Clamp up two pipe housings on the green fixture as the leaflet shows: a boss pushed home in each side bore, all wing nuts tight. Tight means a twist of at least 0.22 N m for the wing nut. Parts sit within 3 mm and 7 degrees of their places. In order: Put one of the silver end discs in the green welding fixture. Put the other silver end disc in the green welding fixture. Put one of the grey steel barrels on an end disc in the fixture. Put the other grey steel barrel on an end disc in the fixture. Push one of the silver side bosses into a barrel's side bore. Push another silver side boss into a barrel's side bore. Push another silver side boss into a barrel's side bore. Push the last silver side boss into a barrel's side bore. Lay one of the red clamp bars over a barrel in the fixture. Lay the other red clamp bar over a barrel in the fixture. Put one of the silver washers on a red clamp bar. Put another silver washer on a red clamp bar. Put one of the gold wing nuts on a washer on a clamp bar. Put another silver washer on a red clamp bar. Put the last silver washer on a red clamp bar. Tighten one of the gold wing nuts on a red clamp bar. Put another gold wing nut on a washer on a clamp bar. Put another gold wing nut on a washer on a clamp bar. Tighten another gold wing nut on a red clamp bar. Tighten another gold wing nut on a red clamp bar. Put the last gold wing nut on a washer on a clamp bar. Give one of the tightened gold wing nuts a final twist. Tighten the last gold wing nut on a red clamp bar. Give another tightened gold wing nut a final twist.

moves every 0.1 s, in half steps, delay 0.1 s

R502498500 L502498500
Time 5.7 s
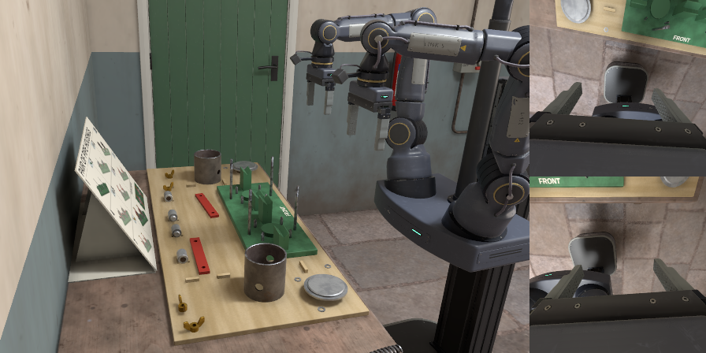C521 R543587622500600500464500593110e618522645 L560579517501600500463500593110e638525509

B504499499
B513496497
B526492495
B539489492
B549486490
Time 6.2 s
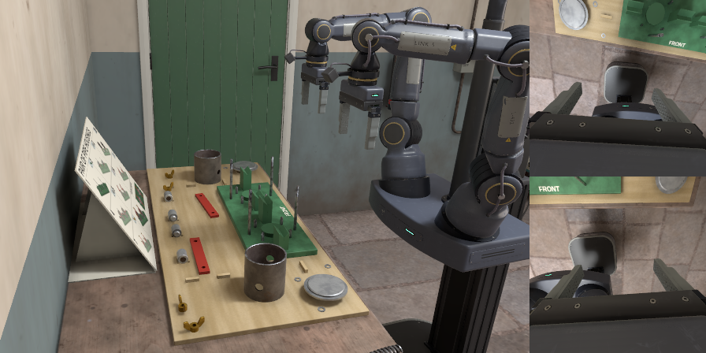C521 R537586622500600500465500594110e613522645 L553579518500600500464500593110e631525509

B556484488
B558483488
B559482488
B557483488
B551485489
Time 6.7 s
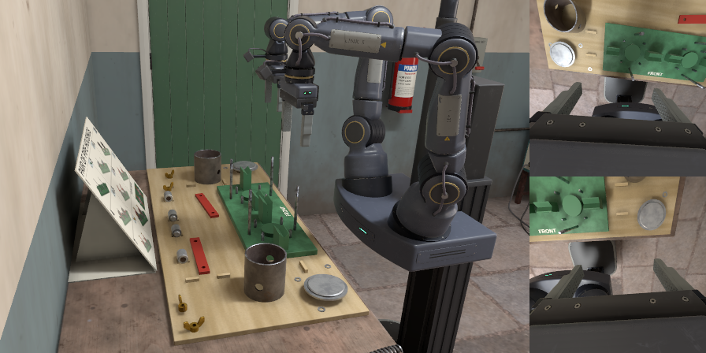C521 R505587625500600500469500595110e584522644 L516580520501600500469500595110e597525507

B545487490
B534490493
L506498501 B522494496
hold
hold
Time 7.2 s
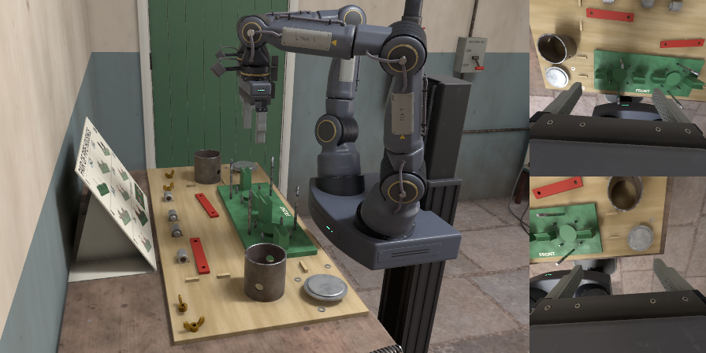C521 R487587627500600500471500596110e565522644 L495579522501600500471500596110e573525507

hold
hold
hold
hold
hold
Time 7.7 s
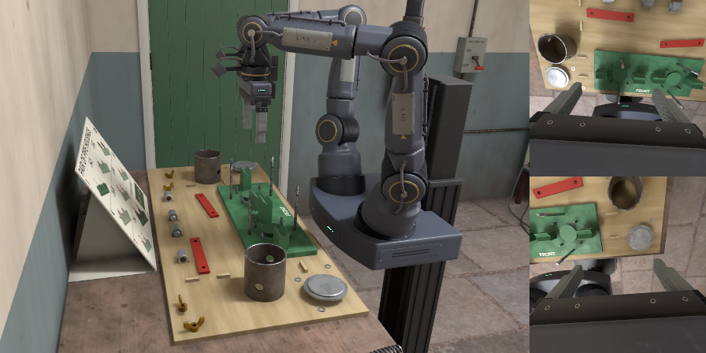C521 R488587627500600500471500596110e564522644 L496580522501600500471500596110e573525507

hold
R502506502 L509508491
R501516506500498500500 L518522479
R501530514500494500500 L534538461500498502500
R500542520500492500500 L545552448500496502500
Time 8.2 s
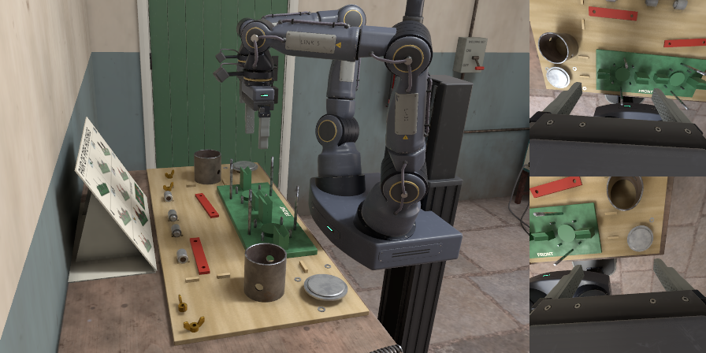C521 R488589628500600500470500595110e564522644 L498583519501600500471500596110e574525506

R500554524500492502500 L551560440
R500564528500490502500 L554564436500498500500
R499568530500490500500 L556566437500496500500
R499566530500490500500 L554566438
R500566528500490500500 L554566438500498500500
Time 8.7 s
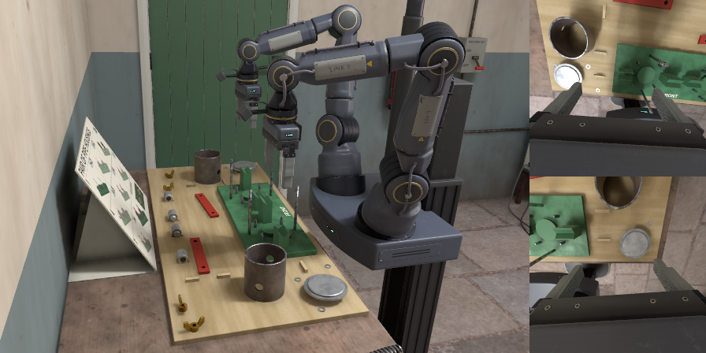C521 R487606635501600500462500593110e561523647 L512600502500600500468500595110e588525502

R500568528500490502500 L554568436500496500500
R500568528500490502500 L554568436
R500566528500490500500 L554566438498498500500
R500566528502492500500 L551566440498498500500
R500566526502492500500 L551570440500496500500
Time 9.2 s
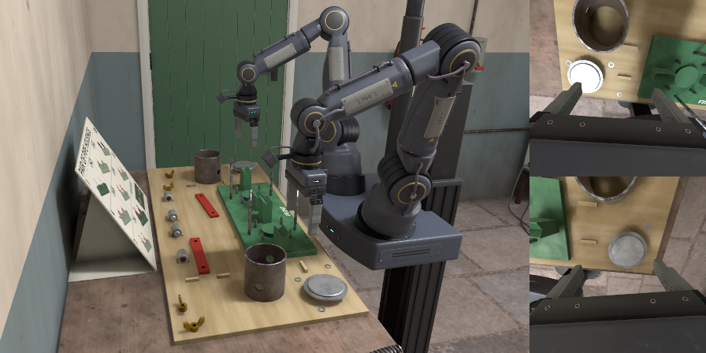C521 R486624642500600500453500588110e553525653 L526619485500600500466500594110e594525501

R500558520500492502500 L549570444
R500550518500494502500 L547570446498498500500
R501540514500496500500 L540562455498498500500
R501530510500496500500 L529548468
R501520506 L518536479500498500500
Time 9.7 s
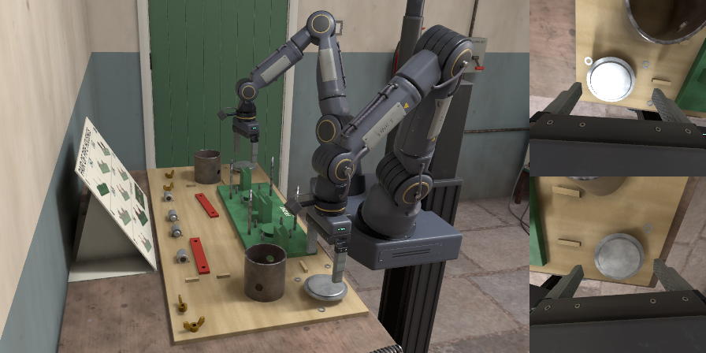C521 R486638647500600500448500586110e545529660 L538637472500600500464500593110e590526499

R502512502 L509522491
L504510496
hold
hold
L502498500
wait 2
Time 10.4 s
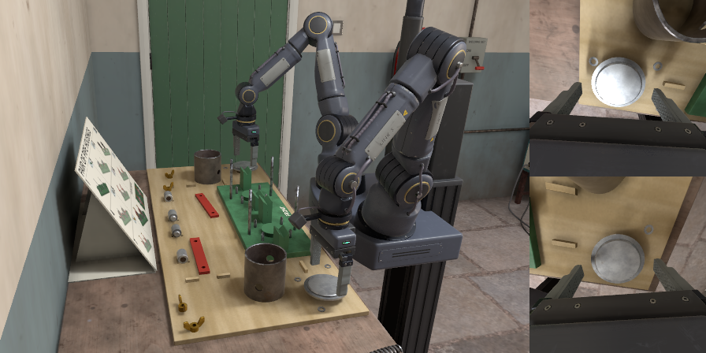C521 R486641648500600500448500585110e543530662 L539641470500600500463500593110e586526497

hold
R504498502
L502498500
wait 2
R502508500e493508513 L502508502
R500518498e486512519 L500518502
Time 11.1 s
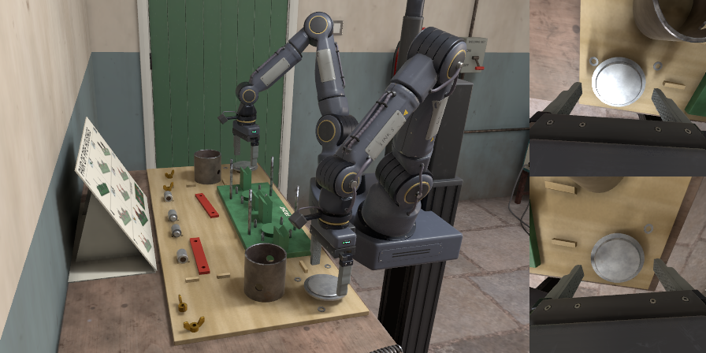C521 R486641648500600500448500585110e543530662 L539641470500600500463500593110e586526497

R500526498 L500524502
R500526498 L500526502
R502520500 L502522502
R502512502 L502514500
R502506502
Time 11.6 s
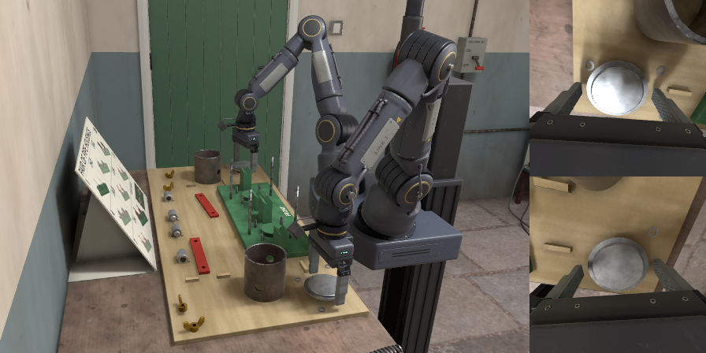C521 R486647648500600500448500585110e539533666 L539648470500600500463500593110e581528495

L502500500
hold
R502498500500500500473 L502500500500500500473
R502500500
hold
hold
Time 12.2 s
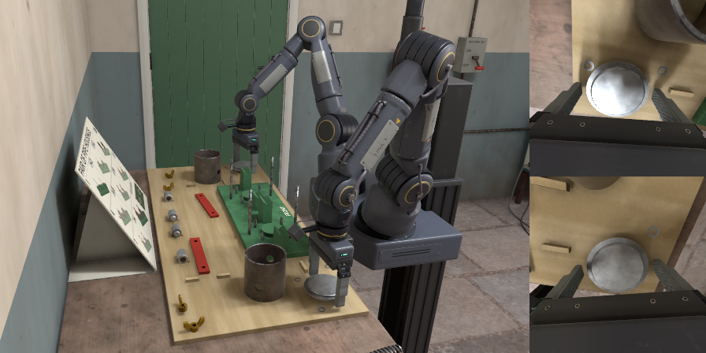C521 R486648648500600500448500585110e538534667 L539648470500600500463500593110e580528495

hold
hold
hold
hold
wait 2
R502484500 L502484500
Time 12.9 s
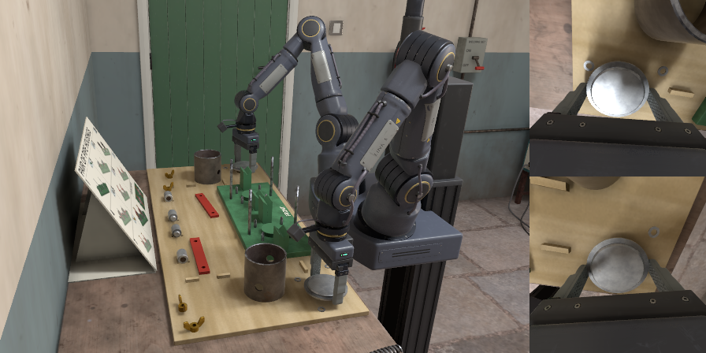C521 R486648648500600500448500585093e538534667 L539648470500600500463500593093e580528495

R503468494 L499468506
R504452474500498500500 L490452525500496502500
R508440451500496500500 L480442548500492502500
R510436427500492500500 L470436568500488500500
R513438415500490500500 L465438579500484500500
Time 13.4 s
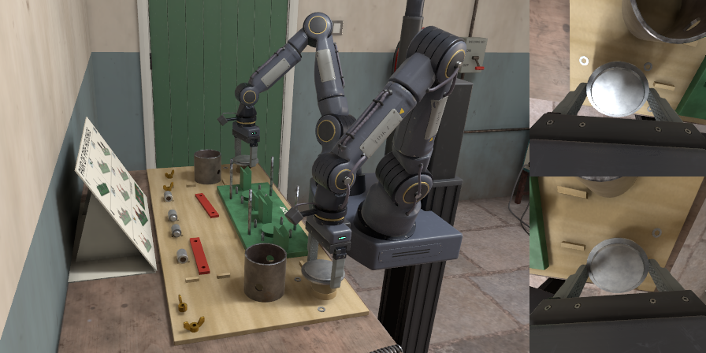C521 R486639642500600500447500584093e543530661 L536639475500600500460500592093e588526498

R514442409500490500500 L460442585500484500500
R514444407498492500500 L460444587502484500500
R512448409498492500500 L460448587502484500500
R512448407500490500500 L460450589502484500500
R512450407500490500500 L460452589502484500500
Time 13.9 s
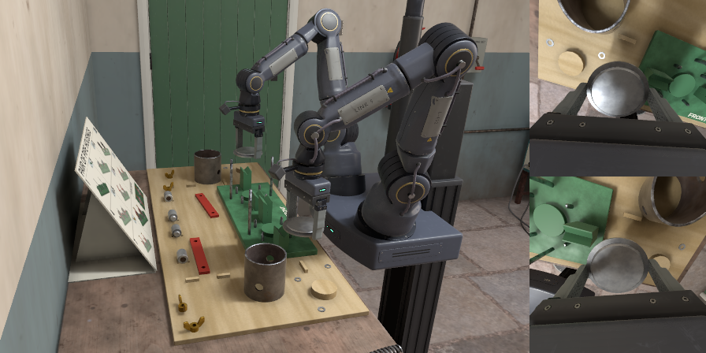C521 R490624618500600500440500580093e546527657 L526624498500600500447500585093e593525501

R515452401498490500500e445518507 L458452591500482500500
R515458403498490500500 L458456591500482502500
R514464409500492500500 L460462587502484502500
R513476421500492502500 L467476575502486500500
R509494441498494502500 L477494556500490500500
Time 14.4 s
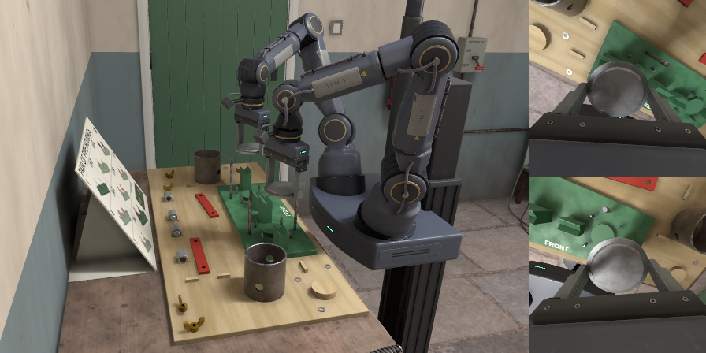C521 R493613592500600501433500574093e531532657 L514613522500600500434500576093e585524503

R505522464498496500500 L487522535500494500500
R503550488 L495548514
R502562498 L500562502
R502558500e466520497 L502558500
R504542500 L504544500
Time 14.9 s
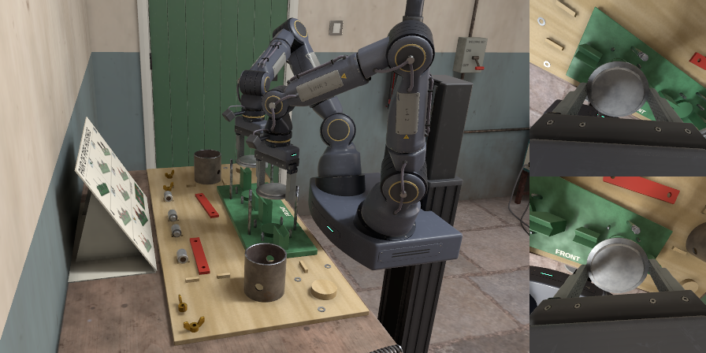C521 R494621584500600500430500572093e519536653 L510621530500600500431500572093e575525506

R504524500 L502526500
R504508500
R502500500 L504500498
hold
hold
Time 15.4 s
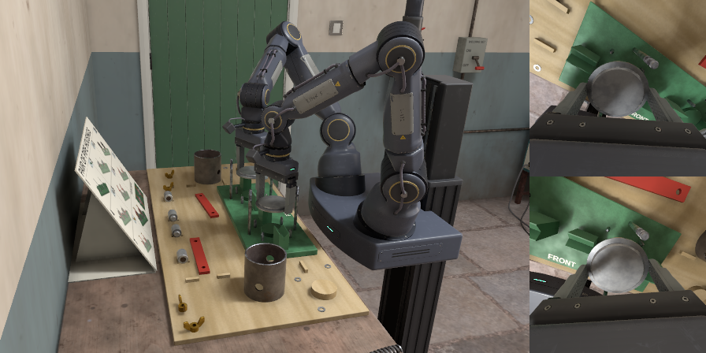C521 R494628584500600500430500572093e515538652 L510628530500600500431500572093e571525507

R500506502 L500506500
R500518500 L500518500
R502532500 L502530500
R504538500 L502538500500498502500
R504540500 L502540502
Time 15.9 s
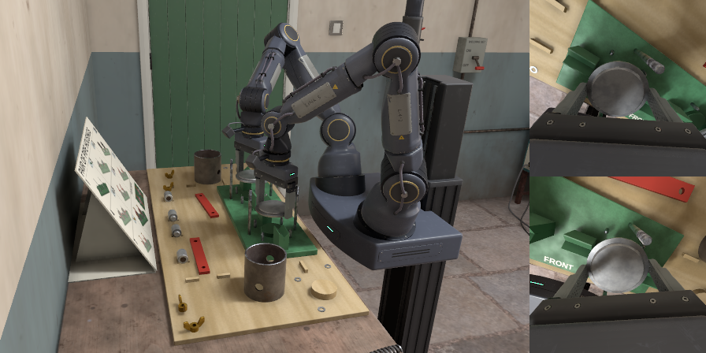C521 R494632584500600500430500572093e513540652 L510633530500600500431500572093e568526507

R502536500 L502536502
R502532500 L502532500
R502528500 L504534496
R502522500 L504538496
R500516500500502498510e488514503 L507544495489500489510
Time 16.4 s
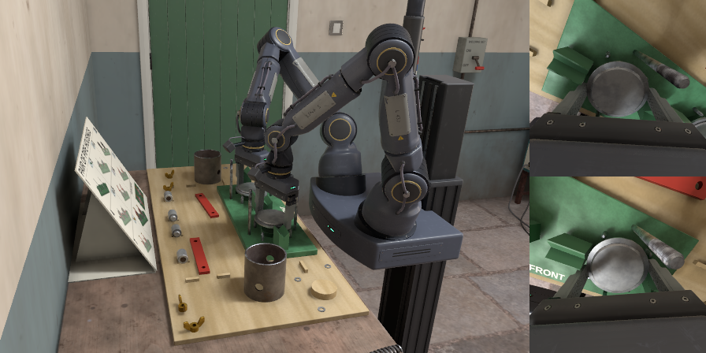C521 R494642584499600500430499571094e507543649 L510639530495600505431493572093e565527506

R500510500500502498507 L507544495485500487508
R498500500500500500500 L498500500500500500500
hold
L498500502
L502500500492500495492
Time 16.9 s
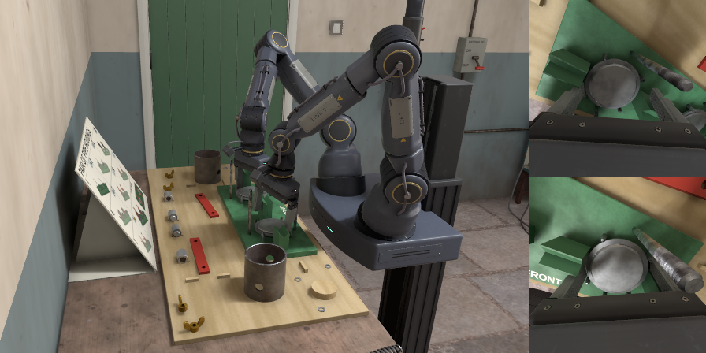C521 R494645583500600501430499572101e506545649 L509639531491599510431486571101e567527505

hold
R504496500 L504496498496500498508
R502484500 L504484498493500493500
R502466500498500500500 L504466498489500491500
R502442500 L504446498491500491500
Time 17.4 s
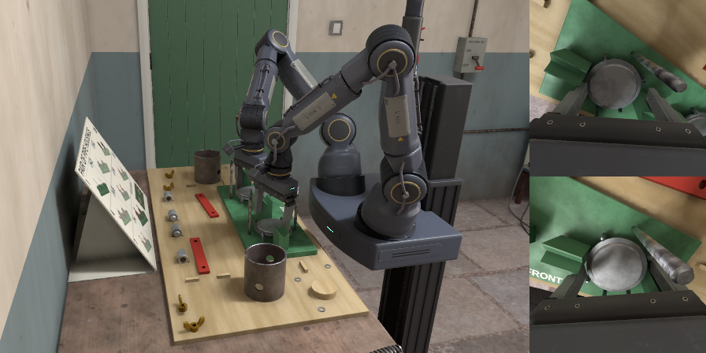C521 R493643584500600501430499572101e507544649 L509638530495600505431493572100e566527506

R502422502 L505432494491504491505
R497426506500494500500 L502440476494524495500
R489444515500486500505 L500458450498548498500
R467458535500468498500 L497470421500574498500
R447468560502448500500e515506539 L494476405500592498500
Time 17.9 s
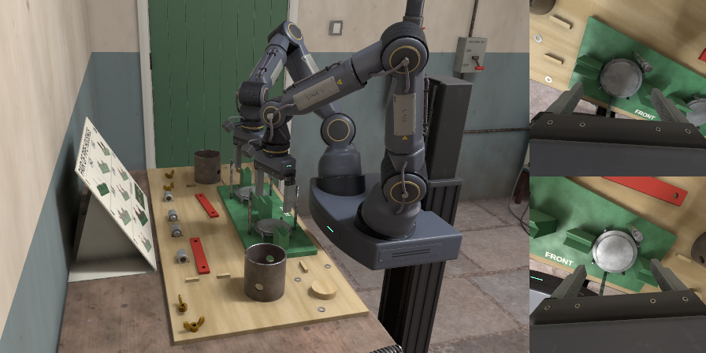C521 R492626585499600499427500568101e517538654 L509624525501600499445501583106e573525505

R435476575502436500500 L495482399500598498500
R433482578500430500500 L497486399500600500500
R431488580500428500500 L497488397500600500500
R429490582500426502500 L495490397498602500500
R431496578500428502500e487536539 L495498401498598500500
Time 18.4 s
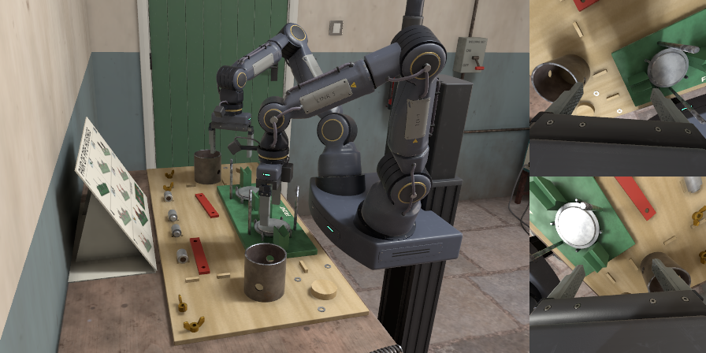C521 R475620604501600500401501517106e521541665 L508619498501600500531500595106e578527498

R433502576502432502500e481542538 L496502403500596500500
R442510569502440502500 L498508411500586498500
R455514550502454500500 L498514432498568500500
R473516532500470500500 L500516456498544500500
R488516517500484502500 L502516478498522500500
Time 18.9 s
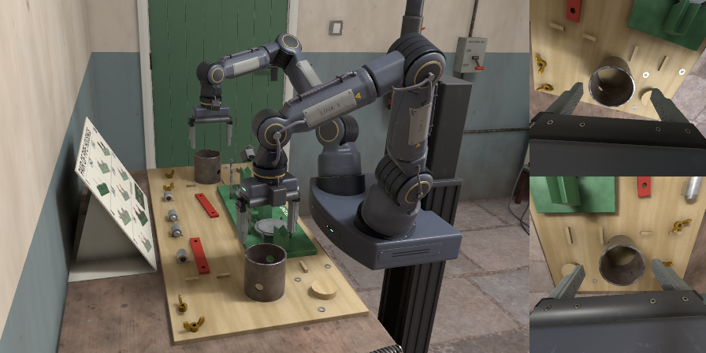C521 R458621623500600500408500460106e517550674 L506621474501600499590499543106e575530492

R497510506 L503510492500510500500
hold
hold
hold
hold
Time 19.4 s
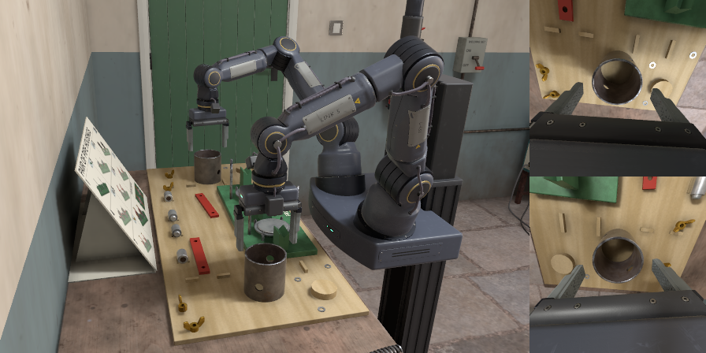C521 R456624625500600500411500454106e516552675 L506623471501600499594499533106e574531490

hold
hold
R502498498
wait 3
R502510500 L502510500
R502522500500498498500 L502522502502500502500
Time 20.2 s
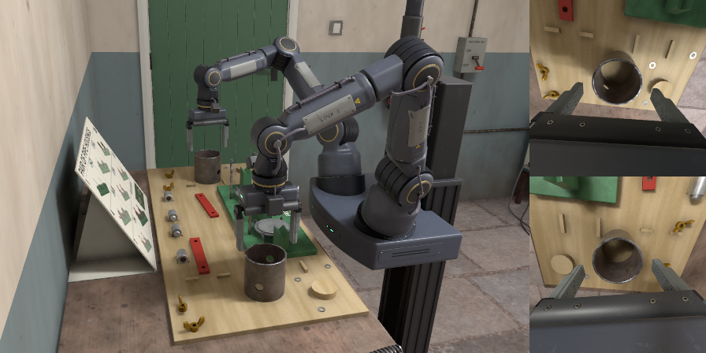C521 R456624625500600500411500454106e516552675 L506623471501600499594499533106e574531490

R500530500 L502532502
R500534500500498500500 L502536500
R502532500 L500534500
R502526500 L502528500
R504520500 L502520500
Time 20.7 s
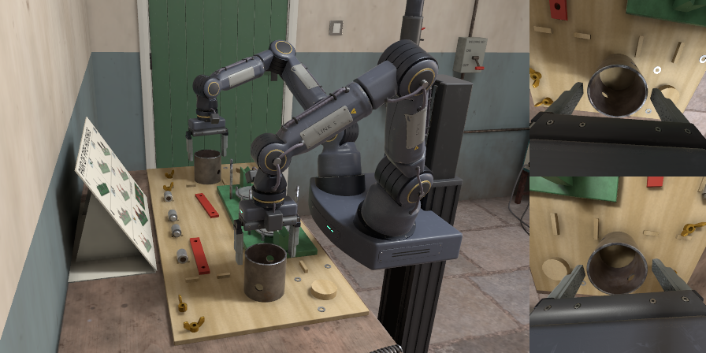C521 R456633625501600500412500453106e513555675 L506632471500600500594500533106e571533489

R502512500500500500473 L502512500500500500473
R502506502 L502506500
hold
L502500500
hold
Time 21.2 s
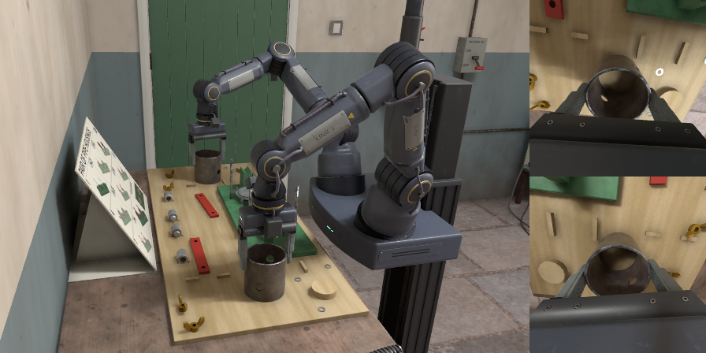C521 R456635625501600500412501453089e512556676 L506635471501600500594499533088e569534488

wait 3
R502482498e502500502 L502484502
R502464498 L502464502
R502442500 L500440500
R504426498500502502500 L502424504500498502500
R520432482500510502500 L504432526500492502500
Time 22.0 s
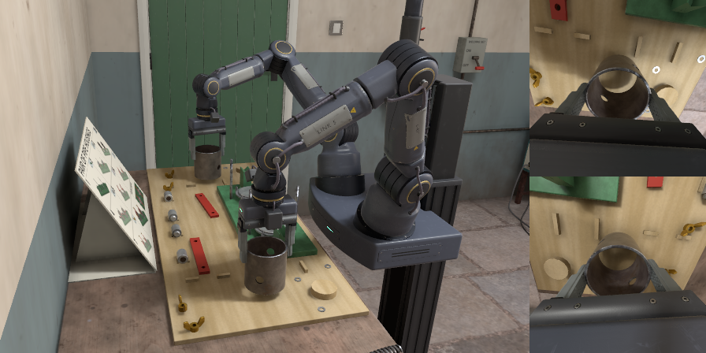C521 R456629625501600500412501453089e514554675 L506629471501600500594499533089e572532489

R538442461500520500500 L505442553500486502500
R553444444500530500500e518464475 L507446577500480500500
R558440439500536500500e523462472 L508440587500476500500
R562436435500538500500 L510438593500476500500
R564436435500538500500 L510440591500476500500
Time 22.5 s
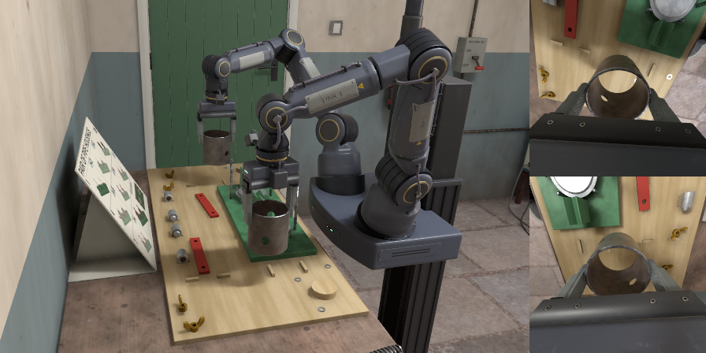C521 R466613614500600500404500473089e521544670 L507613486500600500588500547089e580527496

R562436433500538500500 L508438593500474500500
R562438433500536500500 L508438593500474500500
R562438435500536500500 L508438593502476500500
R562436433500538500500 L508438595502476500500
R555442443500534500500 L507444585500476502500
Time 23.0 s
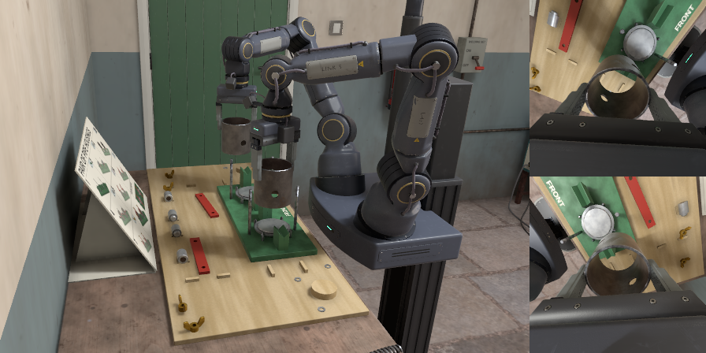C521 R483597596500600500400500508089e528534660 L509597512501600500575500566089e585525500

R549450448500528500500e494494479 L505450575500480502500
R535470465500520500500 L507466555502486500500
R522494478500514500500 L505488537502490500500
R511532489 L502528518
R504566496 L501564506500498500500
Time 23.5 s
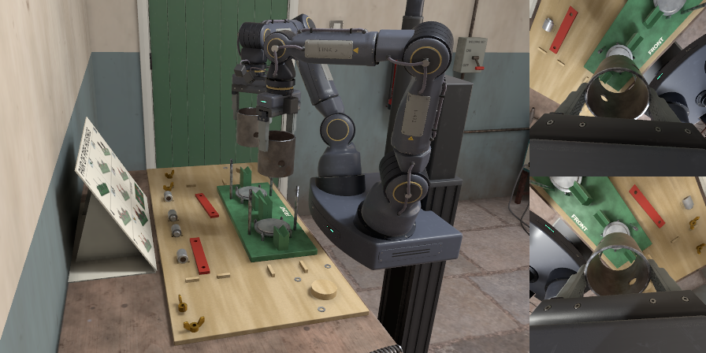C521 R493588584500600500405500531089e527532654 L510588529500600500563500578089e584525502

R502590502 L502590498
R502592502 L502594500
R504580500e466520503 L504582500
R504562500 L504566498
R502540500 L502542498
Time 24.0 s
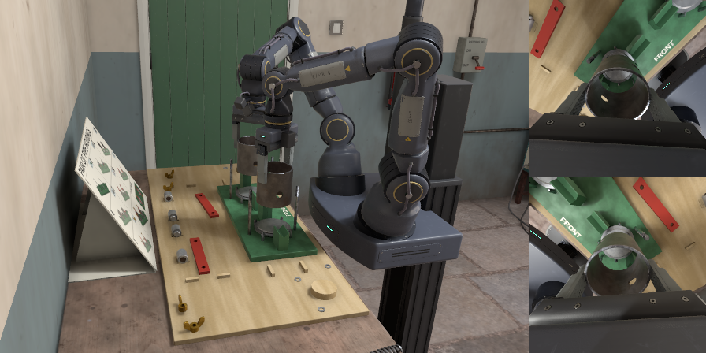C521 R494611583500600500405500532089e521536655 L510611530501600500562500578089e578525502

R502522500 L504522500
L504508500
R504498500
hold
hold
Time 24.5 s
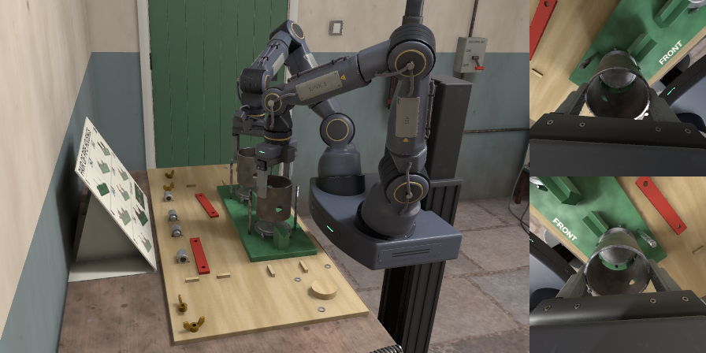C521 R494618583500600500405500532089e518537654 L510618530500600500562500578089e575526502

R502504500 L502504500
R502512500 L502512500
R502518500 L502520500500502500500
R500520500498500500500 L502520500
R502518500 L502518500
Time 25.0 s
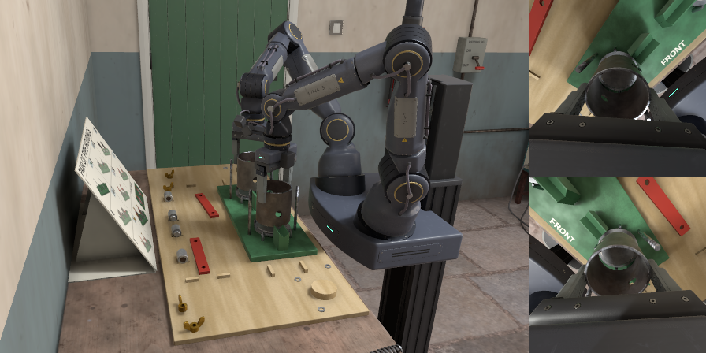C521 R494622583500600500405500532089e517538654 L510622530501600500563500578089e574526502

R502516502 L502516500
R502512500 L502514500
R502512500500500500511 L502512500500500500511
R502506500 L502506500
R502500500
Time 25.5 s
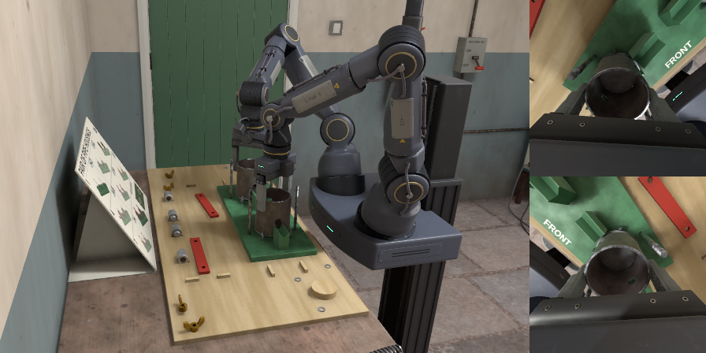C521 R494627583500600500405501532089e514540654 L510627530501600500563500578090e570527502

L502502500
hold
hold
L504498500
hold
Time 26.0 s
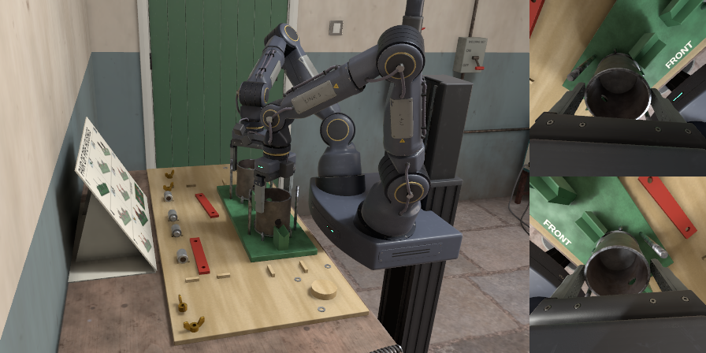C521 R494627583501600500405501532100e514540654 L510627530501600500563500578100e570527502

hold
hold
R502484500 L502482500
R502464500 L502462500
R502440500 L500440500500502502500
R496428498502498502460e522486504 L492430495500502502460
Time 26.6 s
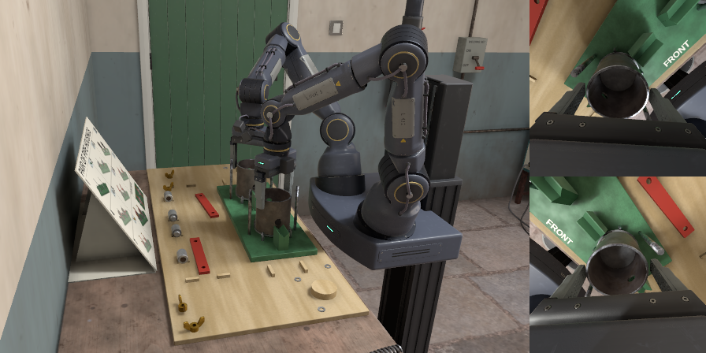C521 R494624583501600500405501532100e516539654 L510624530501600500563500578100e572526502

R481436486502492500460 L472438481500510500460
R460456474500486500460 L445452467500518500460
R437484460500480500500 L422474453500524500460
R422508451500474500500 L412490446498528500460
R414526446500472500460 L407504440498532500470
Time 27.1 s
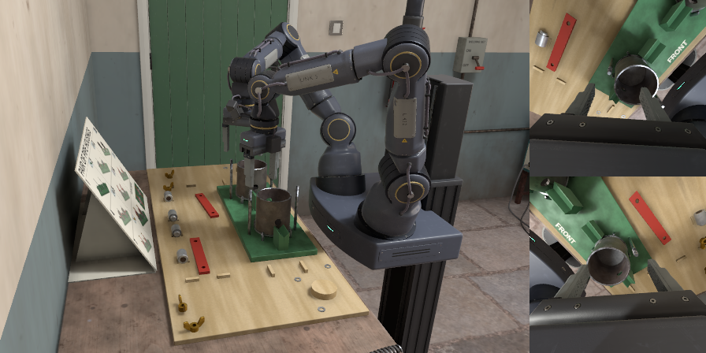C521 R485611578500600500403500522084e512540651 L499610523500600500572500569063e571527501

R418536449500472502470e426560449 L409516442500530500500
R420542449500472502500e430564448 L411526444500530500500
R420548451500472502500 L414536448498530502500
R424552453498474502500 L420548451498526502500
R424556453498474502500 L424560453500524502500
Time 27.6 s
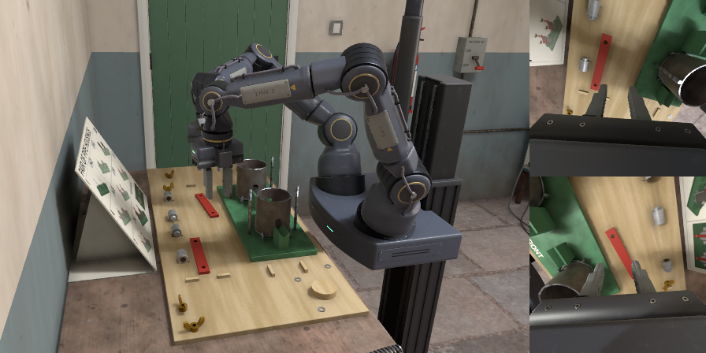C521 R463621564501600501400501496040e492556636 L474615508501600500589499546033e549537497

R426560455500476502500 L433574460500522502500
R431560458500478502500 L447580467500518502500
R447556467500482502500 L466576479500512502500
R462548477498486502500 L483566488500508502500
R477534486498490502500e488536479 L494548497
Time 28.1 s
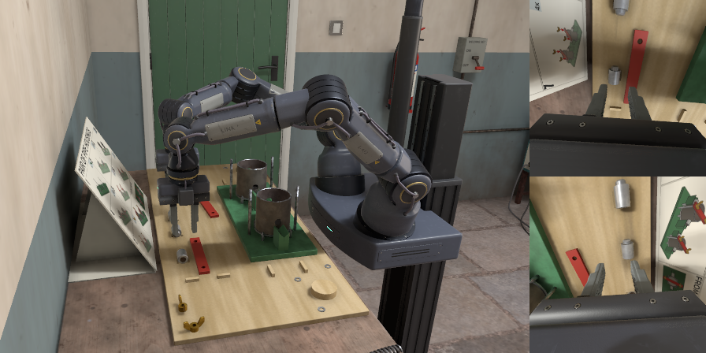C521 R444636553501600501403501475040e483571620 L458634498501600500595499530033e533553494

R490522495e493524491 L500528500
R498510500e496512496
R500502500500500502500 L502502500
hold
hold
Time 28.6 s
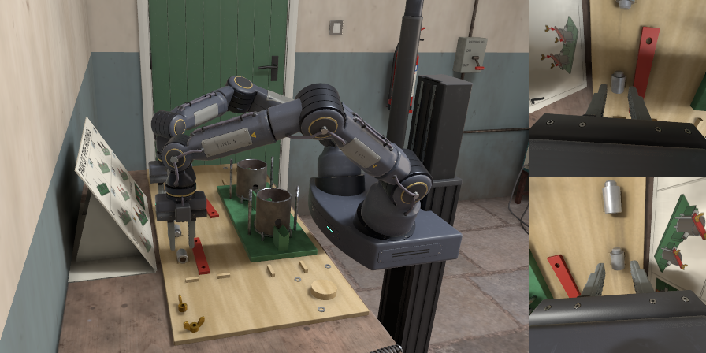C521 R441642551500600500404500471040e482576617 L457642497500600500596500528033e531556493

R502508502 L502508502
R502520502 L504518502
R502526500500502500500 L504526500
R504524500 L502526500
R504520500 L502520500
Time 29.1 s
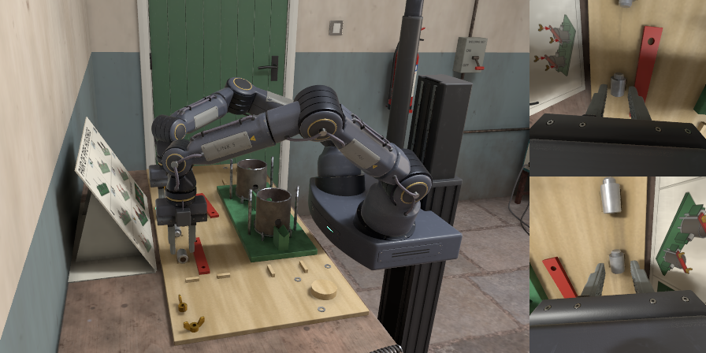C521 R440646551500600500404500472040e481578617 L457646497500600500596500528033e530557493

R502514502 L502512502
L502506502
hold
R502498500 L502498500
R502498500500500500474 L502498500500500500481
R502500500 L502500500
hold
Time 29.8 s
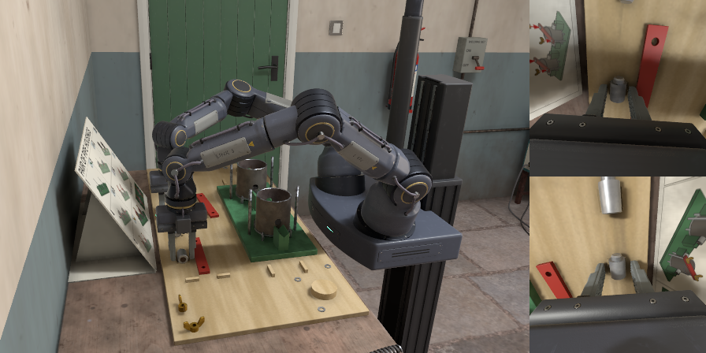C521 R441649551500600500404500472040e481579617 L457649497500600500596500528033e529559492

hold
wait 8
R502498502
hold
hold
R502482502 L502486502
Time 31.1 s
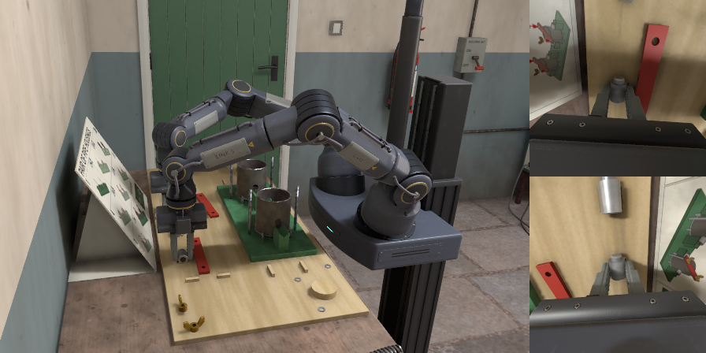C521 R441650551500600500404500472023e481579617 L457650497500600500596500528023e529559492

R506466503500506500500 L502472502
R524454506500534500500 L506450503
R545450512500564500500e514458525 L514432503
R557448517500582500500e517452532 L527422508
R563452518500592500500e524446528 L539422511
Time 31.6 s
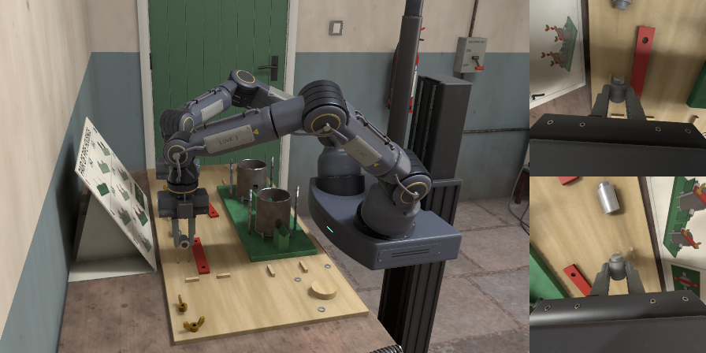C521 R447640552500600500400500504023e483572621 L459638497500600500596500528023e532554493

R565456518500596498500e528444525 L551428513
R565458516500598498500e532444523 L563436516
R563460518500596500500e534444519 L569446518
R563462518500596500500e539444517 L572452520
R563462516500596498500e543446516 L578458521
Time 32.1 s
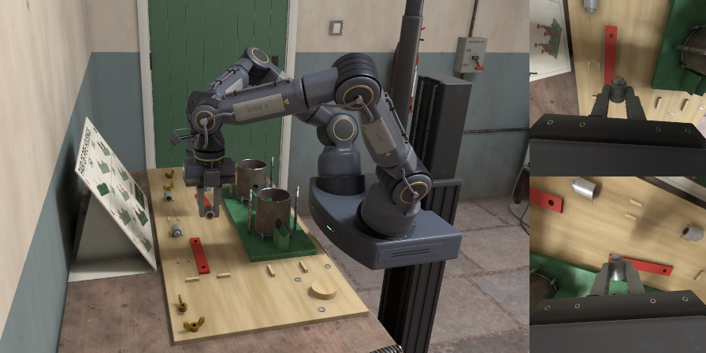C521 R464629557499600500441500581023e491556628 L474621501500600500596500528023e547540493

R563464516500598498500e547448514 L582464521
R565464518500598500500e551448515 L584470521
R563466518500596500500e551452515 L584476523
R561468517500596500500e551454513 L584482523
R565470518500598498500e555456511 L586486524
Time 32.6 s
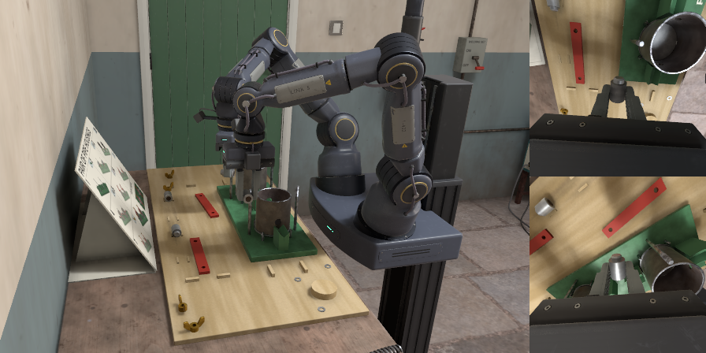C521 R480620561500600500527500596023e505542632 L496613507500600500596500528023e568530495

R565472518500598500500e557460511 L580494521
R561476517500596500500 L571504518
R555484515500586500500 L553514513
R545496512500568500500 L533524509
R529520509500546500500 L518542506
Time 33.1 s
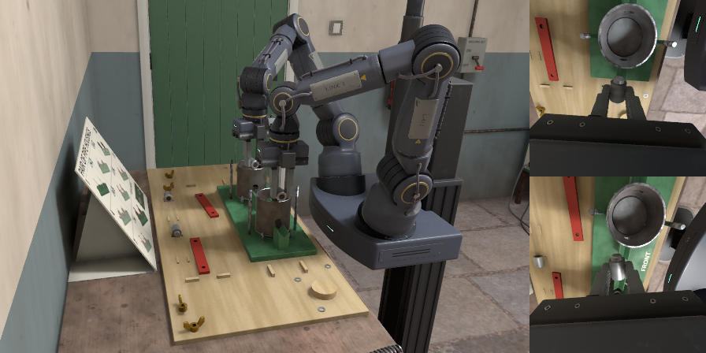C521 R496614566500600500590500544023e520531635 L514614512500600500596500528023e585526498

R516542505500524500500 L506554503
R506556503500510498500 L502554500
R504558500 L502546500
R504542500 L502530500
R502524502 L502516502
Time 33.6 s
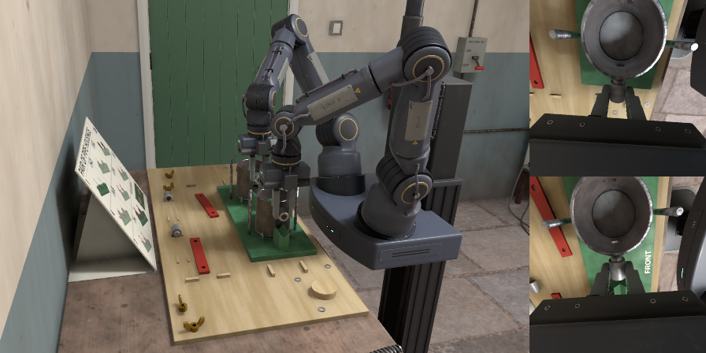C521 R499627566501600500596499528023e519531633 L515628512500600500596500528023e580527497

R502512502e490506501 L502506502
hold
hold
hold
R502510500 L502510500
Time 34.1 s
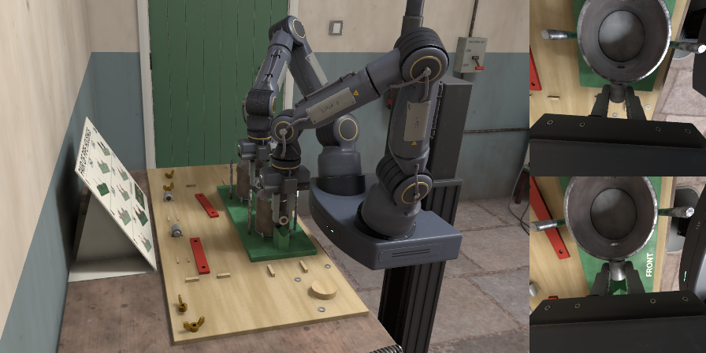C521 R499629566501600500596499528023e517532632 L515629512500600500596500528023e579527496

R502522500500502502500 L504522500
R502526502 L504526500
R502520502 L502520502
R502514504 L502514504
R499508506 L499508506
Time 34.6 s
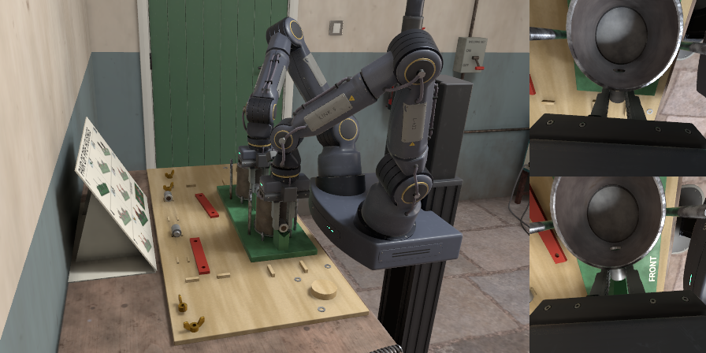C521 R499635566500600500596500528023e515533630 L515635512500600500596500528023e576528496

R499504510 L499504510
R499500512 L499500514
R499500512 L498502518500500500500
L496502518
L496504520
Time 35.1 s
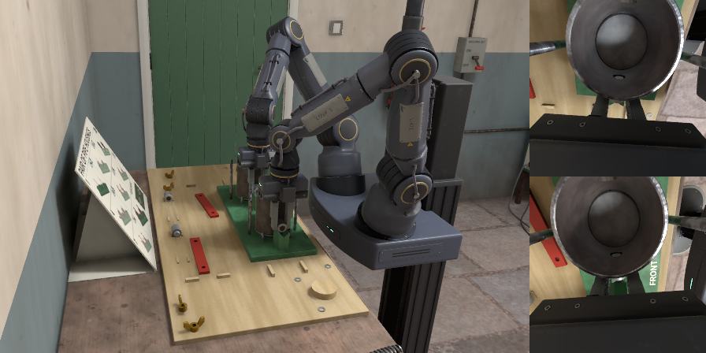C521 R498635568500600500596500528023e515533631 L515635514500600499596500529023e573528496

L496504524
R499500510 L496504524
R499502516
R496502522 L499502510
R496502524 L502500504
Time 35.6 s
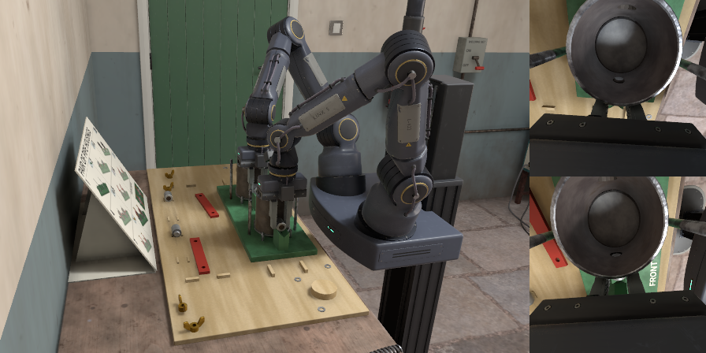C521 R498635569500600499596501528023e516533632 L514636516501600498596500529023e572529496

R496504522 L502500502
hold
R499502512
R501500506
R502500504
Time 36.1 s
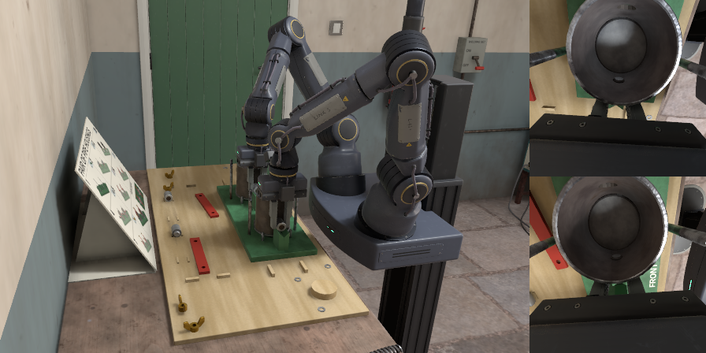C521 R498636570500600499596500528023e516533634 L514636516500600499596500528023e572529496

hold
hold
R502498500 L502498498
R504498496 L505498494
hold
R504498496500500500513 L504498496500500500513
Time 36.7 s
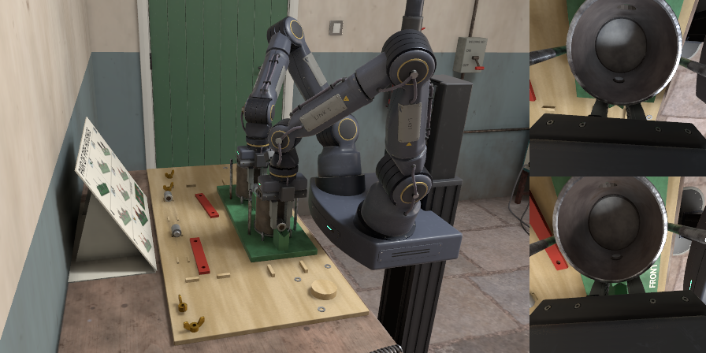C521 R498636570500600500596500528023e516533632 L514636515500600500596500528023e573529496

hold
hold
hold
hold
hold
hold
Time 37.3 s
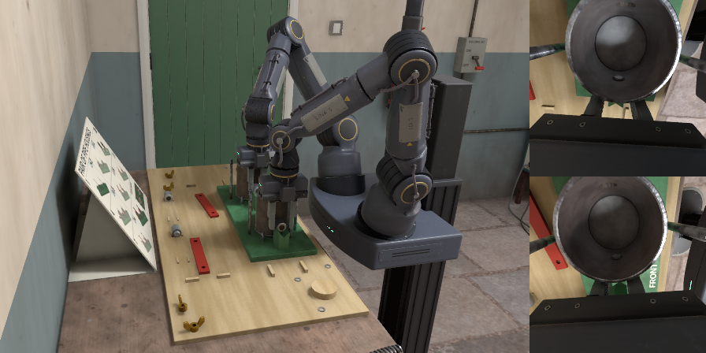C521 R498636570500600500596500528024e516533632 L515636515500600500596500528036e573528496

hold
hold
hold
R502482500 L502482500
R502462500 L502462500
R502432502 L502432502
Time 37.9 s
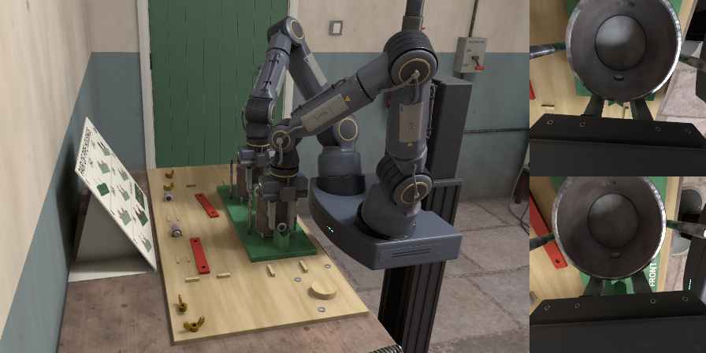C521 R498633569500600500596500528036e518532633 L515633515500600500596500528036e576528496

R500414502e532486527 L500412502
R494416501e524490524 L494414503
R482428504500500500504 L481428506500500500504
R451448510 L451450512
R422466515 L420468517
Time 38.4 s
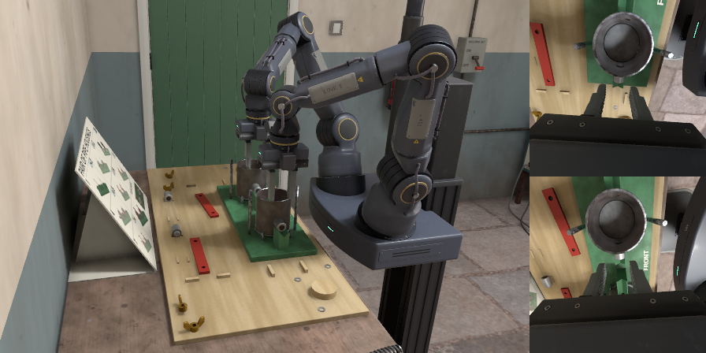C521 R496615569500600500596500528036e524529638 L513615515500600500596500528036e583526498

R402488522 L400486521
R394502523 L394502523500498500500
R394512521 L395514525
R396520521 L398520523
R398530521e439542487 L396528523
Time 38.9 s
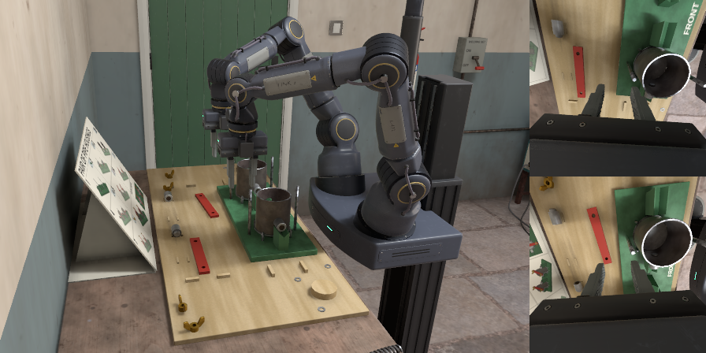C521 R471612574500600500596500528040e515534637 L487612521501600500596499529040e559532498

R398538521e437548486 L398536523
R402546519e439552483 L402546521
R408554518e441556481 L406554520
R420564515 L418564517
R433572512 L430572516
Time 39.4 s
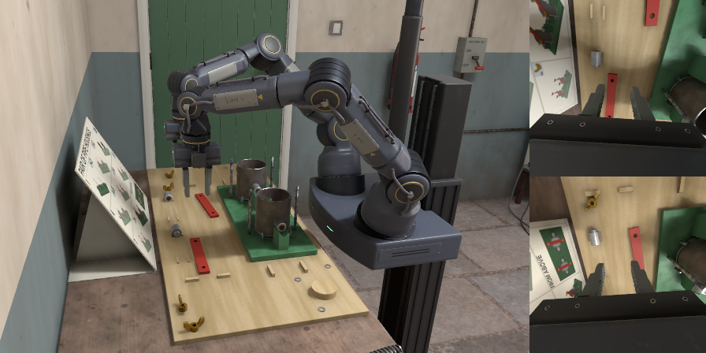C521 R443623579501600500596499528040e499547632 L460623526501600500596499529040e533547505

R455570508 L453570510500500504500
R473564506 L471566506
R490542501 L488546501
R498526500 L498530500
R502512500 L502512498
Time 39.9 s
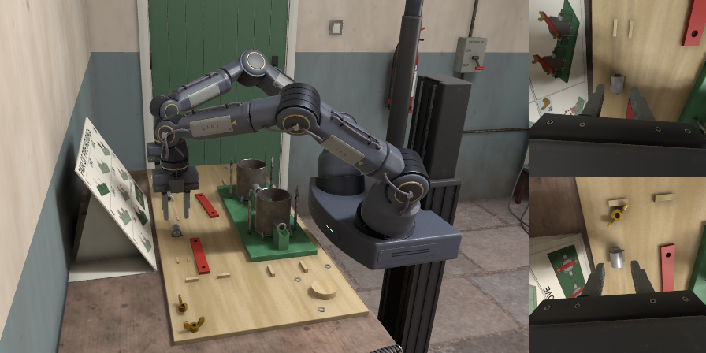C521 R432640582500600500596500528040e490558629 L447640529500600500596500529040e521560510

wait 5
R502498498
hold
R502498498
hold
hold
R502508500 L502508498
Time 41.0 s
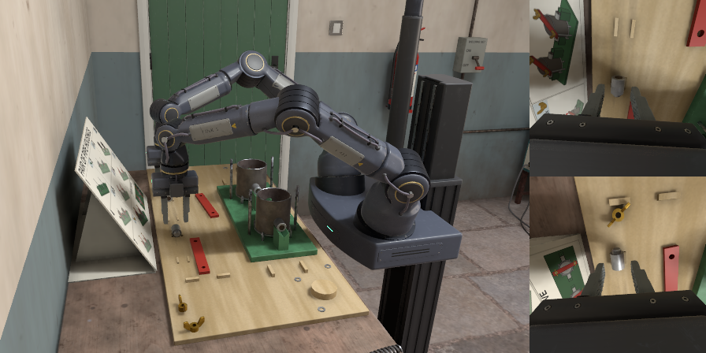C521 R432642581500600500596500528040e490559629 L447642529500600500596500529040e520560509

R502520500 L504518498
R502526498 L504526498
R502526498 L502526500
R502520500 L502522500
R502514500 L502514500
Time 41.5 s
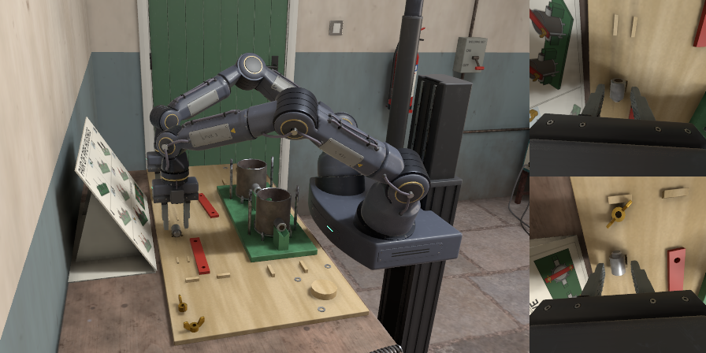C521 R432647581500600500596500528040e488561628 L447647529500600500596500529040e519562509

L502506500
hold
hold
R502498500500500500473 L502498500500500500473
hold
R502500500 L502500500
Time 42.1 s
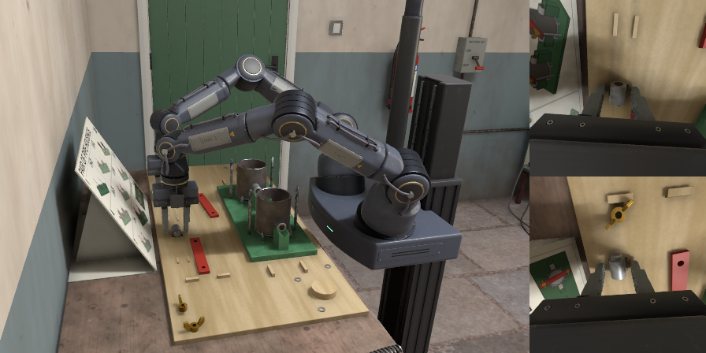C521 R432649581500600500596500528040e488561628 L447649529500600500596500529040e519563509

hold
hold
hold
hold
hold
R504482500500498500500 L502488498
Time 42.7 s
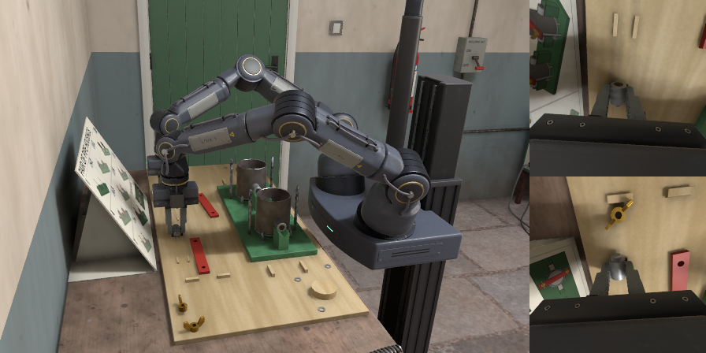C521 R432650581500600500596500528023e488562628 L447650529500600500596500529023e519563509

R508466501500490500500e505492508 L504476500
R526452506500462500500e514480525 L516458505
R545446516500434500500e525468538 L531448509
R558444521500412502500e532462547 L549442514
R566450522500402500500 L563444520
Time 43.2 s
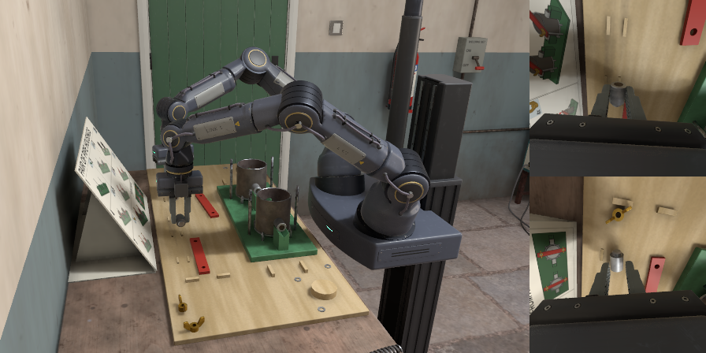C521 R438639583500600500581500559020e492556633 L451641530500600500596500529023e522558509

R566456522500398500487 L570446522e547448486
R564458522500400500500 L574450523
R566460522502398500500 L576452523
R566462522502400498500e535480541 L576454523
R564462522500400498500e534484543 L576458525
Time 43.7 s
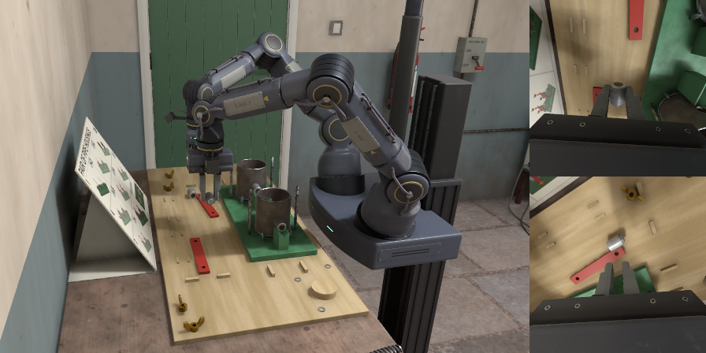C521 R455628589499600500499500600006e503547646 L470627536499600500596501529023e537543506

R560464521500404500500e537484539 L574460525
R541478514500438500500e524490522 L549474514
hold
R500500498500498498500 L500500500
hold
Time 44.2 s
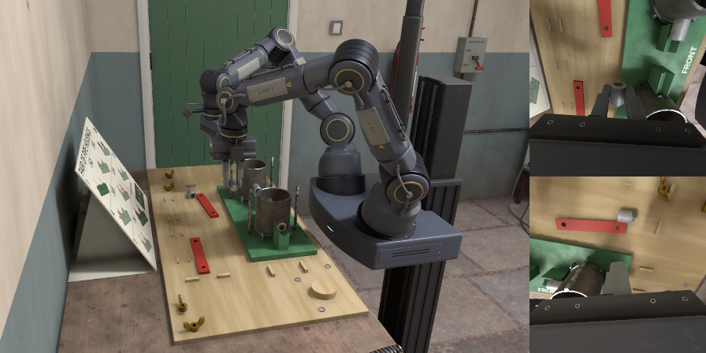C521 R465622593500600500447500585000e510543654 L482621540500600500596500529023e548535505

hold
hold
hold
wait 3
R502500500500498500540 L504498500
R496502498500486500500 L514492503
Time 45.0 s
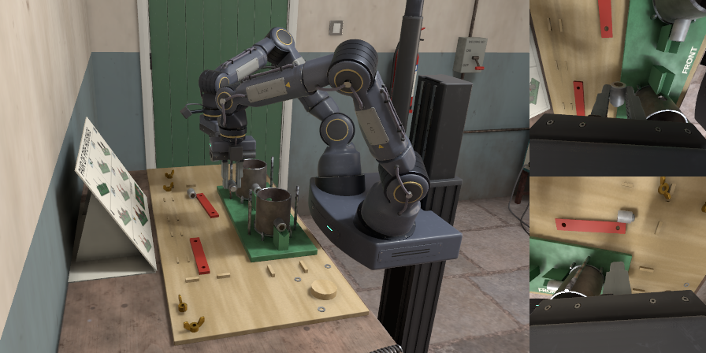C521 R465622593500600500447500585000e510543654 L482621540500600500596500529023e547535505

R488506495500470502500 L529484509
R479514492500444502500 L555472517
R471522491502422500500 L572466522
R465528489502408500500e450550498 L578468523
R463532487500406502500e452556500 L572478520500502498500
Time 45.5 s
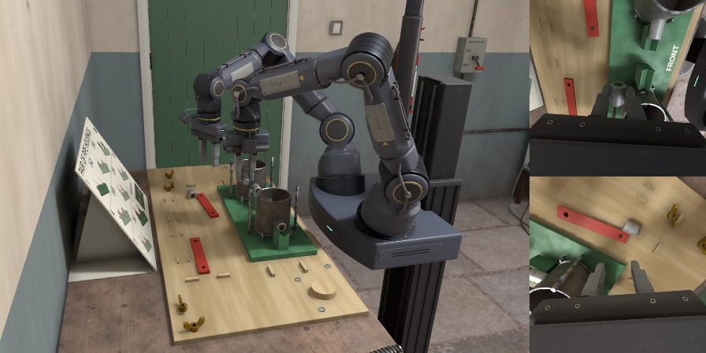C521 R460626592500600500418500558040e504548654 L493616543499600500596501529023e556531505

R463538489500406500500 L557498517
R465540489500410500500 L539520511
R471540489500424502500 L518538506
R477540492500438502500 L508548501
R486532495500464500500 L502540500
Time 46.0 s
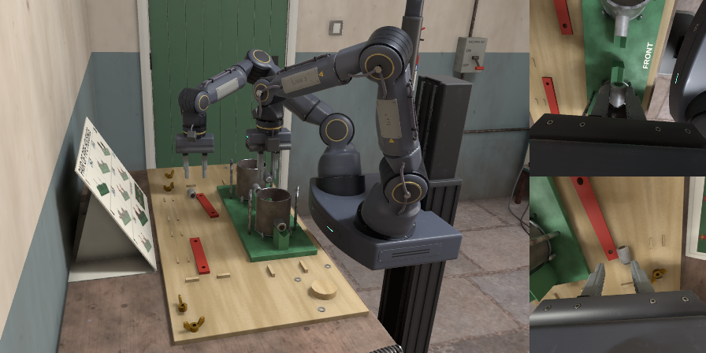C521 R451636588500600500402500479040e493562652 L505618547500600500596500528023e563528505

R496522498500484500500 L502524500
R502510500500494502500 L502510500
R502502500
hold
hold
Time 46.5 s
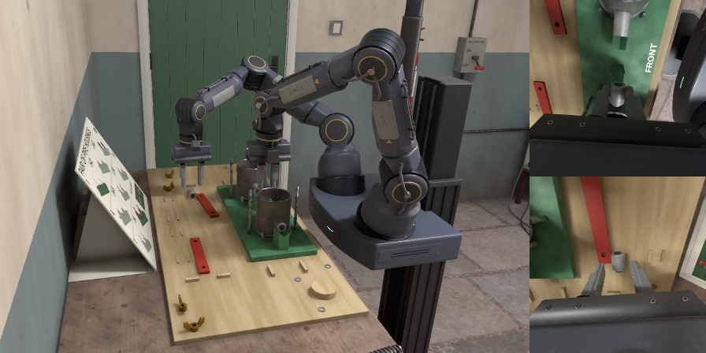C521 R449641588500600500407500462040e491565652 L505625547500600500596500528023e560529505

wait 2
R502498500
R502498502
hold
R502498500
hold
R502500498 L502500498
R502508498e494514503 L502510498
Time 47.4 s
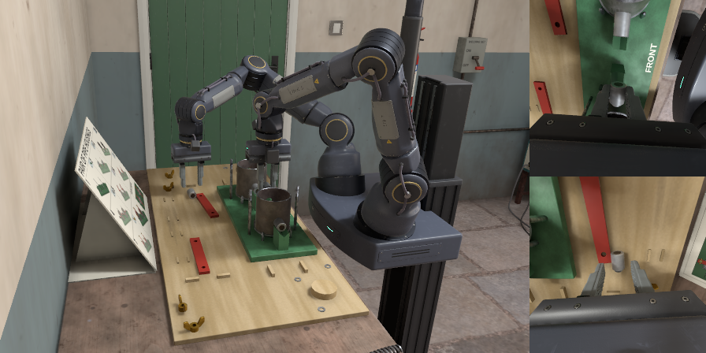C521 R448641588500600500407500462040e491565652 L505624547500600500596500528023e560529505

R502518500500502500500e492518503 L500520498
R502526500 L500524500
R502528500500502500500 L502522498
R502520500 L502514496
R502512500500500500473 L505508494
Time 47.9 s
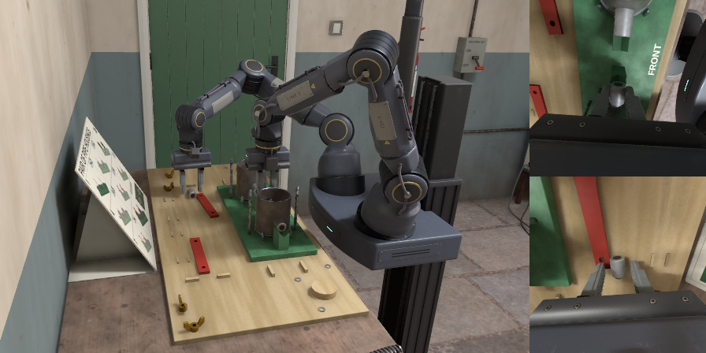C521 R448647588500600500407500464040e489569652 L505630547500600500596500528023e557530505

R502506498 L505504492
R502504498 L507502487
L508502483
L508502483
L510504479
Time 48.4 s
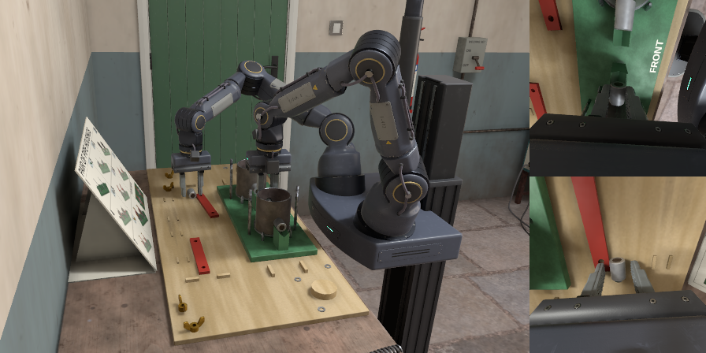C521 R448649588500600500407500463040e488570652 L505631545500600500596500528023e558530504

L510504477
L508504481
L507504485
L505502490
L504502496
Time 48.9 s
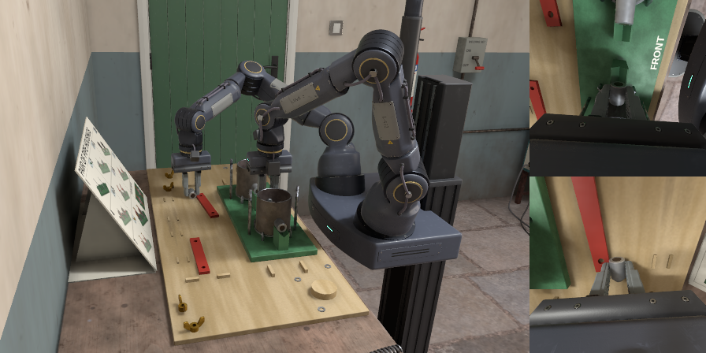C521 R448649588500600500407500463023e488570652 L506631544499600501596500528023e560530503

L504500498
hold
L504500496
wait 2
L502500502
L501498506
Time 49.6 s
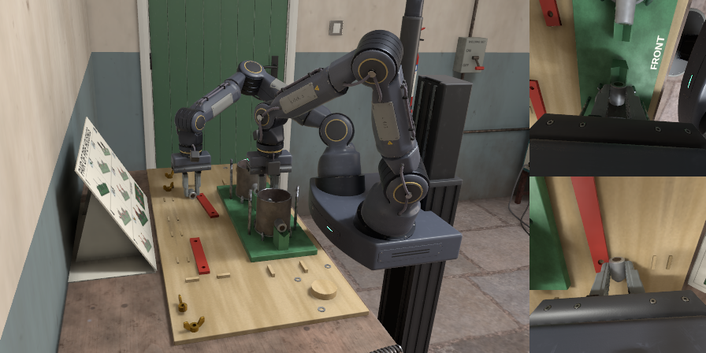C521 R448649588500600500407500463023e488570652 L506631544500600501596500528023e559530504

L501498508500500500500
L501500508502500500513
hold
hold
hold
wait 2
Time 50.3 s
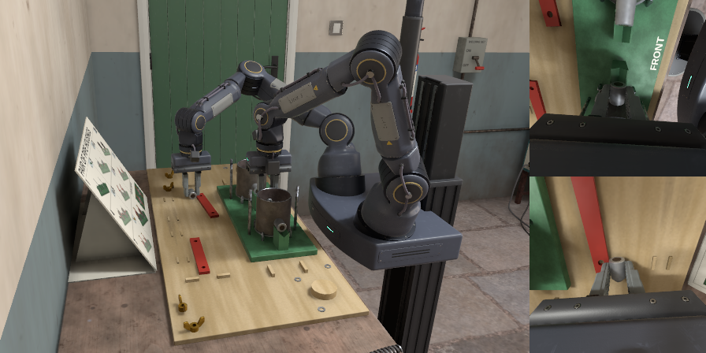C521 R448649588500600500407500463023e488570652 L506631544500600500596500529023e559530504

hold
hold
hold
L502498498
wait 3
R502480500 L502486500
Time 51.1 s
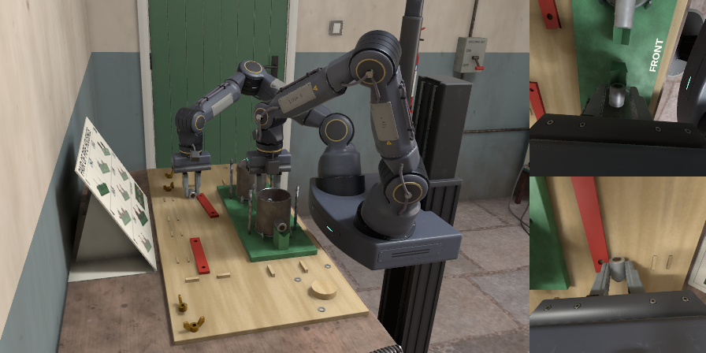C521 R448649588500600500407500463023e488570652 L506631545500600501596500529036e558530504

R504460500500506500500 L502472500
R516444503500532500500 L502452500
R529440509500562500500 L502438498
R539442513500582500500e537448513 L499440494
R543448514500596500500e541448512 L491450487498500500504
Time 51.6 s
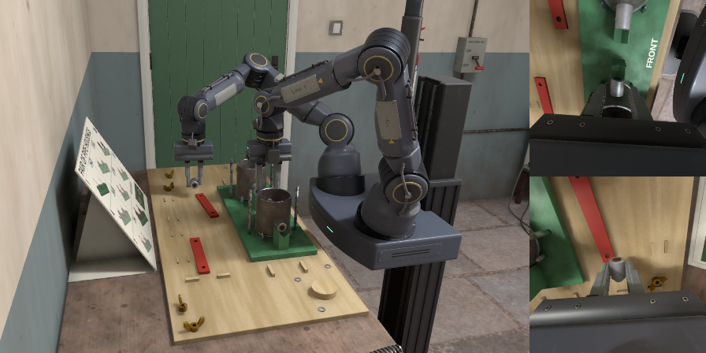C521 R451639589500600500401500487023e493562653 L505621545500600501596500529036e563528504

R545452514500602500500e546444506 L473462469
R547454514500604500500e552442503 L456470452
R547456514500604498500e554444501 L445480439
R547458514500604498500e556448499 L440488432
R547460514500604500500e558452499 L436498430
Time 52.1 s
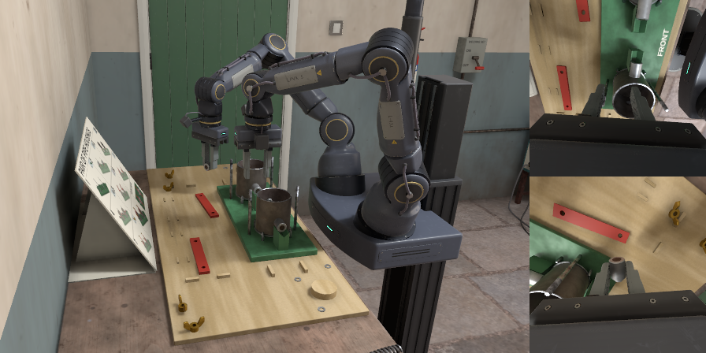C521 R463626593500600500430500572023e507546655 L497612535500600500596500529040e563529502

R547462514500604500500e560454499 L438506430
R547462516500606500500e560456497 L438514432
R547466516500604498500e561462495 L439524434
R547470514500602498500e559468495 L445538439500498502500
R547472514500604500500e560472497 L449548441
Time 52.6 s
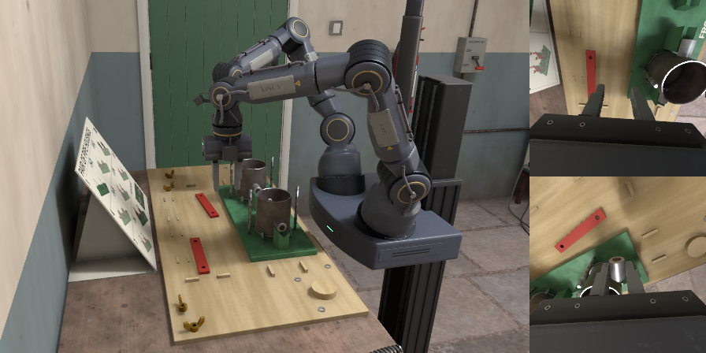C521 R475617597500600500520500598023e523534654 L479614517501600500596499529040e552535498

R547476514500604500500 L454562450
R543484516500598500500 L463570461
R537498513500584500500 L474576472
R531514509500566500500 L484574480
R520540506500540500500 L491566487
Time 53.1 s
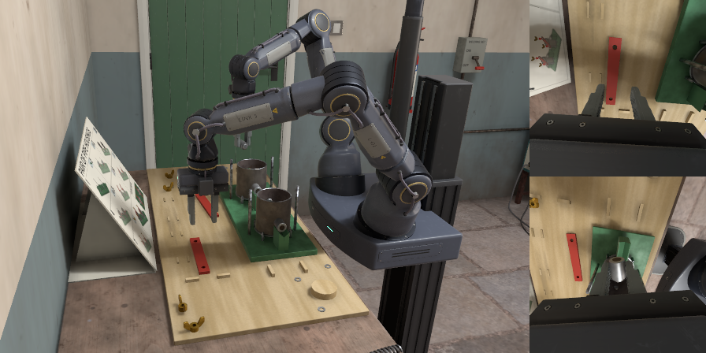C521 R486612601500600500589500545023e539528653 L468631504500600500596500529040e541546494

R506554503 L497550494
R502548500 L500534498
R502530500500500500500 L500520502
R504512500 L502508502
R502502500
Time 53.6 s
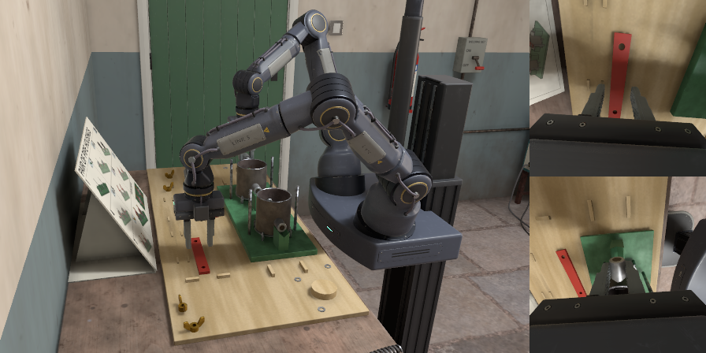C521 R489623601500600500596500529023e535529653 L466644503500600500596500529040e536551492

hold
hold
hold
R502510500 L502506500
R502522498 L502514500
R502524496 L502520500
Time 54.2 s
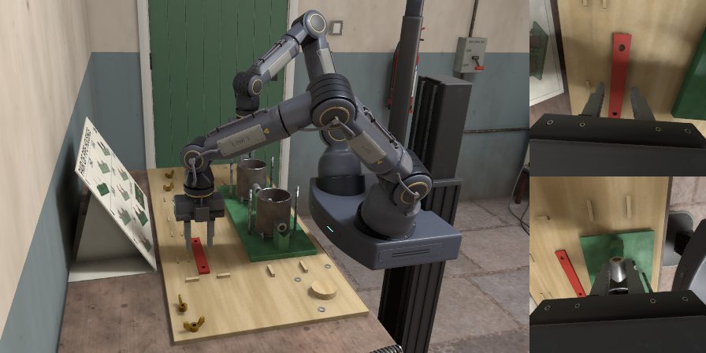C521 R489625601500600500596500528023e534529653 L466645503500600500596500529040e536551492

R504522498 L502522500500502500500
R504514498 L502518500
R504508496 L502510500500500500474
R505504490 L502504500
R505500486 L502502500
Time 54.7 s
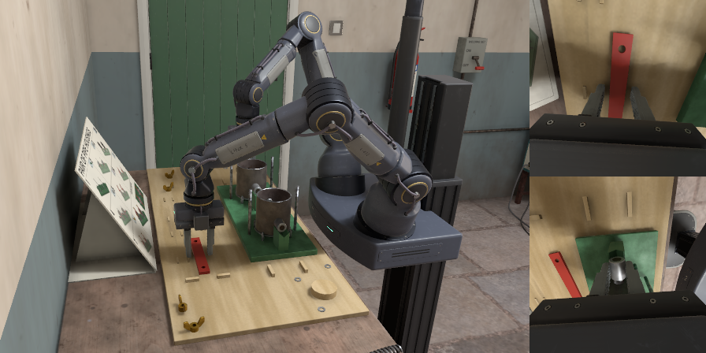C521 R489630600500600500596500529023e531530652 L466650503500600500596500529040e534553492

R507500485
R507502485
R508502483498500500500
R508502479
R508502479
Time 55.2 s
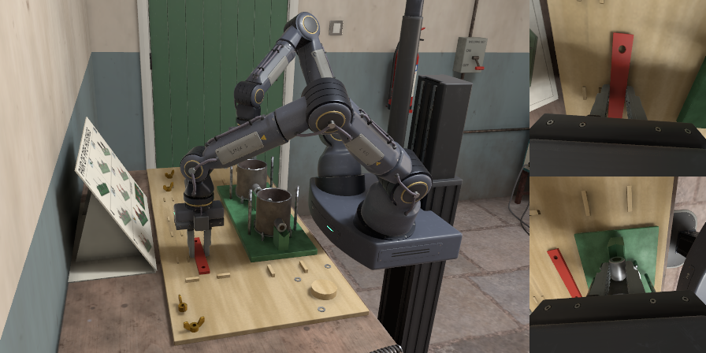C521 R490630598500600501596500528023e529530651 L466650503500600500596500529025e534553492

R507502485
R505500492
R502500498
R502498500
hold
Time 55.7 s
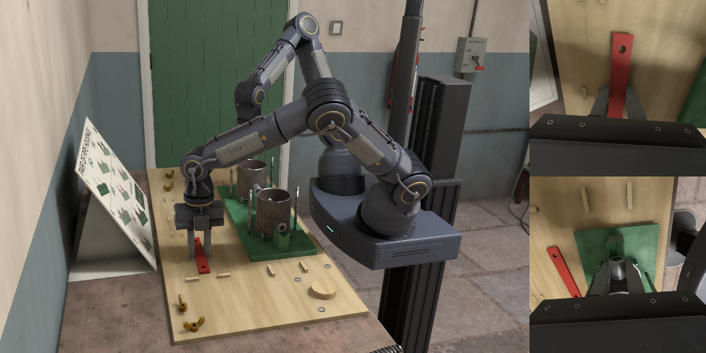C521 R490630597500600501596500528023e529530651 L466650503500600500596500529025e534553492

hold
R502498504
R499496508
Re497502508
R502498504500500500513
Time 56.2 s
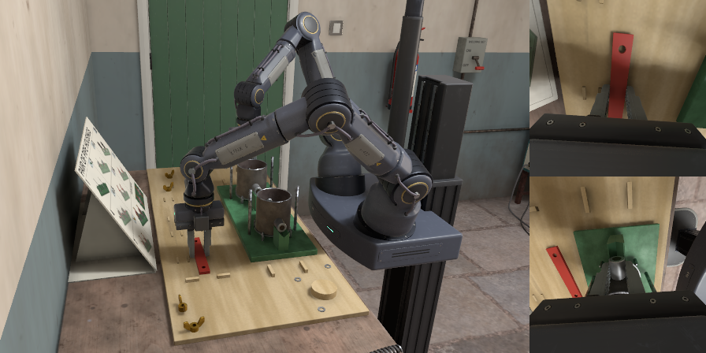C521 R490630598500600500596500529023e530530651 L466650503500600500596500529025e534553492

hold
hold
hold
hold
hold
R502482500 L502484500
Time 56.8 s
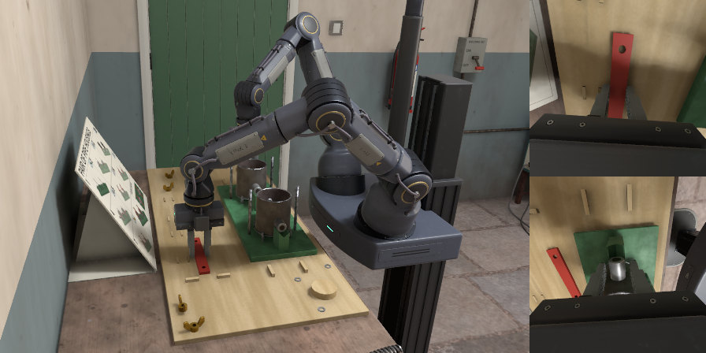C521 R490630598500600500596500529036e529530652 L466650503500600500596500529025e534553492

R502460500 L502466502
R502436500 L507436507500494502500
R498426498500500500504 L515414509500484502500
R481428484500498500500 L531402517500472500500
R461442464500494500500 L542408524500460498500
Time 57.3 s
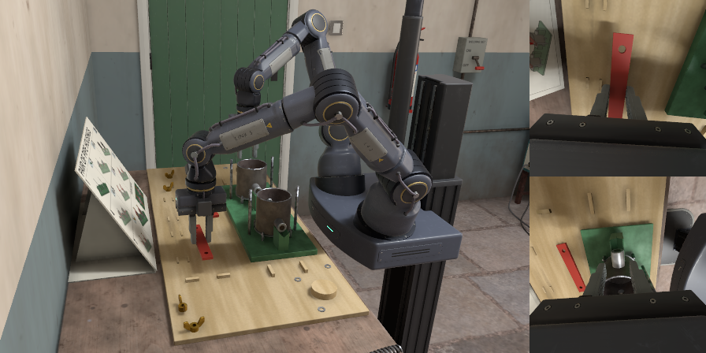C521 R489618598500600500596500529036e536528653 L468639504499600500594501534025e539547493

R439458444500492500500 L553416533500446500500
R425476435500490500500 L563426538500436500500
R424502431500490500500e397542457 L571434542500430500500
R428528433500490500500e404548453 L574442545502426498500
R439560444500492502500e416550454 L580448549502420498500
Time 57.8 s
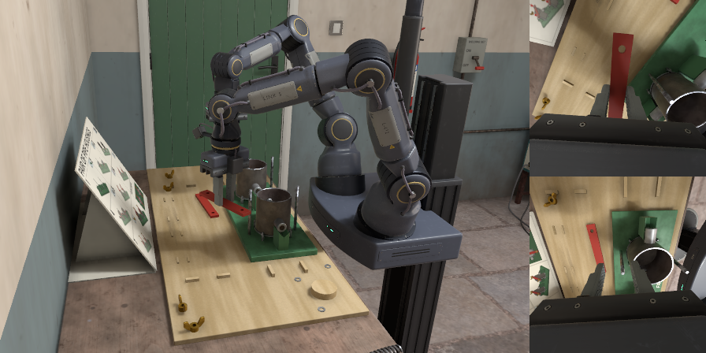C521 R473609584501600500593500536040e518534646 L482617513499600500565501576025e556533500

R457584460500494502500 L582458549500418500500
R474600476 L586468552500416500500
R487604489 L580482547502420500500
R496594498 L567500538502434498500
R500576500e472530494 L550514528500450498500
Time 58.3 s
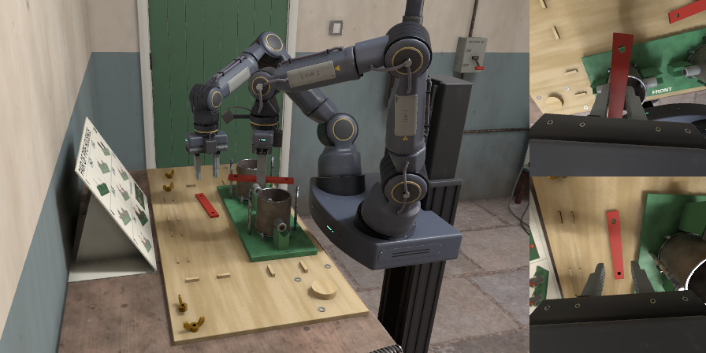C521 R462631574501600500592499540040e501546636 L503608526499600500495500600025e575525504

R502550500e480522498 L525520516500474500500
R504532502 L509518507500490500500
R502512502 L504510502
hold
L502498500
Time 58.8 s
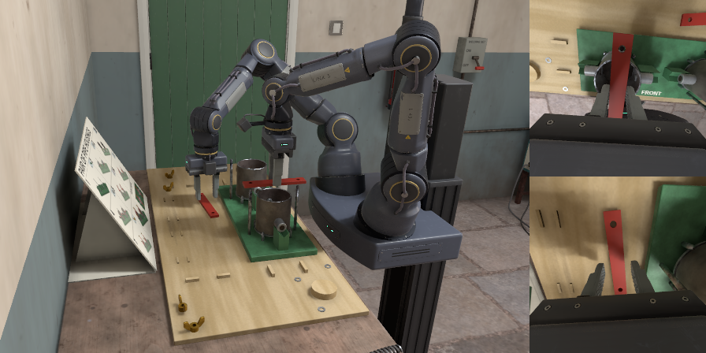C521 R461644574500600500592500540040e496551635 L510612530500600500471500596025e578524505

R502498500
hold
hold
hold
L500498502
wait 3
R502508500 L504502500
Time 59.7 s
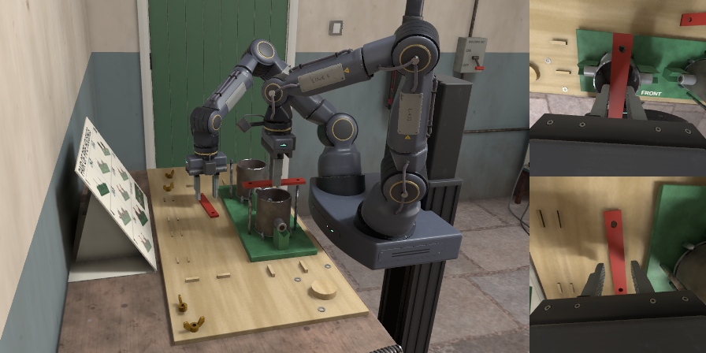C521 R461644574500600500592500540040e496551635 L510612530500600500472500596025e578524505

R502516500500498500500 L504506500
R502520500 L502510500
R502520500 L502510500
R502516500 L504512500
R502512500500500500474 L504514500
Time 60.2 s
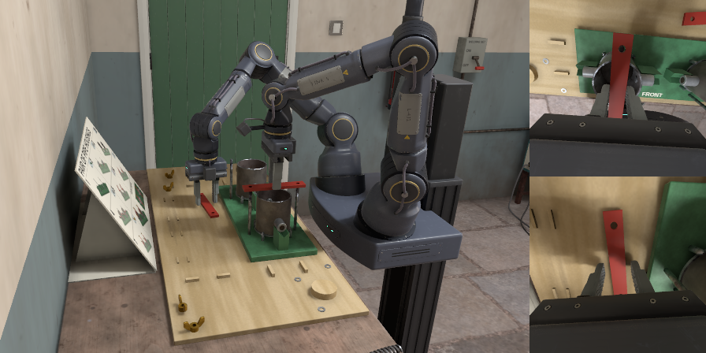C521 R461649574500600500591500541040e495552634 L510615530500600500472500596025e577524505

L502514500
R502502502 L502512500
L502510500
L502508500500500500511
L502504500
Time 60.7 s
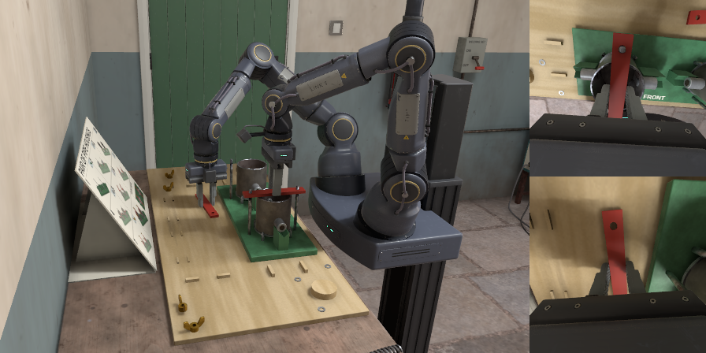C521 R461650574500600500591500541025e494553633 L510619530500600500472500596025e575525505

L502502502
R502500500
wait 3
L502498500
hold
hold
R502486500 L502486500
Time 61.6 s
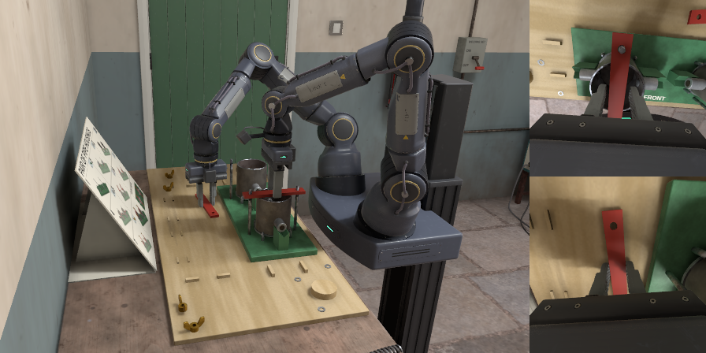C521 R461650574500600500591500541025e494553633 L510620530500600500472500596036e575525505

R502466500 L502472498502500500491
R502434500 L507464489
R502410500e527470514 L510468475
R504396500500496502500e531470517 L518484449
R508396503500490502500 L525504426
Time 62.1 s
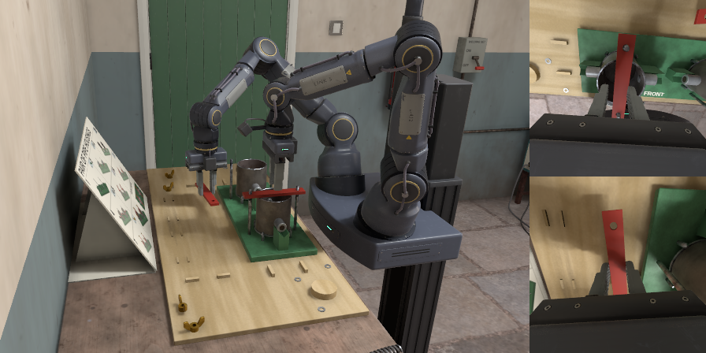C521 R462638574500600500591500541025e498548635 L511613527500600501472499596027e580524504

R524400506500474500500 L528520414
R539404511500454500500 L528530410
R555418517500432500500 L530538412
R565436520500418500500e541478538 L527542416498500502500
R570454522502410500500e539482540 L525550418
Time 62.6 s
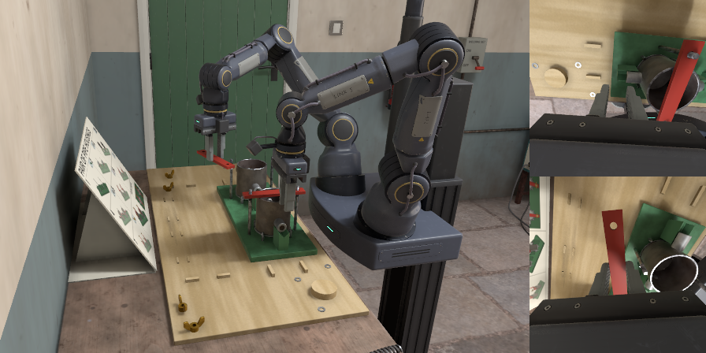C521 R469613576500600500572501569025e510539642 L518619505500600501472499596027e587525501

R572472524502410500500 L525556424
R572488522500410498500 L522562434
R570502522500412498500 L519566443
R559516519500428500500 L513562461
R543524514500446500500e513500517 L508552477
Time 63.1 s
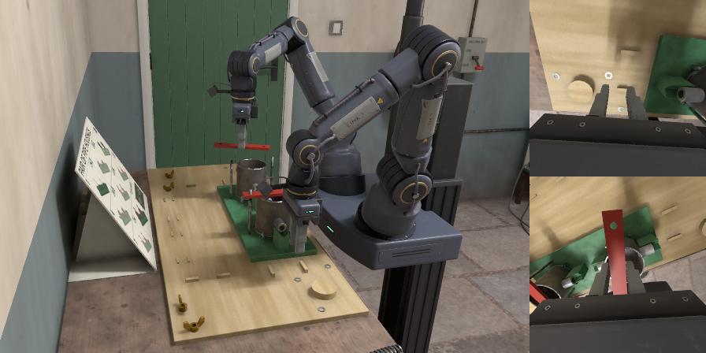C521 R488607582500600500497500600025e522534651 L523635485500600501472499596027e583526498

R525524508500468500500 L505536488498500500500
R510520505 L502522496
R504510502 L502510500
L502502502
R502498500500500500500
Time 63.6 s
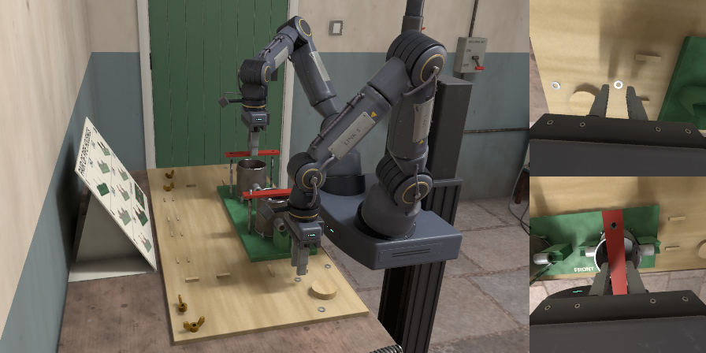C521 R494612584500600500472500596025e523534654 L525645482500600500472500596027e576528495

hold
hold
hold
R502502502 L502506502
R502506502 L502514502
R502508500 L502520500
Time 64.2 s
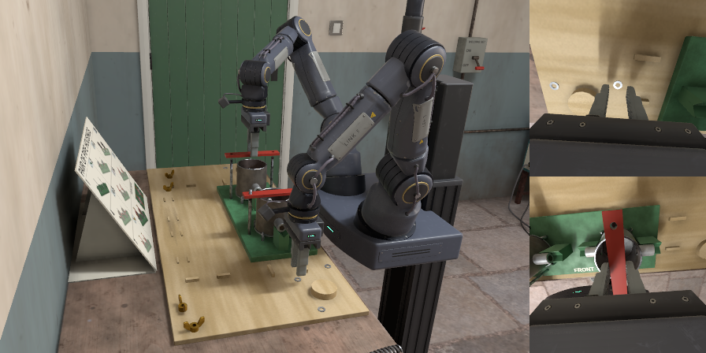C521 R494613584500600500472500596025e523534654 L524646482500600500472500596027e576528495

R502510500 L502522500
R502512500 L502522502
R502512502 L502516502
R502514502 L502512500
R502514502 L502508500500500500473
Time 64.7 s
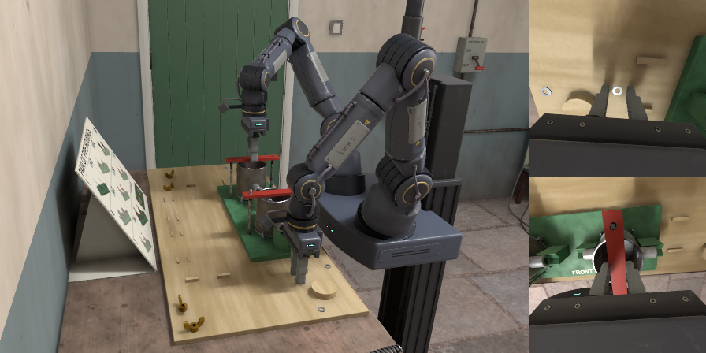C521 R494617584500600500472500596025e522535654 L524651482500600500472500596027e571530494

R502510500
R502508500500500500511
L502506500
R502500500
hold
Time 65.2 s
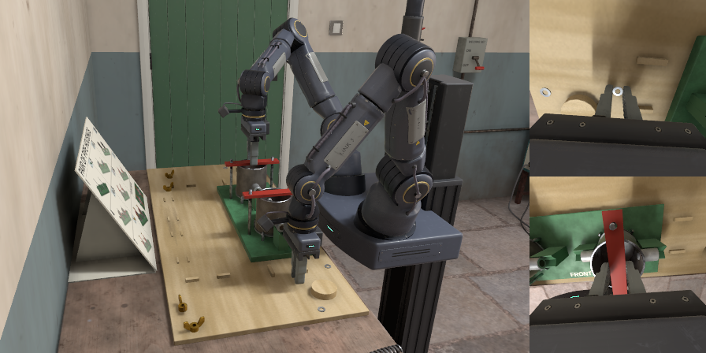C521 R494619584500600500472500596026e520536653 L524651482500600500472500596015e571530494

hold
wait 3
L502490500
L502470504
L502448526
L502432548
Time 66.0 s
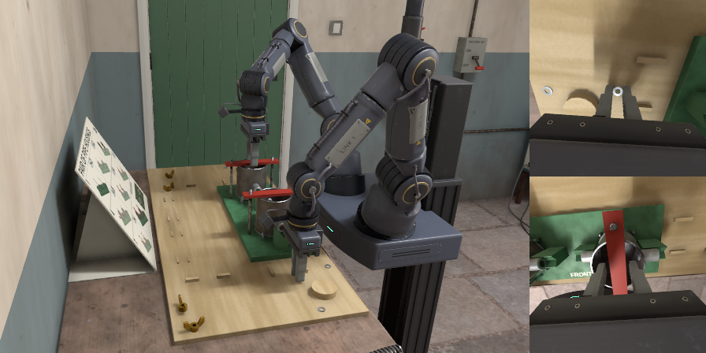C521 R494620584500600500472500596036e520536653 L525649482500600500472500596015e573529494

L502428566
L503426579
L503428583
L502430587
L502434589
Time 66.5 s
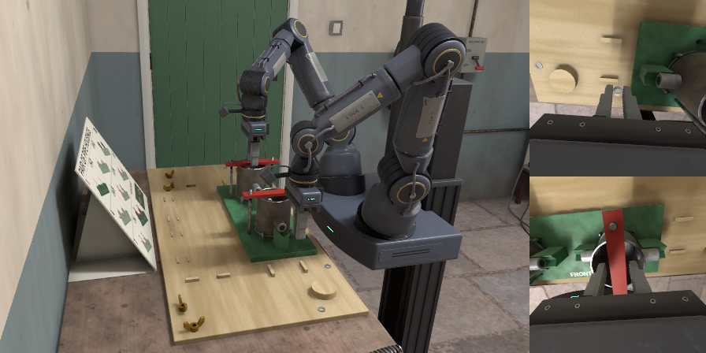C521 R494619584500600500472500596036e520536653 L525630500500600499472500596015e588525501

L502434591
L502438591
L502444587
L501458578
L500472564
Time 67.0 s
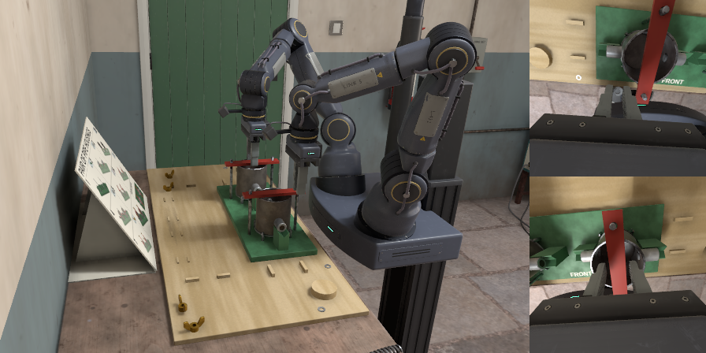C521 R494619584500600500472500596036e520536653 L525613524500600499472501596015e594524502

L502490544
L504502524
L503506510
hold
hold
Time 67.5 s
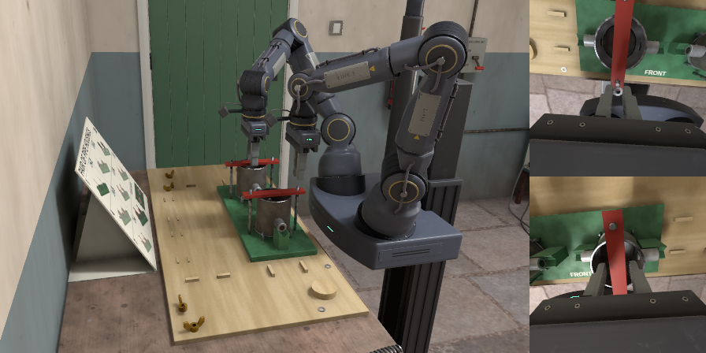C521 R494619584500600500472500596036e520536653 L525610534500600500472500596015e591524503

hold
L502508498
L502516498
L500520500
L502518500
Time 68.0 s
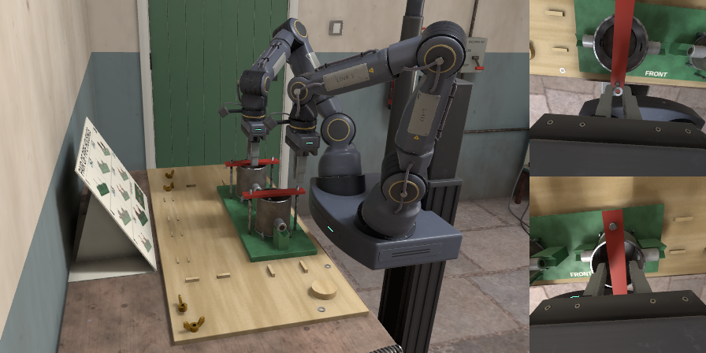C521 R494619584500600500472500596036e520536653 L525612534500600500472500596015e591524503

L502514500
L502510500
L502510500
L502510500
L502510500
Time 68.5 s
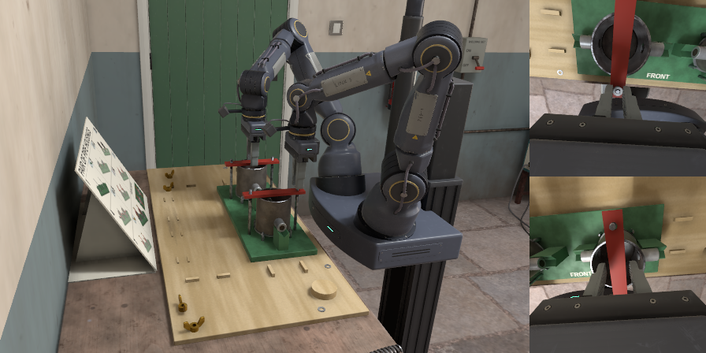C521 R494619584500600500472500596036e520536653 L525616534500600500472500596015e589524503

L502508500500500500510
L502504500502500500509
L502502500
hold
hold
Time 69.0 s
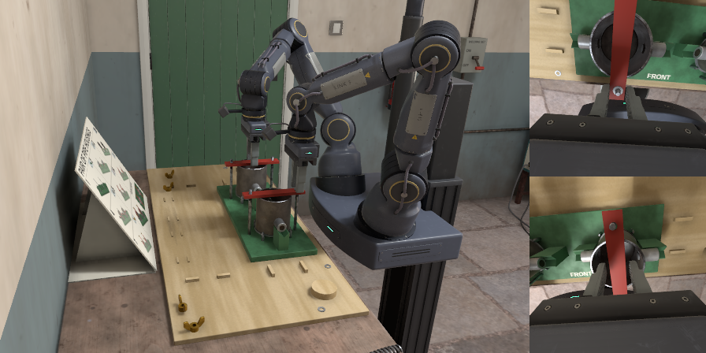C521 R494619584500600500472500596036e520536653 L525618534500600501472499596025e588524503

hold
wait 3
L502482500
L502468498498498500503
L503468486500492500500
L507478466500482500500
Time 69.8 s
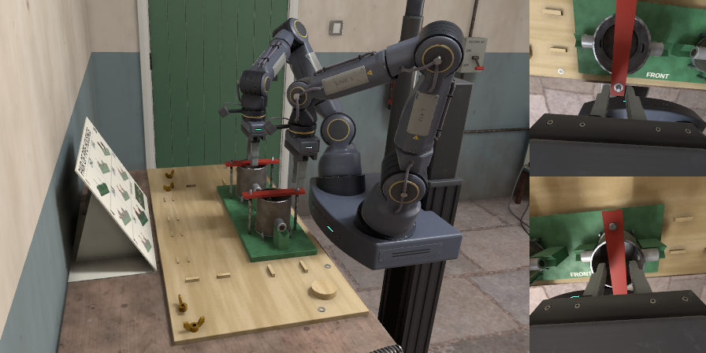C521 R494619584500600500472500596036e520536653 L525614534500600500471500596024e589524503

L510496435500466500500
L514516409500454500500
L517528395500448500500
L515532393500446500500
L515536395498446500500
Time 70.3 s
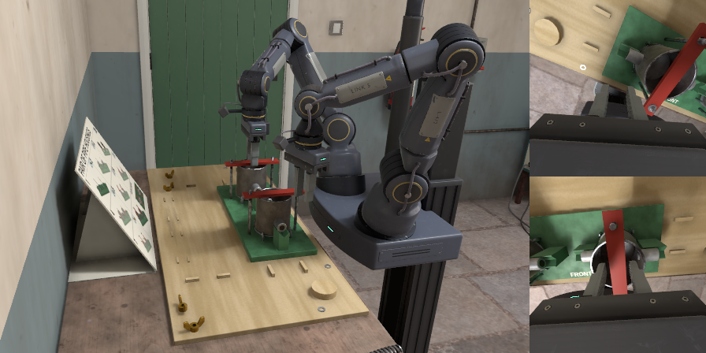C521 R494619584500600500472500596036e520536653 L528616512500600501438499578027e598525502

L515538395498446500500
L517538395498446500500
L517540395498446500500
L515542397500446500500
L515544397500446502500
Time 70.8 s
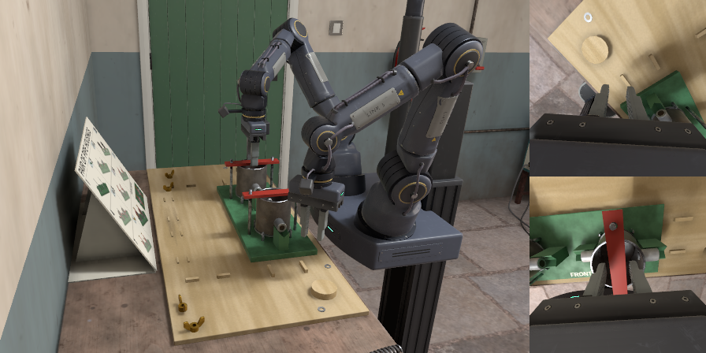C521 R494619584500600500472500596036e520536653 L532627484500600501407500537027e595525501

L515546401498450500500
L514550407498452500500
L511546423498460500500
L509542439498468500500
L505532464498482502500
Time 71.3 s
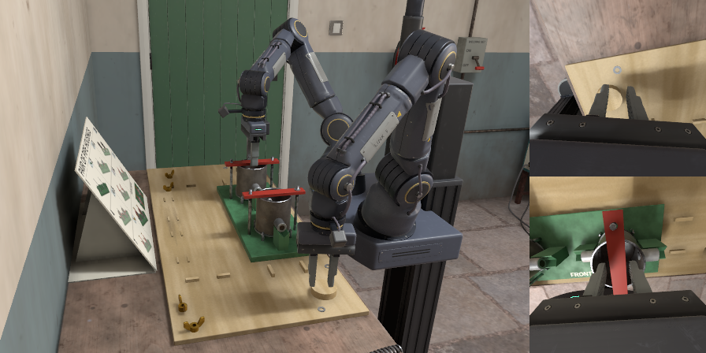C521 R494619584500600500472500596036e520536653 L535640459501600501400501495027e581528495

L503522484498492502500
L502510496
L502502500500500500500
hold
hold
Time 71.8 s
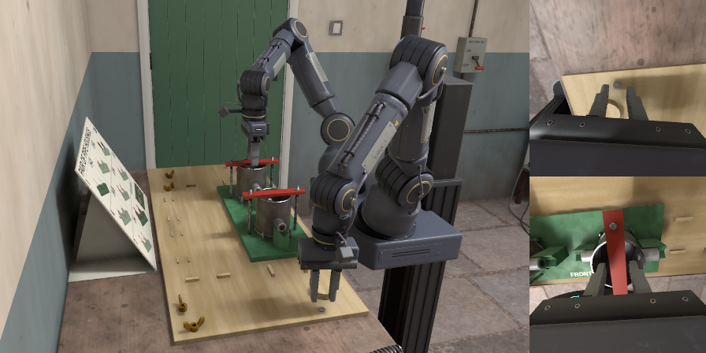C521 R494619584500600500472500596036e520536653 L535644455500600500401500488027e577530492

hold
hold
L500498502
L500498504
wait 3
L502506500
L504514502
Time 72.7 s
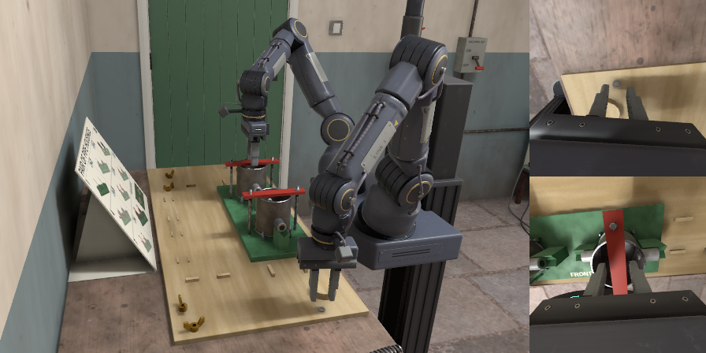C521 R494619584500600500472500596036e520536653 L535644456500600500401500489027e577530492

L504520502
L502522502
L502520502
L502518502
L502512502
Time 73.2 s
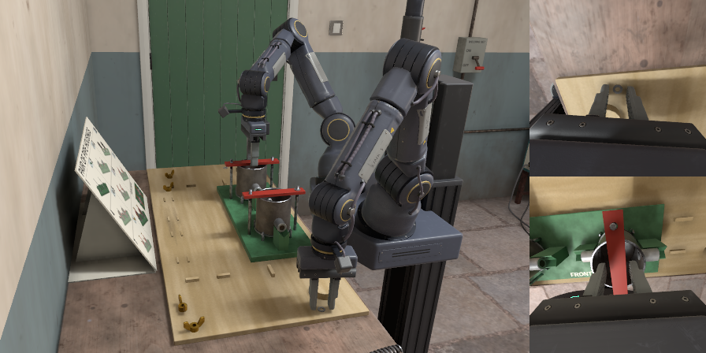C521 R494619584500600500472500596036e520536653 L535650456500600500401500489027e573531490

L502506502
hold
L502502502500500500473
L502504502
hold
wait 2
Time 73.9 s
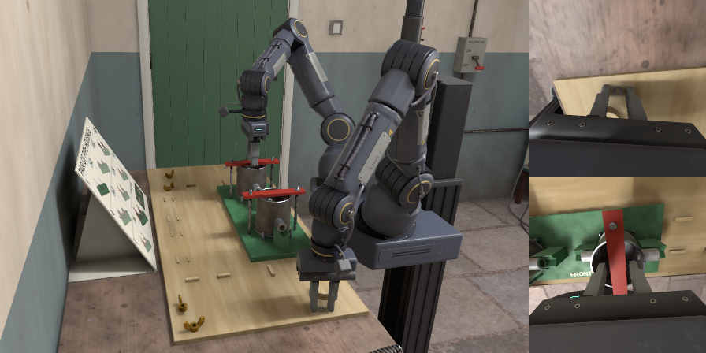C521 R494619584500600500472500596036e520536653 L536651456500600500401500489018e572532490

hold
hold
hold
L502486500
L500466502
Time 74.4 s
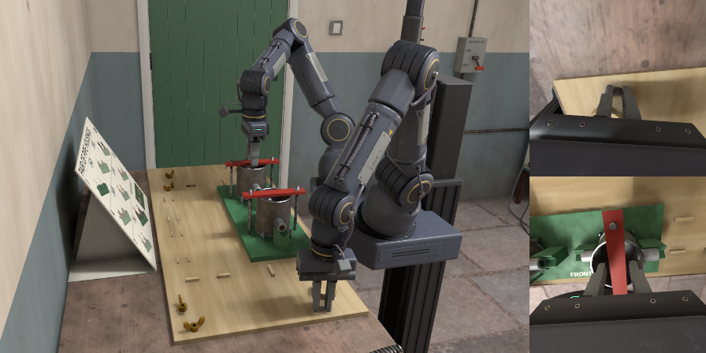C521 R494620584500600500472500596036e520536653 L536651456500600500401500489014e572532490

L495448510500502500500
L488440525500506500500
L474440550500512500500
L459440573500518500500
L452442586500520500500
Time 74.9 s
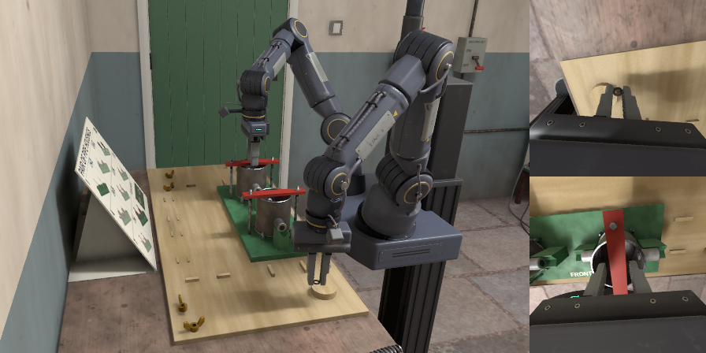C521 R494619584500600500472500596036e520536653 L531637464500600500400500495014e580528495

L452446590500522500500
L450448592502524500500
L450452590502522500500
L448452592500522500500
L448454592500522500500
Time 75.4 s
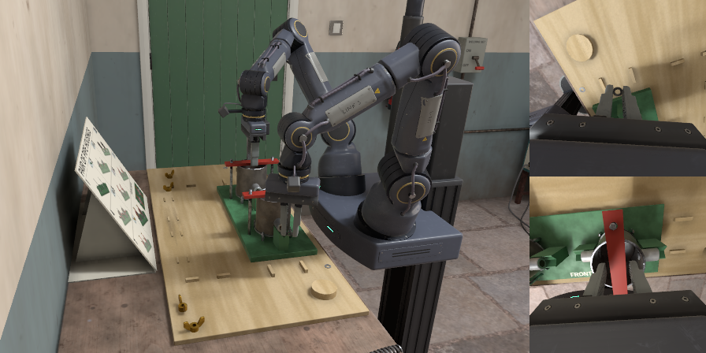C521 R494619584500600500472500596036e520536653 L517623488500600500401500516014e584525500

L448456592502524500500
L450458592502524500500
L448460594500524500500
L448464592500522500500
L455474580502520500500
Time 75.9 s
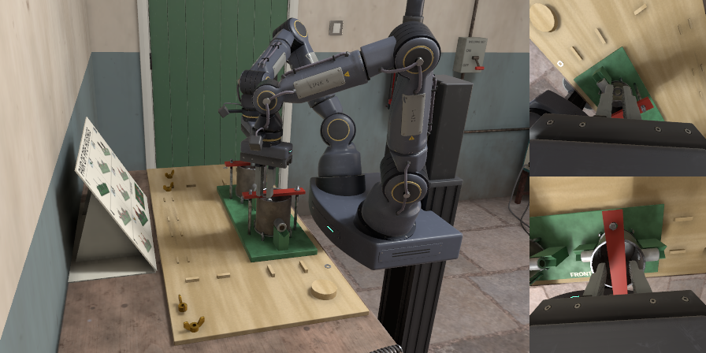C521 R494619584500600500472500596036e520536653 L502612513500600499407501537014e576525504

L466484565502516502500
L478496542500510502500
L488506523500506500500
L495506510
hold
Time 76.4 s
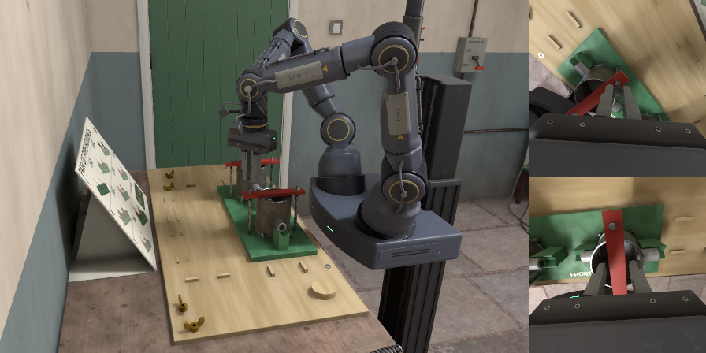C521 R494619584500600500472500596036e520536653 L495610525501600500412500547014e567526508

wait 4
L502500498
hold
L504500498
hold
hold
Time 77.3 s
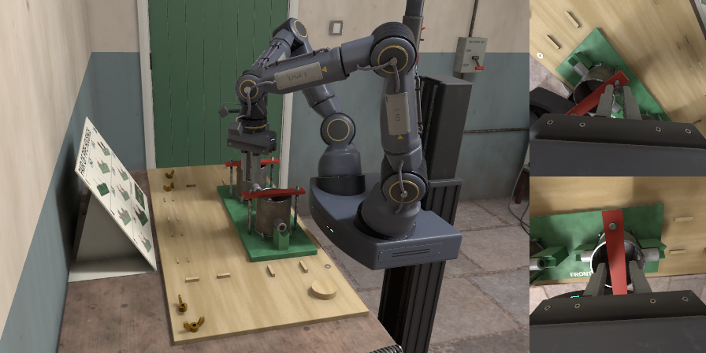C521 R494619584500600500472500596036e520536653 L495610525500600500412500547014e567526508

hold
L502508500
L502516500
L502520498
L502518498
L502514500
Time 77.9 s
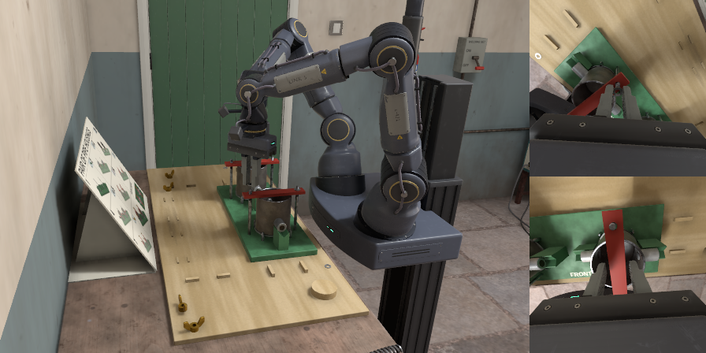C521 R494619584500600500472500596036e520536653 L495613525500600500412500547014e566526508

L502510500
L502510500
L502510500
L502508500
L502506500500500500510
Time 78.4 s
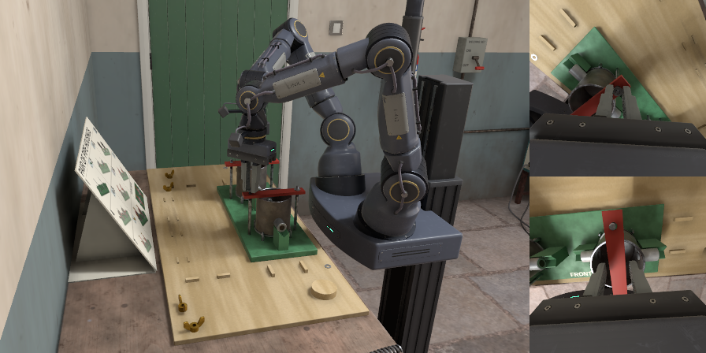C521 R494619584500600500472500596036e520536653 L495617525500600500412500547014e565526508

L502506500
hold
hold
hold
hold
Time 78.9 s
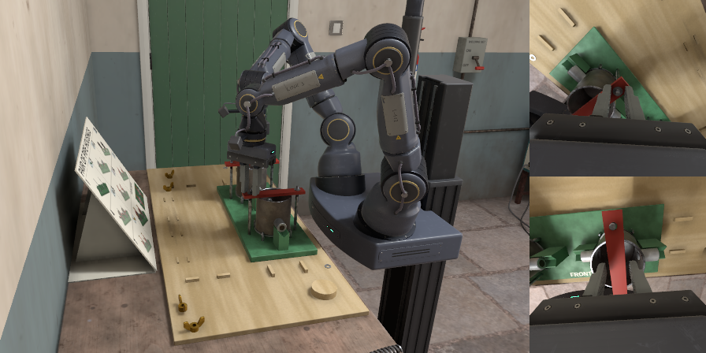C521 R494619584500600500472500596036e520536653 L495618525500600500412500547024e564527508

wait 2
L502482500
L502468496
L499466486500496502500
L493476467500490500528
L485494436500478500500
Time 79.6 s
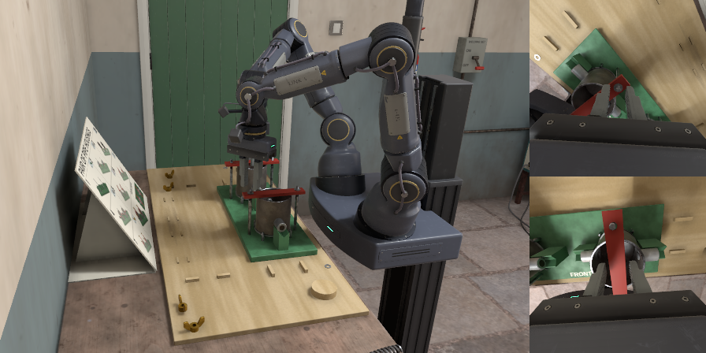C521 R494619584500600500472500596036e520536653 L495613524500600500411500546024e566526508

L480510412500470500500
L477520400500466500500
L475524397500466500500
L477526398500466500500
L475530393498464502500
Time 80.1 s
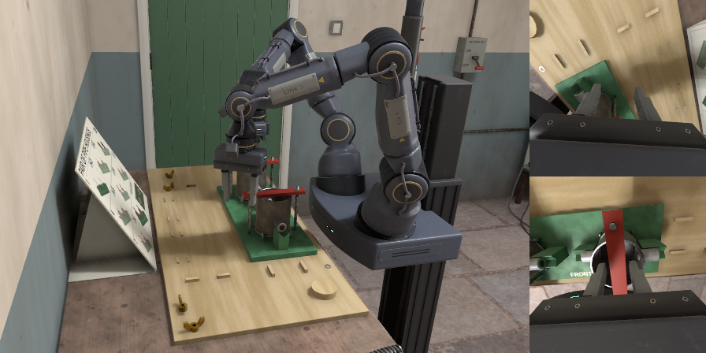C521 R494619584500600500472500596036e520536653 L489615501500600501402500522052e562529504

L475530395498464502500
L477530398500466500500
L477532398500466500500
L475536395498466502500
L475536401500466502500
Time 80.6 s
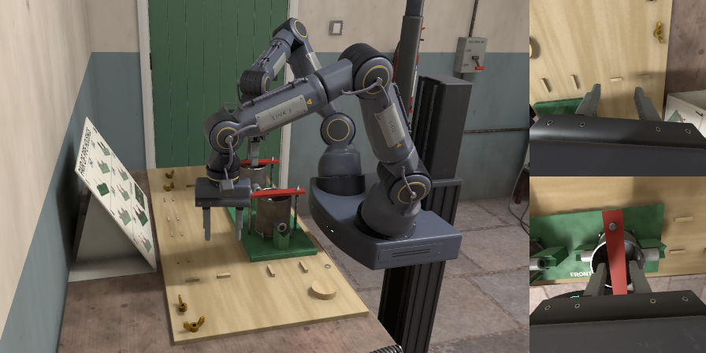C521 R494619584500600500472500596036e520535653 L482624473501600501401501488052e551537497

L477538400500466500500
L476540404498468500500
L478542408498470502500
L483538424500474502500
L487534441500480502500
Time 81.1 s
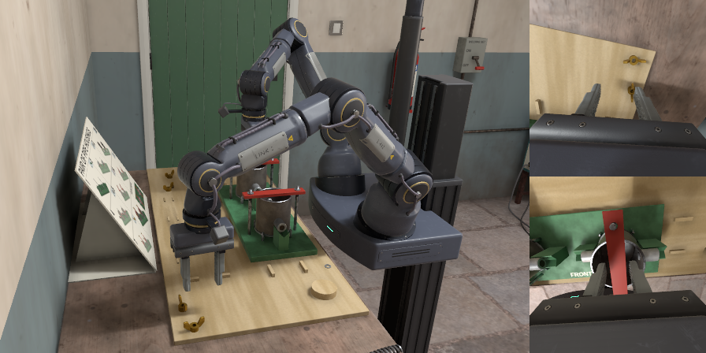C521 R494619584500600500472500596036e520535653 L475635446500600500409501459052e538553487

L491528463498488500500
L495520484498494500500
L500510496
hold
hold
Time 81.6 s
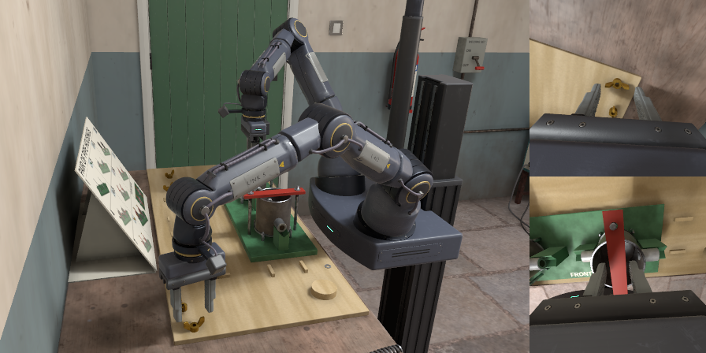C521 R494619584500600500472500596036e520535653 L473643436500600500414500449052e533563482

hold
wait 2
L500496502
L500496504
hold
hold
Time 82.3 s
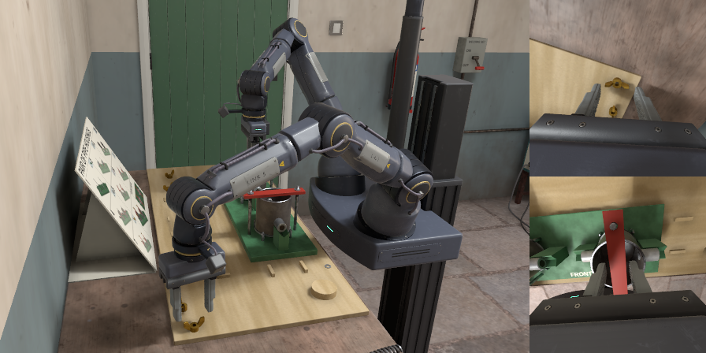C521 R494619584500600500472500596036e520535653 L473642437500600500414500449052e533563482

hold
L504506500
L504514502
L502520502
L502522502
L502518502
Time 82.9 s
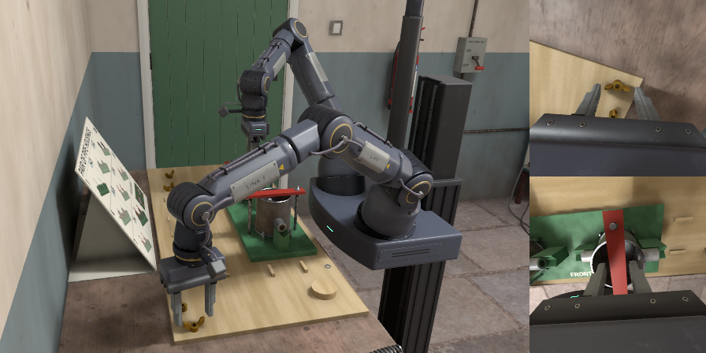C521 R494619584500600500472500596036e520535653 L473646437500600500414500449052e533563482

L502510502
L502502502
hold
hold
L502498500500502500479
L502500500
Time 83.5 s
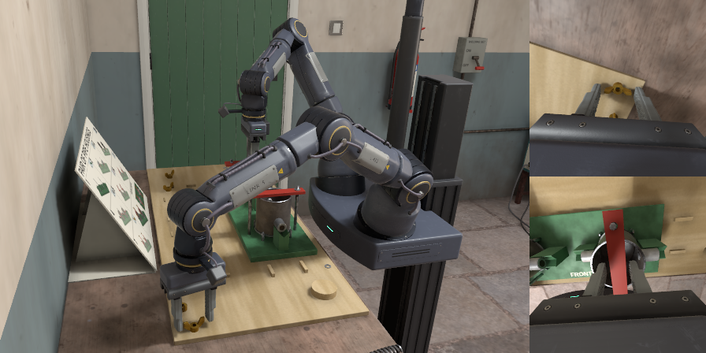C521 R494619584500600500472500596036e520535653 L473648437500600500414500449052e532564482

hold
hold
hold
hold
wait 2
L502482504
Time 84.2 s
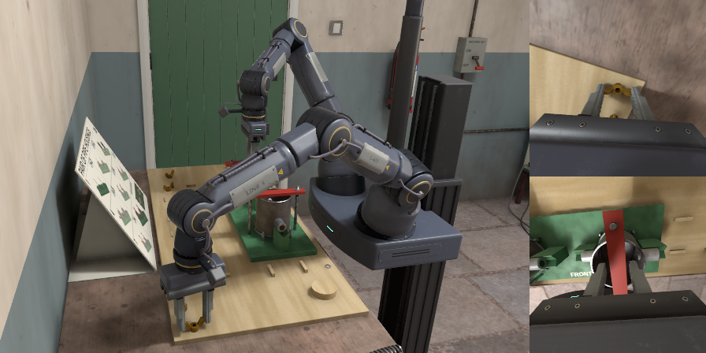C521 R494619584500600500472500596036e520535653 L473648437500600500413500450041e532565482

L505466508
L517454532500504502500
L533452557500508500500
L543450578500510500500e551420533
L549452587500512500500
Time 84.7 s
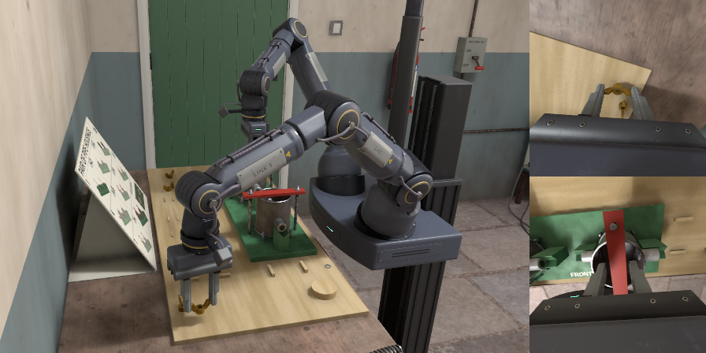C521 R494619584500600500472500596036e520535653 L476640443500600500412500453041e537554486

L550452593500514500500
L550454591500514498500
L552454593502514498500
L552456595502514498500
L552458593500512500500
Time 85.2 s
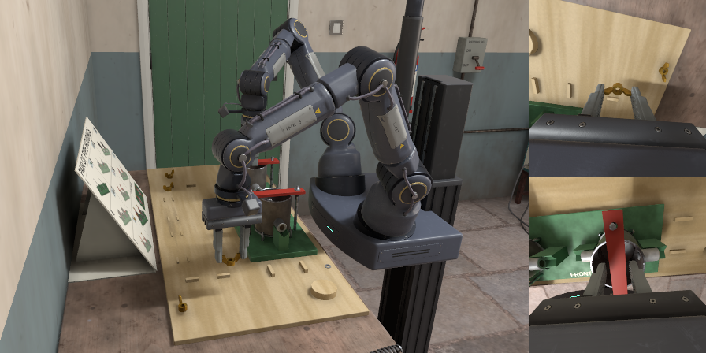C521 R494619584500600500472500596036e520536653 L489627468500600500407499464041e555535496

L550458593500512500500
L552458597502514498500
L552462593502514498500
L552462595500514498500
L552462595500514500500
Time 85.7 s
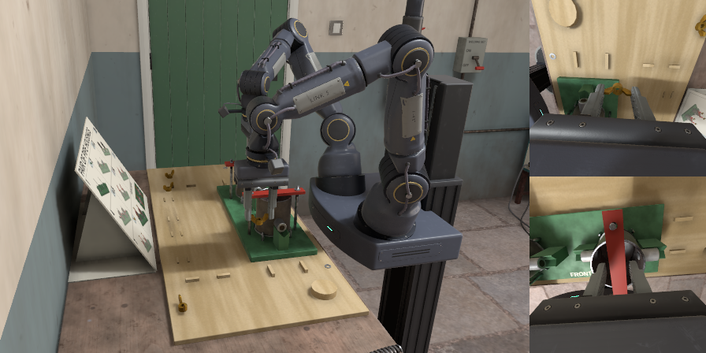C521 R494619584500600500472500596036e520536653 L503617493500600500403500476041e574526503

L552462597502514500500
L554464597502514500500
L552470595500514498500
L550472593500514498500
L543480582500512498500
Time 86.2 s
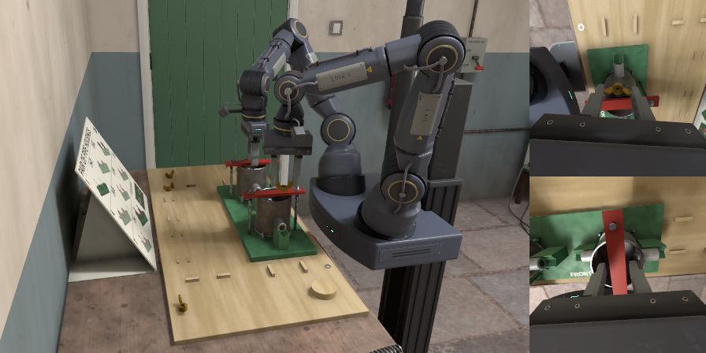C521 R494619584500600500472500596036e520536653 L517607519499600500401499489041e590524504

L538488568502510500500
L524498544502506500500
L514504523
L507506511
hold
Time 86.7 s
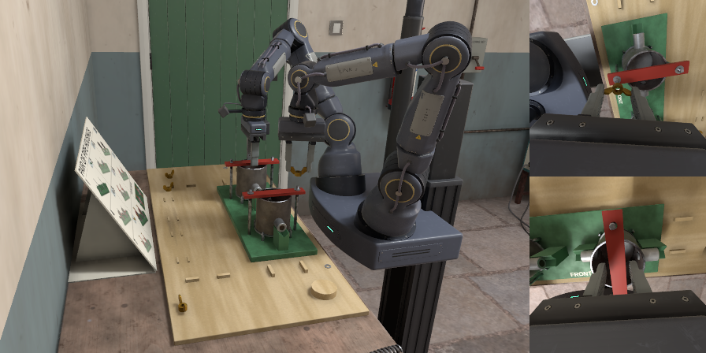C521 R494619584500600500472500596036e520536653 L525605534500600500400500497041e593524503

hold
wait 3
L500500498
hold
hold
hold
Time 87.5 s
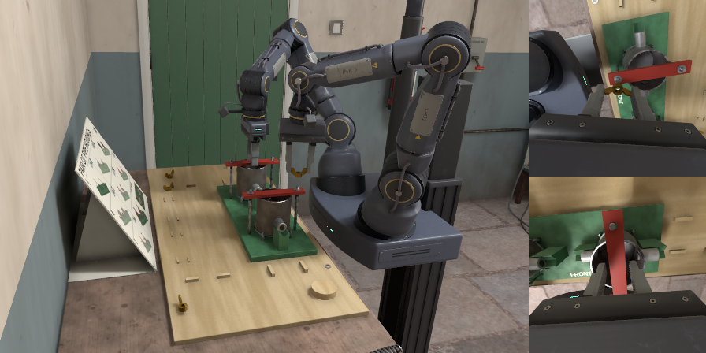C521 R494619584500600500472500596036e520536653 L525606534500600500400500497041e593524503

R502484500
R502470502500500500491
R497468516
R489478533
R481494561
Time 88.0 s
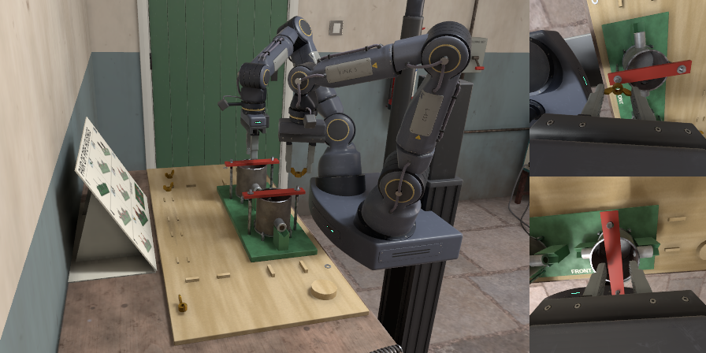C521 R493614586500600500472500596036e524534654 L525606534500600500400500497041e593524503

R473510582e546490528
R468524596e544492526
R465530597e536494519
R468532596
R468534596
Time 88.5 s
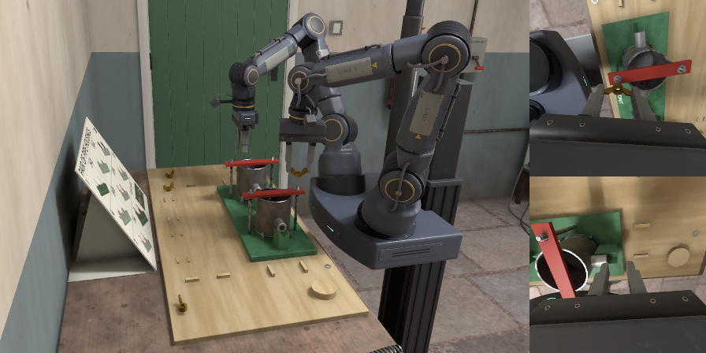C521 R484619609500600499472501596027e535532660 L525606534500600500400500497041e593524503

R468538594
R468540596
R468542594
R468544592
R470544586e483528535
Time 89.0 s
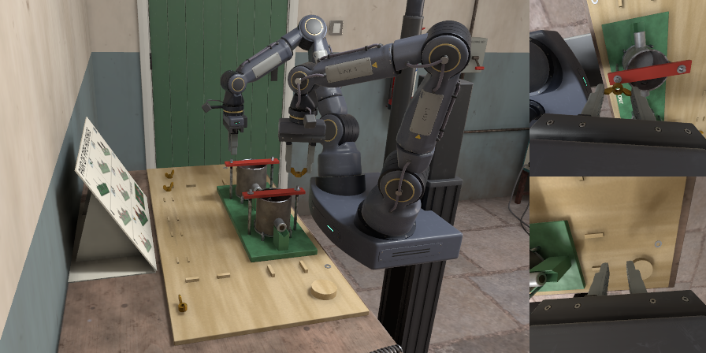C521 R475630634500600499471501596027e537533665 L525606534500600500400500497041e593524503

R473546584
R478544568
R484540551
R489530529
R497518514
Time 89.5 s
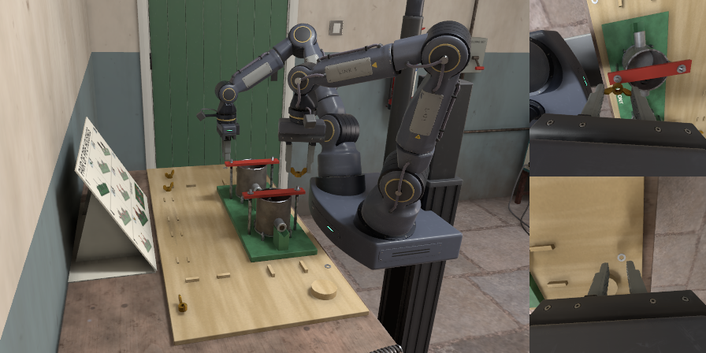C521 R469642653501600499471501596027e532541673 L525606534500600500400500497041e593524503

R502508504
hold
R502498498
hold
R502498500
R502504500
R502512498
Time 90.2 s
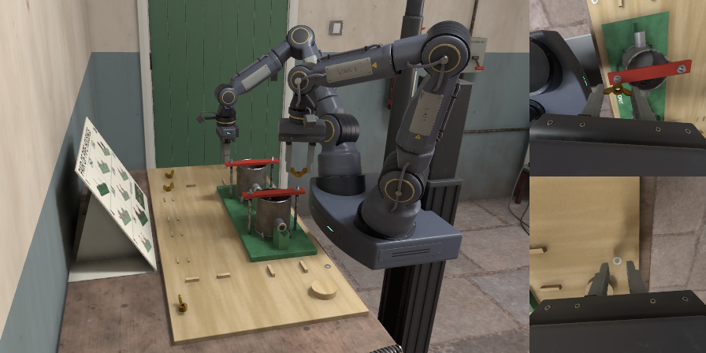C521 R468644654500600500471500596027e530542674 L525606534500600500400500497041e593524503

R502520498
R502522498
R502520498
R502518498
R502512500
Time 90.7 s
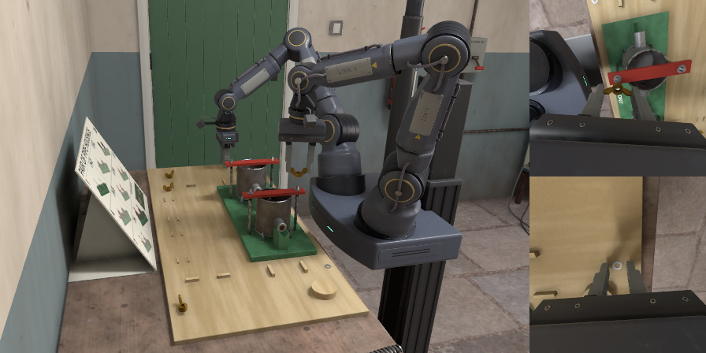C521 R468649654500600500472500596027e528545676 L525606534500600500400500497041e593524503

R502506500
hold
R502502500500500500474
hold
L502498500
hold
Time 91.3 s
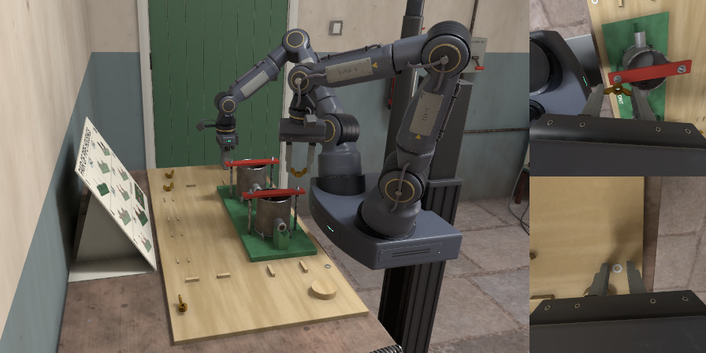C521 R468651654500600500472500596026e527546676 L525606534500600500400500497041e593524503

hold
hold
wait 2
R504488498 L506498482
R505472494 L509496461
R506454476e517480487 L516492431
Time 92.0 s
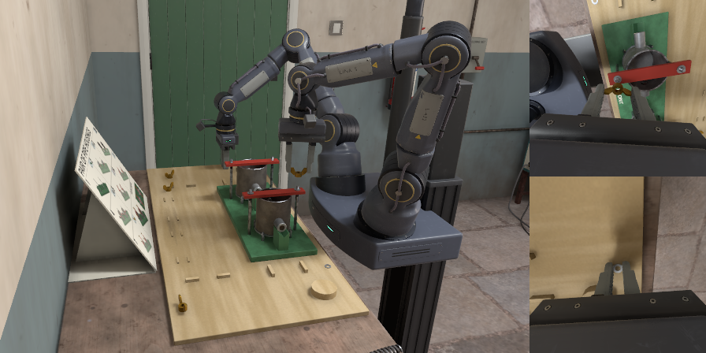C521 R468651654500600500472500596014e527545676 L525606533500600500400500497041e594524503

R508444453e518476481 L520490405
R512440431e512474473 L521490393
R513442417e509474471 L522492391
R514442409e505478470 L524492388
R516444407e498484474 L524492388
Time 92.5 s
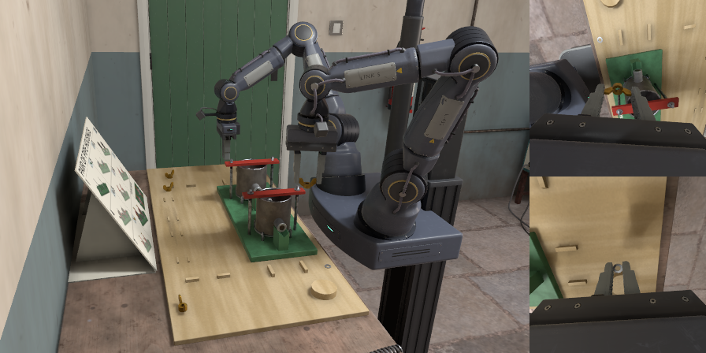C521 R470637640500600500472500596014e531539670 L529604509500600501400500497041e605526500

R516446407e494488475 L522492387
R516450409e488492479 L522494391
R514452409e480498480 L522494391
R514452407e472502477 L522494389
R514452407e466504475 L522496391
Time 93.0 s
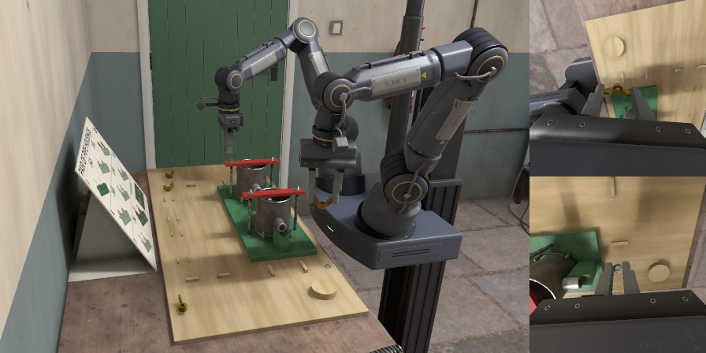C521 R474622615500600500472500596014e529536663 L535602479500600501400500497041e608527501

R516454407e460506472 L522498391
R516460409 L521500393
R514464411 L521502397
R513472421 L518508411498502500500
R511484439 L514512429
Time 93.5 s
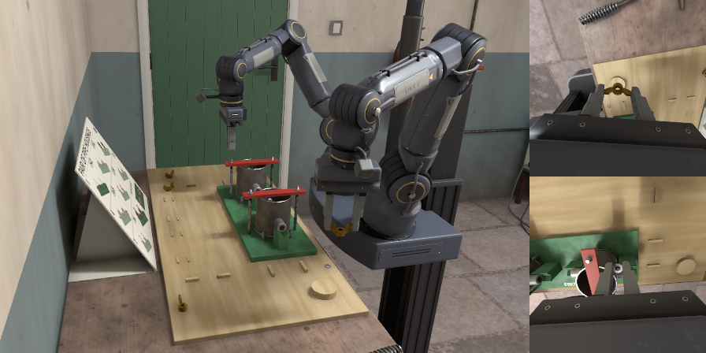C521 R477611589500600500472500596014e518537655 L540602449500600501400500497041e596525501

R507496461 L510512455498500500500
R504506478 L506512476
hold
R502500500 L502500502
hold
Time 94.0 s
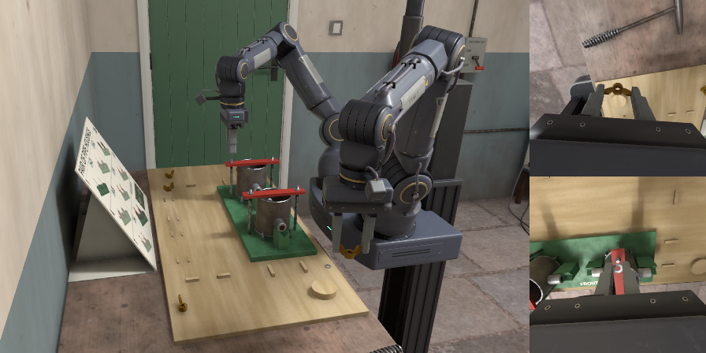C521 R479610579500600500472500596014e513539649 L543605438500600500400500497041e587525499

hold
R502500502
hold
hold
L502498504
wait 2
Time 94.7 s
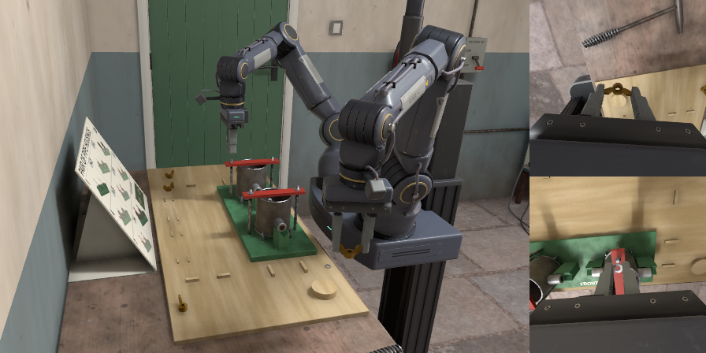C521 R479610579500600500472500596014e513539649 L543605438500600500400500497041e587525499

hold
R502508500
R502516500
R502520502
R500518502
R500514502e488510501
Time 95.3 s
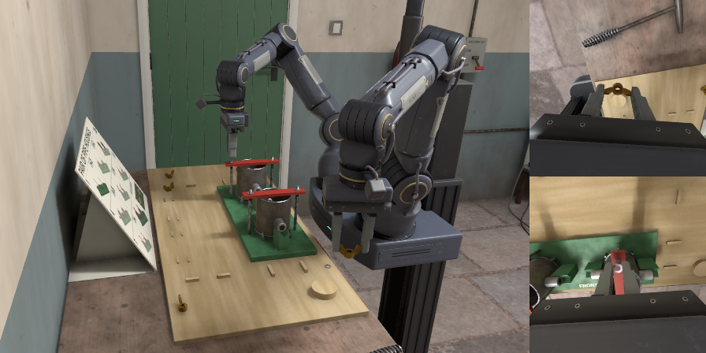C521 R479613579500600500471500596014e512539649 L543605438500600500400500497041e587525499

R500512502
R502510502
R502508500
R502508500
R502508502500500500510
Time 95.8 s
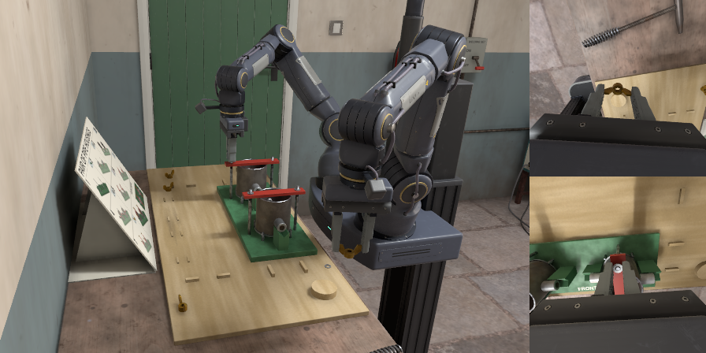C521 R479616579500600500472500596014e510541649 L543605438500600500400500497041e587525499

R502506502
hold
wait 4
R502500502
R502498502
R502484502
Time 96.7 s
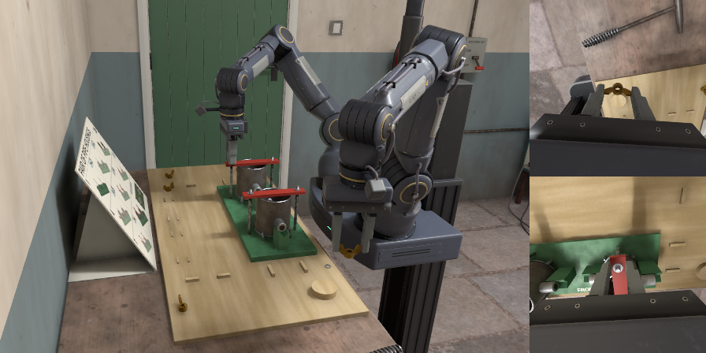C521 R479618579500600500472500596024e510541649 L543605438500600500400500497041e587525499

R502468498500500500503
R511462489
R524464474
R543472450
R559480427e484500454
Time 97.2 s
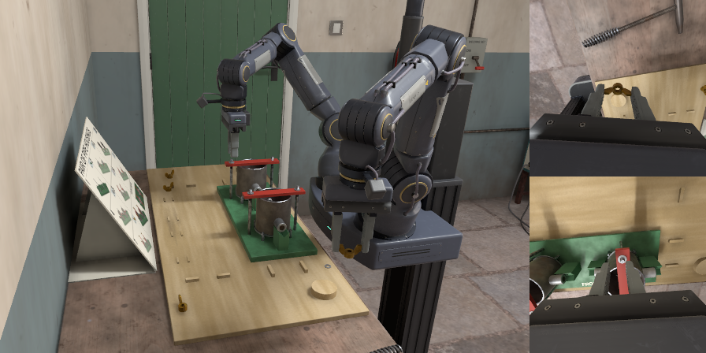C521 R481611576500600500472500596025e512539647 L543605438500600500400500497041e587525499

R567488418e479504444
R570492416e480504436
R570496414e482504428
R567502418e485506424
R570506414e489510417
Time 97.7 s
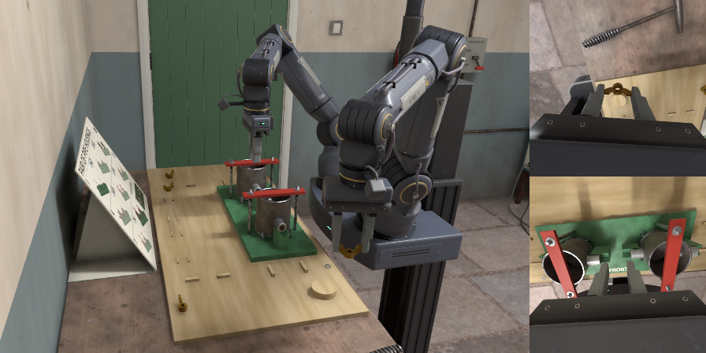C521 R498608554500600501472499596027e507539631 L543605438500600500400500497041e587525499

R570508414e494512413
R569510418e500514412
R569514418e504516410
R567520418e510518409
R565526419e516522409
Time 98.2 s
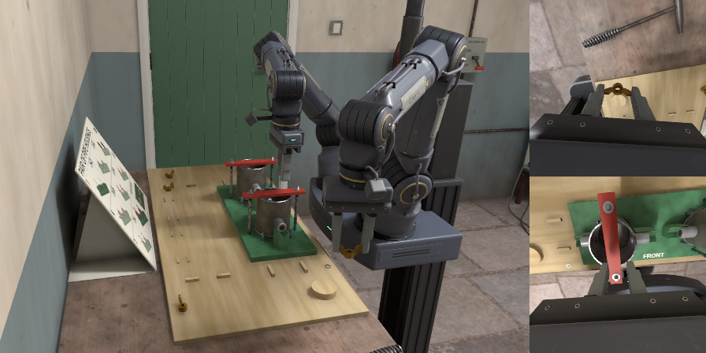C521 R517610531500600501472499596027e506543607 L543605438500600500400500497041e588525499

R565532421e520526409
R565540423e524530412
R559550427e527534416
R556560433e529540418
R549570442e524544428
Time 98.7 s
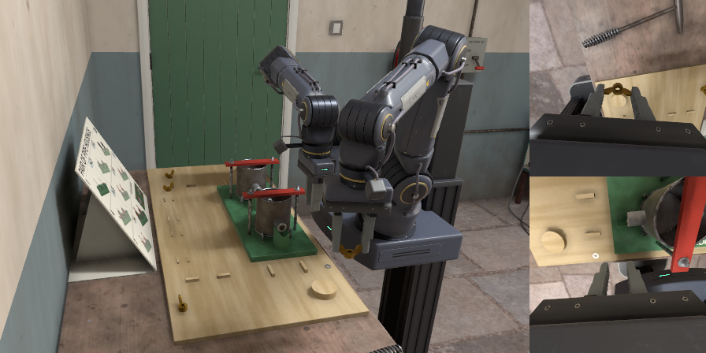C521 R533621509500600501472499596027e512550583 L543605438500600500400500497041e588525499

R540578453e520546437
R525574472e510540457
R513564485
R507546495
R504528500
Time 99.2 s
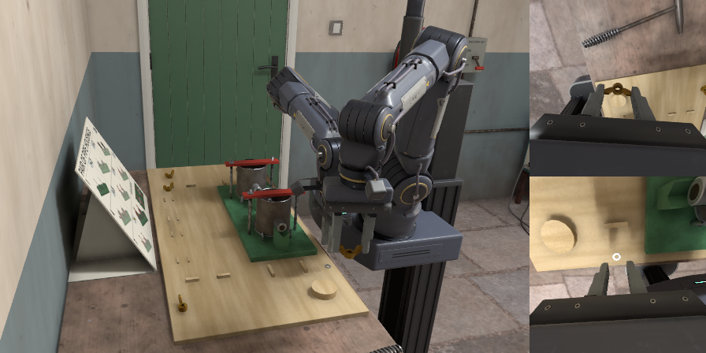C521 R542640497500600500472500596027e517561568 L543605438500600500400500497041e588525499

R502512502
hold
hold
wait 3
R502498504
hold
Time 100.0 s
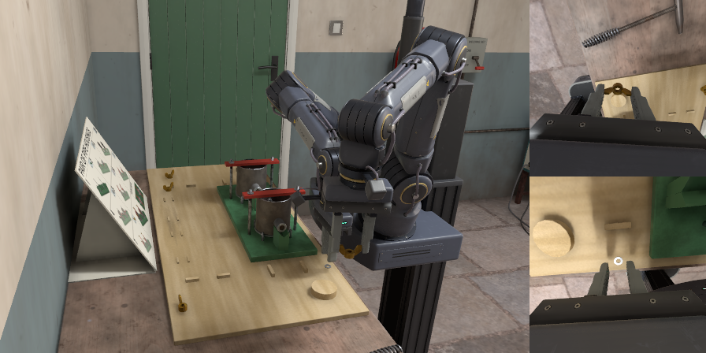C521 R543644497500600500472500596027e516562567 L543605438500600500400500497041e588525499

R500498504
hold
hold
R502506502
R502514502
R502520504
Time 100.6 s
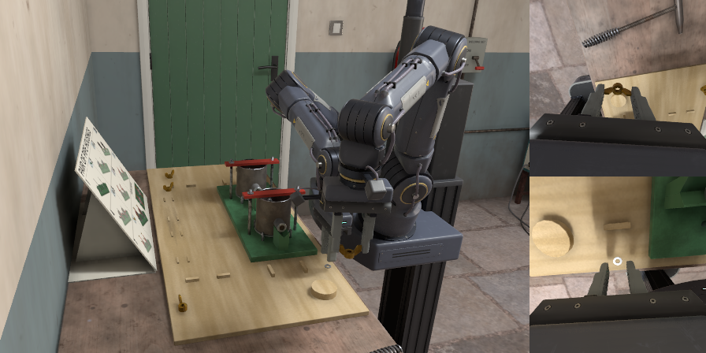C521 R543645497500600500472500596027e516562568 L543605438500600500400500497041e588525499

R502522504
R502520502
R502516502
R502512502
R500508504
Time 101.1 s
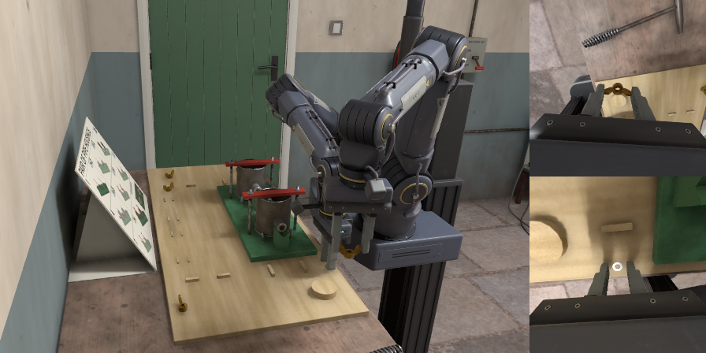C521 R543650497500600500472500596027e516565566 L543605438500600500400500497041e588525499

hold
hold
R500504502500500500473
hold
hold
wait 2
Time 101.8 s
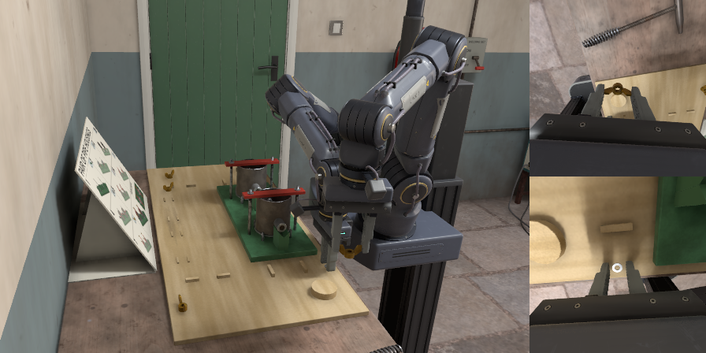C521 R543651498500600500472500596018e516565566 L543605438500600500400500497041e588525499

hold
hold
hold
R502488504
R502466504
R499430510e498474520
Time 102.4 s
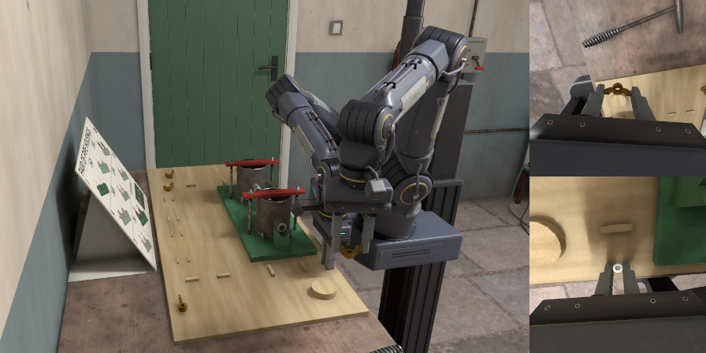C521 R543651498500600500471500596014e516565566 L543605438500600500400500497041e588526499

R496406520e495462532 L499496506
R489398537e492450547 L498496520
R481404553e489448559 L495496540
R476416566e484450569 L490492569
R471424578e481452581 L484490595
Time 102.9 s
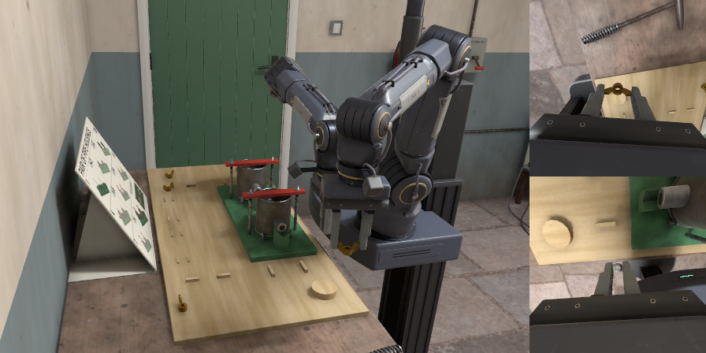C521 R540628505500600500471500596014e514553577 L542605442500600500400500497041e591525500

R470436588e480456589 L482490609
R468446596e483460597 L482492613
R463456599e487464601 L482492613
R463462601e493468604 L480492615
R463470603e501472606 L480492615
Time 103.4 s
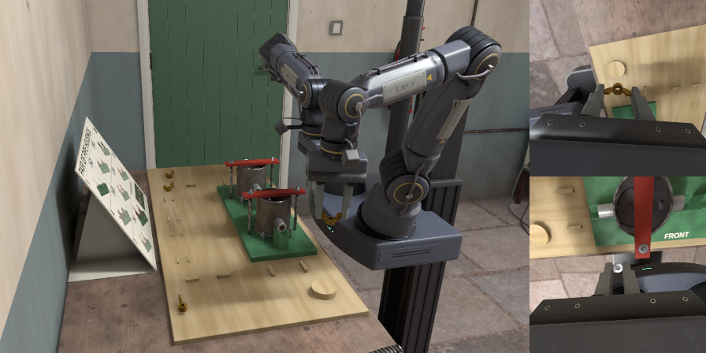C521 R531612528500600499472501596014e510541603 L537603469500600500400500497041e606526502

R463476605e512474610 L482494615
R463482605e523478608 L482494611
R463486605e533480607 L482494611
R463490605e547480605 L480496613
R463494605e562480598 L480500613
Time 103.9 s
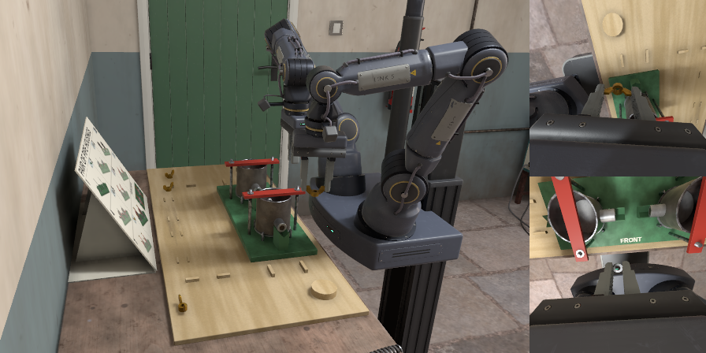C521 R521606556500600500472500596014e514534633 L531602499500600499400500497041e608527500

R463502603e577482585 L482502609
R463508599e590480570 L483504605
R468512588e586480546 L486508593
R478514566e568484522 L490510571
R486516541 L494514546
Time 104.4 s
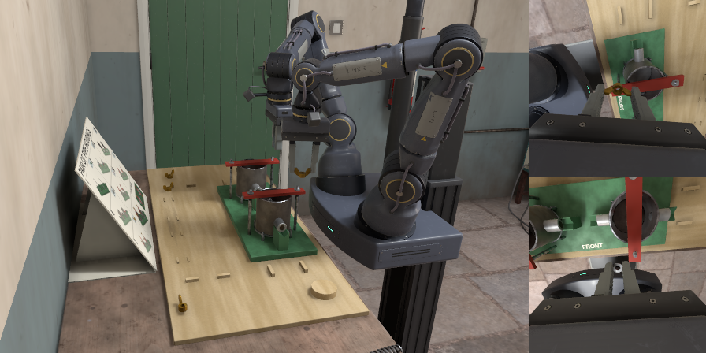C521 R511607582500600500472501596014e536529654 L526603528500600499400500497041e597525502

R492516523 L496514524
L499508508
R502502502 L502502502
hold
hold
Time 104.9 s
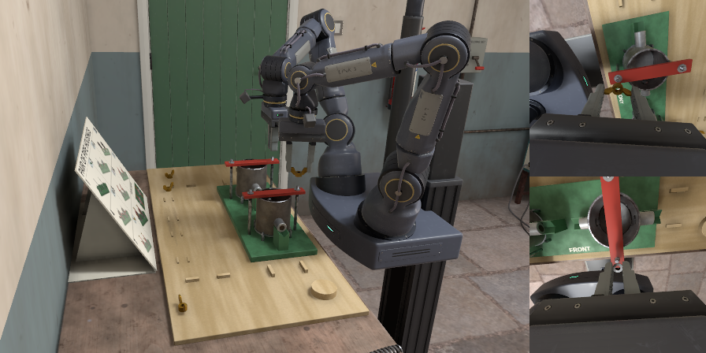C521 R508610588500600500472500596014e542527655 L525606534500600500400500497041e593524503

hold
hold
R502500498 L502498498
L502500496
hold
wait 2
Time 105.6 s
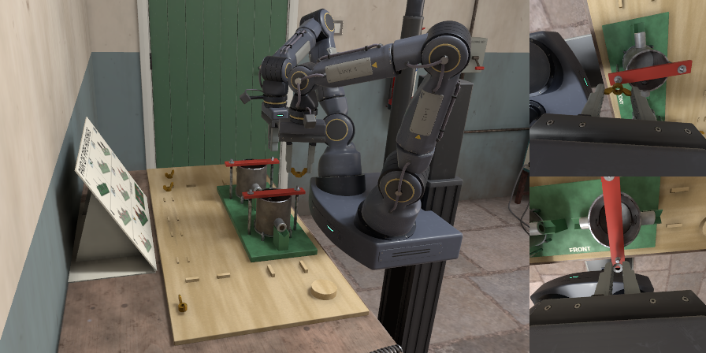C521 R509610588500600500472500596014e541527655 L525606534500600500400500497041e593524503

R502508500
R502516500
R502520500
R502518500
R502514500
R502510500
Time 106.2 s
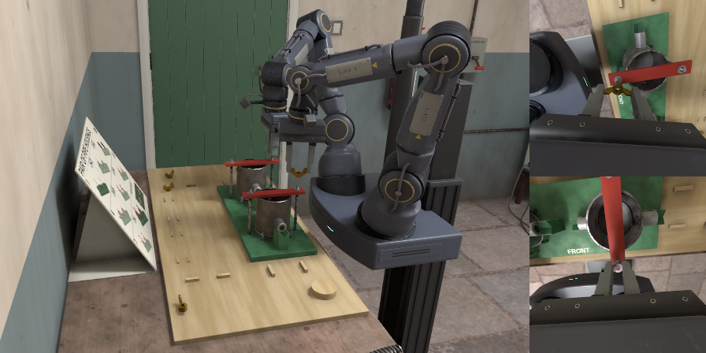C521 R509614588500600500471500596014e538528655 L525606534500600500400500497041e593524503

R502510500
R502510500
R502508500
R502506500500500500510
R502506500
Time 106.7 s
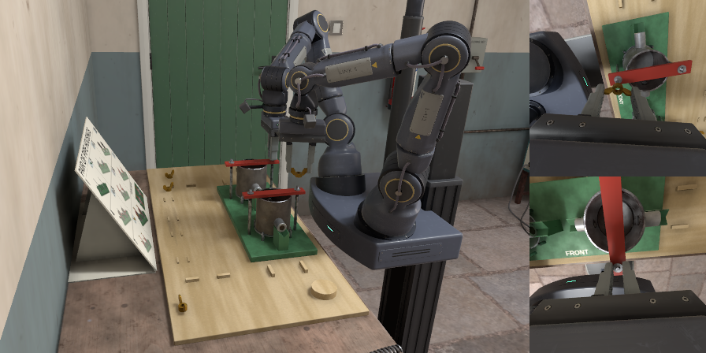C521 R509617588500600500472500596014e536529655 L525606534500600500400500497041e593524503

hold
hold
hold
hold
hold
R502484500 L502508500
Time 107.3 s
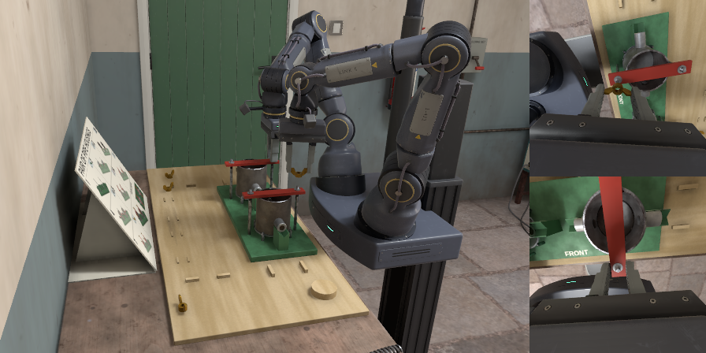C521 R509618588501600500472500596024e535529655 L525606534500600500400500497041e593524503

R500472502 L502518500
R492468505500502502500 L502522500
R479472510500506502528 L502522500
R454488522500514500500 L502520500
R431504532500520500500 L502516500
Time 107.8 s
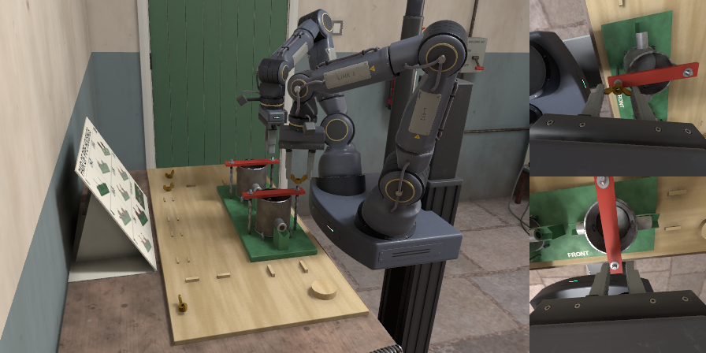C521 R505611590500600500475500597024e540528655 L525611534500600500400500497041e591524504

R416516539500524500500 L502512502
R410522542500526500500e448526516 L502508502
R410524542500526500500 L502506500
R412526542502526502500 L502504500500506500500
R412526540502526502500 L502504500500536500500
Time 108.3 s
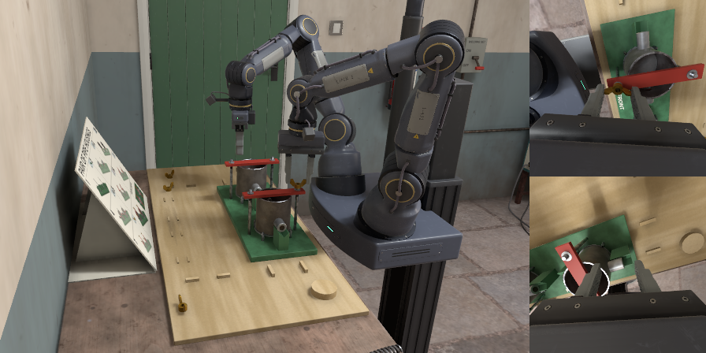C521 R481617600501600500498500600052e529533658 L525613534500600500400500498041e590524504

R410528540500526502500 L502504498500572500500
R410528540500524502500 L502504498500598500500
R412528538500524502500 L502504500500608500500
R412530538500526500500e445544505 L500504500500612500500
R412532540500526500500e446548503 L500504500500614500500
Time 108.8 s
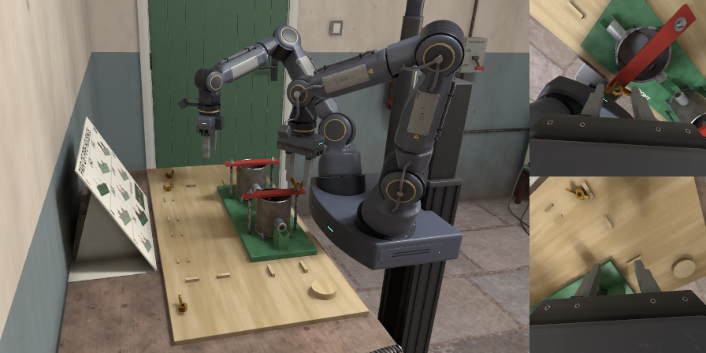C521 R457625611500600500521500598052e515542660 L525613534500600500426500567041e590524504

R412534540502526502500e448548499 L500504500500616502500
R414534537502524502500 L502504500500614502500
R416538537500524502500 L502504500500612502500
R423538535500522502500 L502504500500600500500
R437534529500518502500 L502504500500574500500
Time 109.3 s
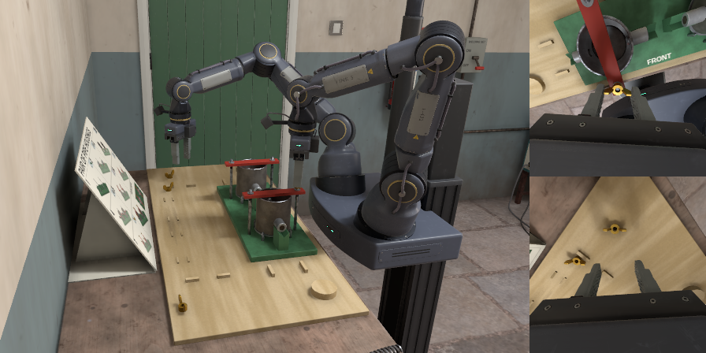C521 R434635622501600500544500590052e501555659 L525613534500600500519500598041e590524503

R452532520500514502500 L500504500500548500511
R473524510 L500504500500522502500
R487516507500504502500 L500504500500508502500
R496506502
hold
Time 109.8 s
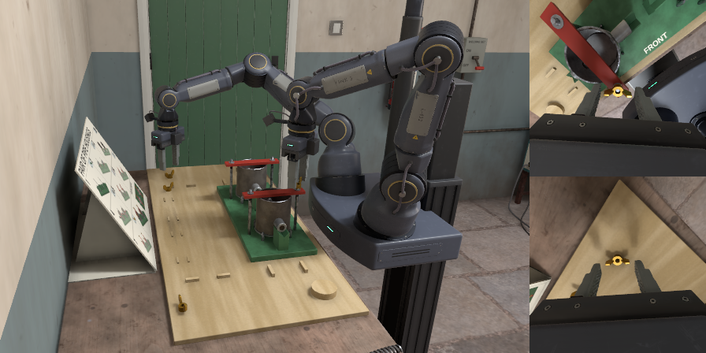C521 R424642626500600500552500586052e494564657 L524614534500600500547500588052e590524503

L504498498
hold
hold
hold
R502506500 L526498474500496500500
R502516498 L542496452500490500500
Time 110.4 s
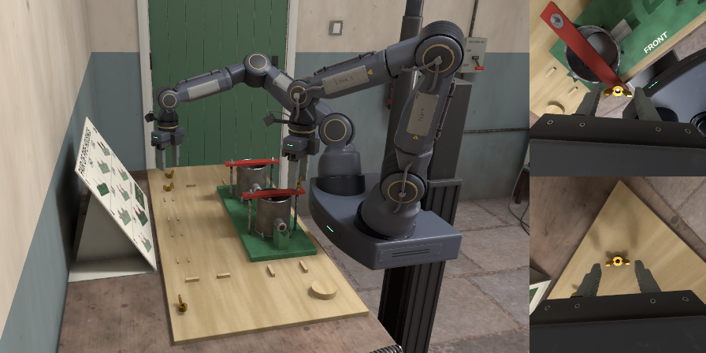C521 R424642626500600500552500586052e494564657 L525614534500600500547500588052e590524503

R504520498 L517498443500486500500
R502520498 L474498448500486500500
R500518500 L453500468500486500500
R502512500500500500479 L453500490500486500500
L463500511498486500500
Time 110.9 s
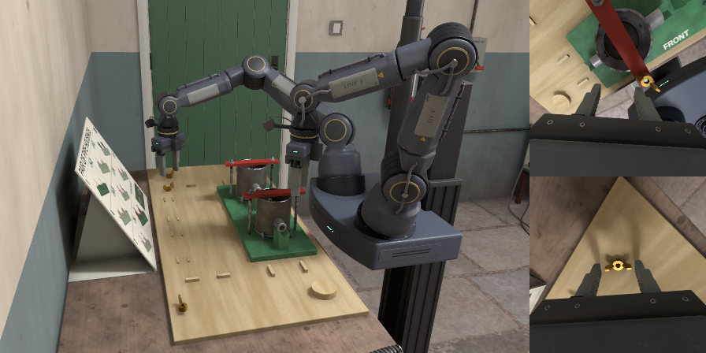C521 R424647626500600500552500586052e493566657 L524614522500600501537500593052e594524502

R502500500 L475500528500486500500
L493498539500486500500
L512498541500486500500
L533500533500486502500
L546500520502486502500
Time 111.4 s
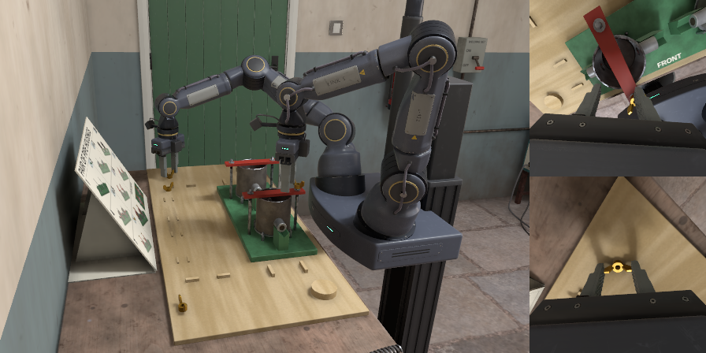C521 R424648626500600500552500586041e492566657 L519614529500600500524500597051e586524504

L551500496502486500500
L544500476500486498500
L526500460500486498500
L506500454500486500500
L483500460500486500500
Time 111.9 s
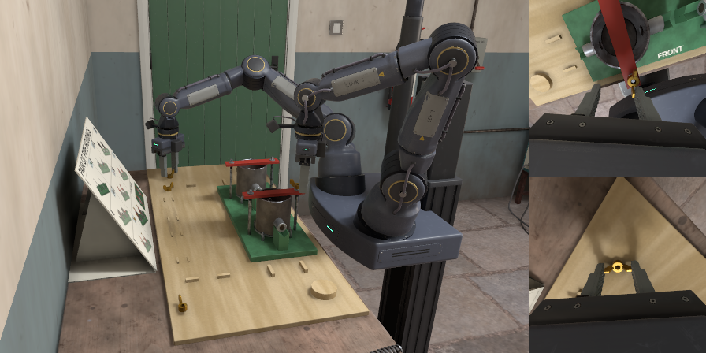C521 R424648626500600500552500586041e492566657 L529614527500600500511500599053e596525502

L468500473500486500500
L462500497500486500500
L464498517500486502500
L481498536500486502500
L502500544500486500500
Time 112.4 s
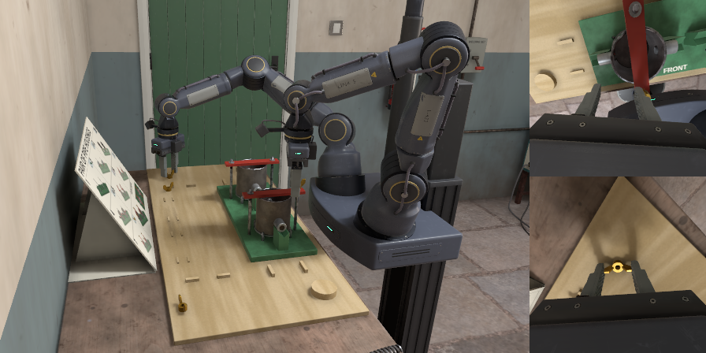C521 R424648626500600500552500586041e492566657 L521614523500600500498500600052e590524503

L523500540500486500500
L540500530500486500500
L549500510500486502500
L549500488500486500500
L537500469502486500500
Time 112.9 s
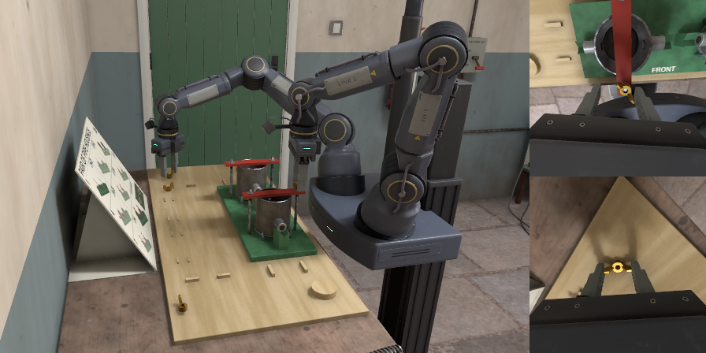C521 R424648626500600500552500586041e492566657 L527614531500600500485500599052e593524503

L518500457502486500500
L494500455500486500500
R502498498 L475500466498488498500
L463500487498486500500
L461498507500486500500
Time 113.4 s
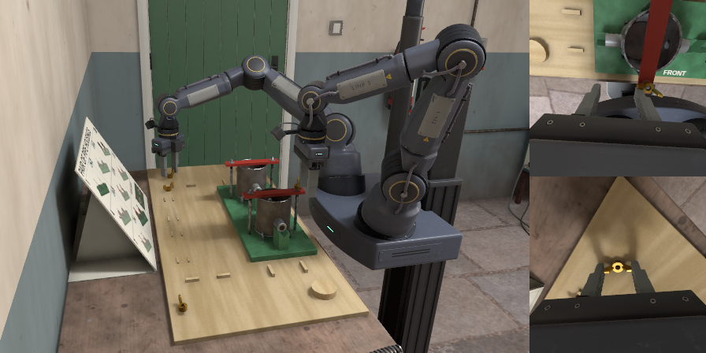C521 R424648626500600500552500586041e492566657 L529614522500600500473500596052e598525502

L473498528500486500500
L490500541500486502500
L510500545500486502500
L531500539500486500500
L544500520500486500500
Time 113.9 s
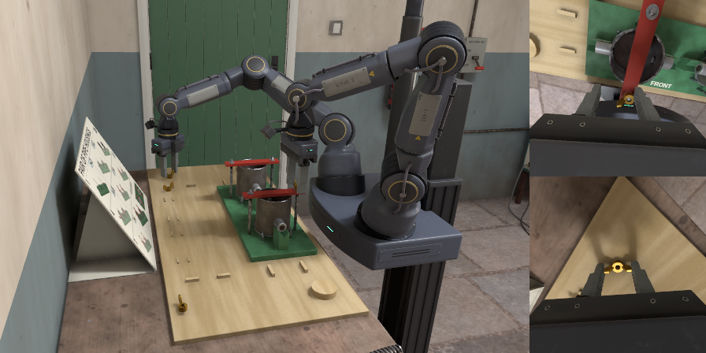C521 R424648626500600500552500586041e492566657 L524615529500600500460500592051e591524503

L550500500500486500500
L542498480502486500500
L527500464502488500500
L508500457500486500500
L486500459498486500500
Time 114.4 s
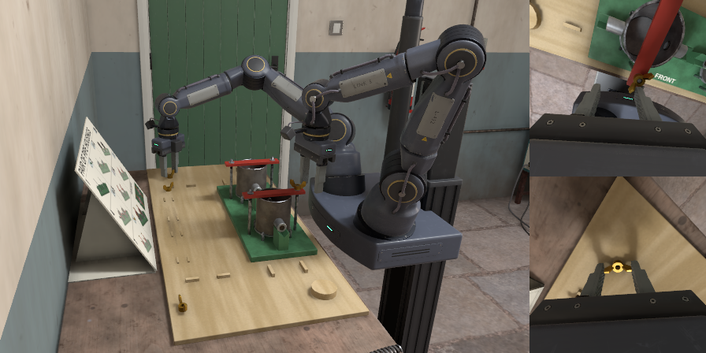C521 R424648626500600500552500586041e492566657 L533615528500600501449499586052e601526501

L468500475498486500500
L460500497500486500500
L466500519500486500500
L479498536500486500500
L496498546500486502500
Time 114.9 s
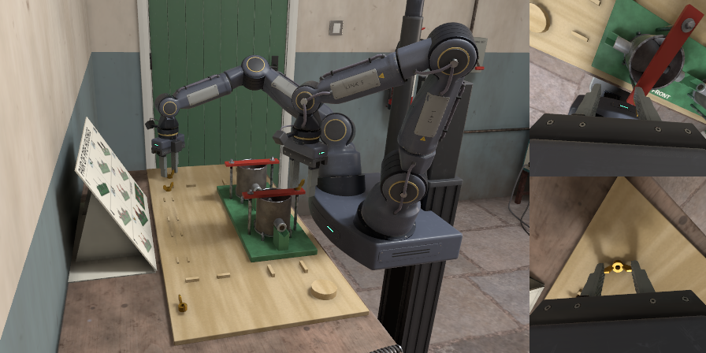C521 R424648626500600500552500586041e492566657 L526615525501600500438500578051e594524502

L518500546500486502500
L537500531500486500500
L547500518502488500500
L534500507502492500500
L516498503
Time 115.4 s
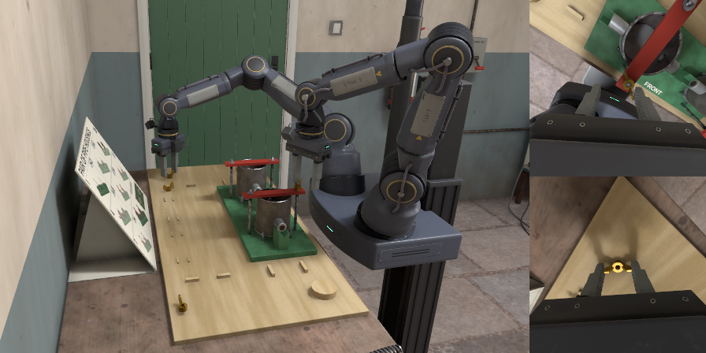C521 R424648626500600500552500586041e492566657 L531615534500600500428500570052e596525502

hold
hold
hold
R502490500 L502484498
R504480498 L502470498
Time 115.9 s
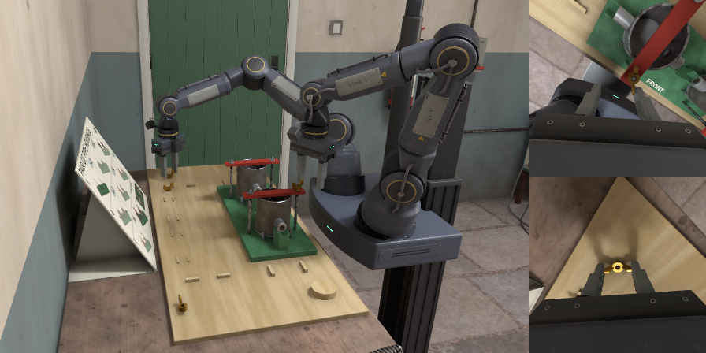C521 R424648626500600500552500586041e492566657 L533615534500600500427500569052e597525502

R511468493502492500500 L497464492
R519460486502482500500e510484503 L486468481500502500500
R530454475500468500500 L468484457500506500500
R541452465500454500500 L451502438500508500500
R548452458500448500500 L442514425498508500500
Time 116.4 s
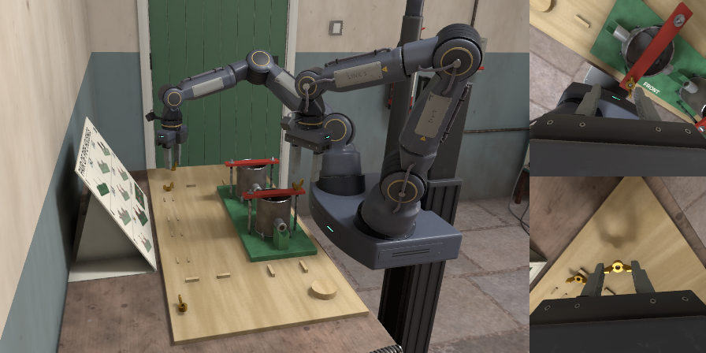C521 R429639622500600500535500593041e495562658 L527608528500600501429500571052e598525502

R552452456500444498500 L437520418498508502500
R554454457500442498500 L435524418500510502500
R554456457500442500500 L435526418500510502500
R554456457500442500500e520480504 L435526418498508502500
R554456455500442498500e516484503 L435528420498508502500
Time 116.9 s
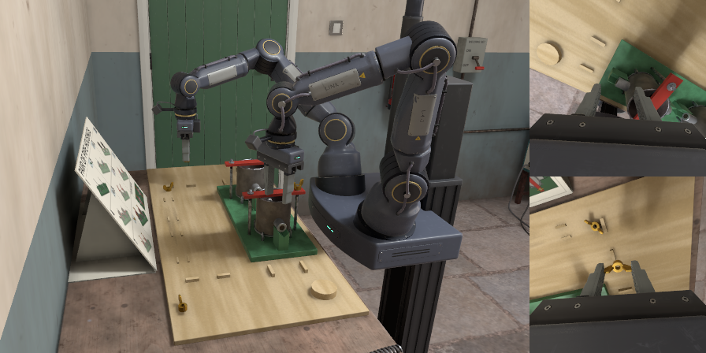C521 R442627610499600500483499599041e502553658 L510614506500600500436500576052e584524502

R554458457500442498500e514484499 L437530422500510500500
R554460455500442500500e514484497 L437530420500510500500
R556460455500440500500 L437530420498508502500e423528489
R554462455500440500500 L438532424498508502500
R556460455500440498500 L437534422500510502500
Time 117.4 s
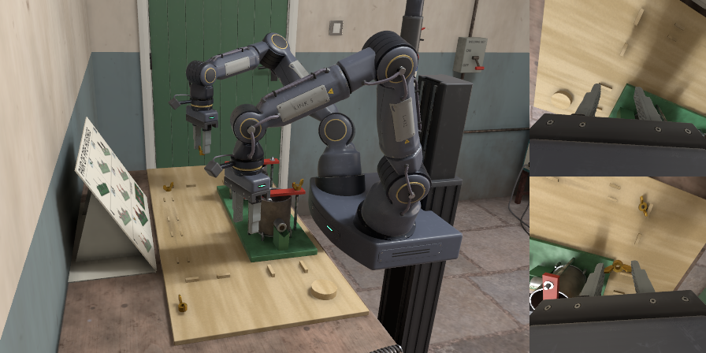C521 R457616598500600501433499574041e507548658 L492622485501600500442500581052e564529500

R556464455500440498500 L439534422500510502500
R558464453498440500500 L437536422498508502500
R556468455498442500500 L438536426500508502500
R550472460500446500500e491504489 L440538428500508500500
R545478464500450500500 L444540431498508500500
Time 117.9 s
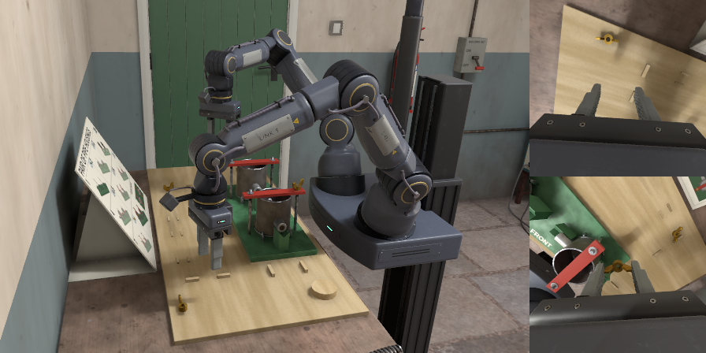C521 R471607586500600500404500528041e509544655 L475632464500600501449500586052e545543492

R539488469500458498500 L453538444498506502500
R530494477500468498500 L466534457500506502500
R519502488500482500500 L480524476
R510506495500492500500 L489516489
L496508498
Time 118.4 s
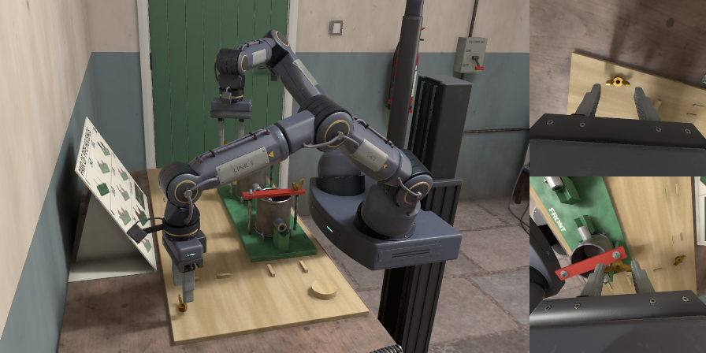C521 R479605579500600500400500498041e507545653 L465642451500600501454500589052e533560486

L500502500
hold
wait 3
L502496502
hold
hold
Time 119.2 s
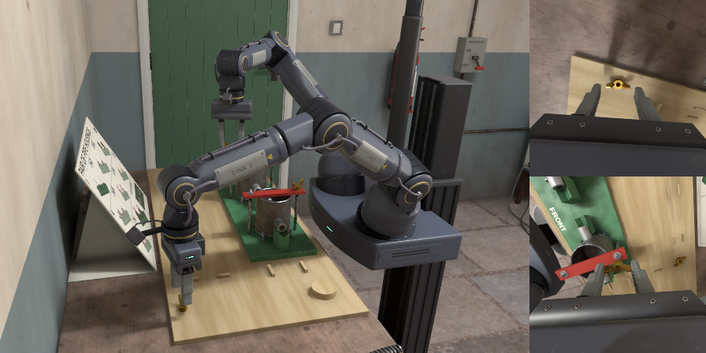C521 R479606579500600500400500498041e506546652 L465642451500600500454500589052e532561485

L502498502
hold
R502500502 L502500502
R502508502 L504506502500498500500
R504518500 L504514502500496500500
R504522500 L502520502
R502522500 L502522502500498500500
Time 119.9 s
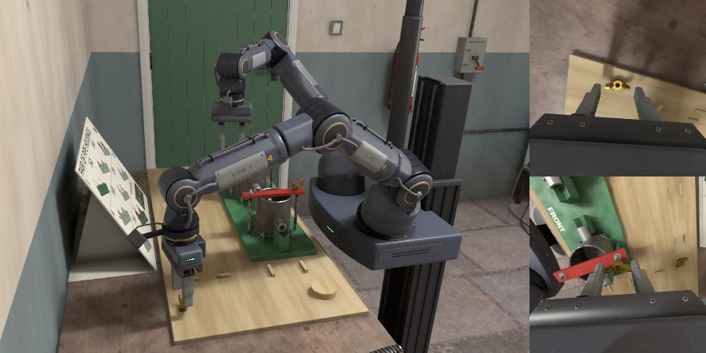C521 R479608579500600500400500498041e506546653 L465644452500600500452500588052e532561485

R502520500 L504516502
R502516500 L504510500500500500479
R502512502 L502504500
R502508502
R502506500 L500500502
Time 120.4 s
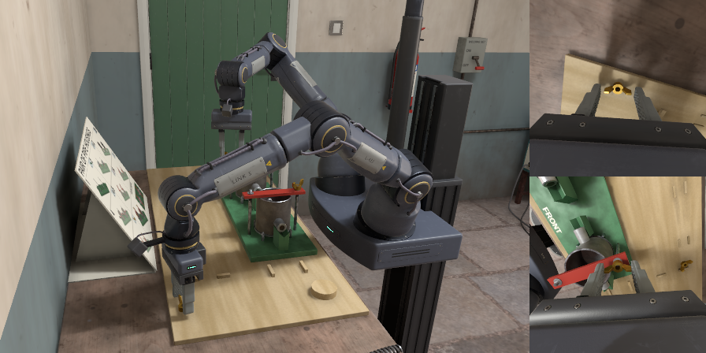C521 R479613579501600500400501498041e505547653 L465648452500600501452500588052e531563485

R502504500500506502500
R500504500500536500500e500498498
R500504502500572500500
R500504502500598500500
R500504502500606500500e519478488
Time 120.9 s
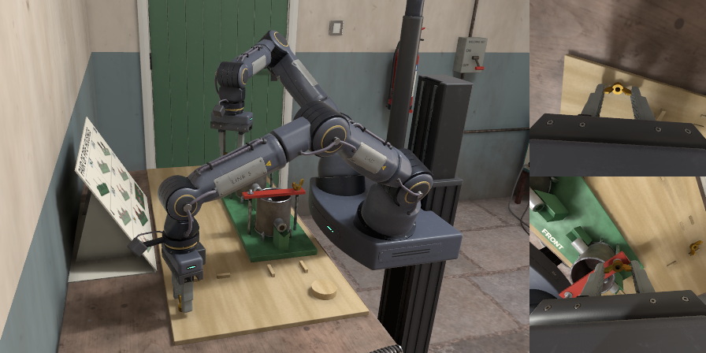C521 R479614579500600500406500533041e506546652 L465648452500600500452500588041e531563485

R500504502500612500500
R500504502500614500500
R500504502500616500500e517482487
R500504502500614500500
R500504502500610500500
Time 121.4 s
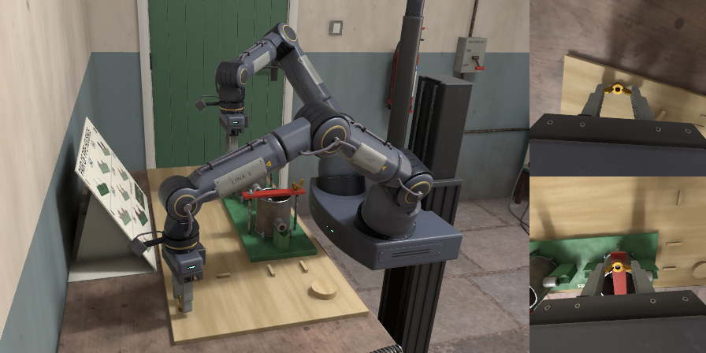C521 R479614579500600500480500598041e512539648 L465648452500600500452500588041e531563485

R500504502500600500500
R502504502500576500500e507492493
R502504502500546502511
R500502502500524500500
hold
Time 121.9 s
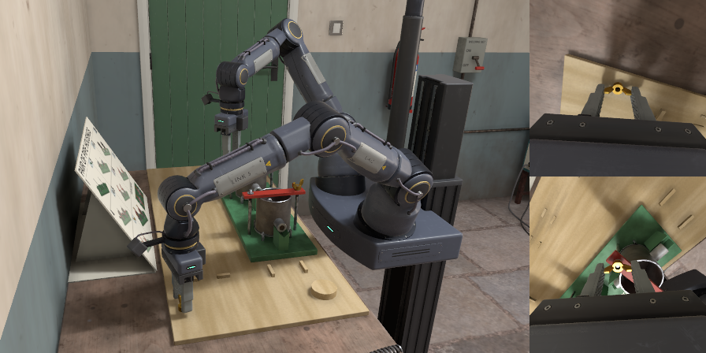C521 R479614579500600500546500589041e516536646 L465648452500600500452500588041e531563485

hold
hold
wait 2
R480498524500494502500 L502492500
R464496549500488502500 L502484500
R491496557500486500500 L503474506498498502500
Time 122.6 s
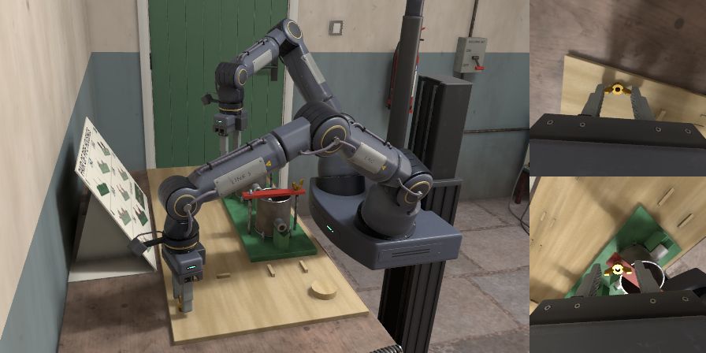C521 R477614581500600500546500589052e516536647 L465648452500600501452500588041e531563485

R532498551500486500500 L507468513500494502500
R551498533500486500500 L512462523500490500500
R549500510500486500500 L517462536500484500500
R539500489502486500500 L520462546500480500500
R533500473500486498500 L524460552500478500500
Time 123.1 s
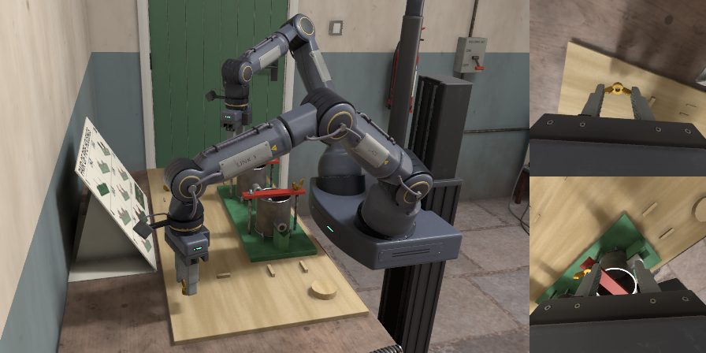C521 R482614591500600500534500594052e526532652 L467640456500600500445500584041e534555488

R515500461500486498500 L525462554500478498500
R494500457500486500500e451520484 L525462556500478498500
R471500465500486500500 L523464556502476500500
R458500480498486500500 L523466554502476500500
R453500504498486502500 L525466554500476500500
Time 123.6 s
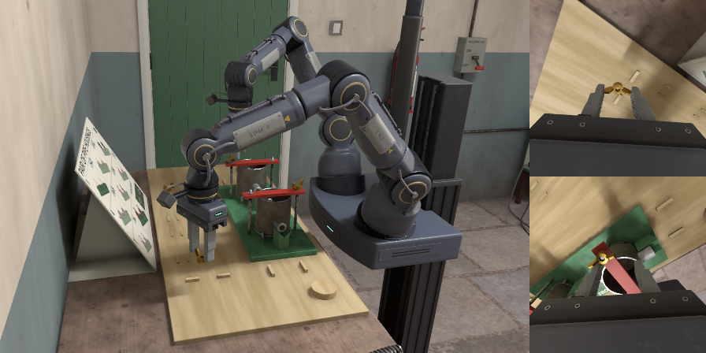C521 R483614583500600501522499598051e519535649 L473630471500600500429500570041e542543496

R458500526500486502500 L525464558500476500500
R476498540500486502500 L525464558500476500500
R498498544500486500500 L525466556500476500500
R521498538500486500500 L527468557502476500500
R538500527500486500500 L527468559502476500500
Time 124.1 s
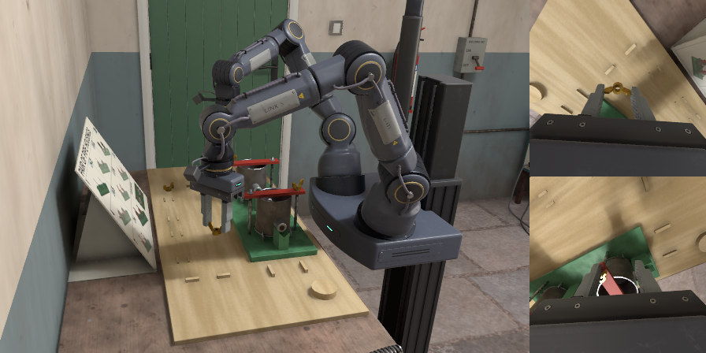C521 R475614589500600500509500600052e518536652 L479621486500600500415500552041e551534503

R542500504502488500500 L525468558500478500500
R538500481502486500500 L523468558500478500500
R523500464500486500500 L525470556500476498500
R506500456500486500500 L527470557500474498500
R484498458498486500500e451524484 L525472558500474500500
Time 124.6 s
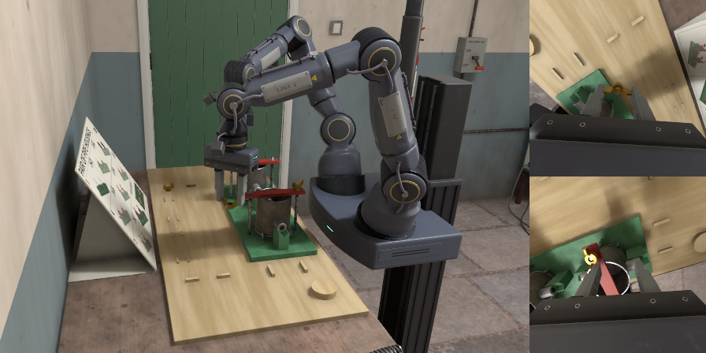C521 R483614588500600501496499600051e522534652 L485612502500600500405500532041e559528509

R465498467498484500500 L525474558502476500500
R455500492500486500500 L525476556502476500500
R455500512500486500500 L524478552502478500500
R469500531500488500500 L522482548500480500500
R486498543500488502500 L520486544500482500500
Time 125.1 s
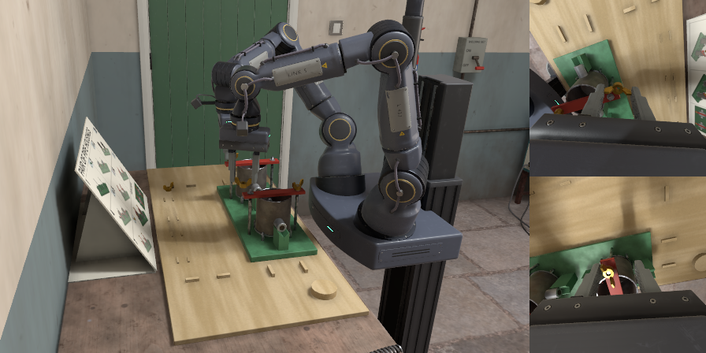C521 R474614583500600500482500598052e512539650 L492606517500600500400500510041e567524513

R508498543500486502500 L515494533500486500500
R527500535500486500500 L514500525500490500500
R539500511500486500500 L509504515500494500500
R543500492502486500500 L505504507
R535498471502486500500
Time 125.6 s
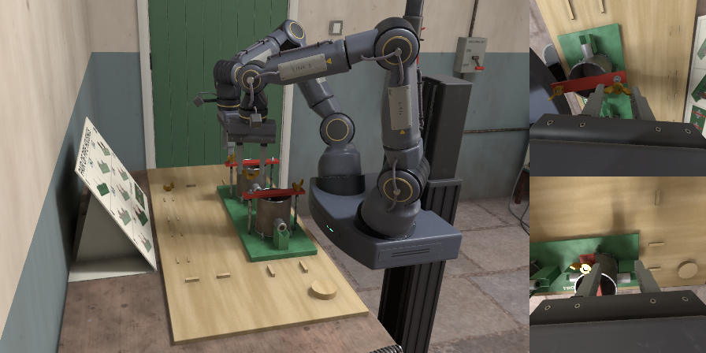C521 R476614592500600500470500595052e519537655 L495605525500600500400500498041e570523515

R516498457500486500500
R494498455498486498500
R475500460498486500500e450528480
R460500476500486500500
R452500498500486500500 L500500500
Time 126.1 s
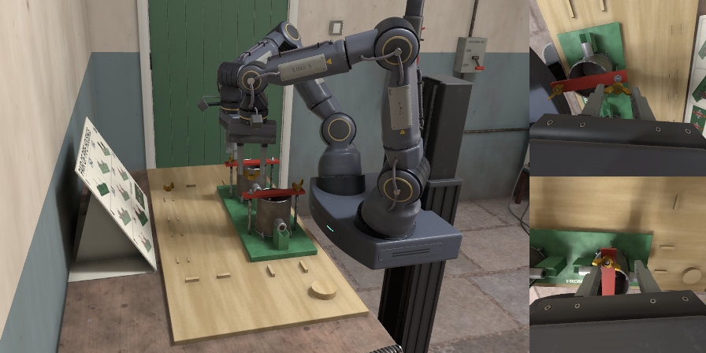C521 R478615583500600500458500591052e513539651 L495605525500600500400500498041e570523515

R462498521498486502500
R477498538498486502500
R496498544500488502500
R517500540502488500500
R534500521502486500500
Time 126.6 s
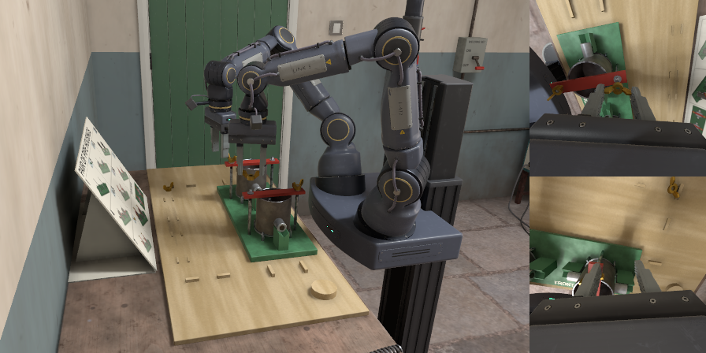C521 R470615588500600499446500584052e511541653 L495605525500600500400500498041e570523515

R544500504500484500500
R540498481500486500500
R527498464500486500500
R506498452500486500500e462518479
R488498453500486500500
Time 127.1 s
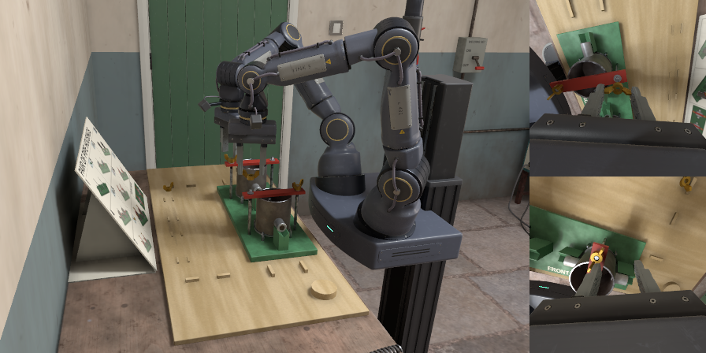C521 R478615587500600500436500577051e515539654 L495605526500600500400500498041e569523515

R467500465500486500500
R457500482498486500500
R468500493
R490498497
hold
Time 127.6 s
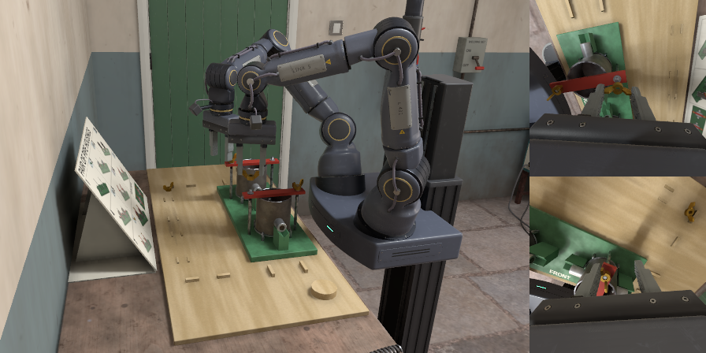C521 R471615580500600500427500569052e505545649 L495605525500600500400500498041e569523515

hold
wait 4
R502498498 L502500498
hold
hold
hold
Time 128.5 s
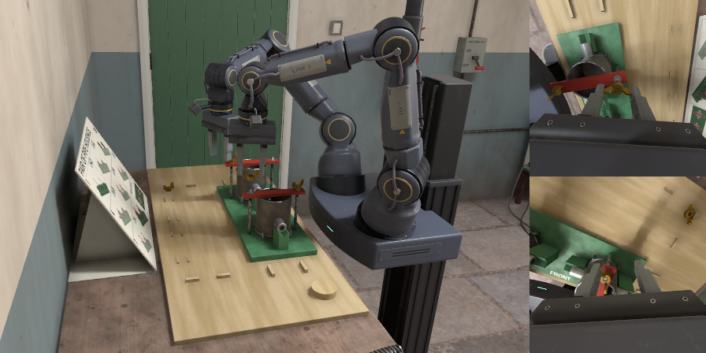C521 R471615579500600500428500569052e505545649 L495606525500600500400500498041e569523515

R502492500 L504508500
R502482500 L504518500
R502470500 L504522500
R502464502 L502522500
R493472505502508500500 L502520500
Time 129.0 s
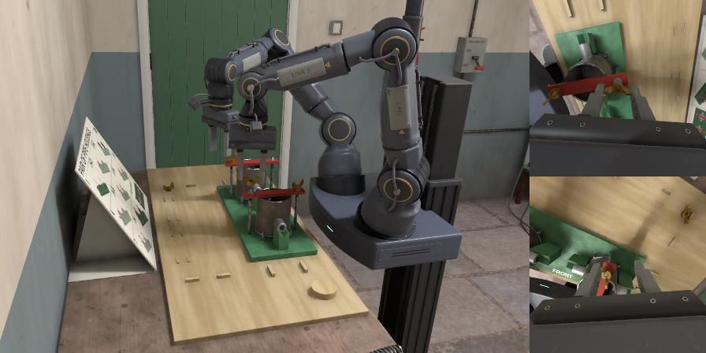C521 R471610579500600500428500569052e506544649 L495609525500600500400500498041e569523515

R481484510502520500500 L502516500
R467502515500534500500 L502512500
R456516522500544500500e486514501 L502508500
R448528526500550500500e482520500 L502506500
R443534529500554500500e480520498 L504502500500506500500
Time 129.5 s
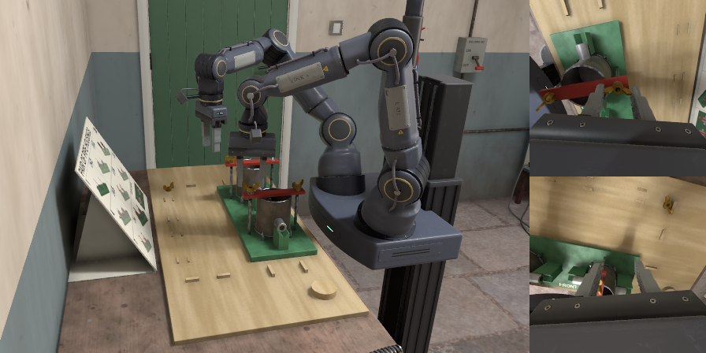C521 R462610583500600500450500586052e506544648 L495613525500600500400500498041e567524516

R443538527500556502500e480518498 L504504498500536500500
R443540527500556502500 L502504498500572500500
R446542525500554500500 L502504498500596500500
R448544526500552500500 L502504498500610500500
R450542524500548502500 L502504498500612500500
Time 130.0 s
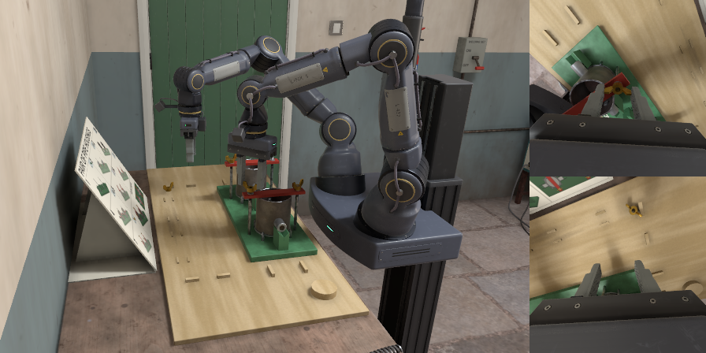C521 R447621591501600500499500600052e500549647 L495613525500600500414500551041e567524513

R450544526500548502500 L502504498498612500500
R450546524500548500500 L502504498498612500500
R454546522500544500500e472536494 L502504498500612500500
R462542519500538502500 L502504498500608500500
R471538515500532502500 L502504498498600500500
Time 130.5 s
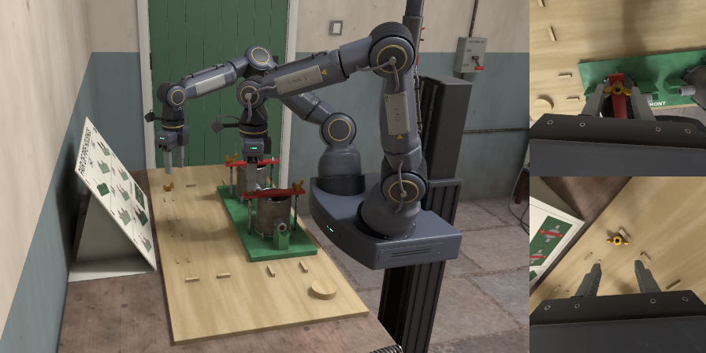C521 R433634597501600500542500591052e493557645 L495613525500600500500500600041e566526508

R479532510500522500500 L502504498500576502500
R485526507500514500500 L502504498500546500511
R492518503502508502500 L502504498498522500500
R498512502502504502500
L502502498
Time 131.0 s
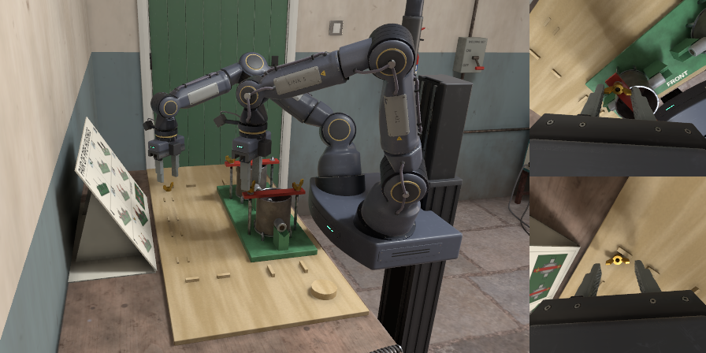C521 R428642600500600500556500583052e490562644 L495614525500600500547500588049e566527506

hold
hold
hold
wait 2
R502506498 L526498476500496500500
R502516500 L542498454500490500500
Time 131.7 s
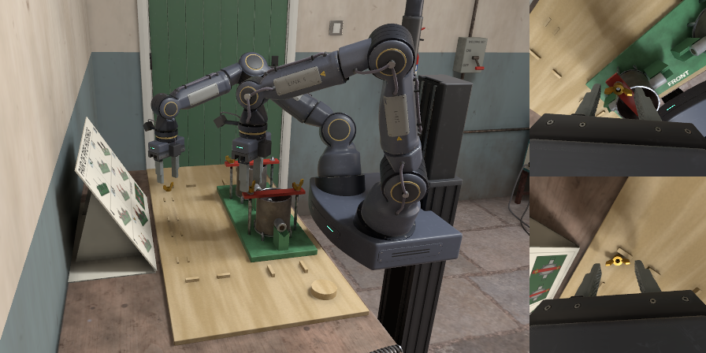C521 R428642600500600500556500583052e490562644 L495614525500600500547500588052e566527506

R504520500 L515498443502486500500
R504520500 L474500450500486500500
R500518500 L453502466500486500500
R500512500500500500479 L455500490500486500500
L465498513500486500500
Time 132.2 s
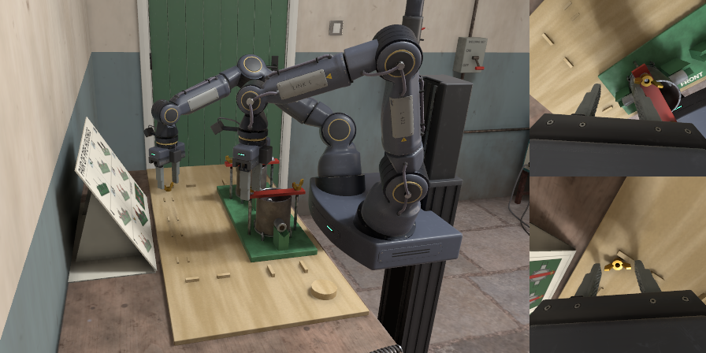C521 R428647600500600500556500583052e489564643 L494614513500600500537500593052e567527503

R504502500 L473498530500486502500
L491498539500484502500
L512500543500484502500
L531500535500486502500
L546498522502486500500
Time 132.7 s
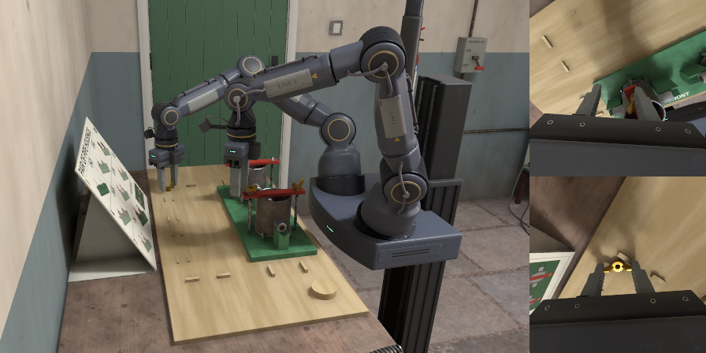C521 R428648599500600501556500583041e489564643 L489614520500600500523500597051e562528507

L551498496502486500500
L544500476500486500500
L526500460500486498500
L506500456500486498500
L483500460500486500500
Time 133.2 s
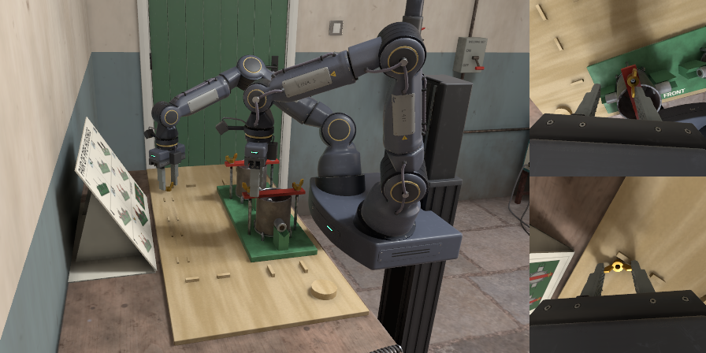C521 R428648600500600500556500583041e489564643 L499614518500600500511500599053e571526505

L468500471500486500500
L462498495498486500500
L464498517498486502500
L481498536500486502500
L500500544500486502500
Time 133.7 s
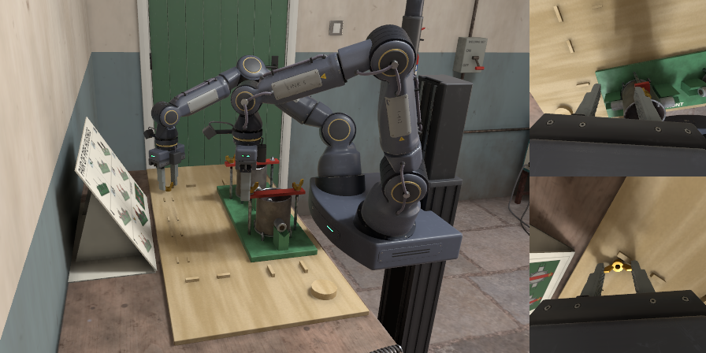C521 R428648599500600501556500583041e488564643 L492614514500600500498500600052e565527506

L521500540500486502500
L539498534502486500500
L549498512502486500500
L551500490500486500500
L537500469500486498500
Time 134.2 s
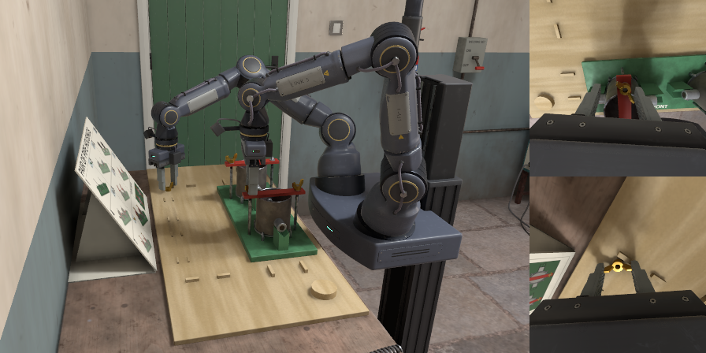C521 R428648600500600500556500583041e489564643 L497614522499600500484500599052e569525507

L518500457500486498500
L496500455500486500500
L477500462500486500500
L463500485500486500500
L461500507500484500500
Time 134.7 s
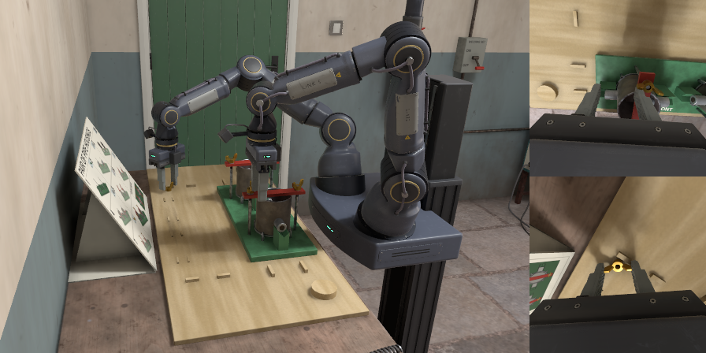C521 R428648600500600500556500583041e488564643 L500614514500600501472500596052e572525505

L471498530500486500500
L488498541498486502500
L510498545500486502500
L529500541502486500500
L544500524502486500500
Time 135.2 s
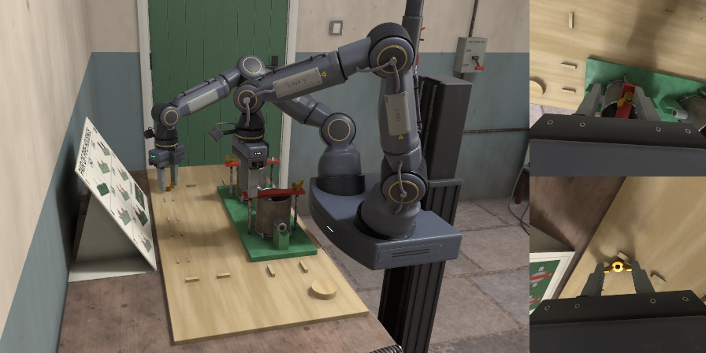C521 R428648599500600501556500583041e489564643 L494615520500600500459500591051e566526509

L552500503500486500500
L544498480500486500500
L527500464500486500500
L508500457500486500500
L488500459500486500500
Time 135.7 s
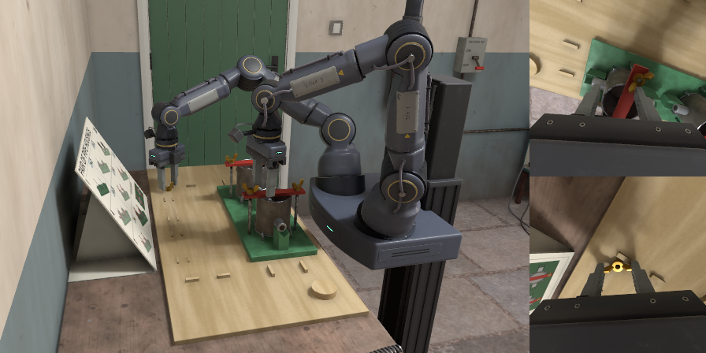C521 R428648600500600500556500583041e489564643 L504615520500600500447500585052e575524507

L468500475500486500500
L460500495500486500500
L466498519500486500500
L477498538498486500500
L496498546500486502500
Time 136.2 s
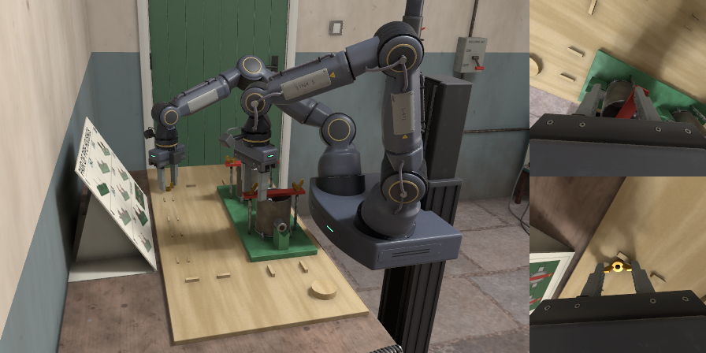C521 R428648599500600501556500583041e488564643 L497615516500600500437500577051e569525508

L516498548502486502500
L537498535502486500500
L542500520500488500460
L503500508500492500460
L462500503500498500460
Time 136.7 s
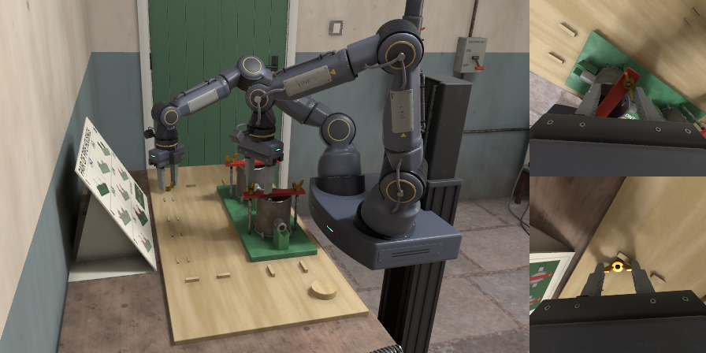C521 R428648600500600500556500583041e489564643 L501615525500600500427500568052e572524510

L462502501500500500460
L486500499500500500465
hold
hold
L504498500
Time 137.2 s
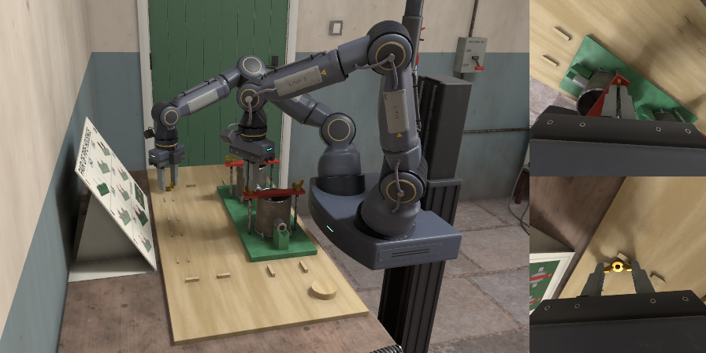C521 R428648600500600501556500583041e489564643 L495615525500600500426500567003e566525511

hold
hold
R502480500 L504498500500540500500
R506460501500496500500 L504498500500580500500
R524434496500482500500e519472512 L504498500500596500500
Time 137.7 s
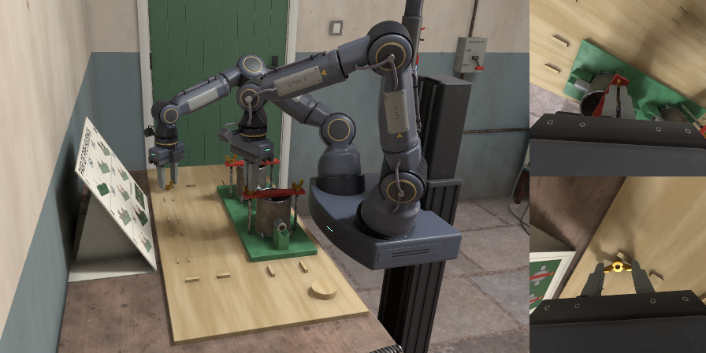C521 R428646600500600501556500583041e489564643 L495615525500600500441500581003e566525511

R547416492500466500500e532458521 L504498500500596500500
R569414490500448500500 L504498500500598500500
R585422489500436498500 L504498500498598500500
R594432486500430498500 L504498498498598500500
R598438486500426498500 L504498498500596500500
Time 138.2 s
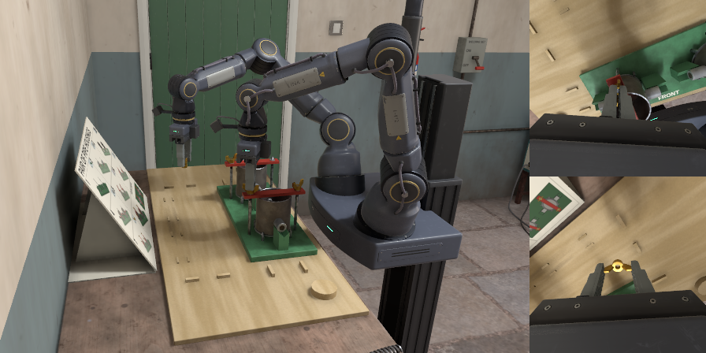C521 R444626597500600500516500599041e499551649 L495615525500600500527500596003e566526507

R602444485500422500500e554462527 L504498498500598500500
R602450485500422500500e552468527 L504498498500592500500
R608452485500418498500e554468523 L504498498500570500500
R608454485500418498500e555468517 L504498498498542500500
R610458484500416498500e555470515 L502498498498520502500
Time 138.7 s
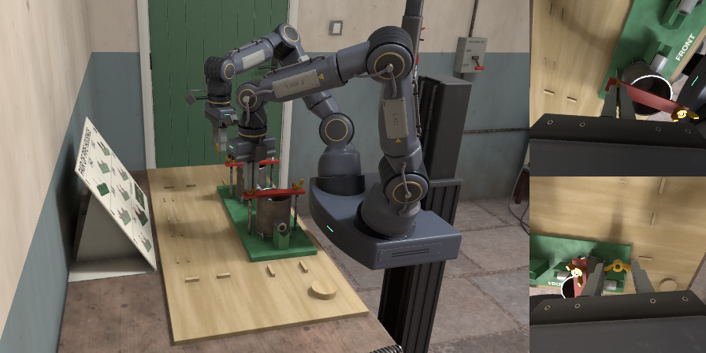C521 R471612594499600500446500584041e515540656 L495615525500600501585499553004e565528503

R612462482500414498500e557472511
R610470484500416498500e557476509 L502498498500504500500
R608476483500418498500e558478507
R596486486500426498500e550482504
R577498489500440500500e536486503
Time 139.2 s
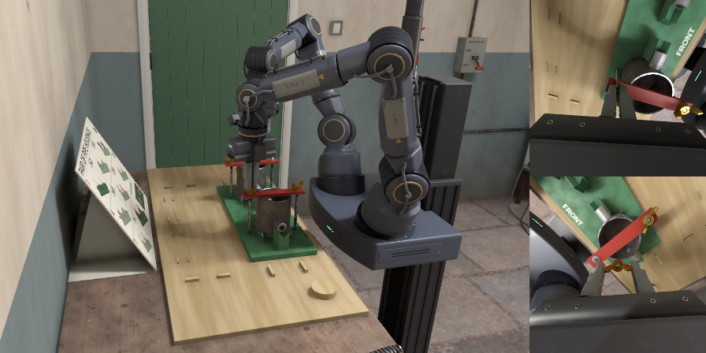C521 R500604589500600500402500522041e532532659 L495615525500600500587500549004e565528503

R549508492500462500500e518494504
R526512496498482498500
R510508499498494498500
hold
hold
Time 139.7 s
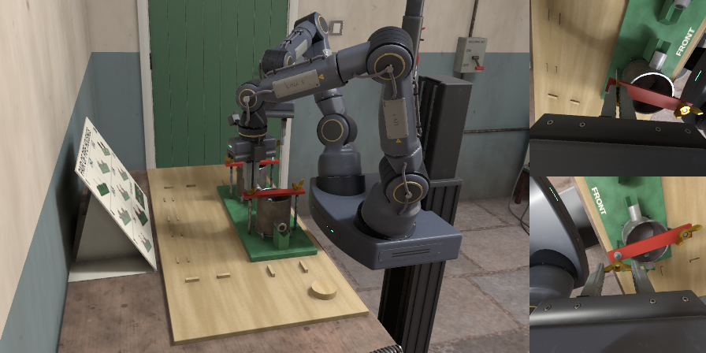C521 R509606588500600500400500497041e537531659 L495615525500600500587500550004e565528503

R502508498 L502498498500504500511
R502518498
R502524500
R504522500 L502496498
R504520500 L504488498
R502516500 L504476500
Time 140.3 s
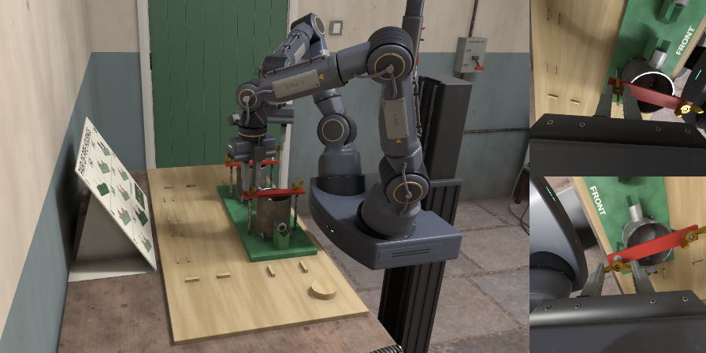C521 R509610588500600500400500498041e534532659 L495615525500600501587499549015e565528503

R500512500 L506462503500494500500
R502508500 L510456503500484500500
R502506500 L522462506500462500500
R502504500500506500500 L535474511500440500500
R502502500500536500500 L543484512500426500500
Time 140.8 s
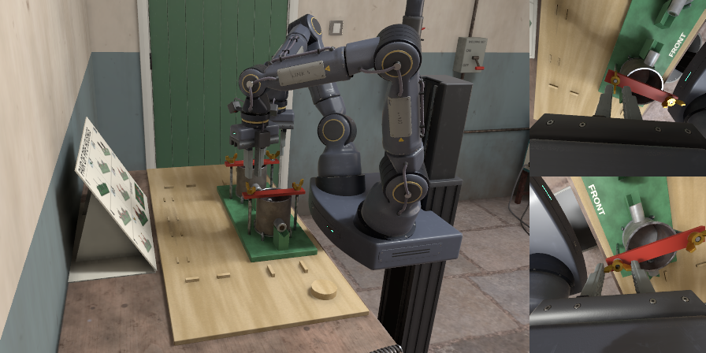C521 R509614588500600500400500498041e532532659 L497606526500600500580500560015e570526504

R502502500500572500500 L543488512500420500500
R502502500500598500500e521486486 L545490514500418500500
R502502500500608500500 L547494514500418500500
R502502500500614500500 L547498514502416500500
R502502500500614500500 L545498512502418500500
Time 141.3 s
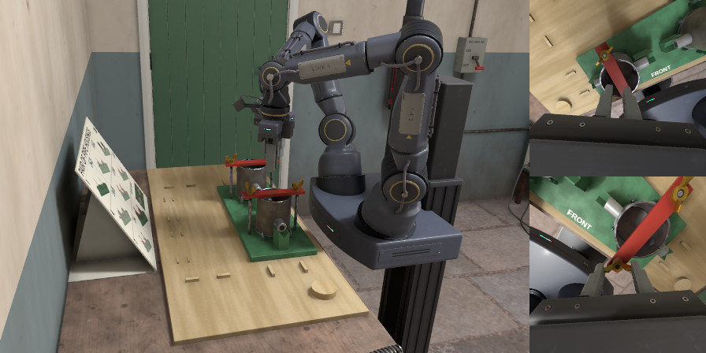C521 R509614588500600500420500560041e537529656 L509603529500600500519500598015e581524505

R502502500500612500500 L543500512500420498500
R502502500500612500500 L545506512500420498500
R502502500500608500500 L543510512500424500500
R502502500500602500500 L539514511502430500500
R502502500500574500500 L529522509502446500500
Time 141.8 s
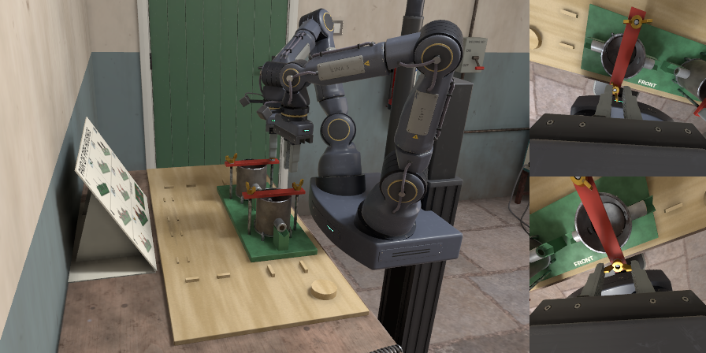C521 R509614588500600500510500599041e541527654 L521604533500600500447500585015e590524504

R502502500500546500511 L520526506500464500500
R502502500500524500500 L512522503500482498500
L504516500
L502508500500498500500
hold
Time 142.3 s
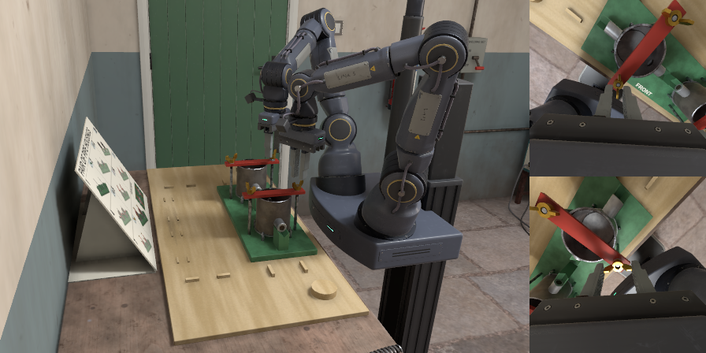C521 R509614588500600500548500588052e541527653 L525611534500600500424500566015e591524503

hold
hold
hold
hold
R478496524500494500500 L502508500500504500500
R462496549500488500500 L502516500
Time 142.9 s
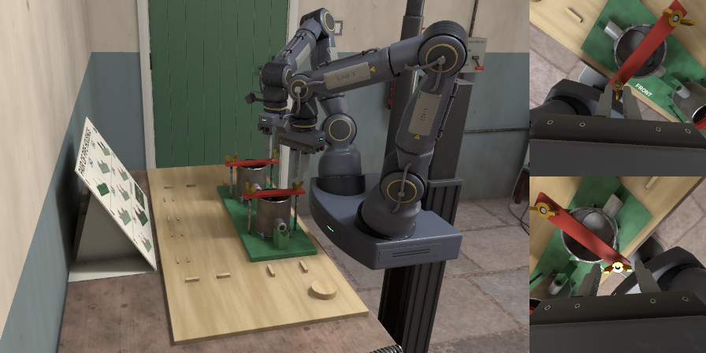C521 R508614588500600500547500588052e541527653 L525611534500600500424500565015e591524503

R489498557500486500500 L502518500500504500500
R530498551500486500500 L502514500500502500485
R551498533500486500500 L504510500
R549498510500488500500e569494486 L502506500500506502500
R541500490500486500500 L500502500500538502500
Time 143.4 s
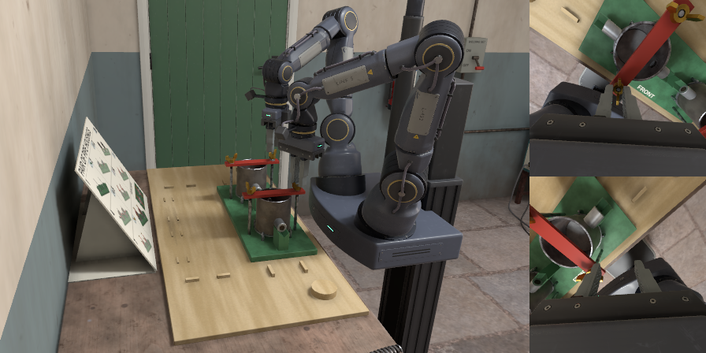C521 R511614600500600500535500594052e559524653 L525615534500600500426500568007e590524504

R533500473502486500500 L502500498500572500500
R514500459500486500500 L502500498500590500500
R490500457500486500500 L502500498498592500500
R471500465500486500500 L500500498498594500500
R458498478498486500500 L500500500500592500500
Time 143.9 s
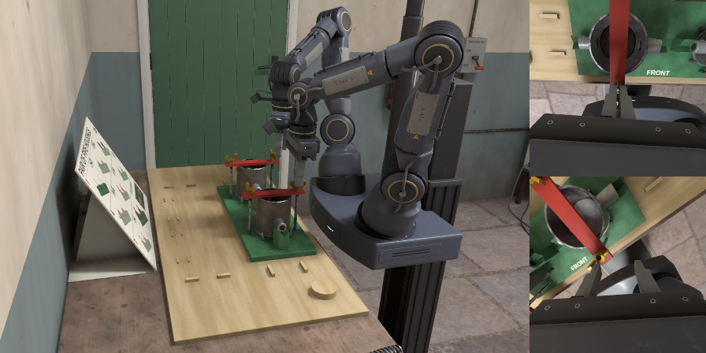C521 R514614592500600501523499597051e554525653 L525615534500600500486500599003e589524503

R453498504498486500500 L500500500500568500500
R458500524500486500500 L502500500500540502500
R477500538500486502500 L502500500500518502500
R498500544500486502500 L502500500500508500500
R521500540500486500500
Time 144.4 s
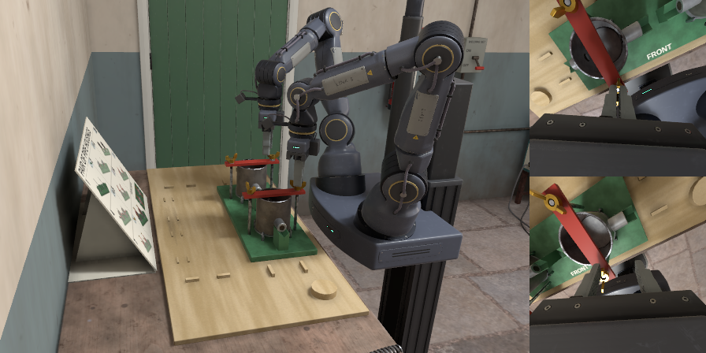C521 R505614596500600500510500599053e547526654 L525615534500600500527500596003e590524503

R536500527502486500500
R542500504502486500500
R540500481500486500500
R523498466500486500500
R504498456500486500500
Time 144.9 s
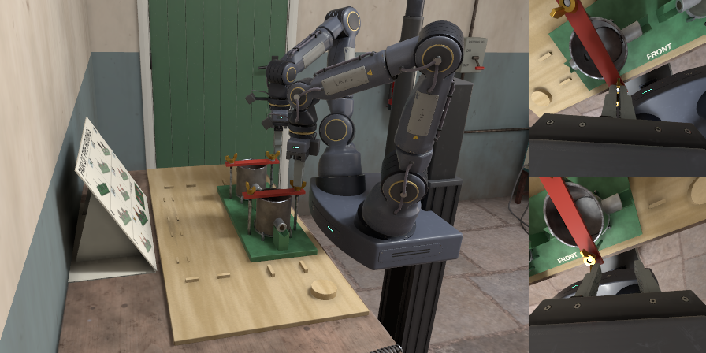C521 R513614598499600500497500600052e560524652 L525615534500600500527500596003e589524503

R482500458498486498500
R465500469498486498500
R455500490500486500500e437516511
R455500510500486502500e469510509
R469498531500486502500e509500507
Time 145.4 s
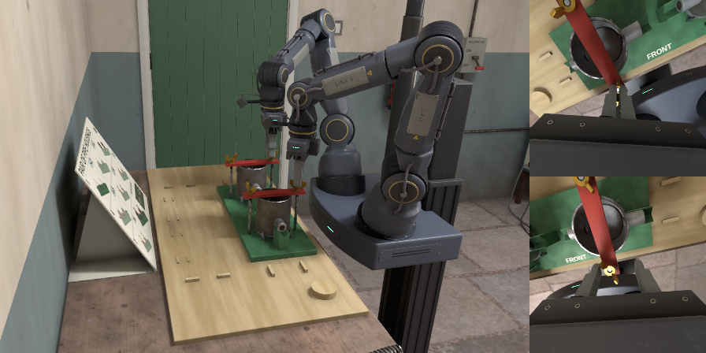C521 R505614592500600500484500599052e542527655 L525615534500600500527500596003e589524503

R488498541500488500500e544488500
R508500543500488500500
R527500533500486500500
R541500514502486500500
R543500494502486500500
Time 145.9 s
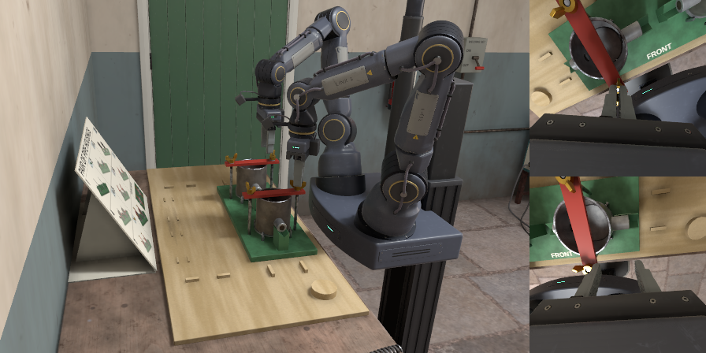C521 R505614600500600500472500596052e553525653 L525615534500600500527500596003e589524503

R533500473500484500500
R516498459500486500500
R494500455500486498500
R473500460498486500500
R458500476498486500500e416526515
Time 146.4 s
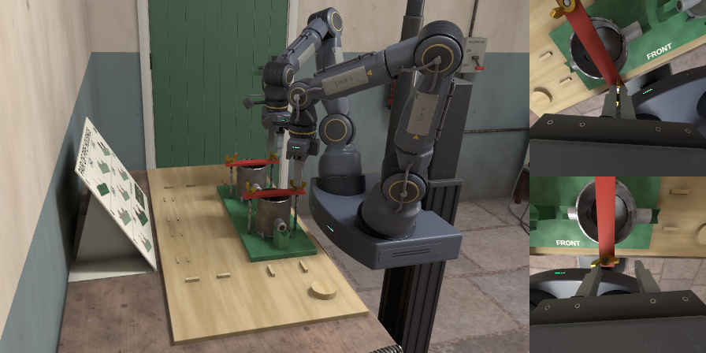C521 R509614592500600501459499591052e547526655 L525615534500600500527500596003e589524503

R452498498498486500500
R462500521500486500500
R477500536500486502500
R498500542500488502500
R519500538500488500500
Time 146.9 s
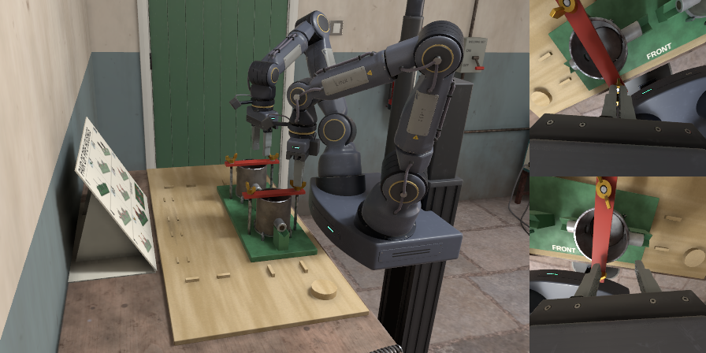C521 R500615595500600500448500585052e538529657 L525615534500600500527500596003e589524503

R534500523502486500500
R544500504502486500500
R540498481500486500500
R525498464500486500500
R506498456500484500500
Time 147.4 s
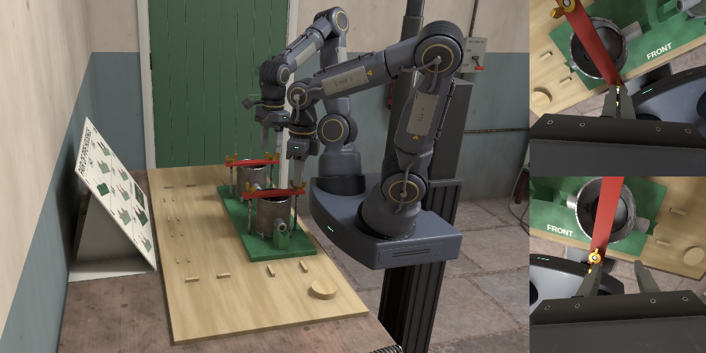C521 R508615597500600500438499578051e552525654 L525615534500600500527500596003e589524503

R484500454498486500500e390536522
R467500467498486500500
R462500481498488500460
R503500492500492500460
R545500496500498500460
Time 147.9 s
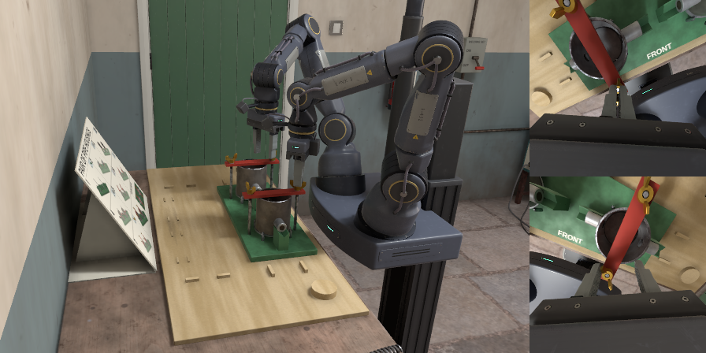C521 R502615588500600500428500570051e530532658 L525615534500600500527500596003e589524503

R542498498500500500460
R516498499500500500471
hold
hold
R502500500
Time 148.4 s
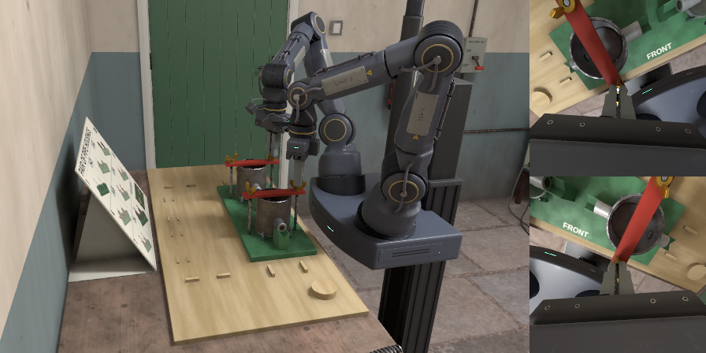C521 R509615588500600500428500569003e534530657 L525615534500600500527500596003e589524503

hold
hold
R502500500500540500500 L502500500500512502500
R502500500500582500500 L502500500500522502500
R502500500500598500500 L502500500500526500500
R502500500500598500500 L502500500500526500500
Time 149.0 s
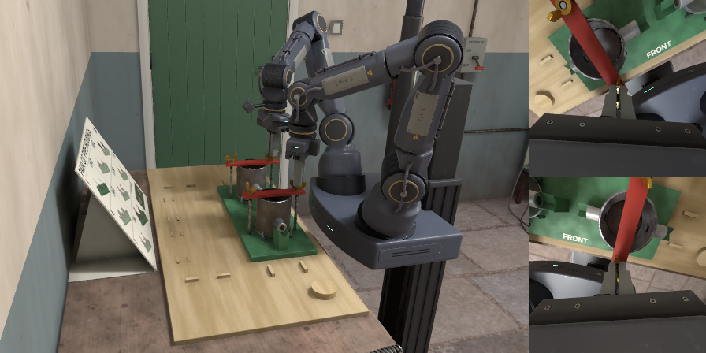C521 R509615588500600500451500587003e536529656 L525615534500600500533500594003e589524503

R502500500500598500500e508496495 L502500500500518500500
R502500500500596500500
R502500500500596500500
R502500500500596500500
R502500500500598500500
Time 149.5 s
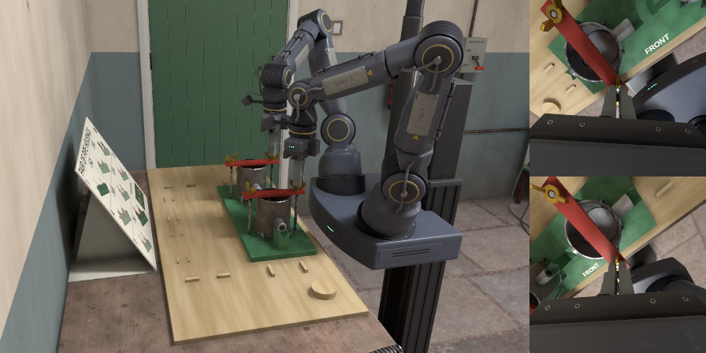C521 R509615588500600500538500593003e539528654 L525615534500600500543500590004e589524503

R502500500500592500500
R502500500500568500500
R502500500500540500500
hold
hold
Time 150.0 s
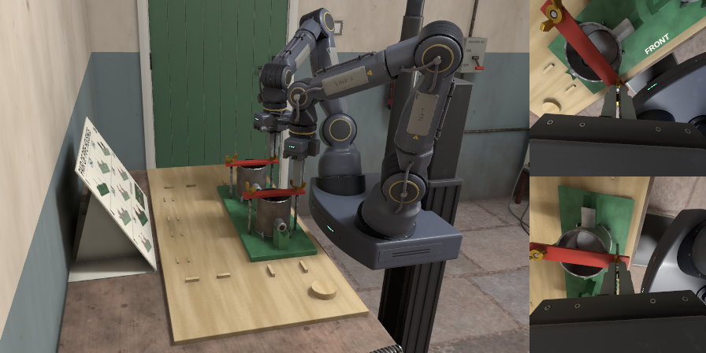C521 R509615588500600500587500549004e541527653 L525615534500600500543500590004e589524503

R502500500500504500500
hold
R502500500500504500512 L502500500500504500540
L502500500500504500540
L502500500500504500540
L502500500500504500540
L502500500500504500540
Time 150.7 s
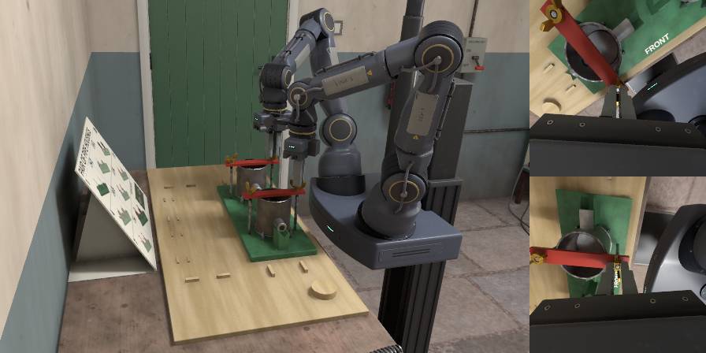C521 R509615588500600500589500546015e541527653 L525615534500600500543500590008e589524503

L502500500500502500540
L502498500500500500540
L502498500500500500536
hold
hold
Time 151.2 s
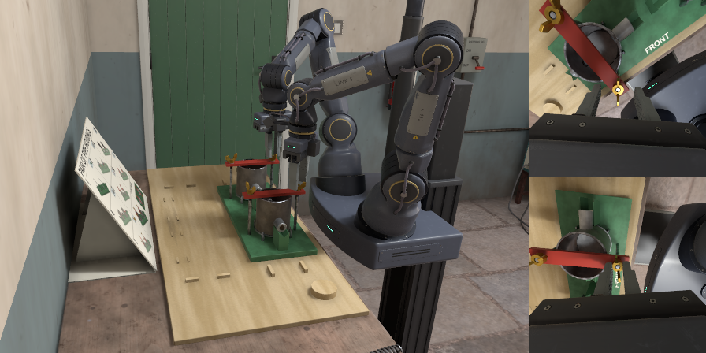C521 R509615588500600500589500545015e541527653 L525615534500600500544500590058e589524503

hold
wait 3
R502496500
R502482500 L502494500
R500466500500496502500 L502486500
R492458497500482502500 L502474502
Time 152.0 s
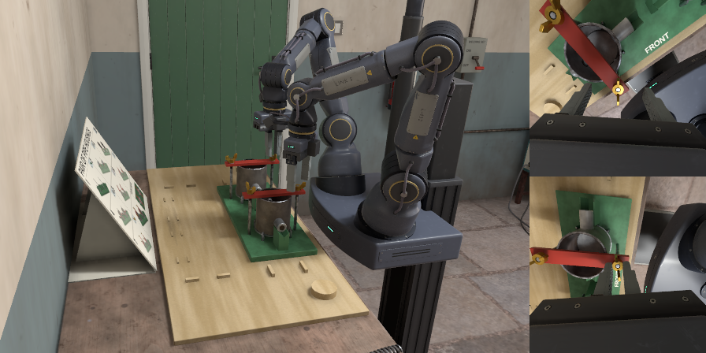C521 R509614588500600500589499546015e542527653 L525615534500600500544500590080e589524503

R480456494500462500500 L502464500
R465466489500434500500e462512503 L505460494500496500500
R453478486500412500500 L509460487500490500500
R447486485500402500500 L516458475500484500500
R447490483500400500500 L523456466500476500500
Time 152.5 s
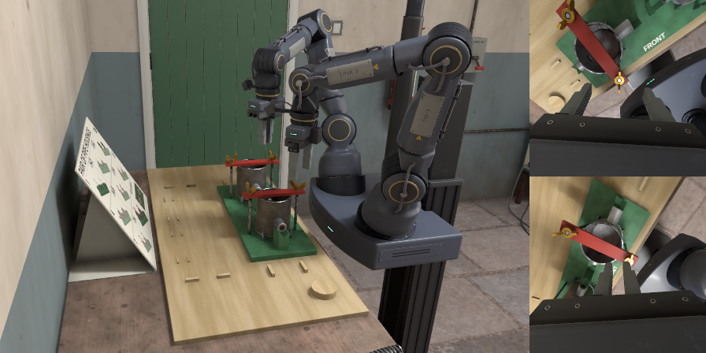C521 R501604586500600500559500581015e537528653 L526606533500600500541500591080e594524502

R449496483500400500500e424532499 L525462462500474500500
R449500484500400500500e424538499 L525468462500474500500
R447506485500400502500e426542498 L523476466500474500500
R449510485500406502500 L521484470500478500500
R459520488500420502500 L516492475500484500500
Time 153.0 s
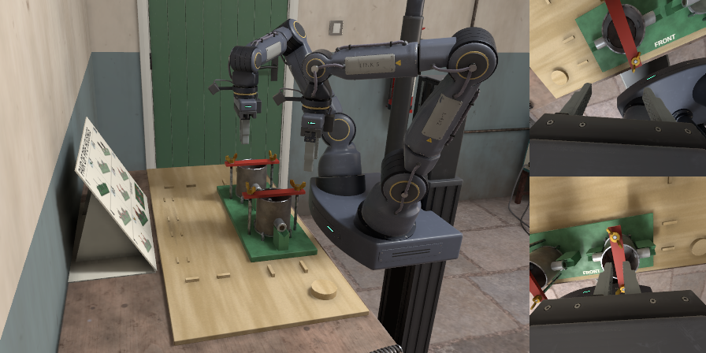C521 R486604581500600500470500595015e517537653 L532596523500600500519500598080e606526501

R469528489500436500500 L514498481500486500500
R484528495500464500500 L511504489
R496522500 L507506495498496500500
R502512502500498502500
L502500502500500500500
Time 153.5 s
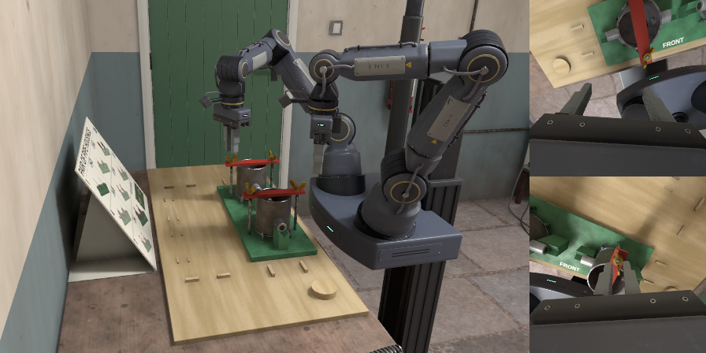C521 R479610579501600500430500571015e507544652 L534596518500600500509500600080e610527501

hold
hold
R502506500500498500500
R502514500
R502516500500498500500e490512501
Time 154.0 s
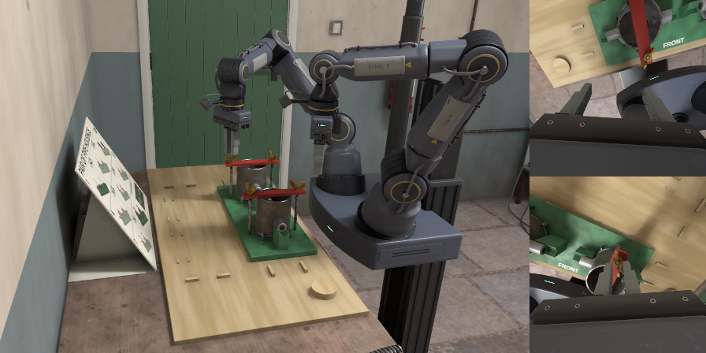C521 R479612579500600500429500570015e507545652 L534596518500600500508500600080e610527501

R502516500500498500485
R502510500
R502504500500506500500
R502502500500538500500
R502500500500570500500
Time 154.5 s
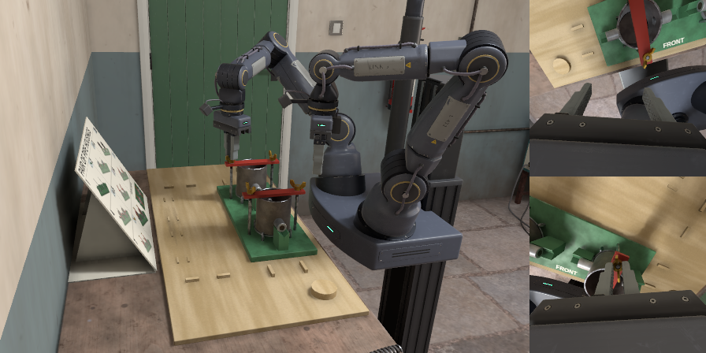C521 R479615579500600500432500573006e505546652 L534596519500600500509500600080e610528501

R502500500500586500500e517480491
R502500500500590500500
R502500500500590500500
R502500500500584500500e515484491
R502500500500564500500
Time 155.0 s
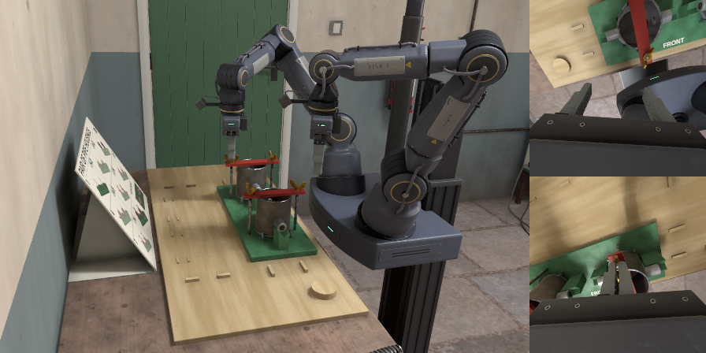C521 R479615579500600500503500600003e510541649 L534596519500600500509500600080e610527501

R502498500500540500500
R502498500500520500500
hold
hold
R502498500498504500540
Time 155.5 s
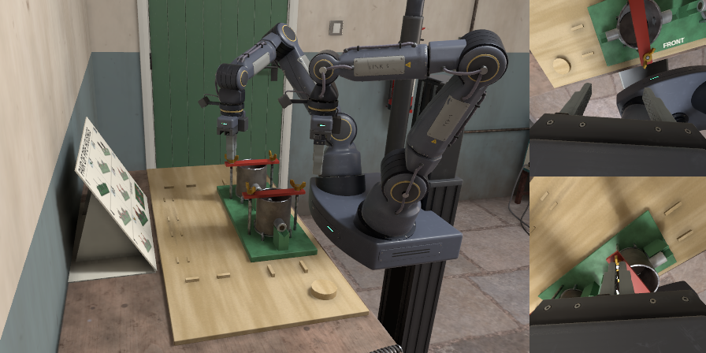C521 R479615579500600501527499596003e512539648 L534596519500600500508500600080e610527501

R502498500498504500540
R502498500500504500540
R502498500500502500540
R502500500500502500540
R502500500500502500540
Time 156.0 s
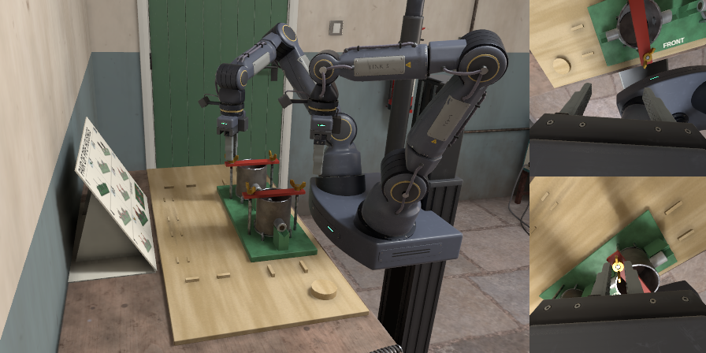C521 R479615579500600500527500596027e512539648 L534596518500600500509500600080e610527501

R502500500500502500540
R502498500500500500531
hold
hold
hold
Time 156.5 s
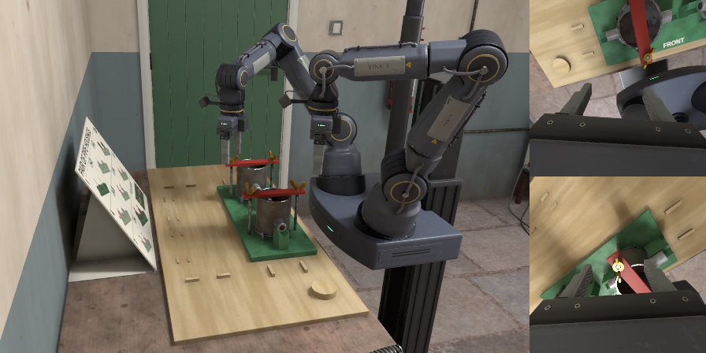C521 R479615579500600500528500596080e512539648 L534596518500600500509500600080e610527501

hold
R502496502
R502484502
R504466502
R505448512500496502500
R508436527500488502500e534484521
R514434551500478500500
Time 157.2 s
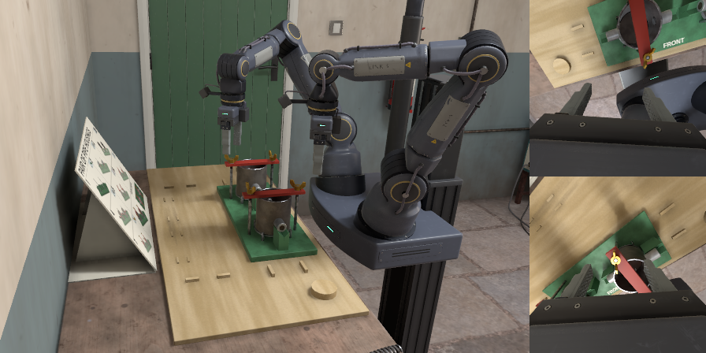C521 R479607581500600500526500597080e515537649 L534596518500600500509500600080e610527501

R518440570500472500500
R520456572500472500500
R517474560502474500500
R511494539502482498500
R506508521500492498500
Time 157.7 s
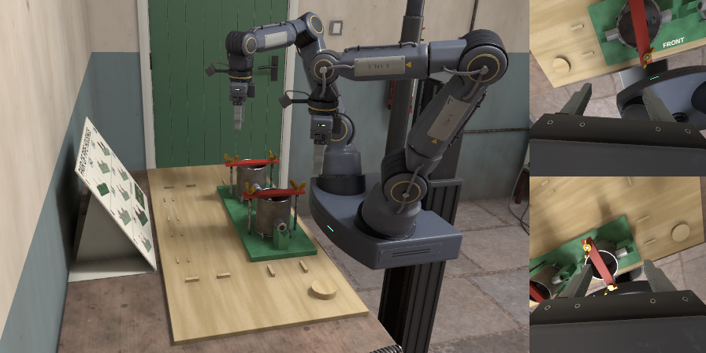C521 R483595598500600500501500600080e534530657 L534596519500600500508500600080e610527501

hold
R502502502
hold
hold
hold
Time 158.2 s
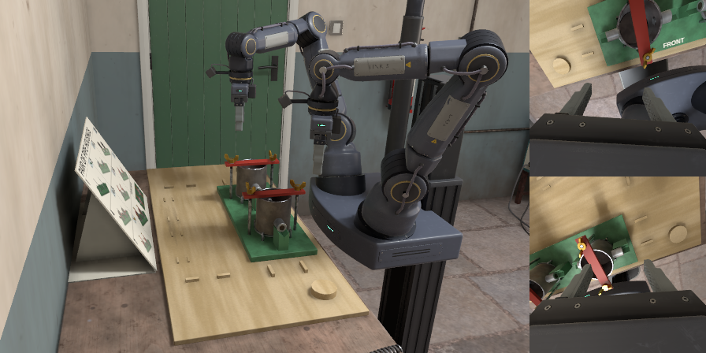C521 R483596599500600500500500600080e535530657 L534596519500600500509500600080e610527501

hold
hold
hold
hold
hold
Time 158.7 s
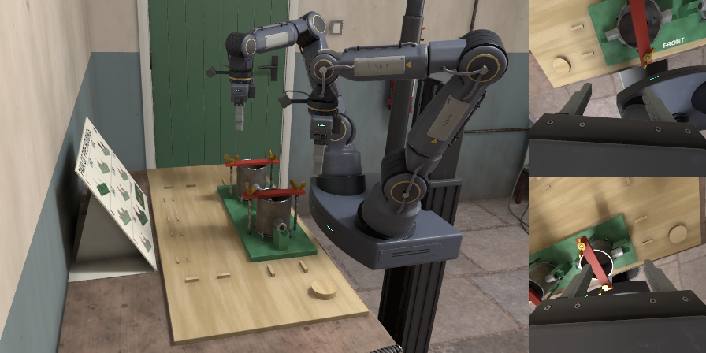C521 R483596599500600500501500600080e535530657 L534596519500600500509500600080e610527501

done
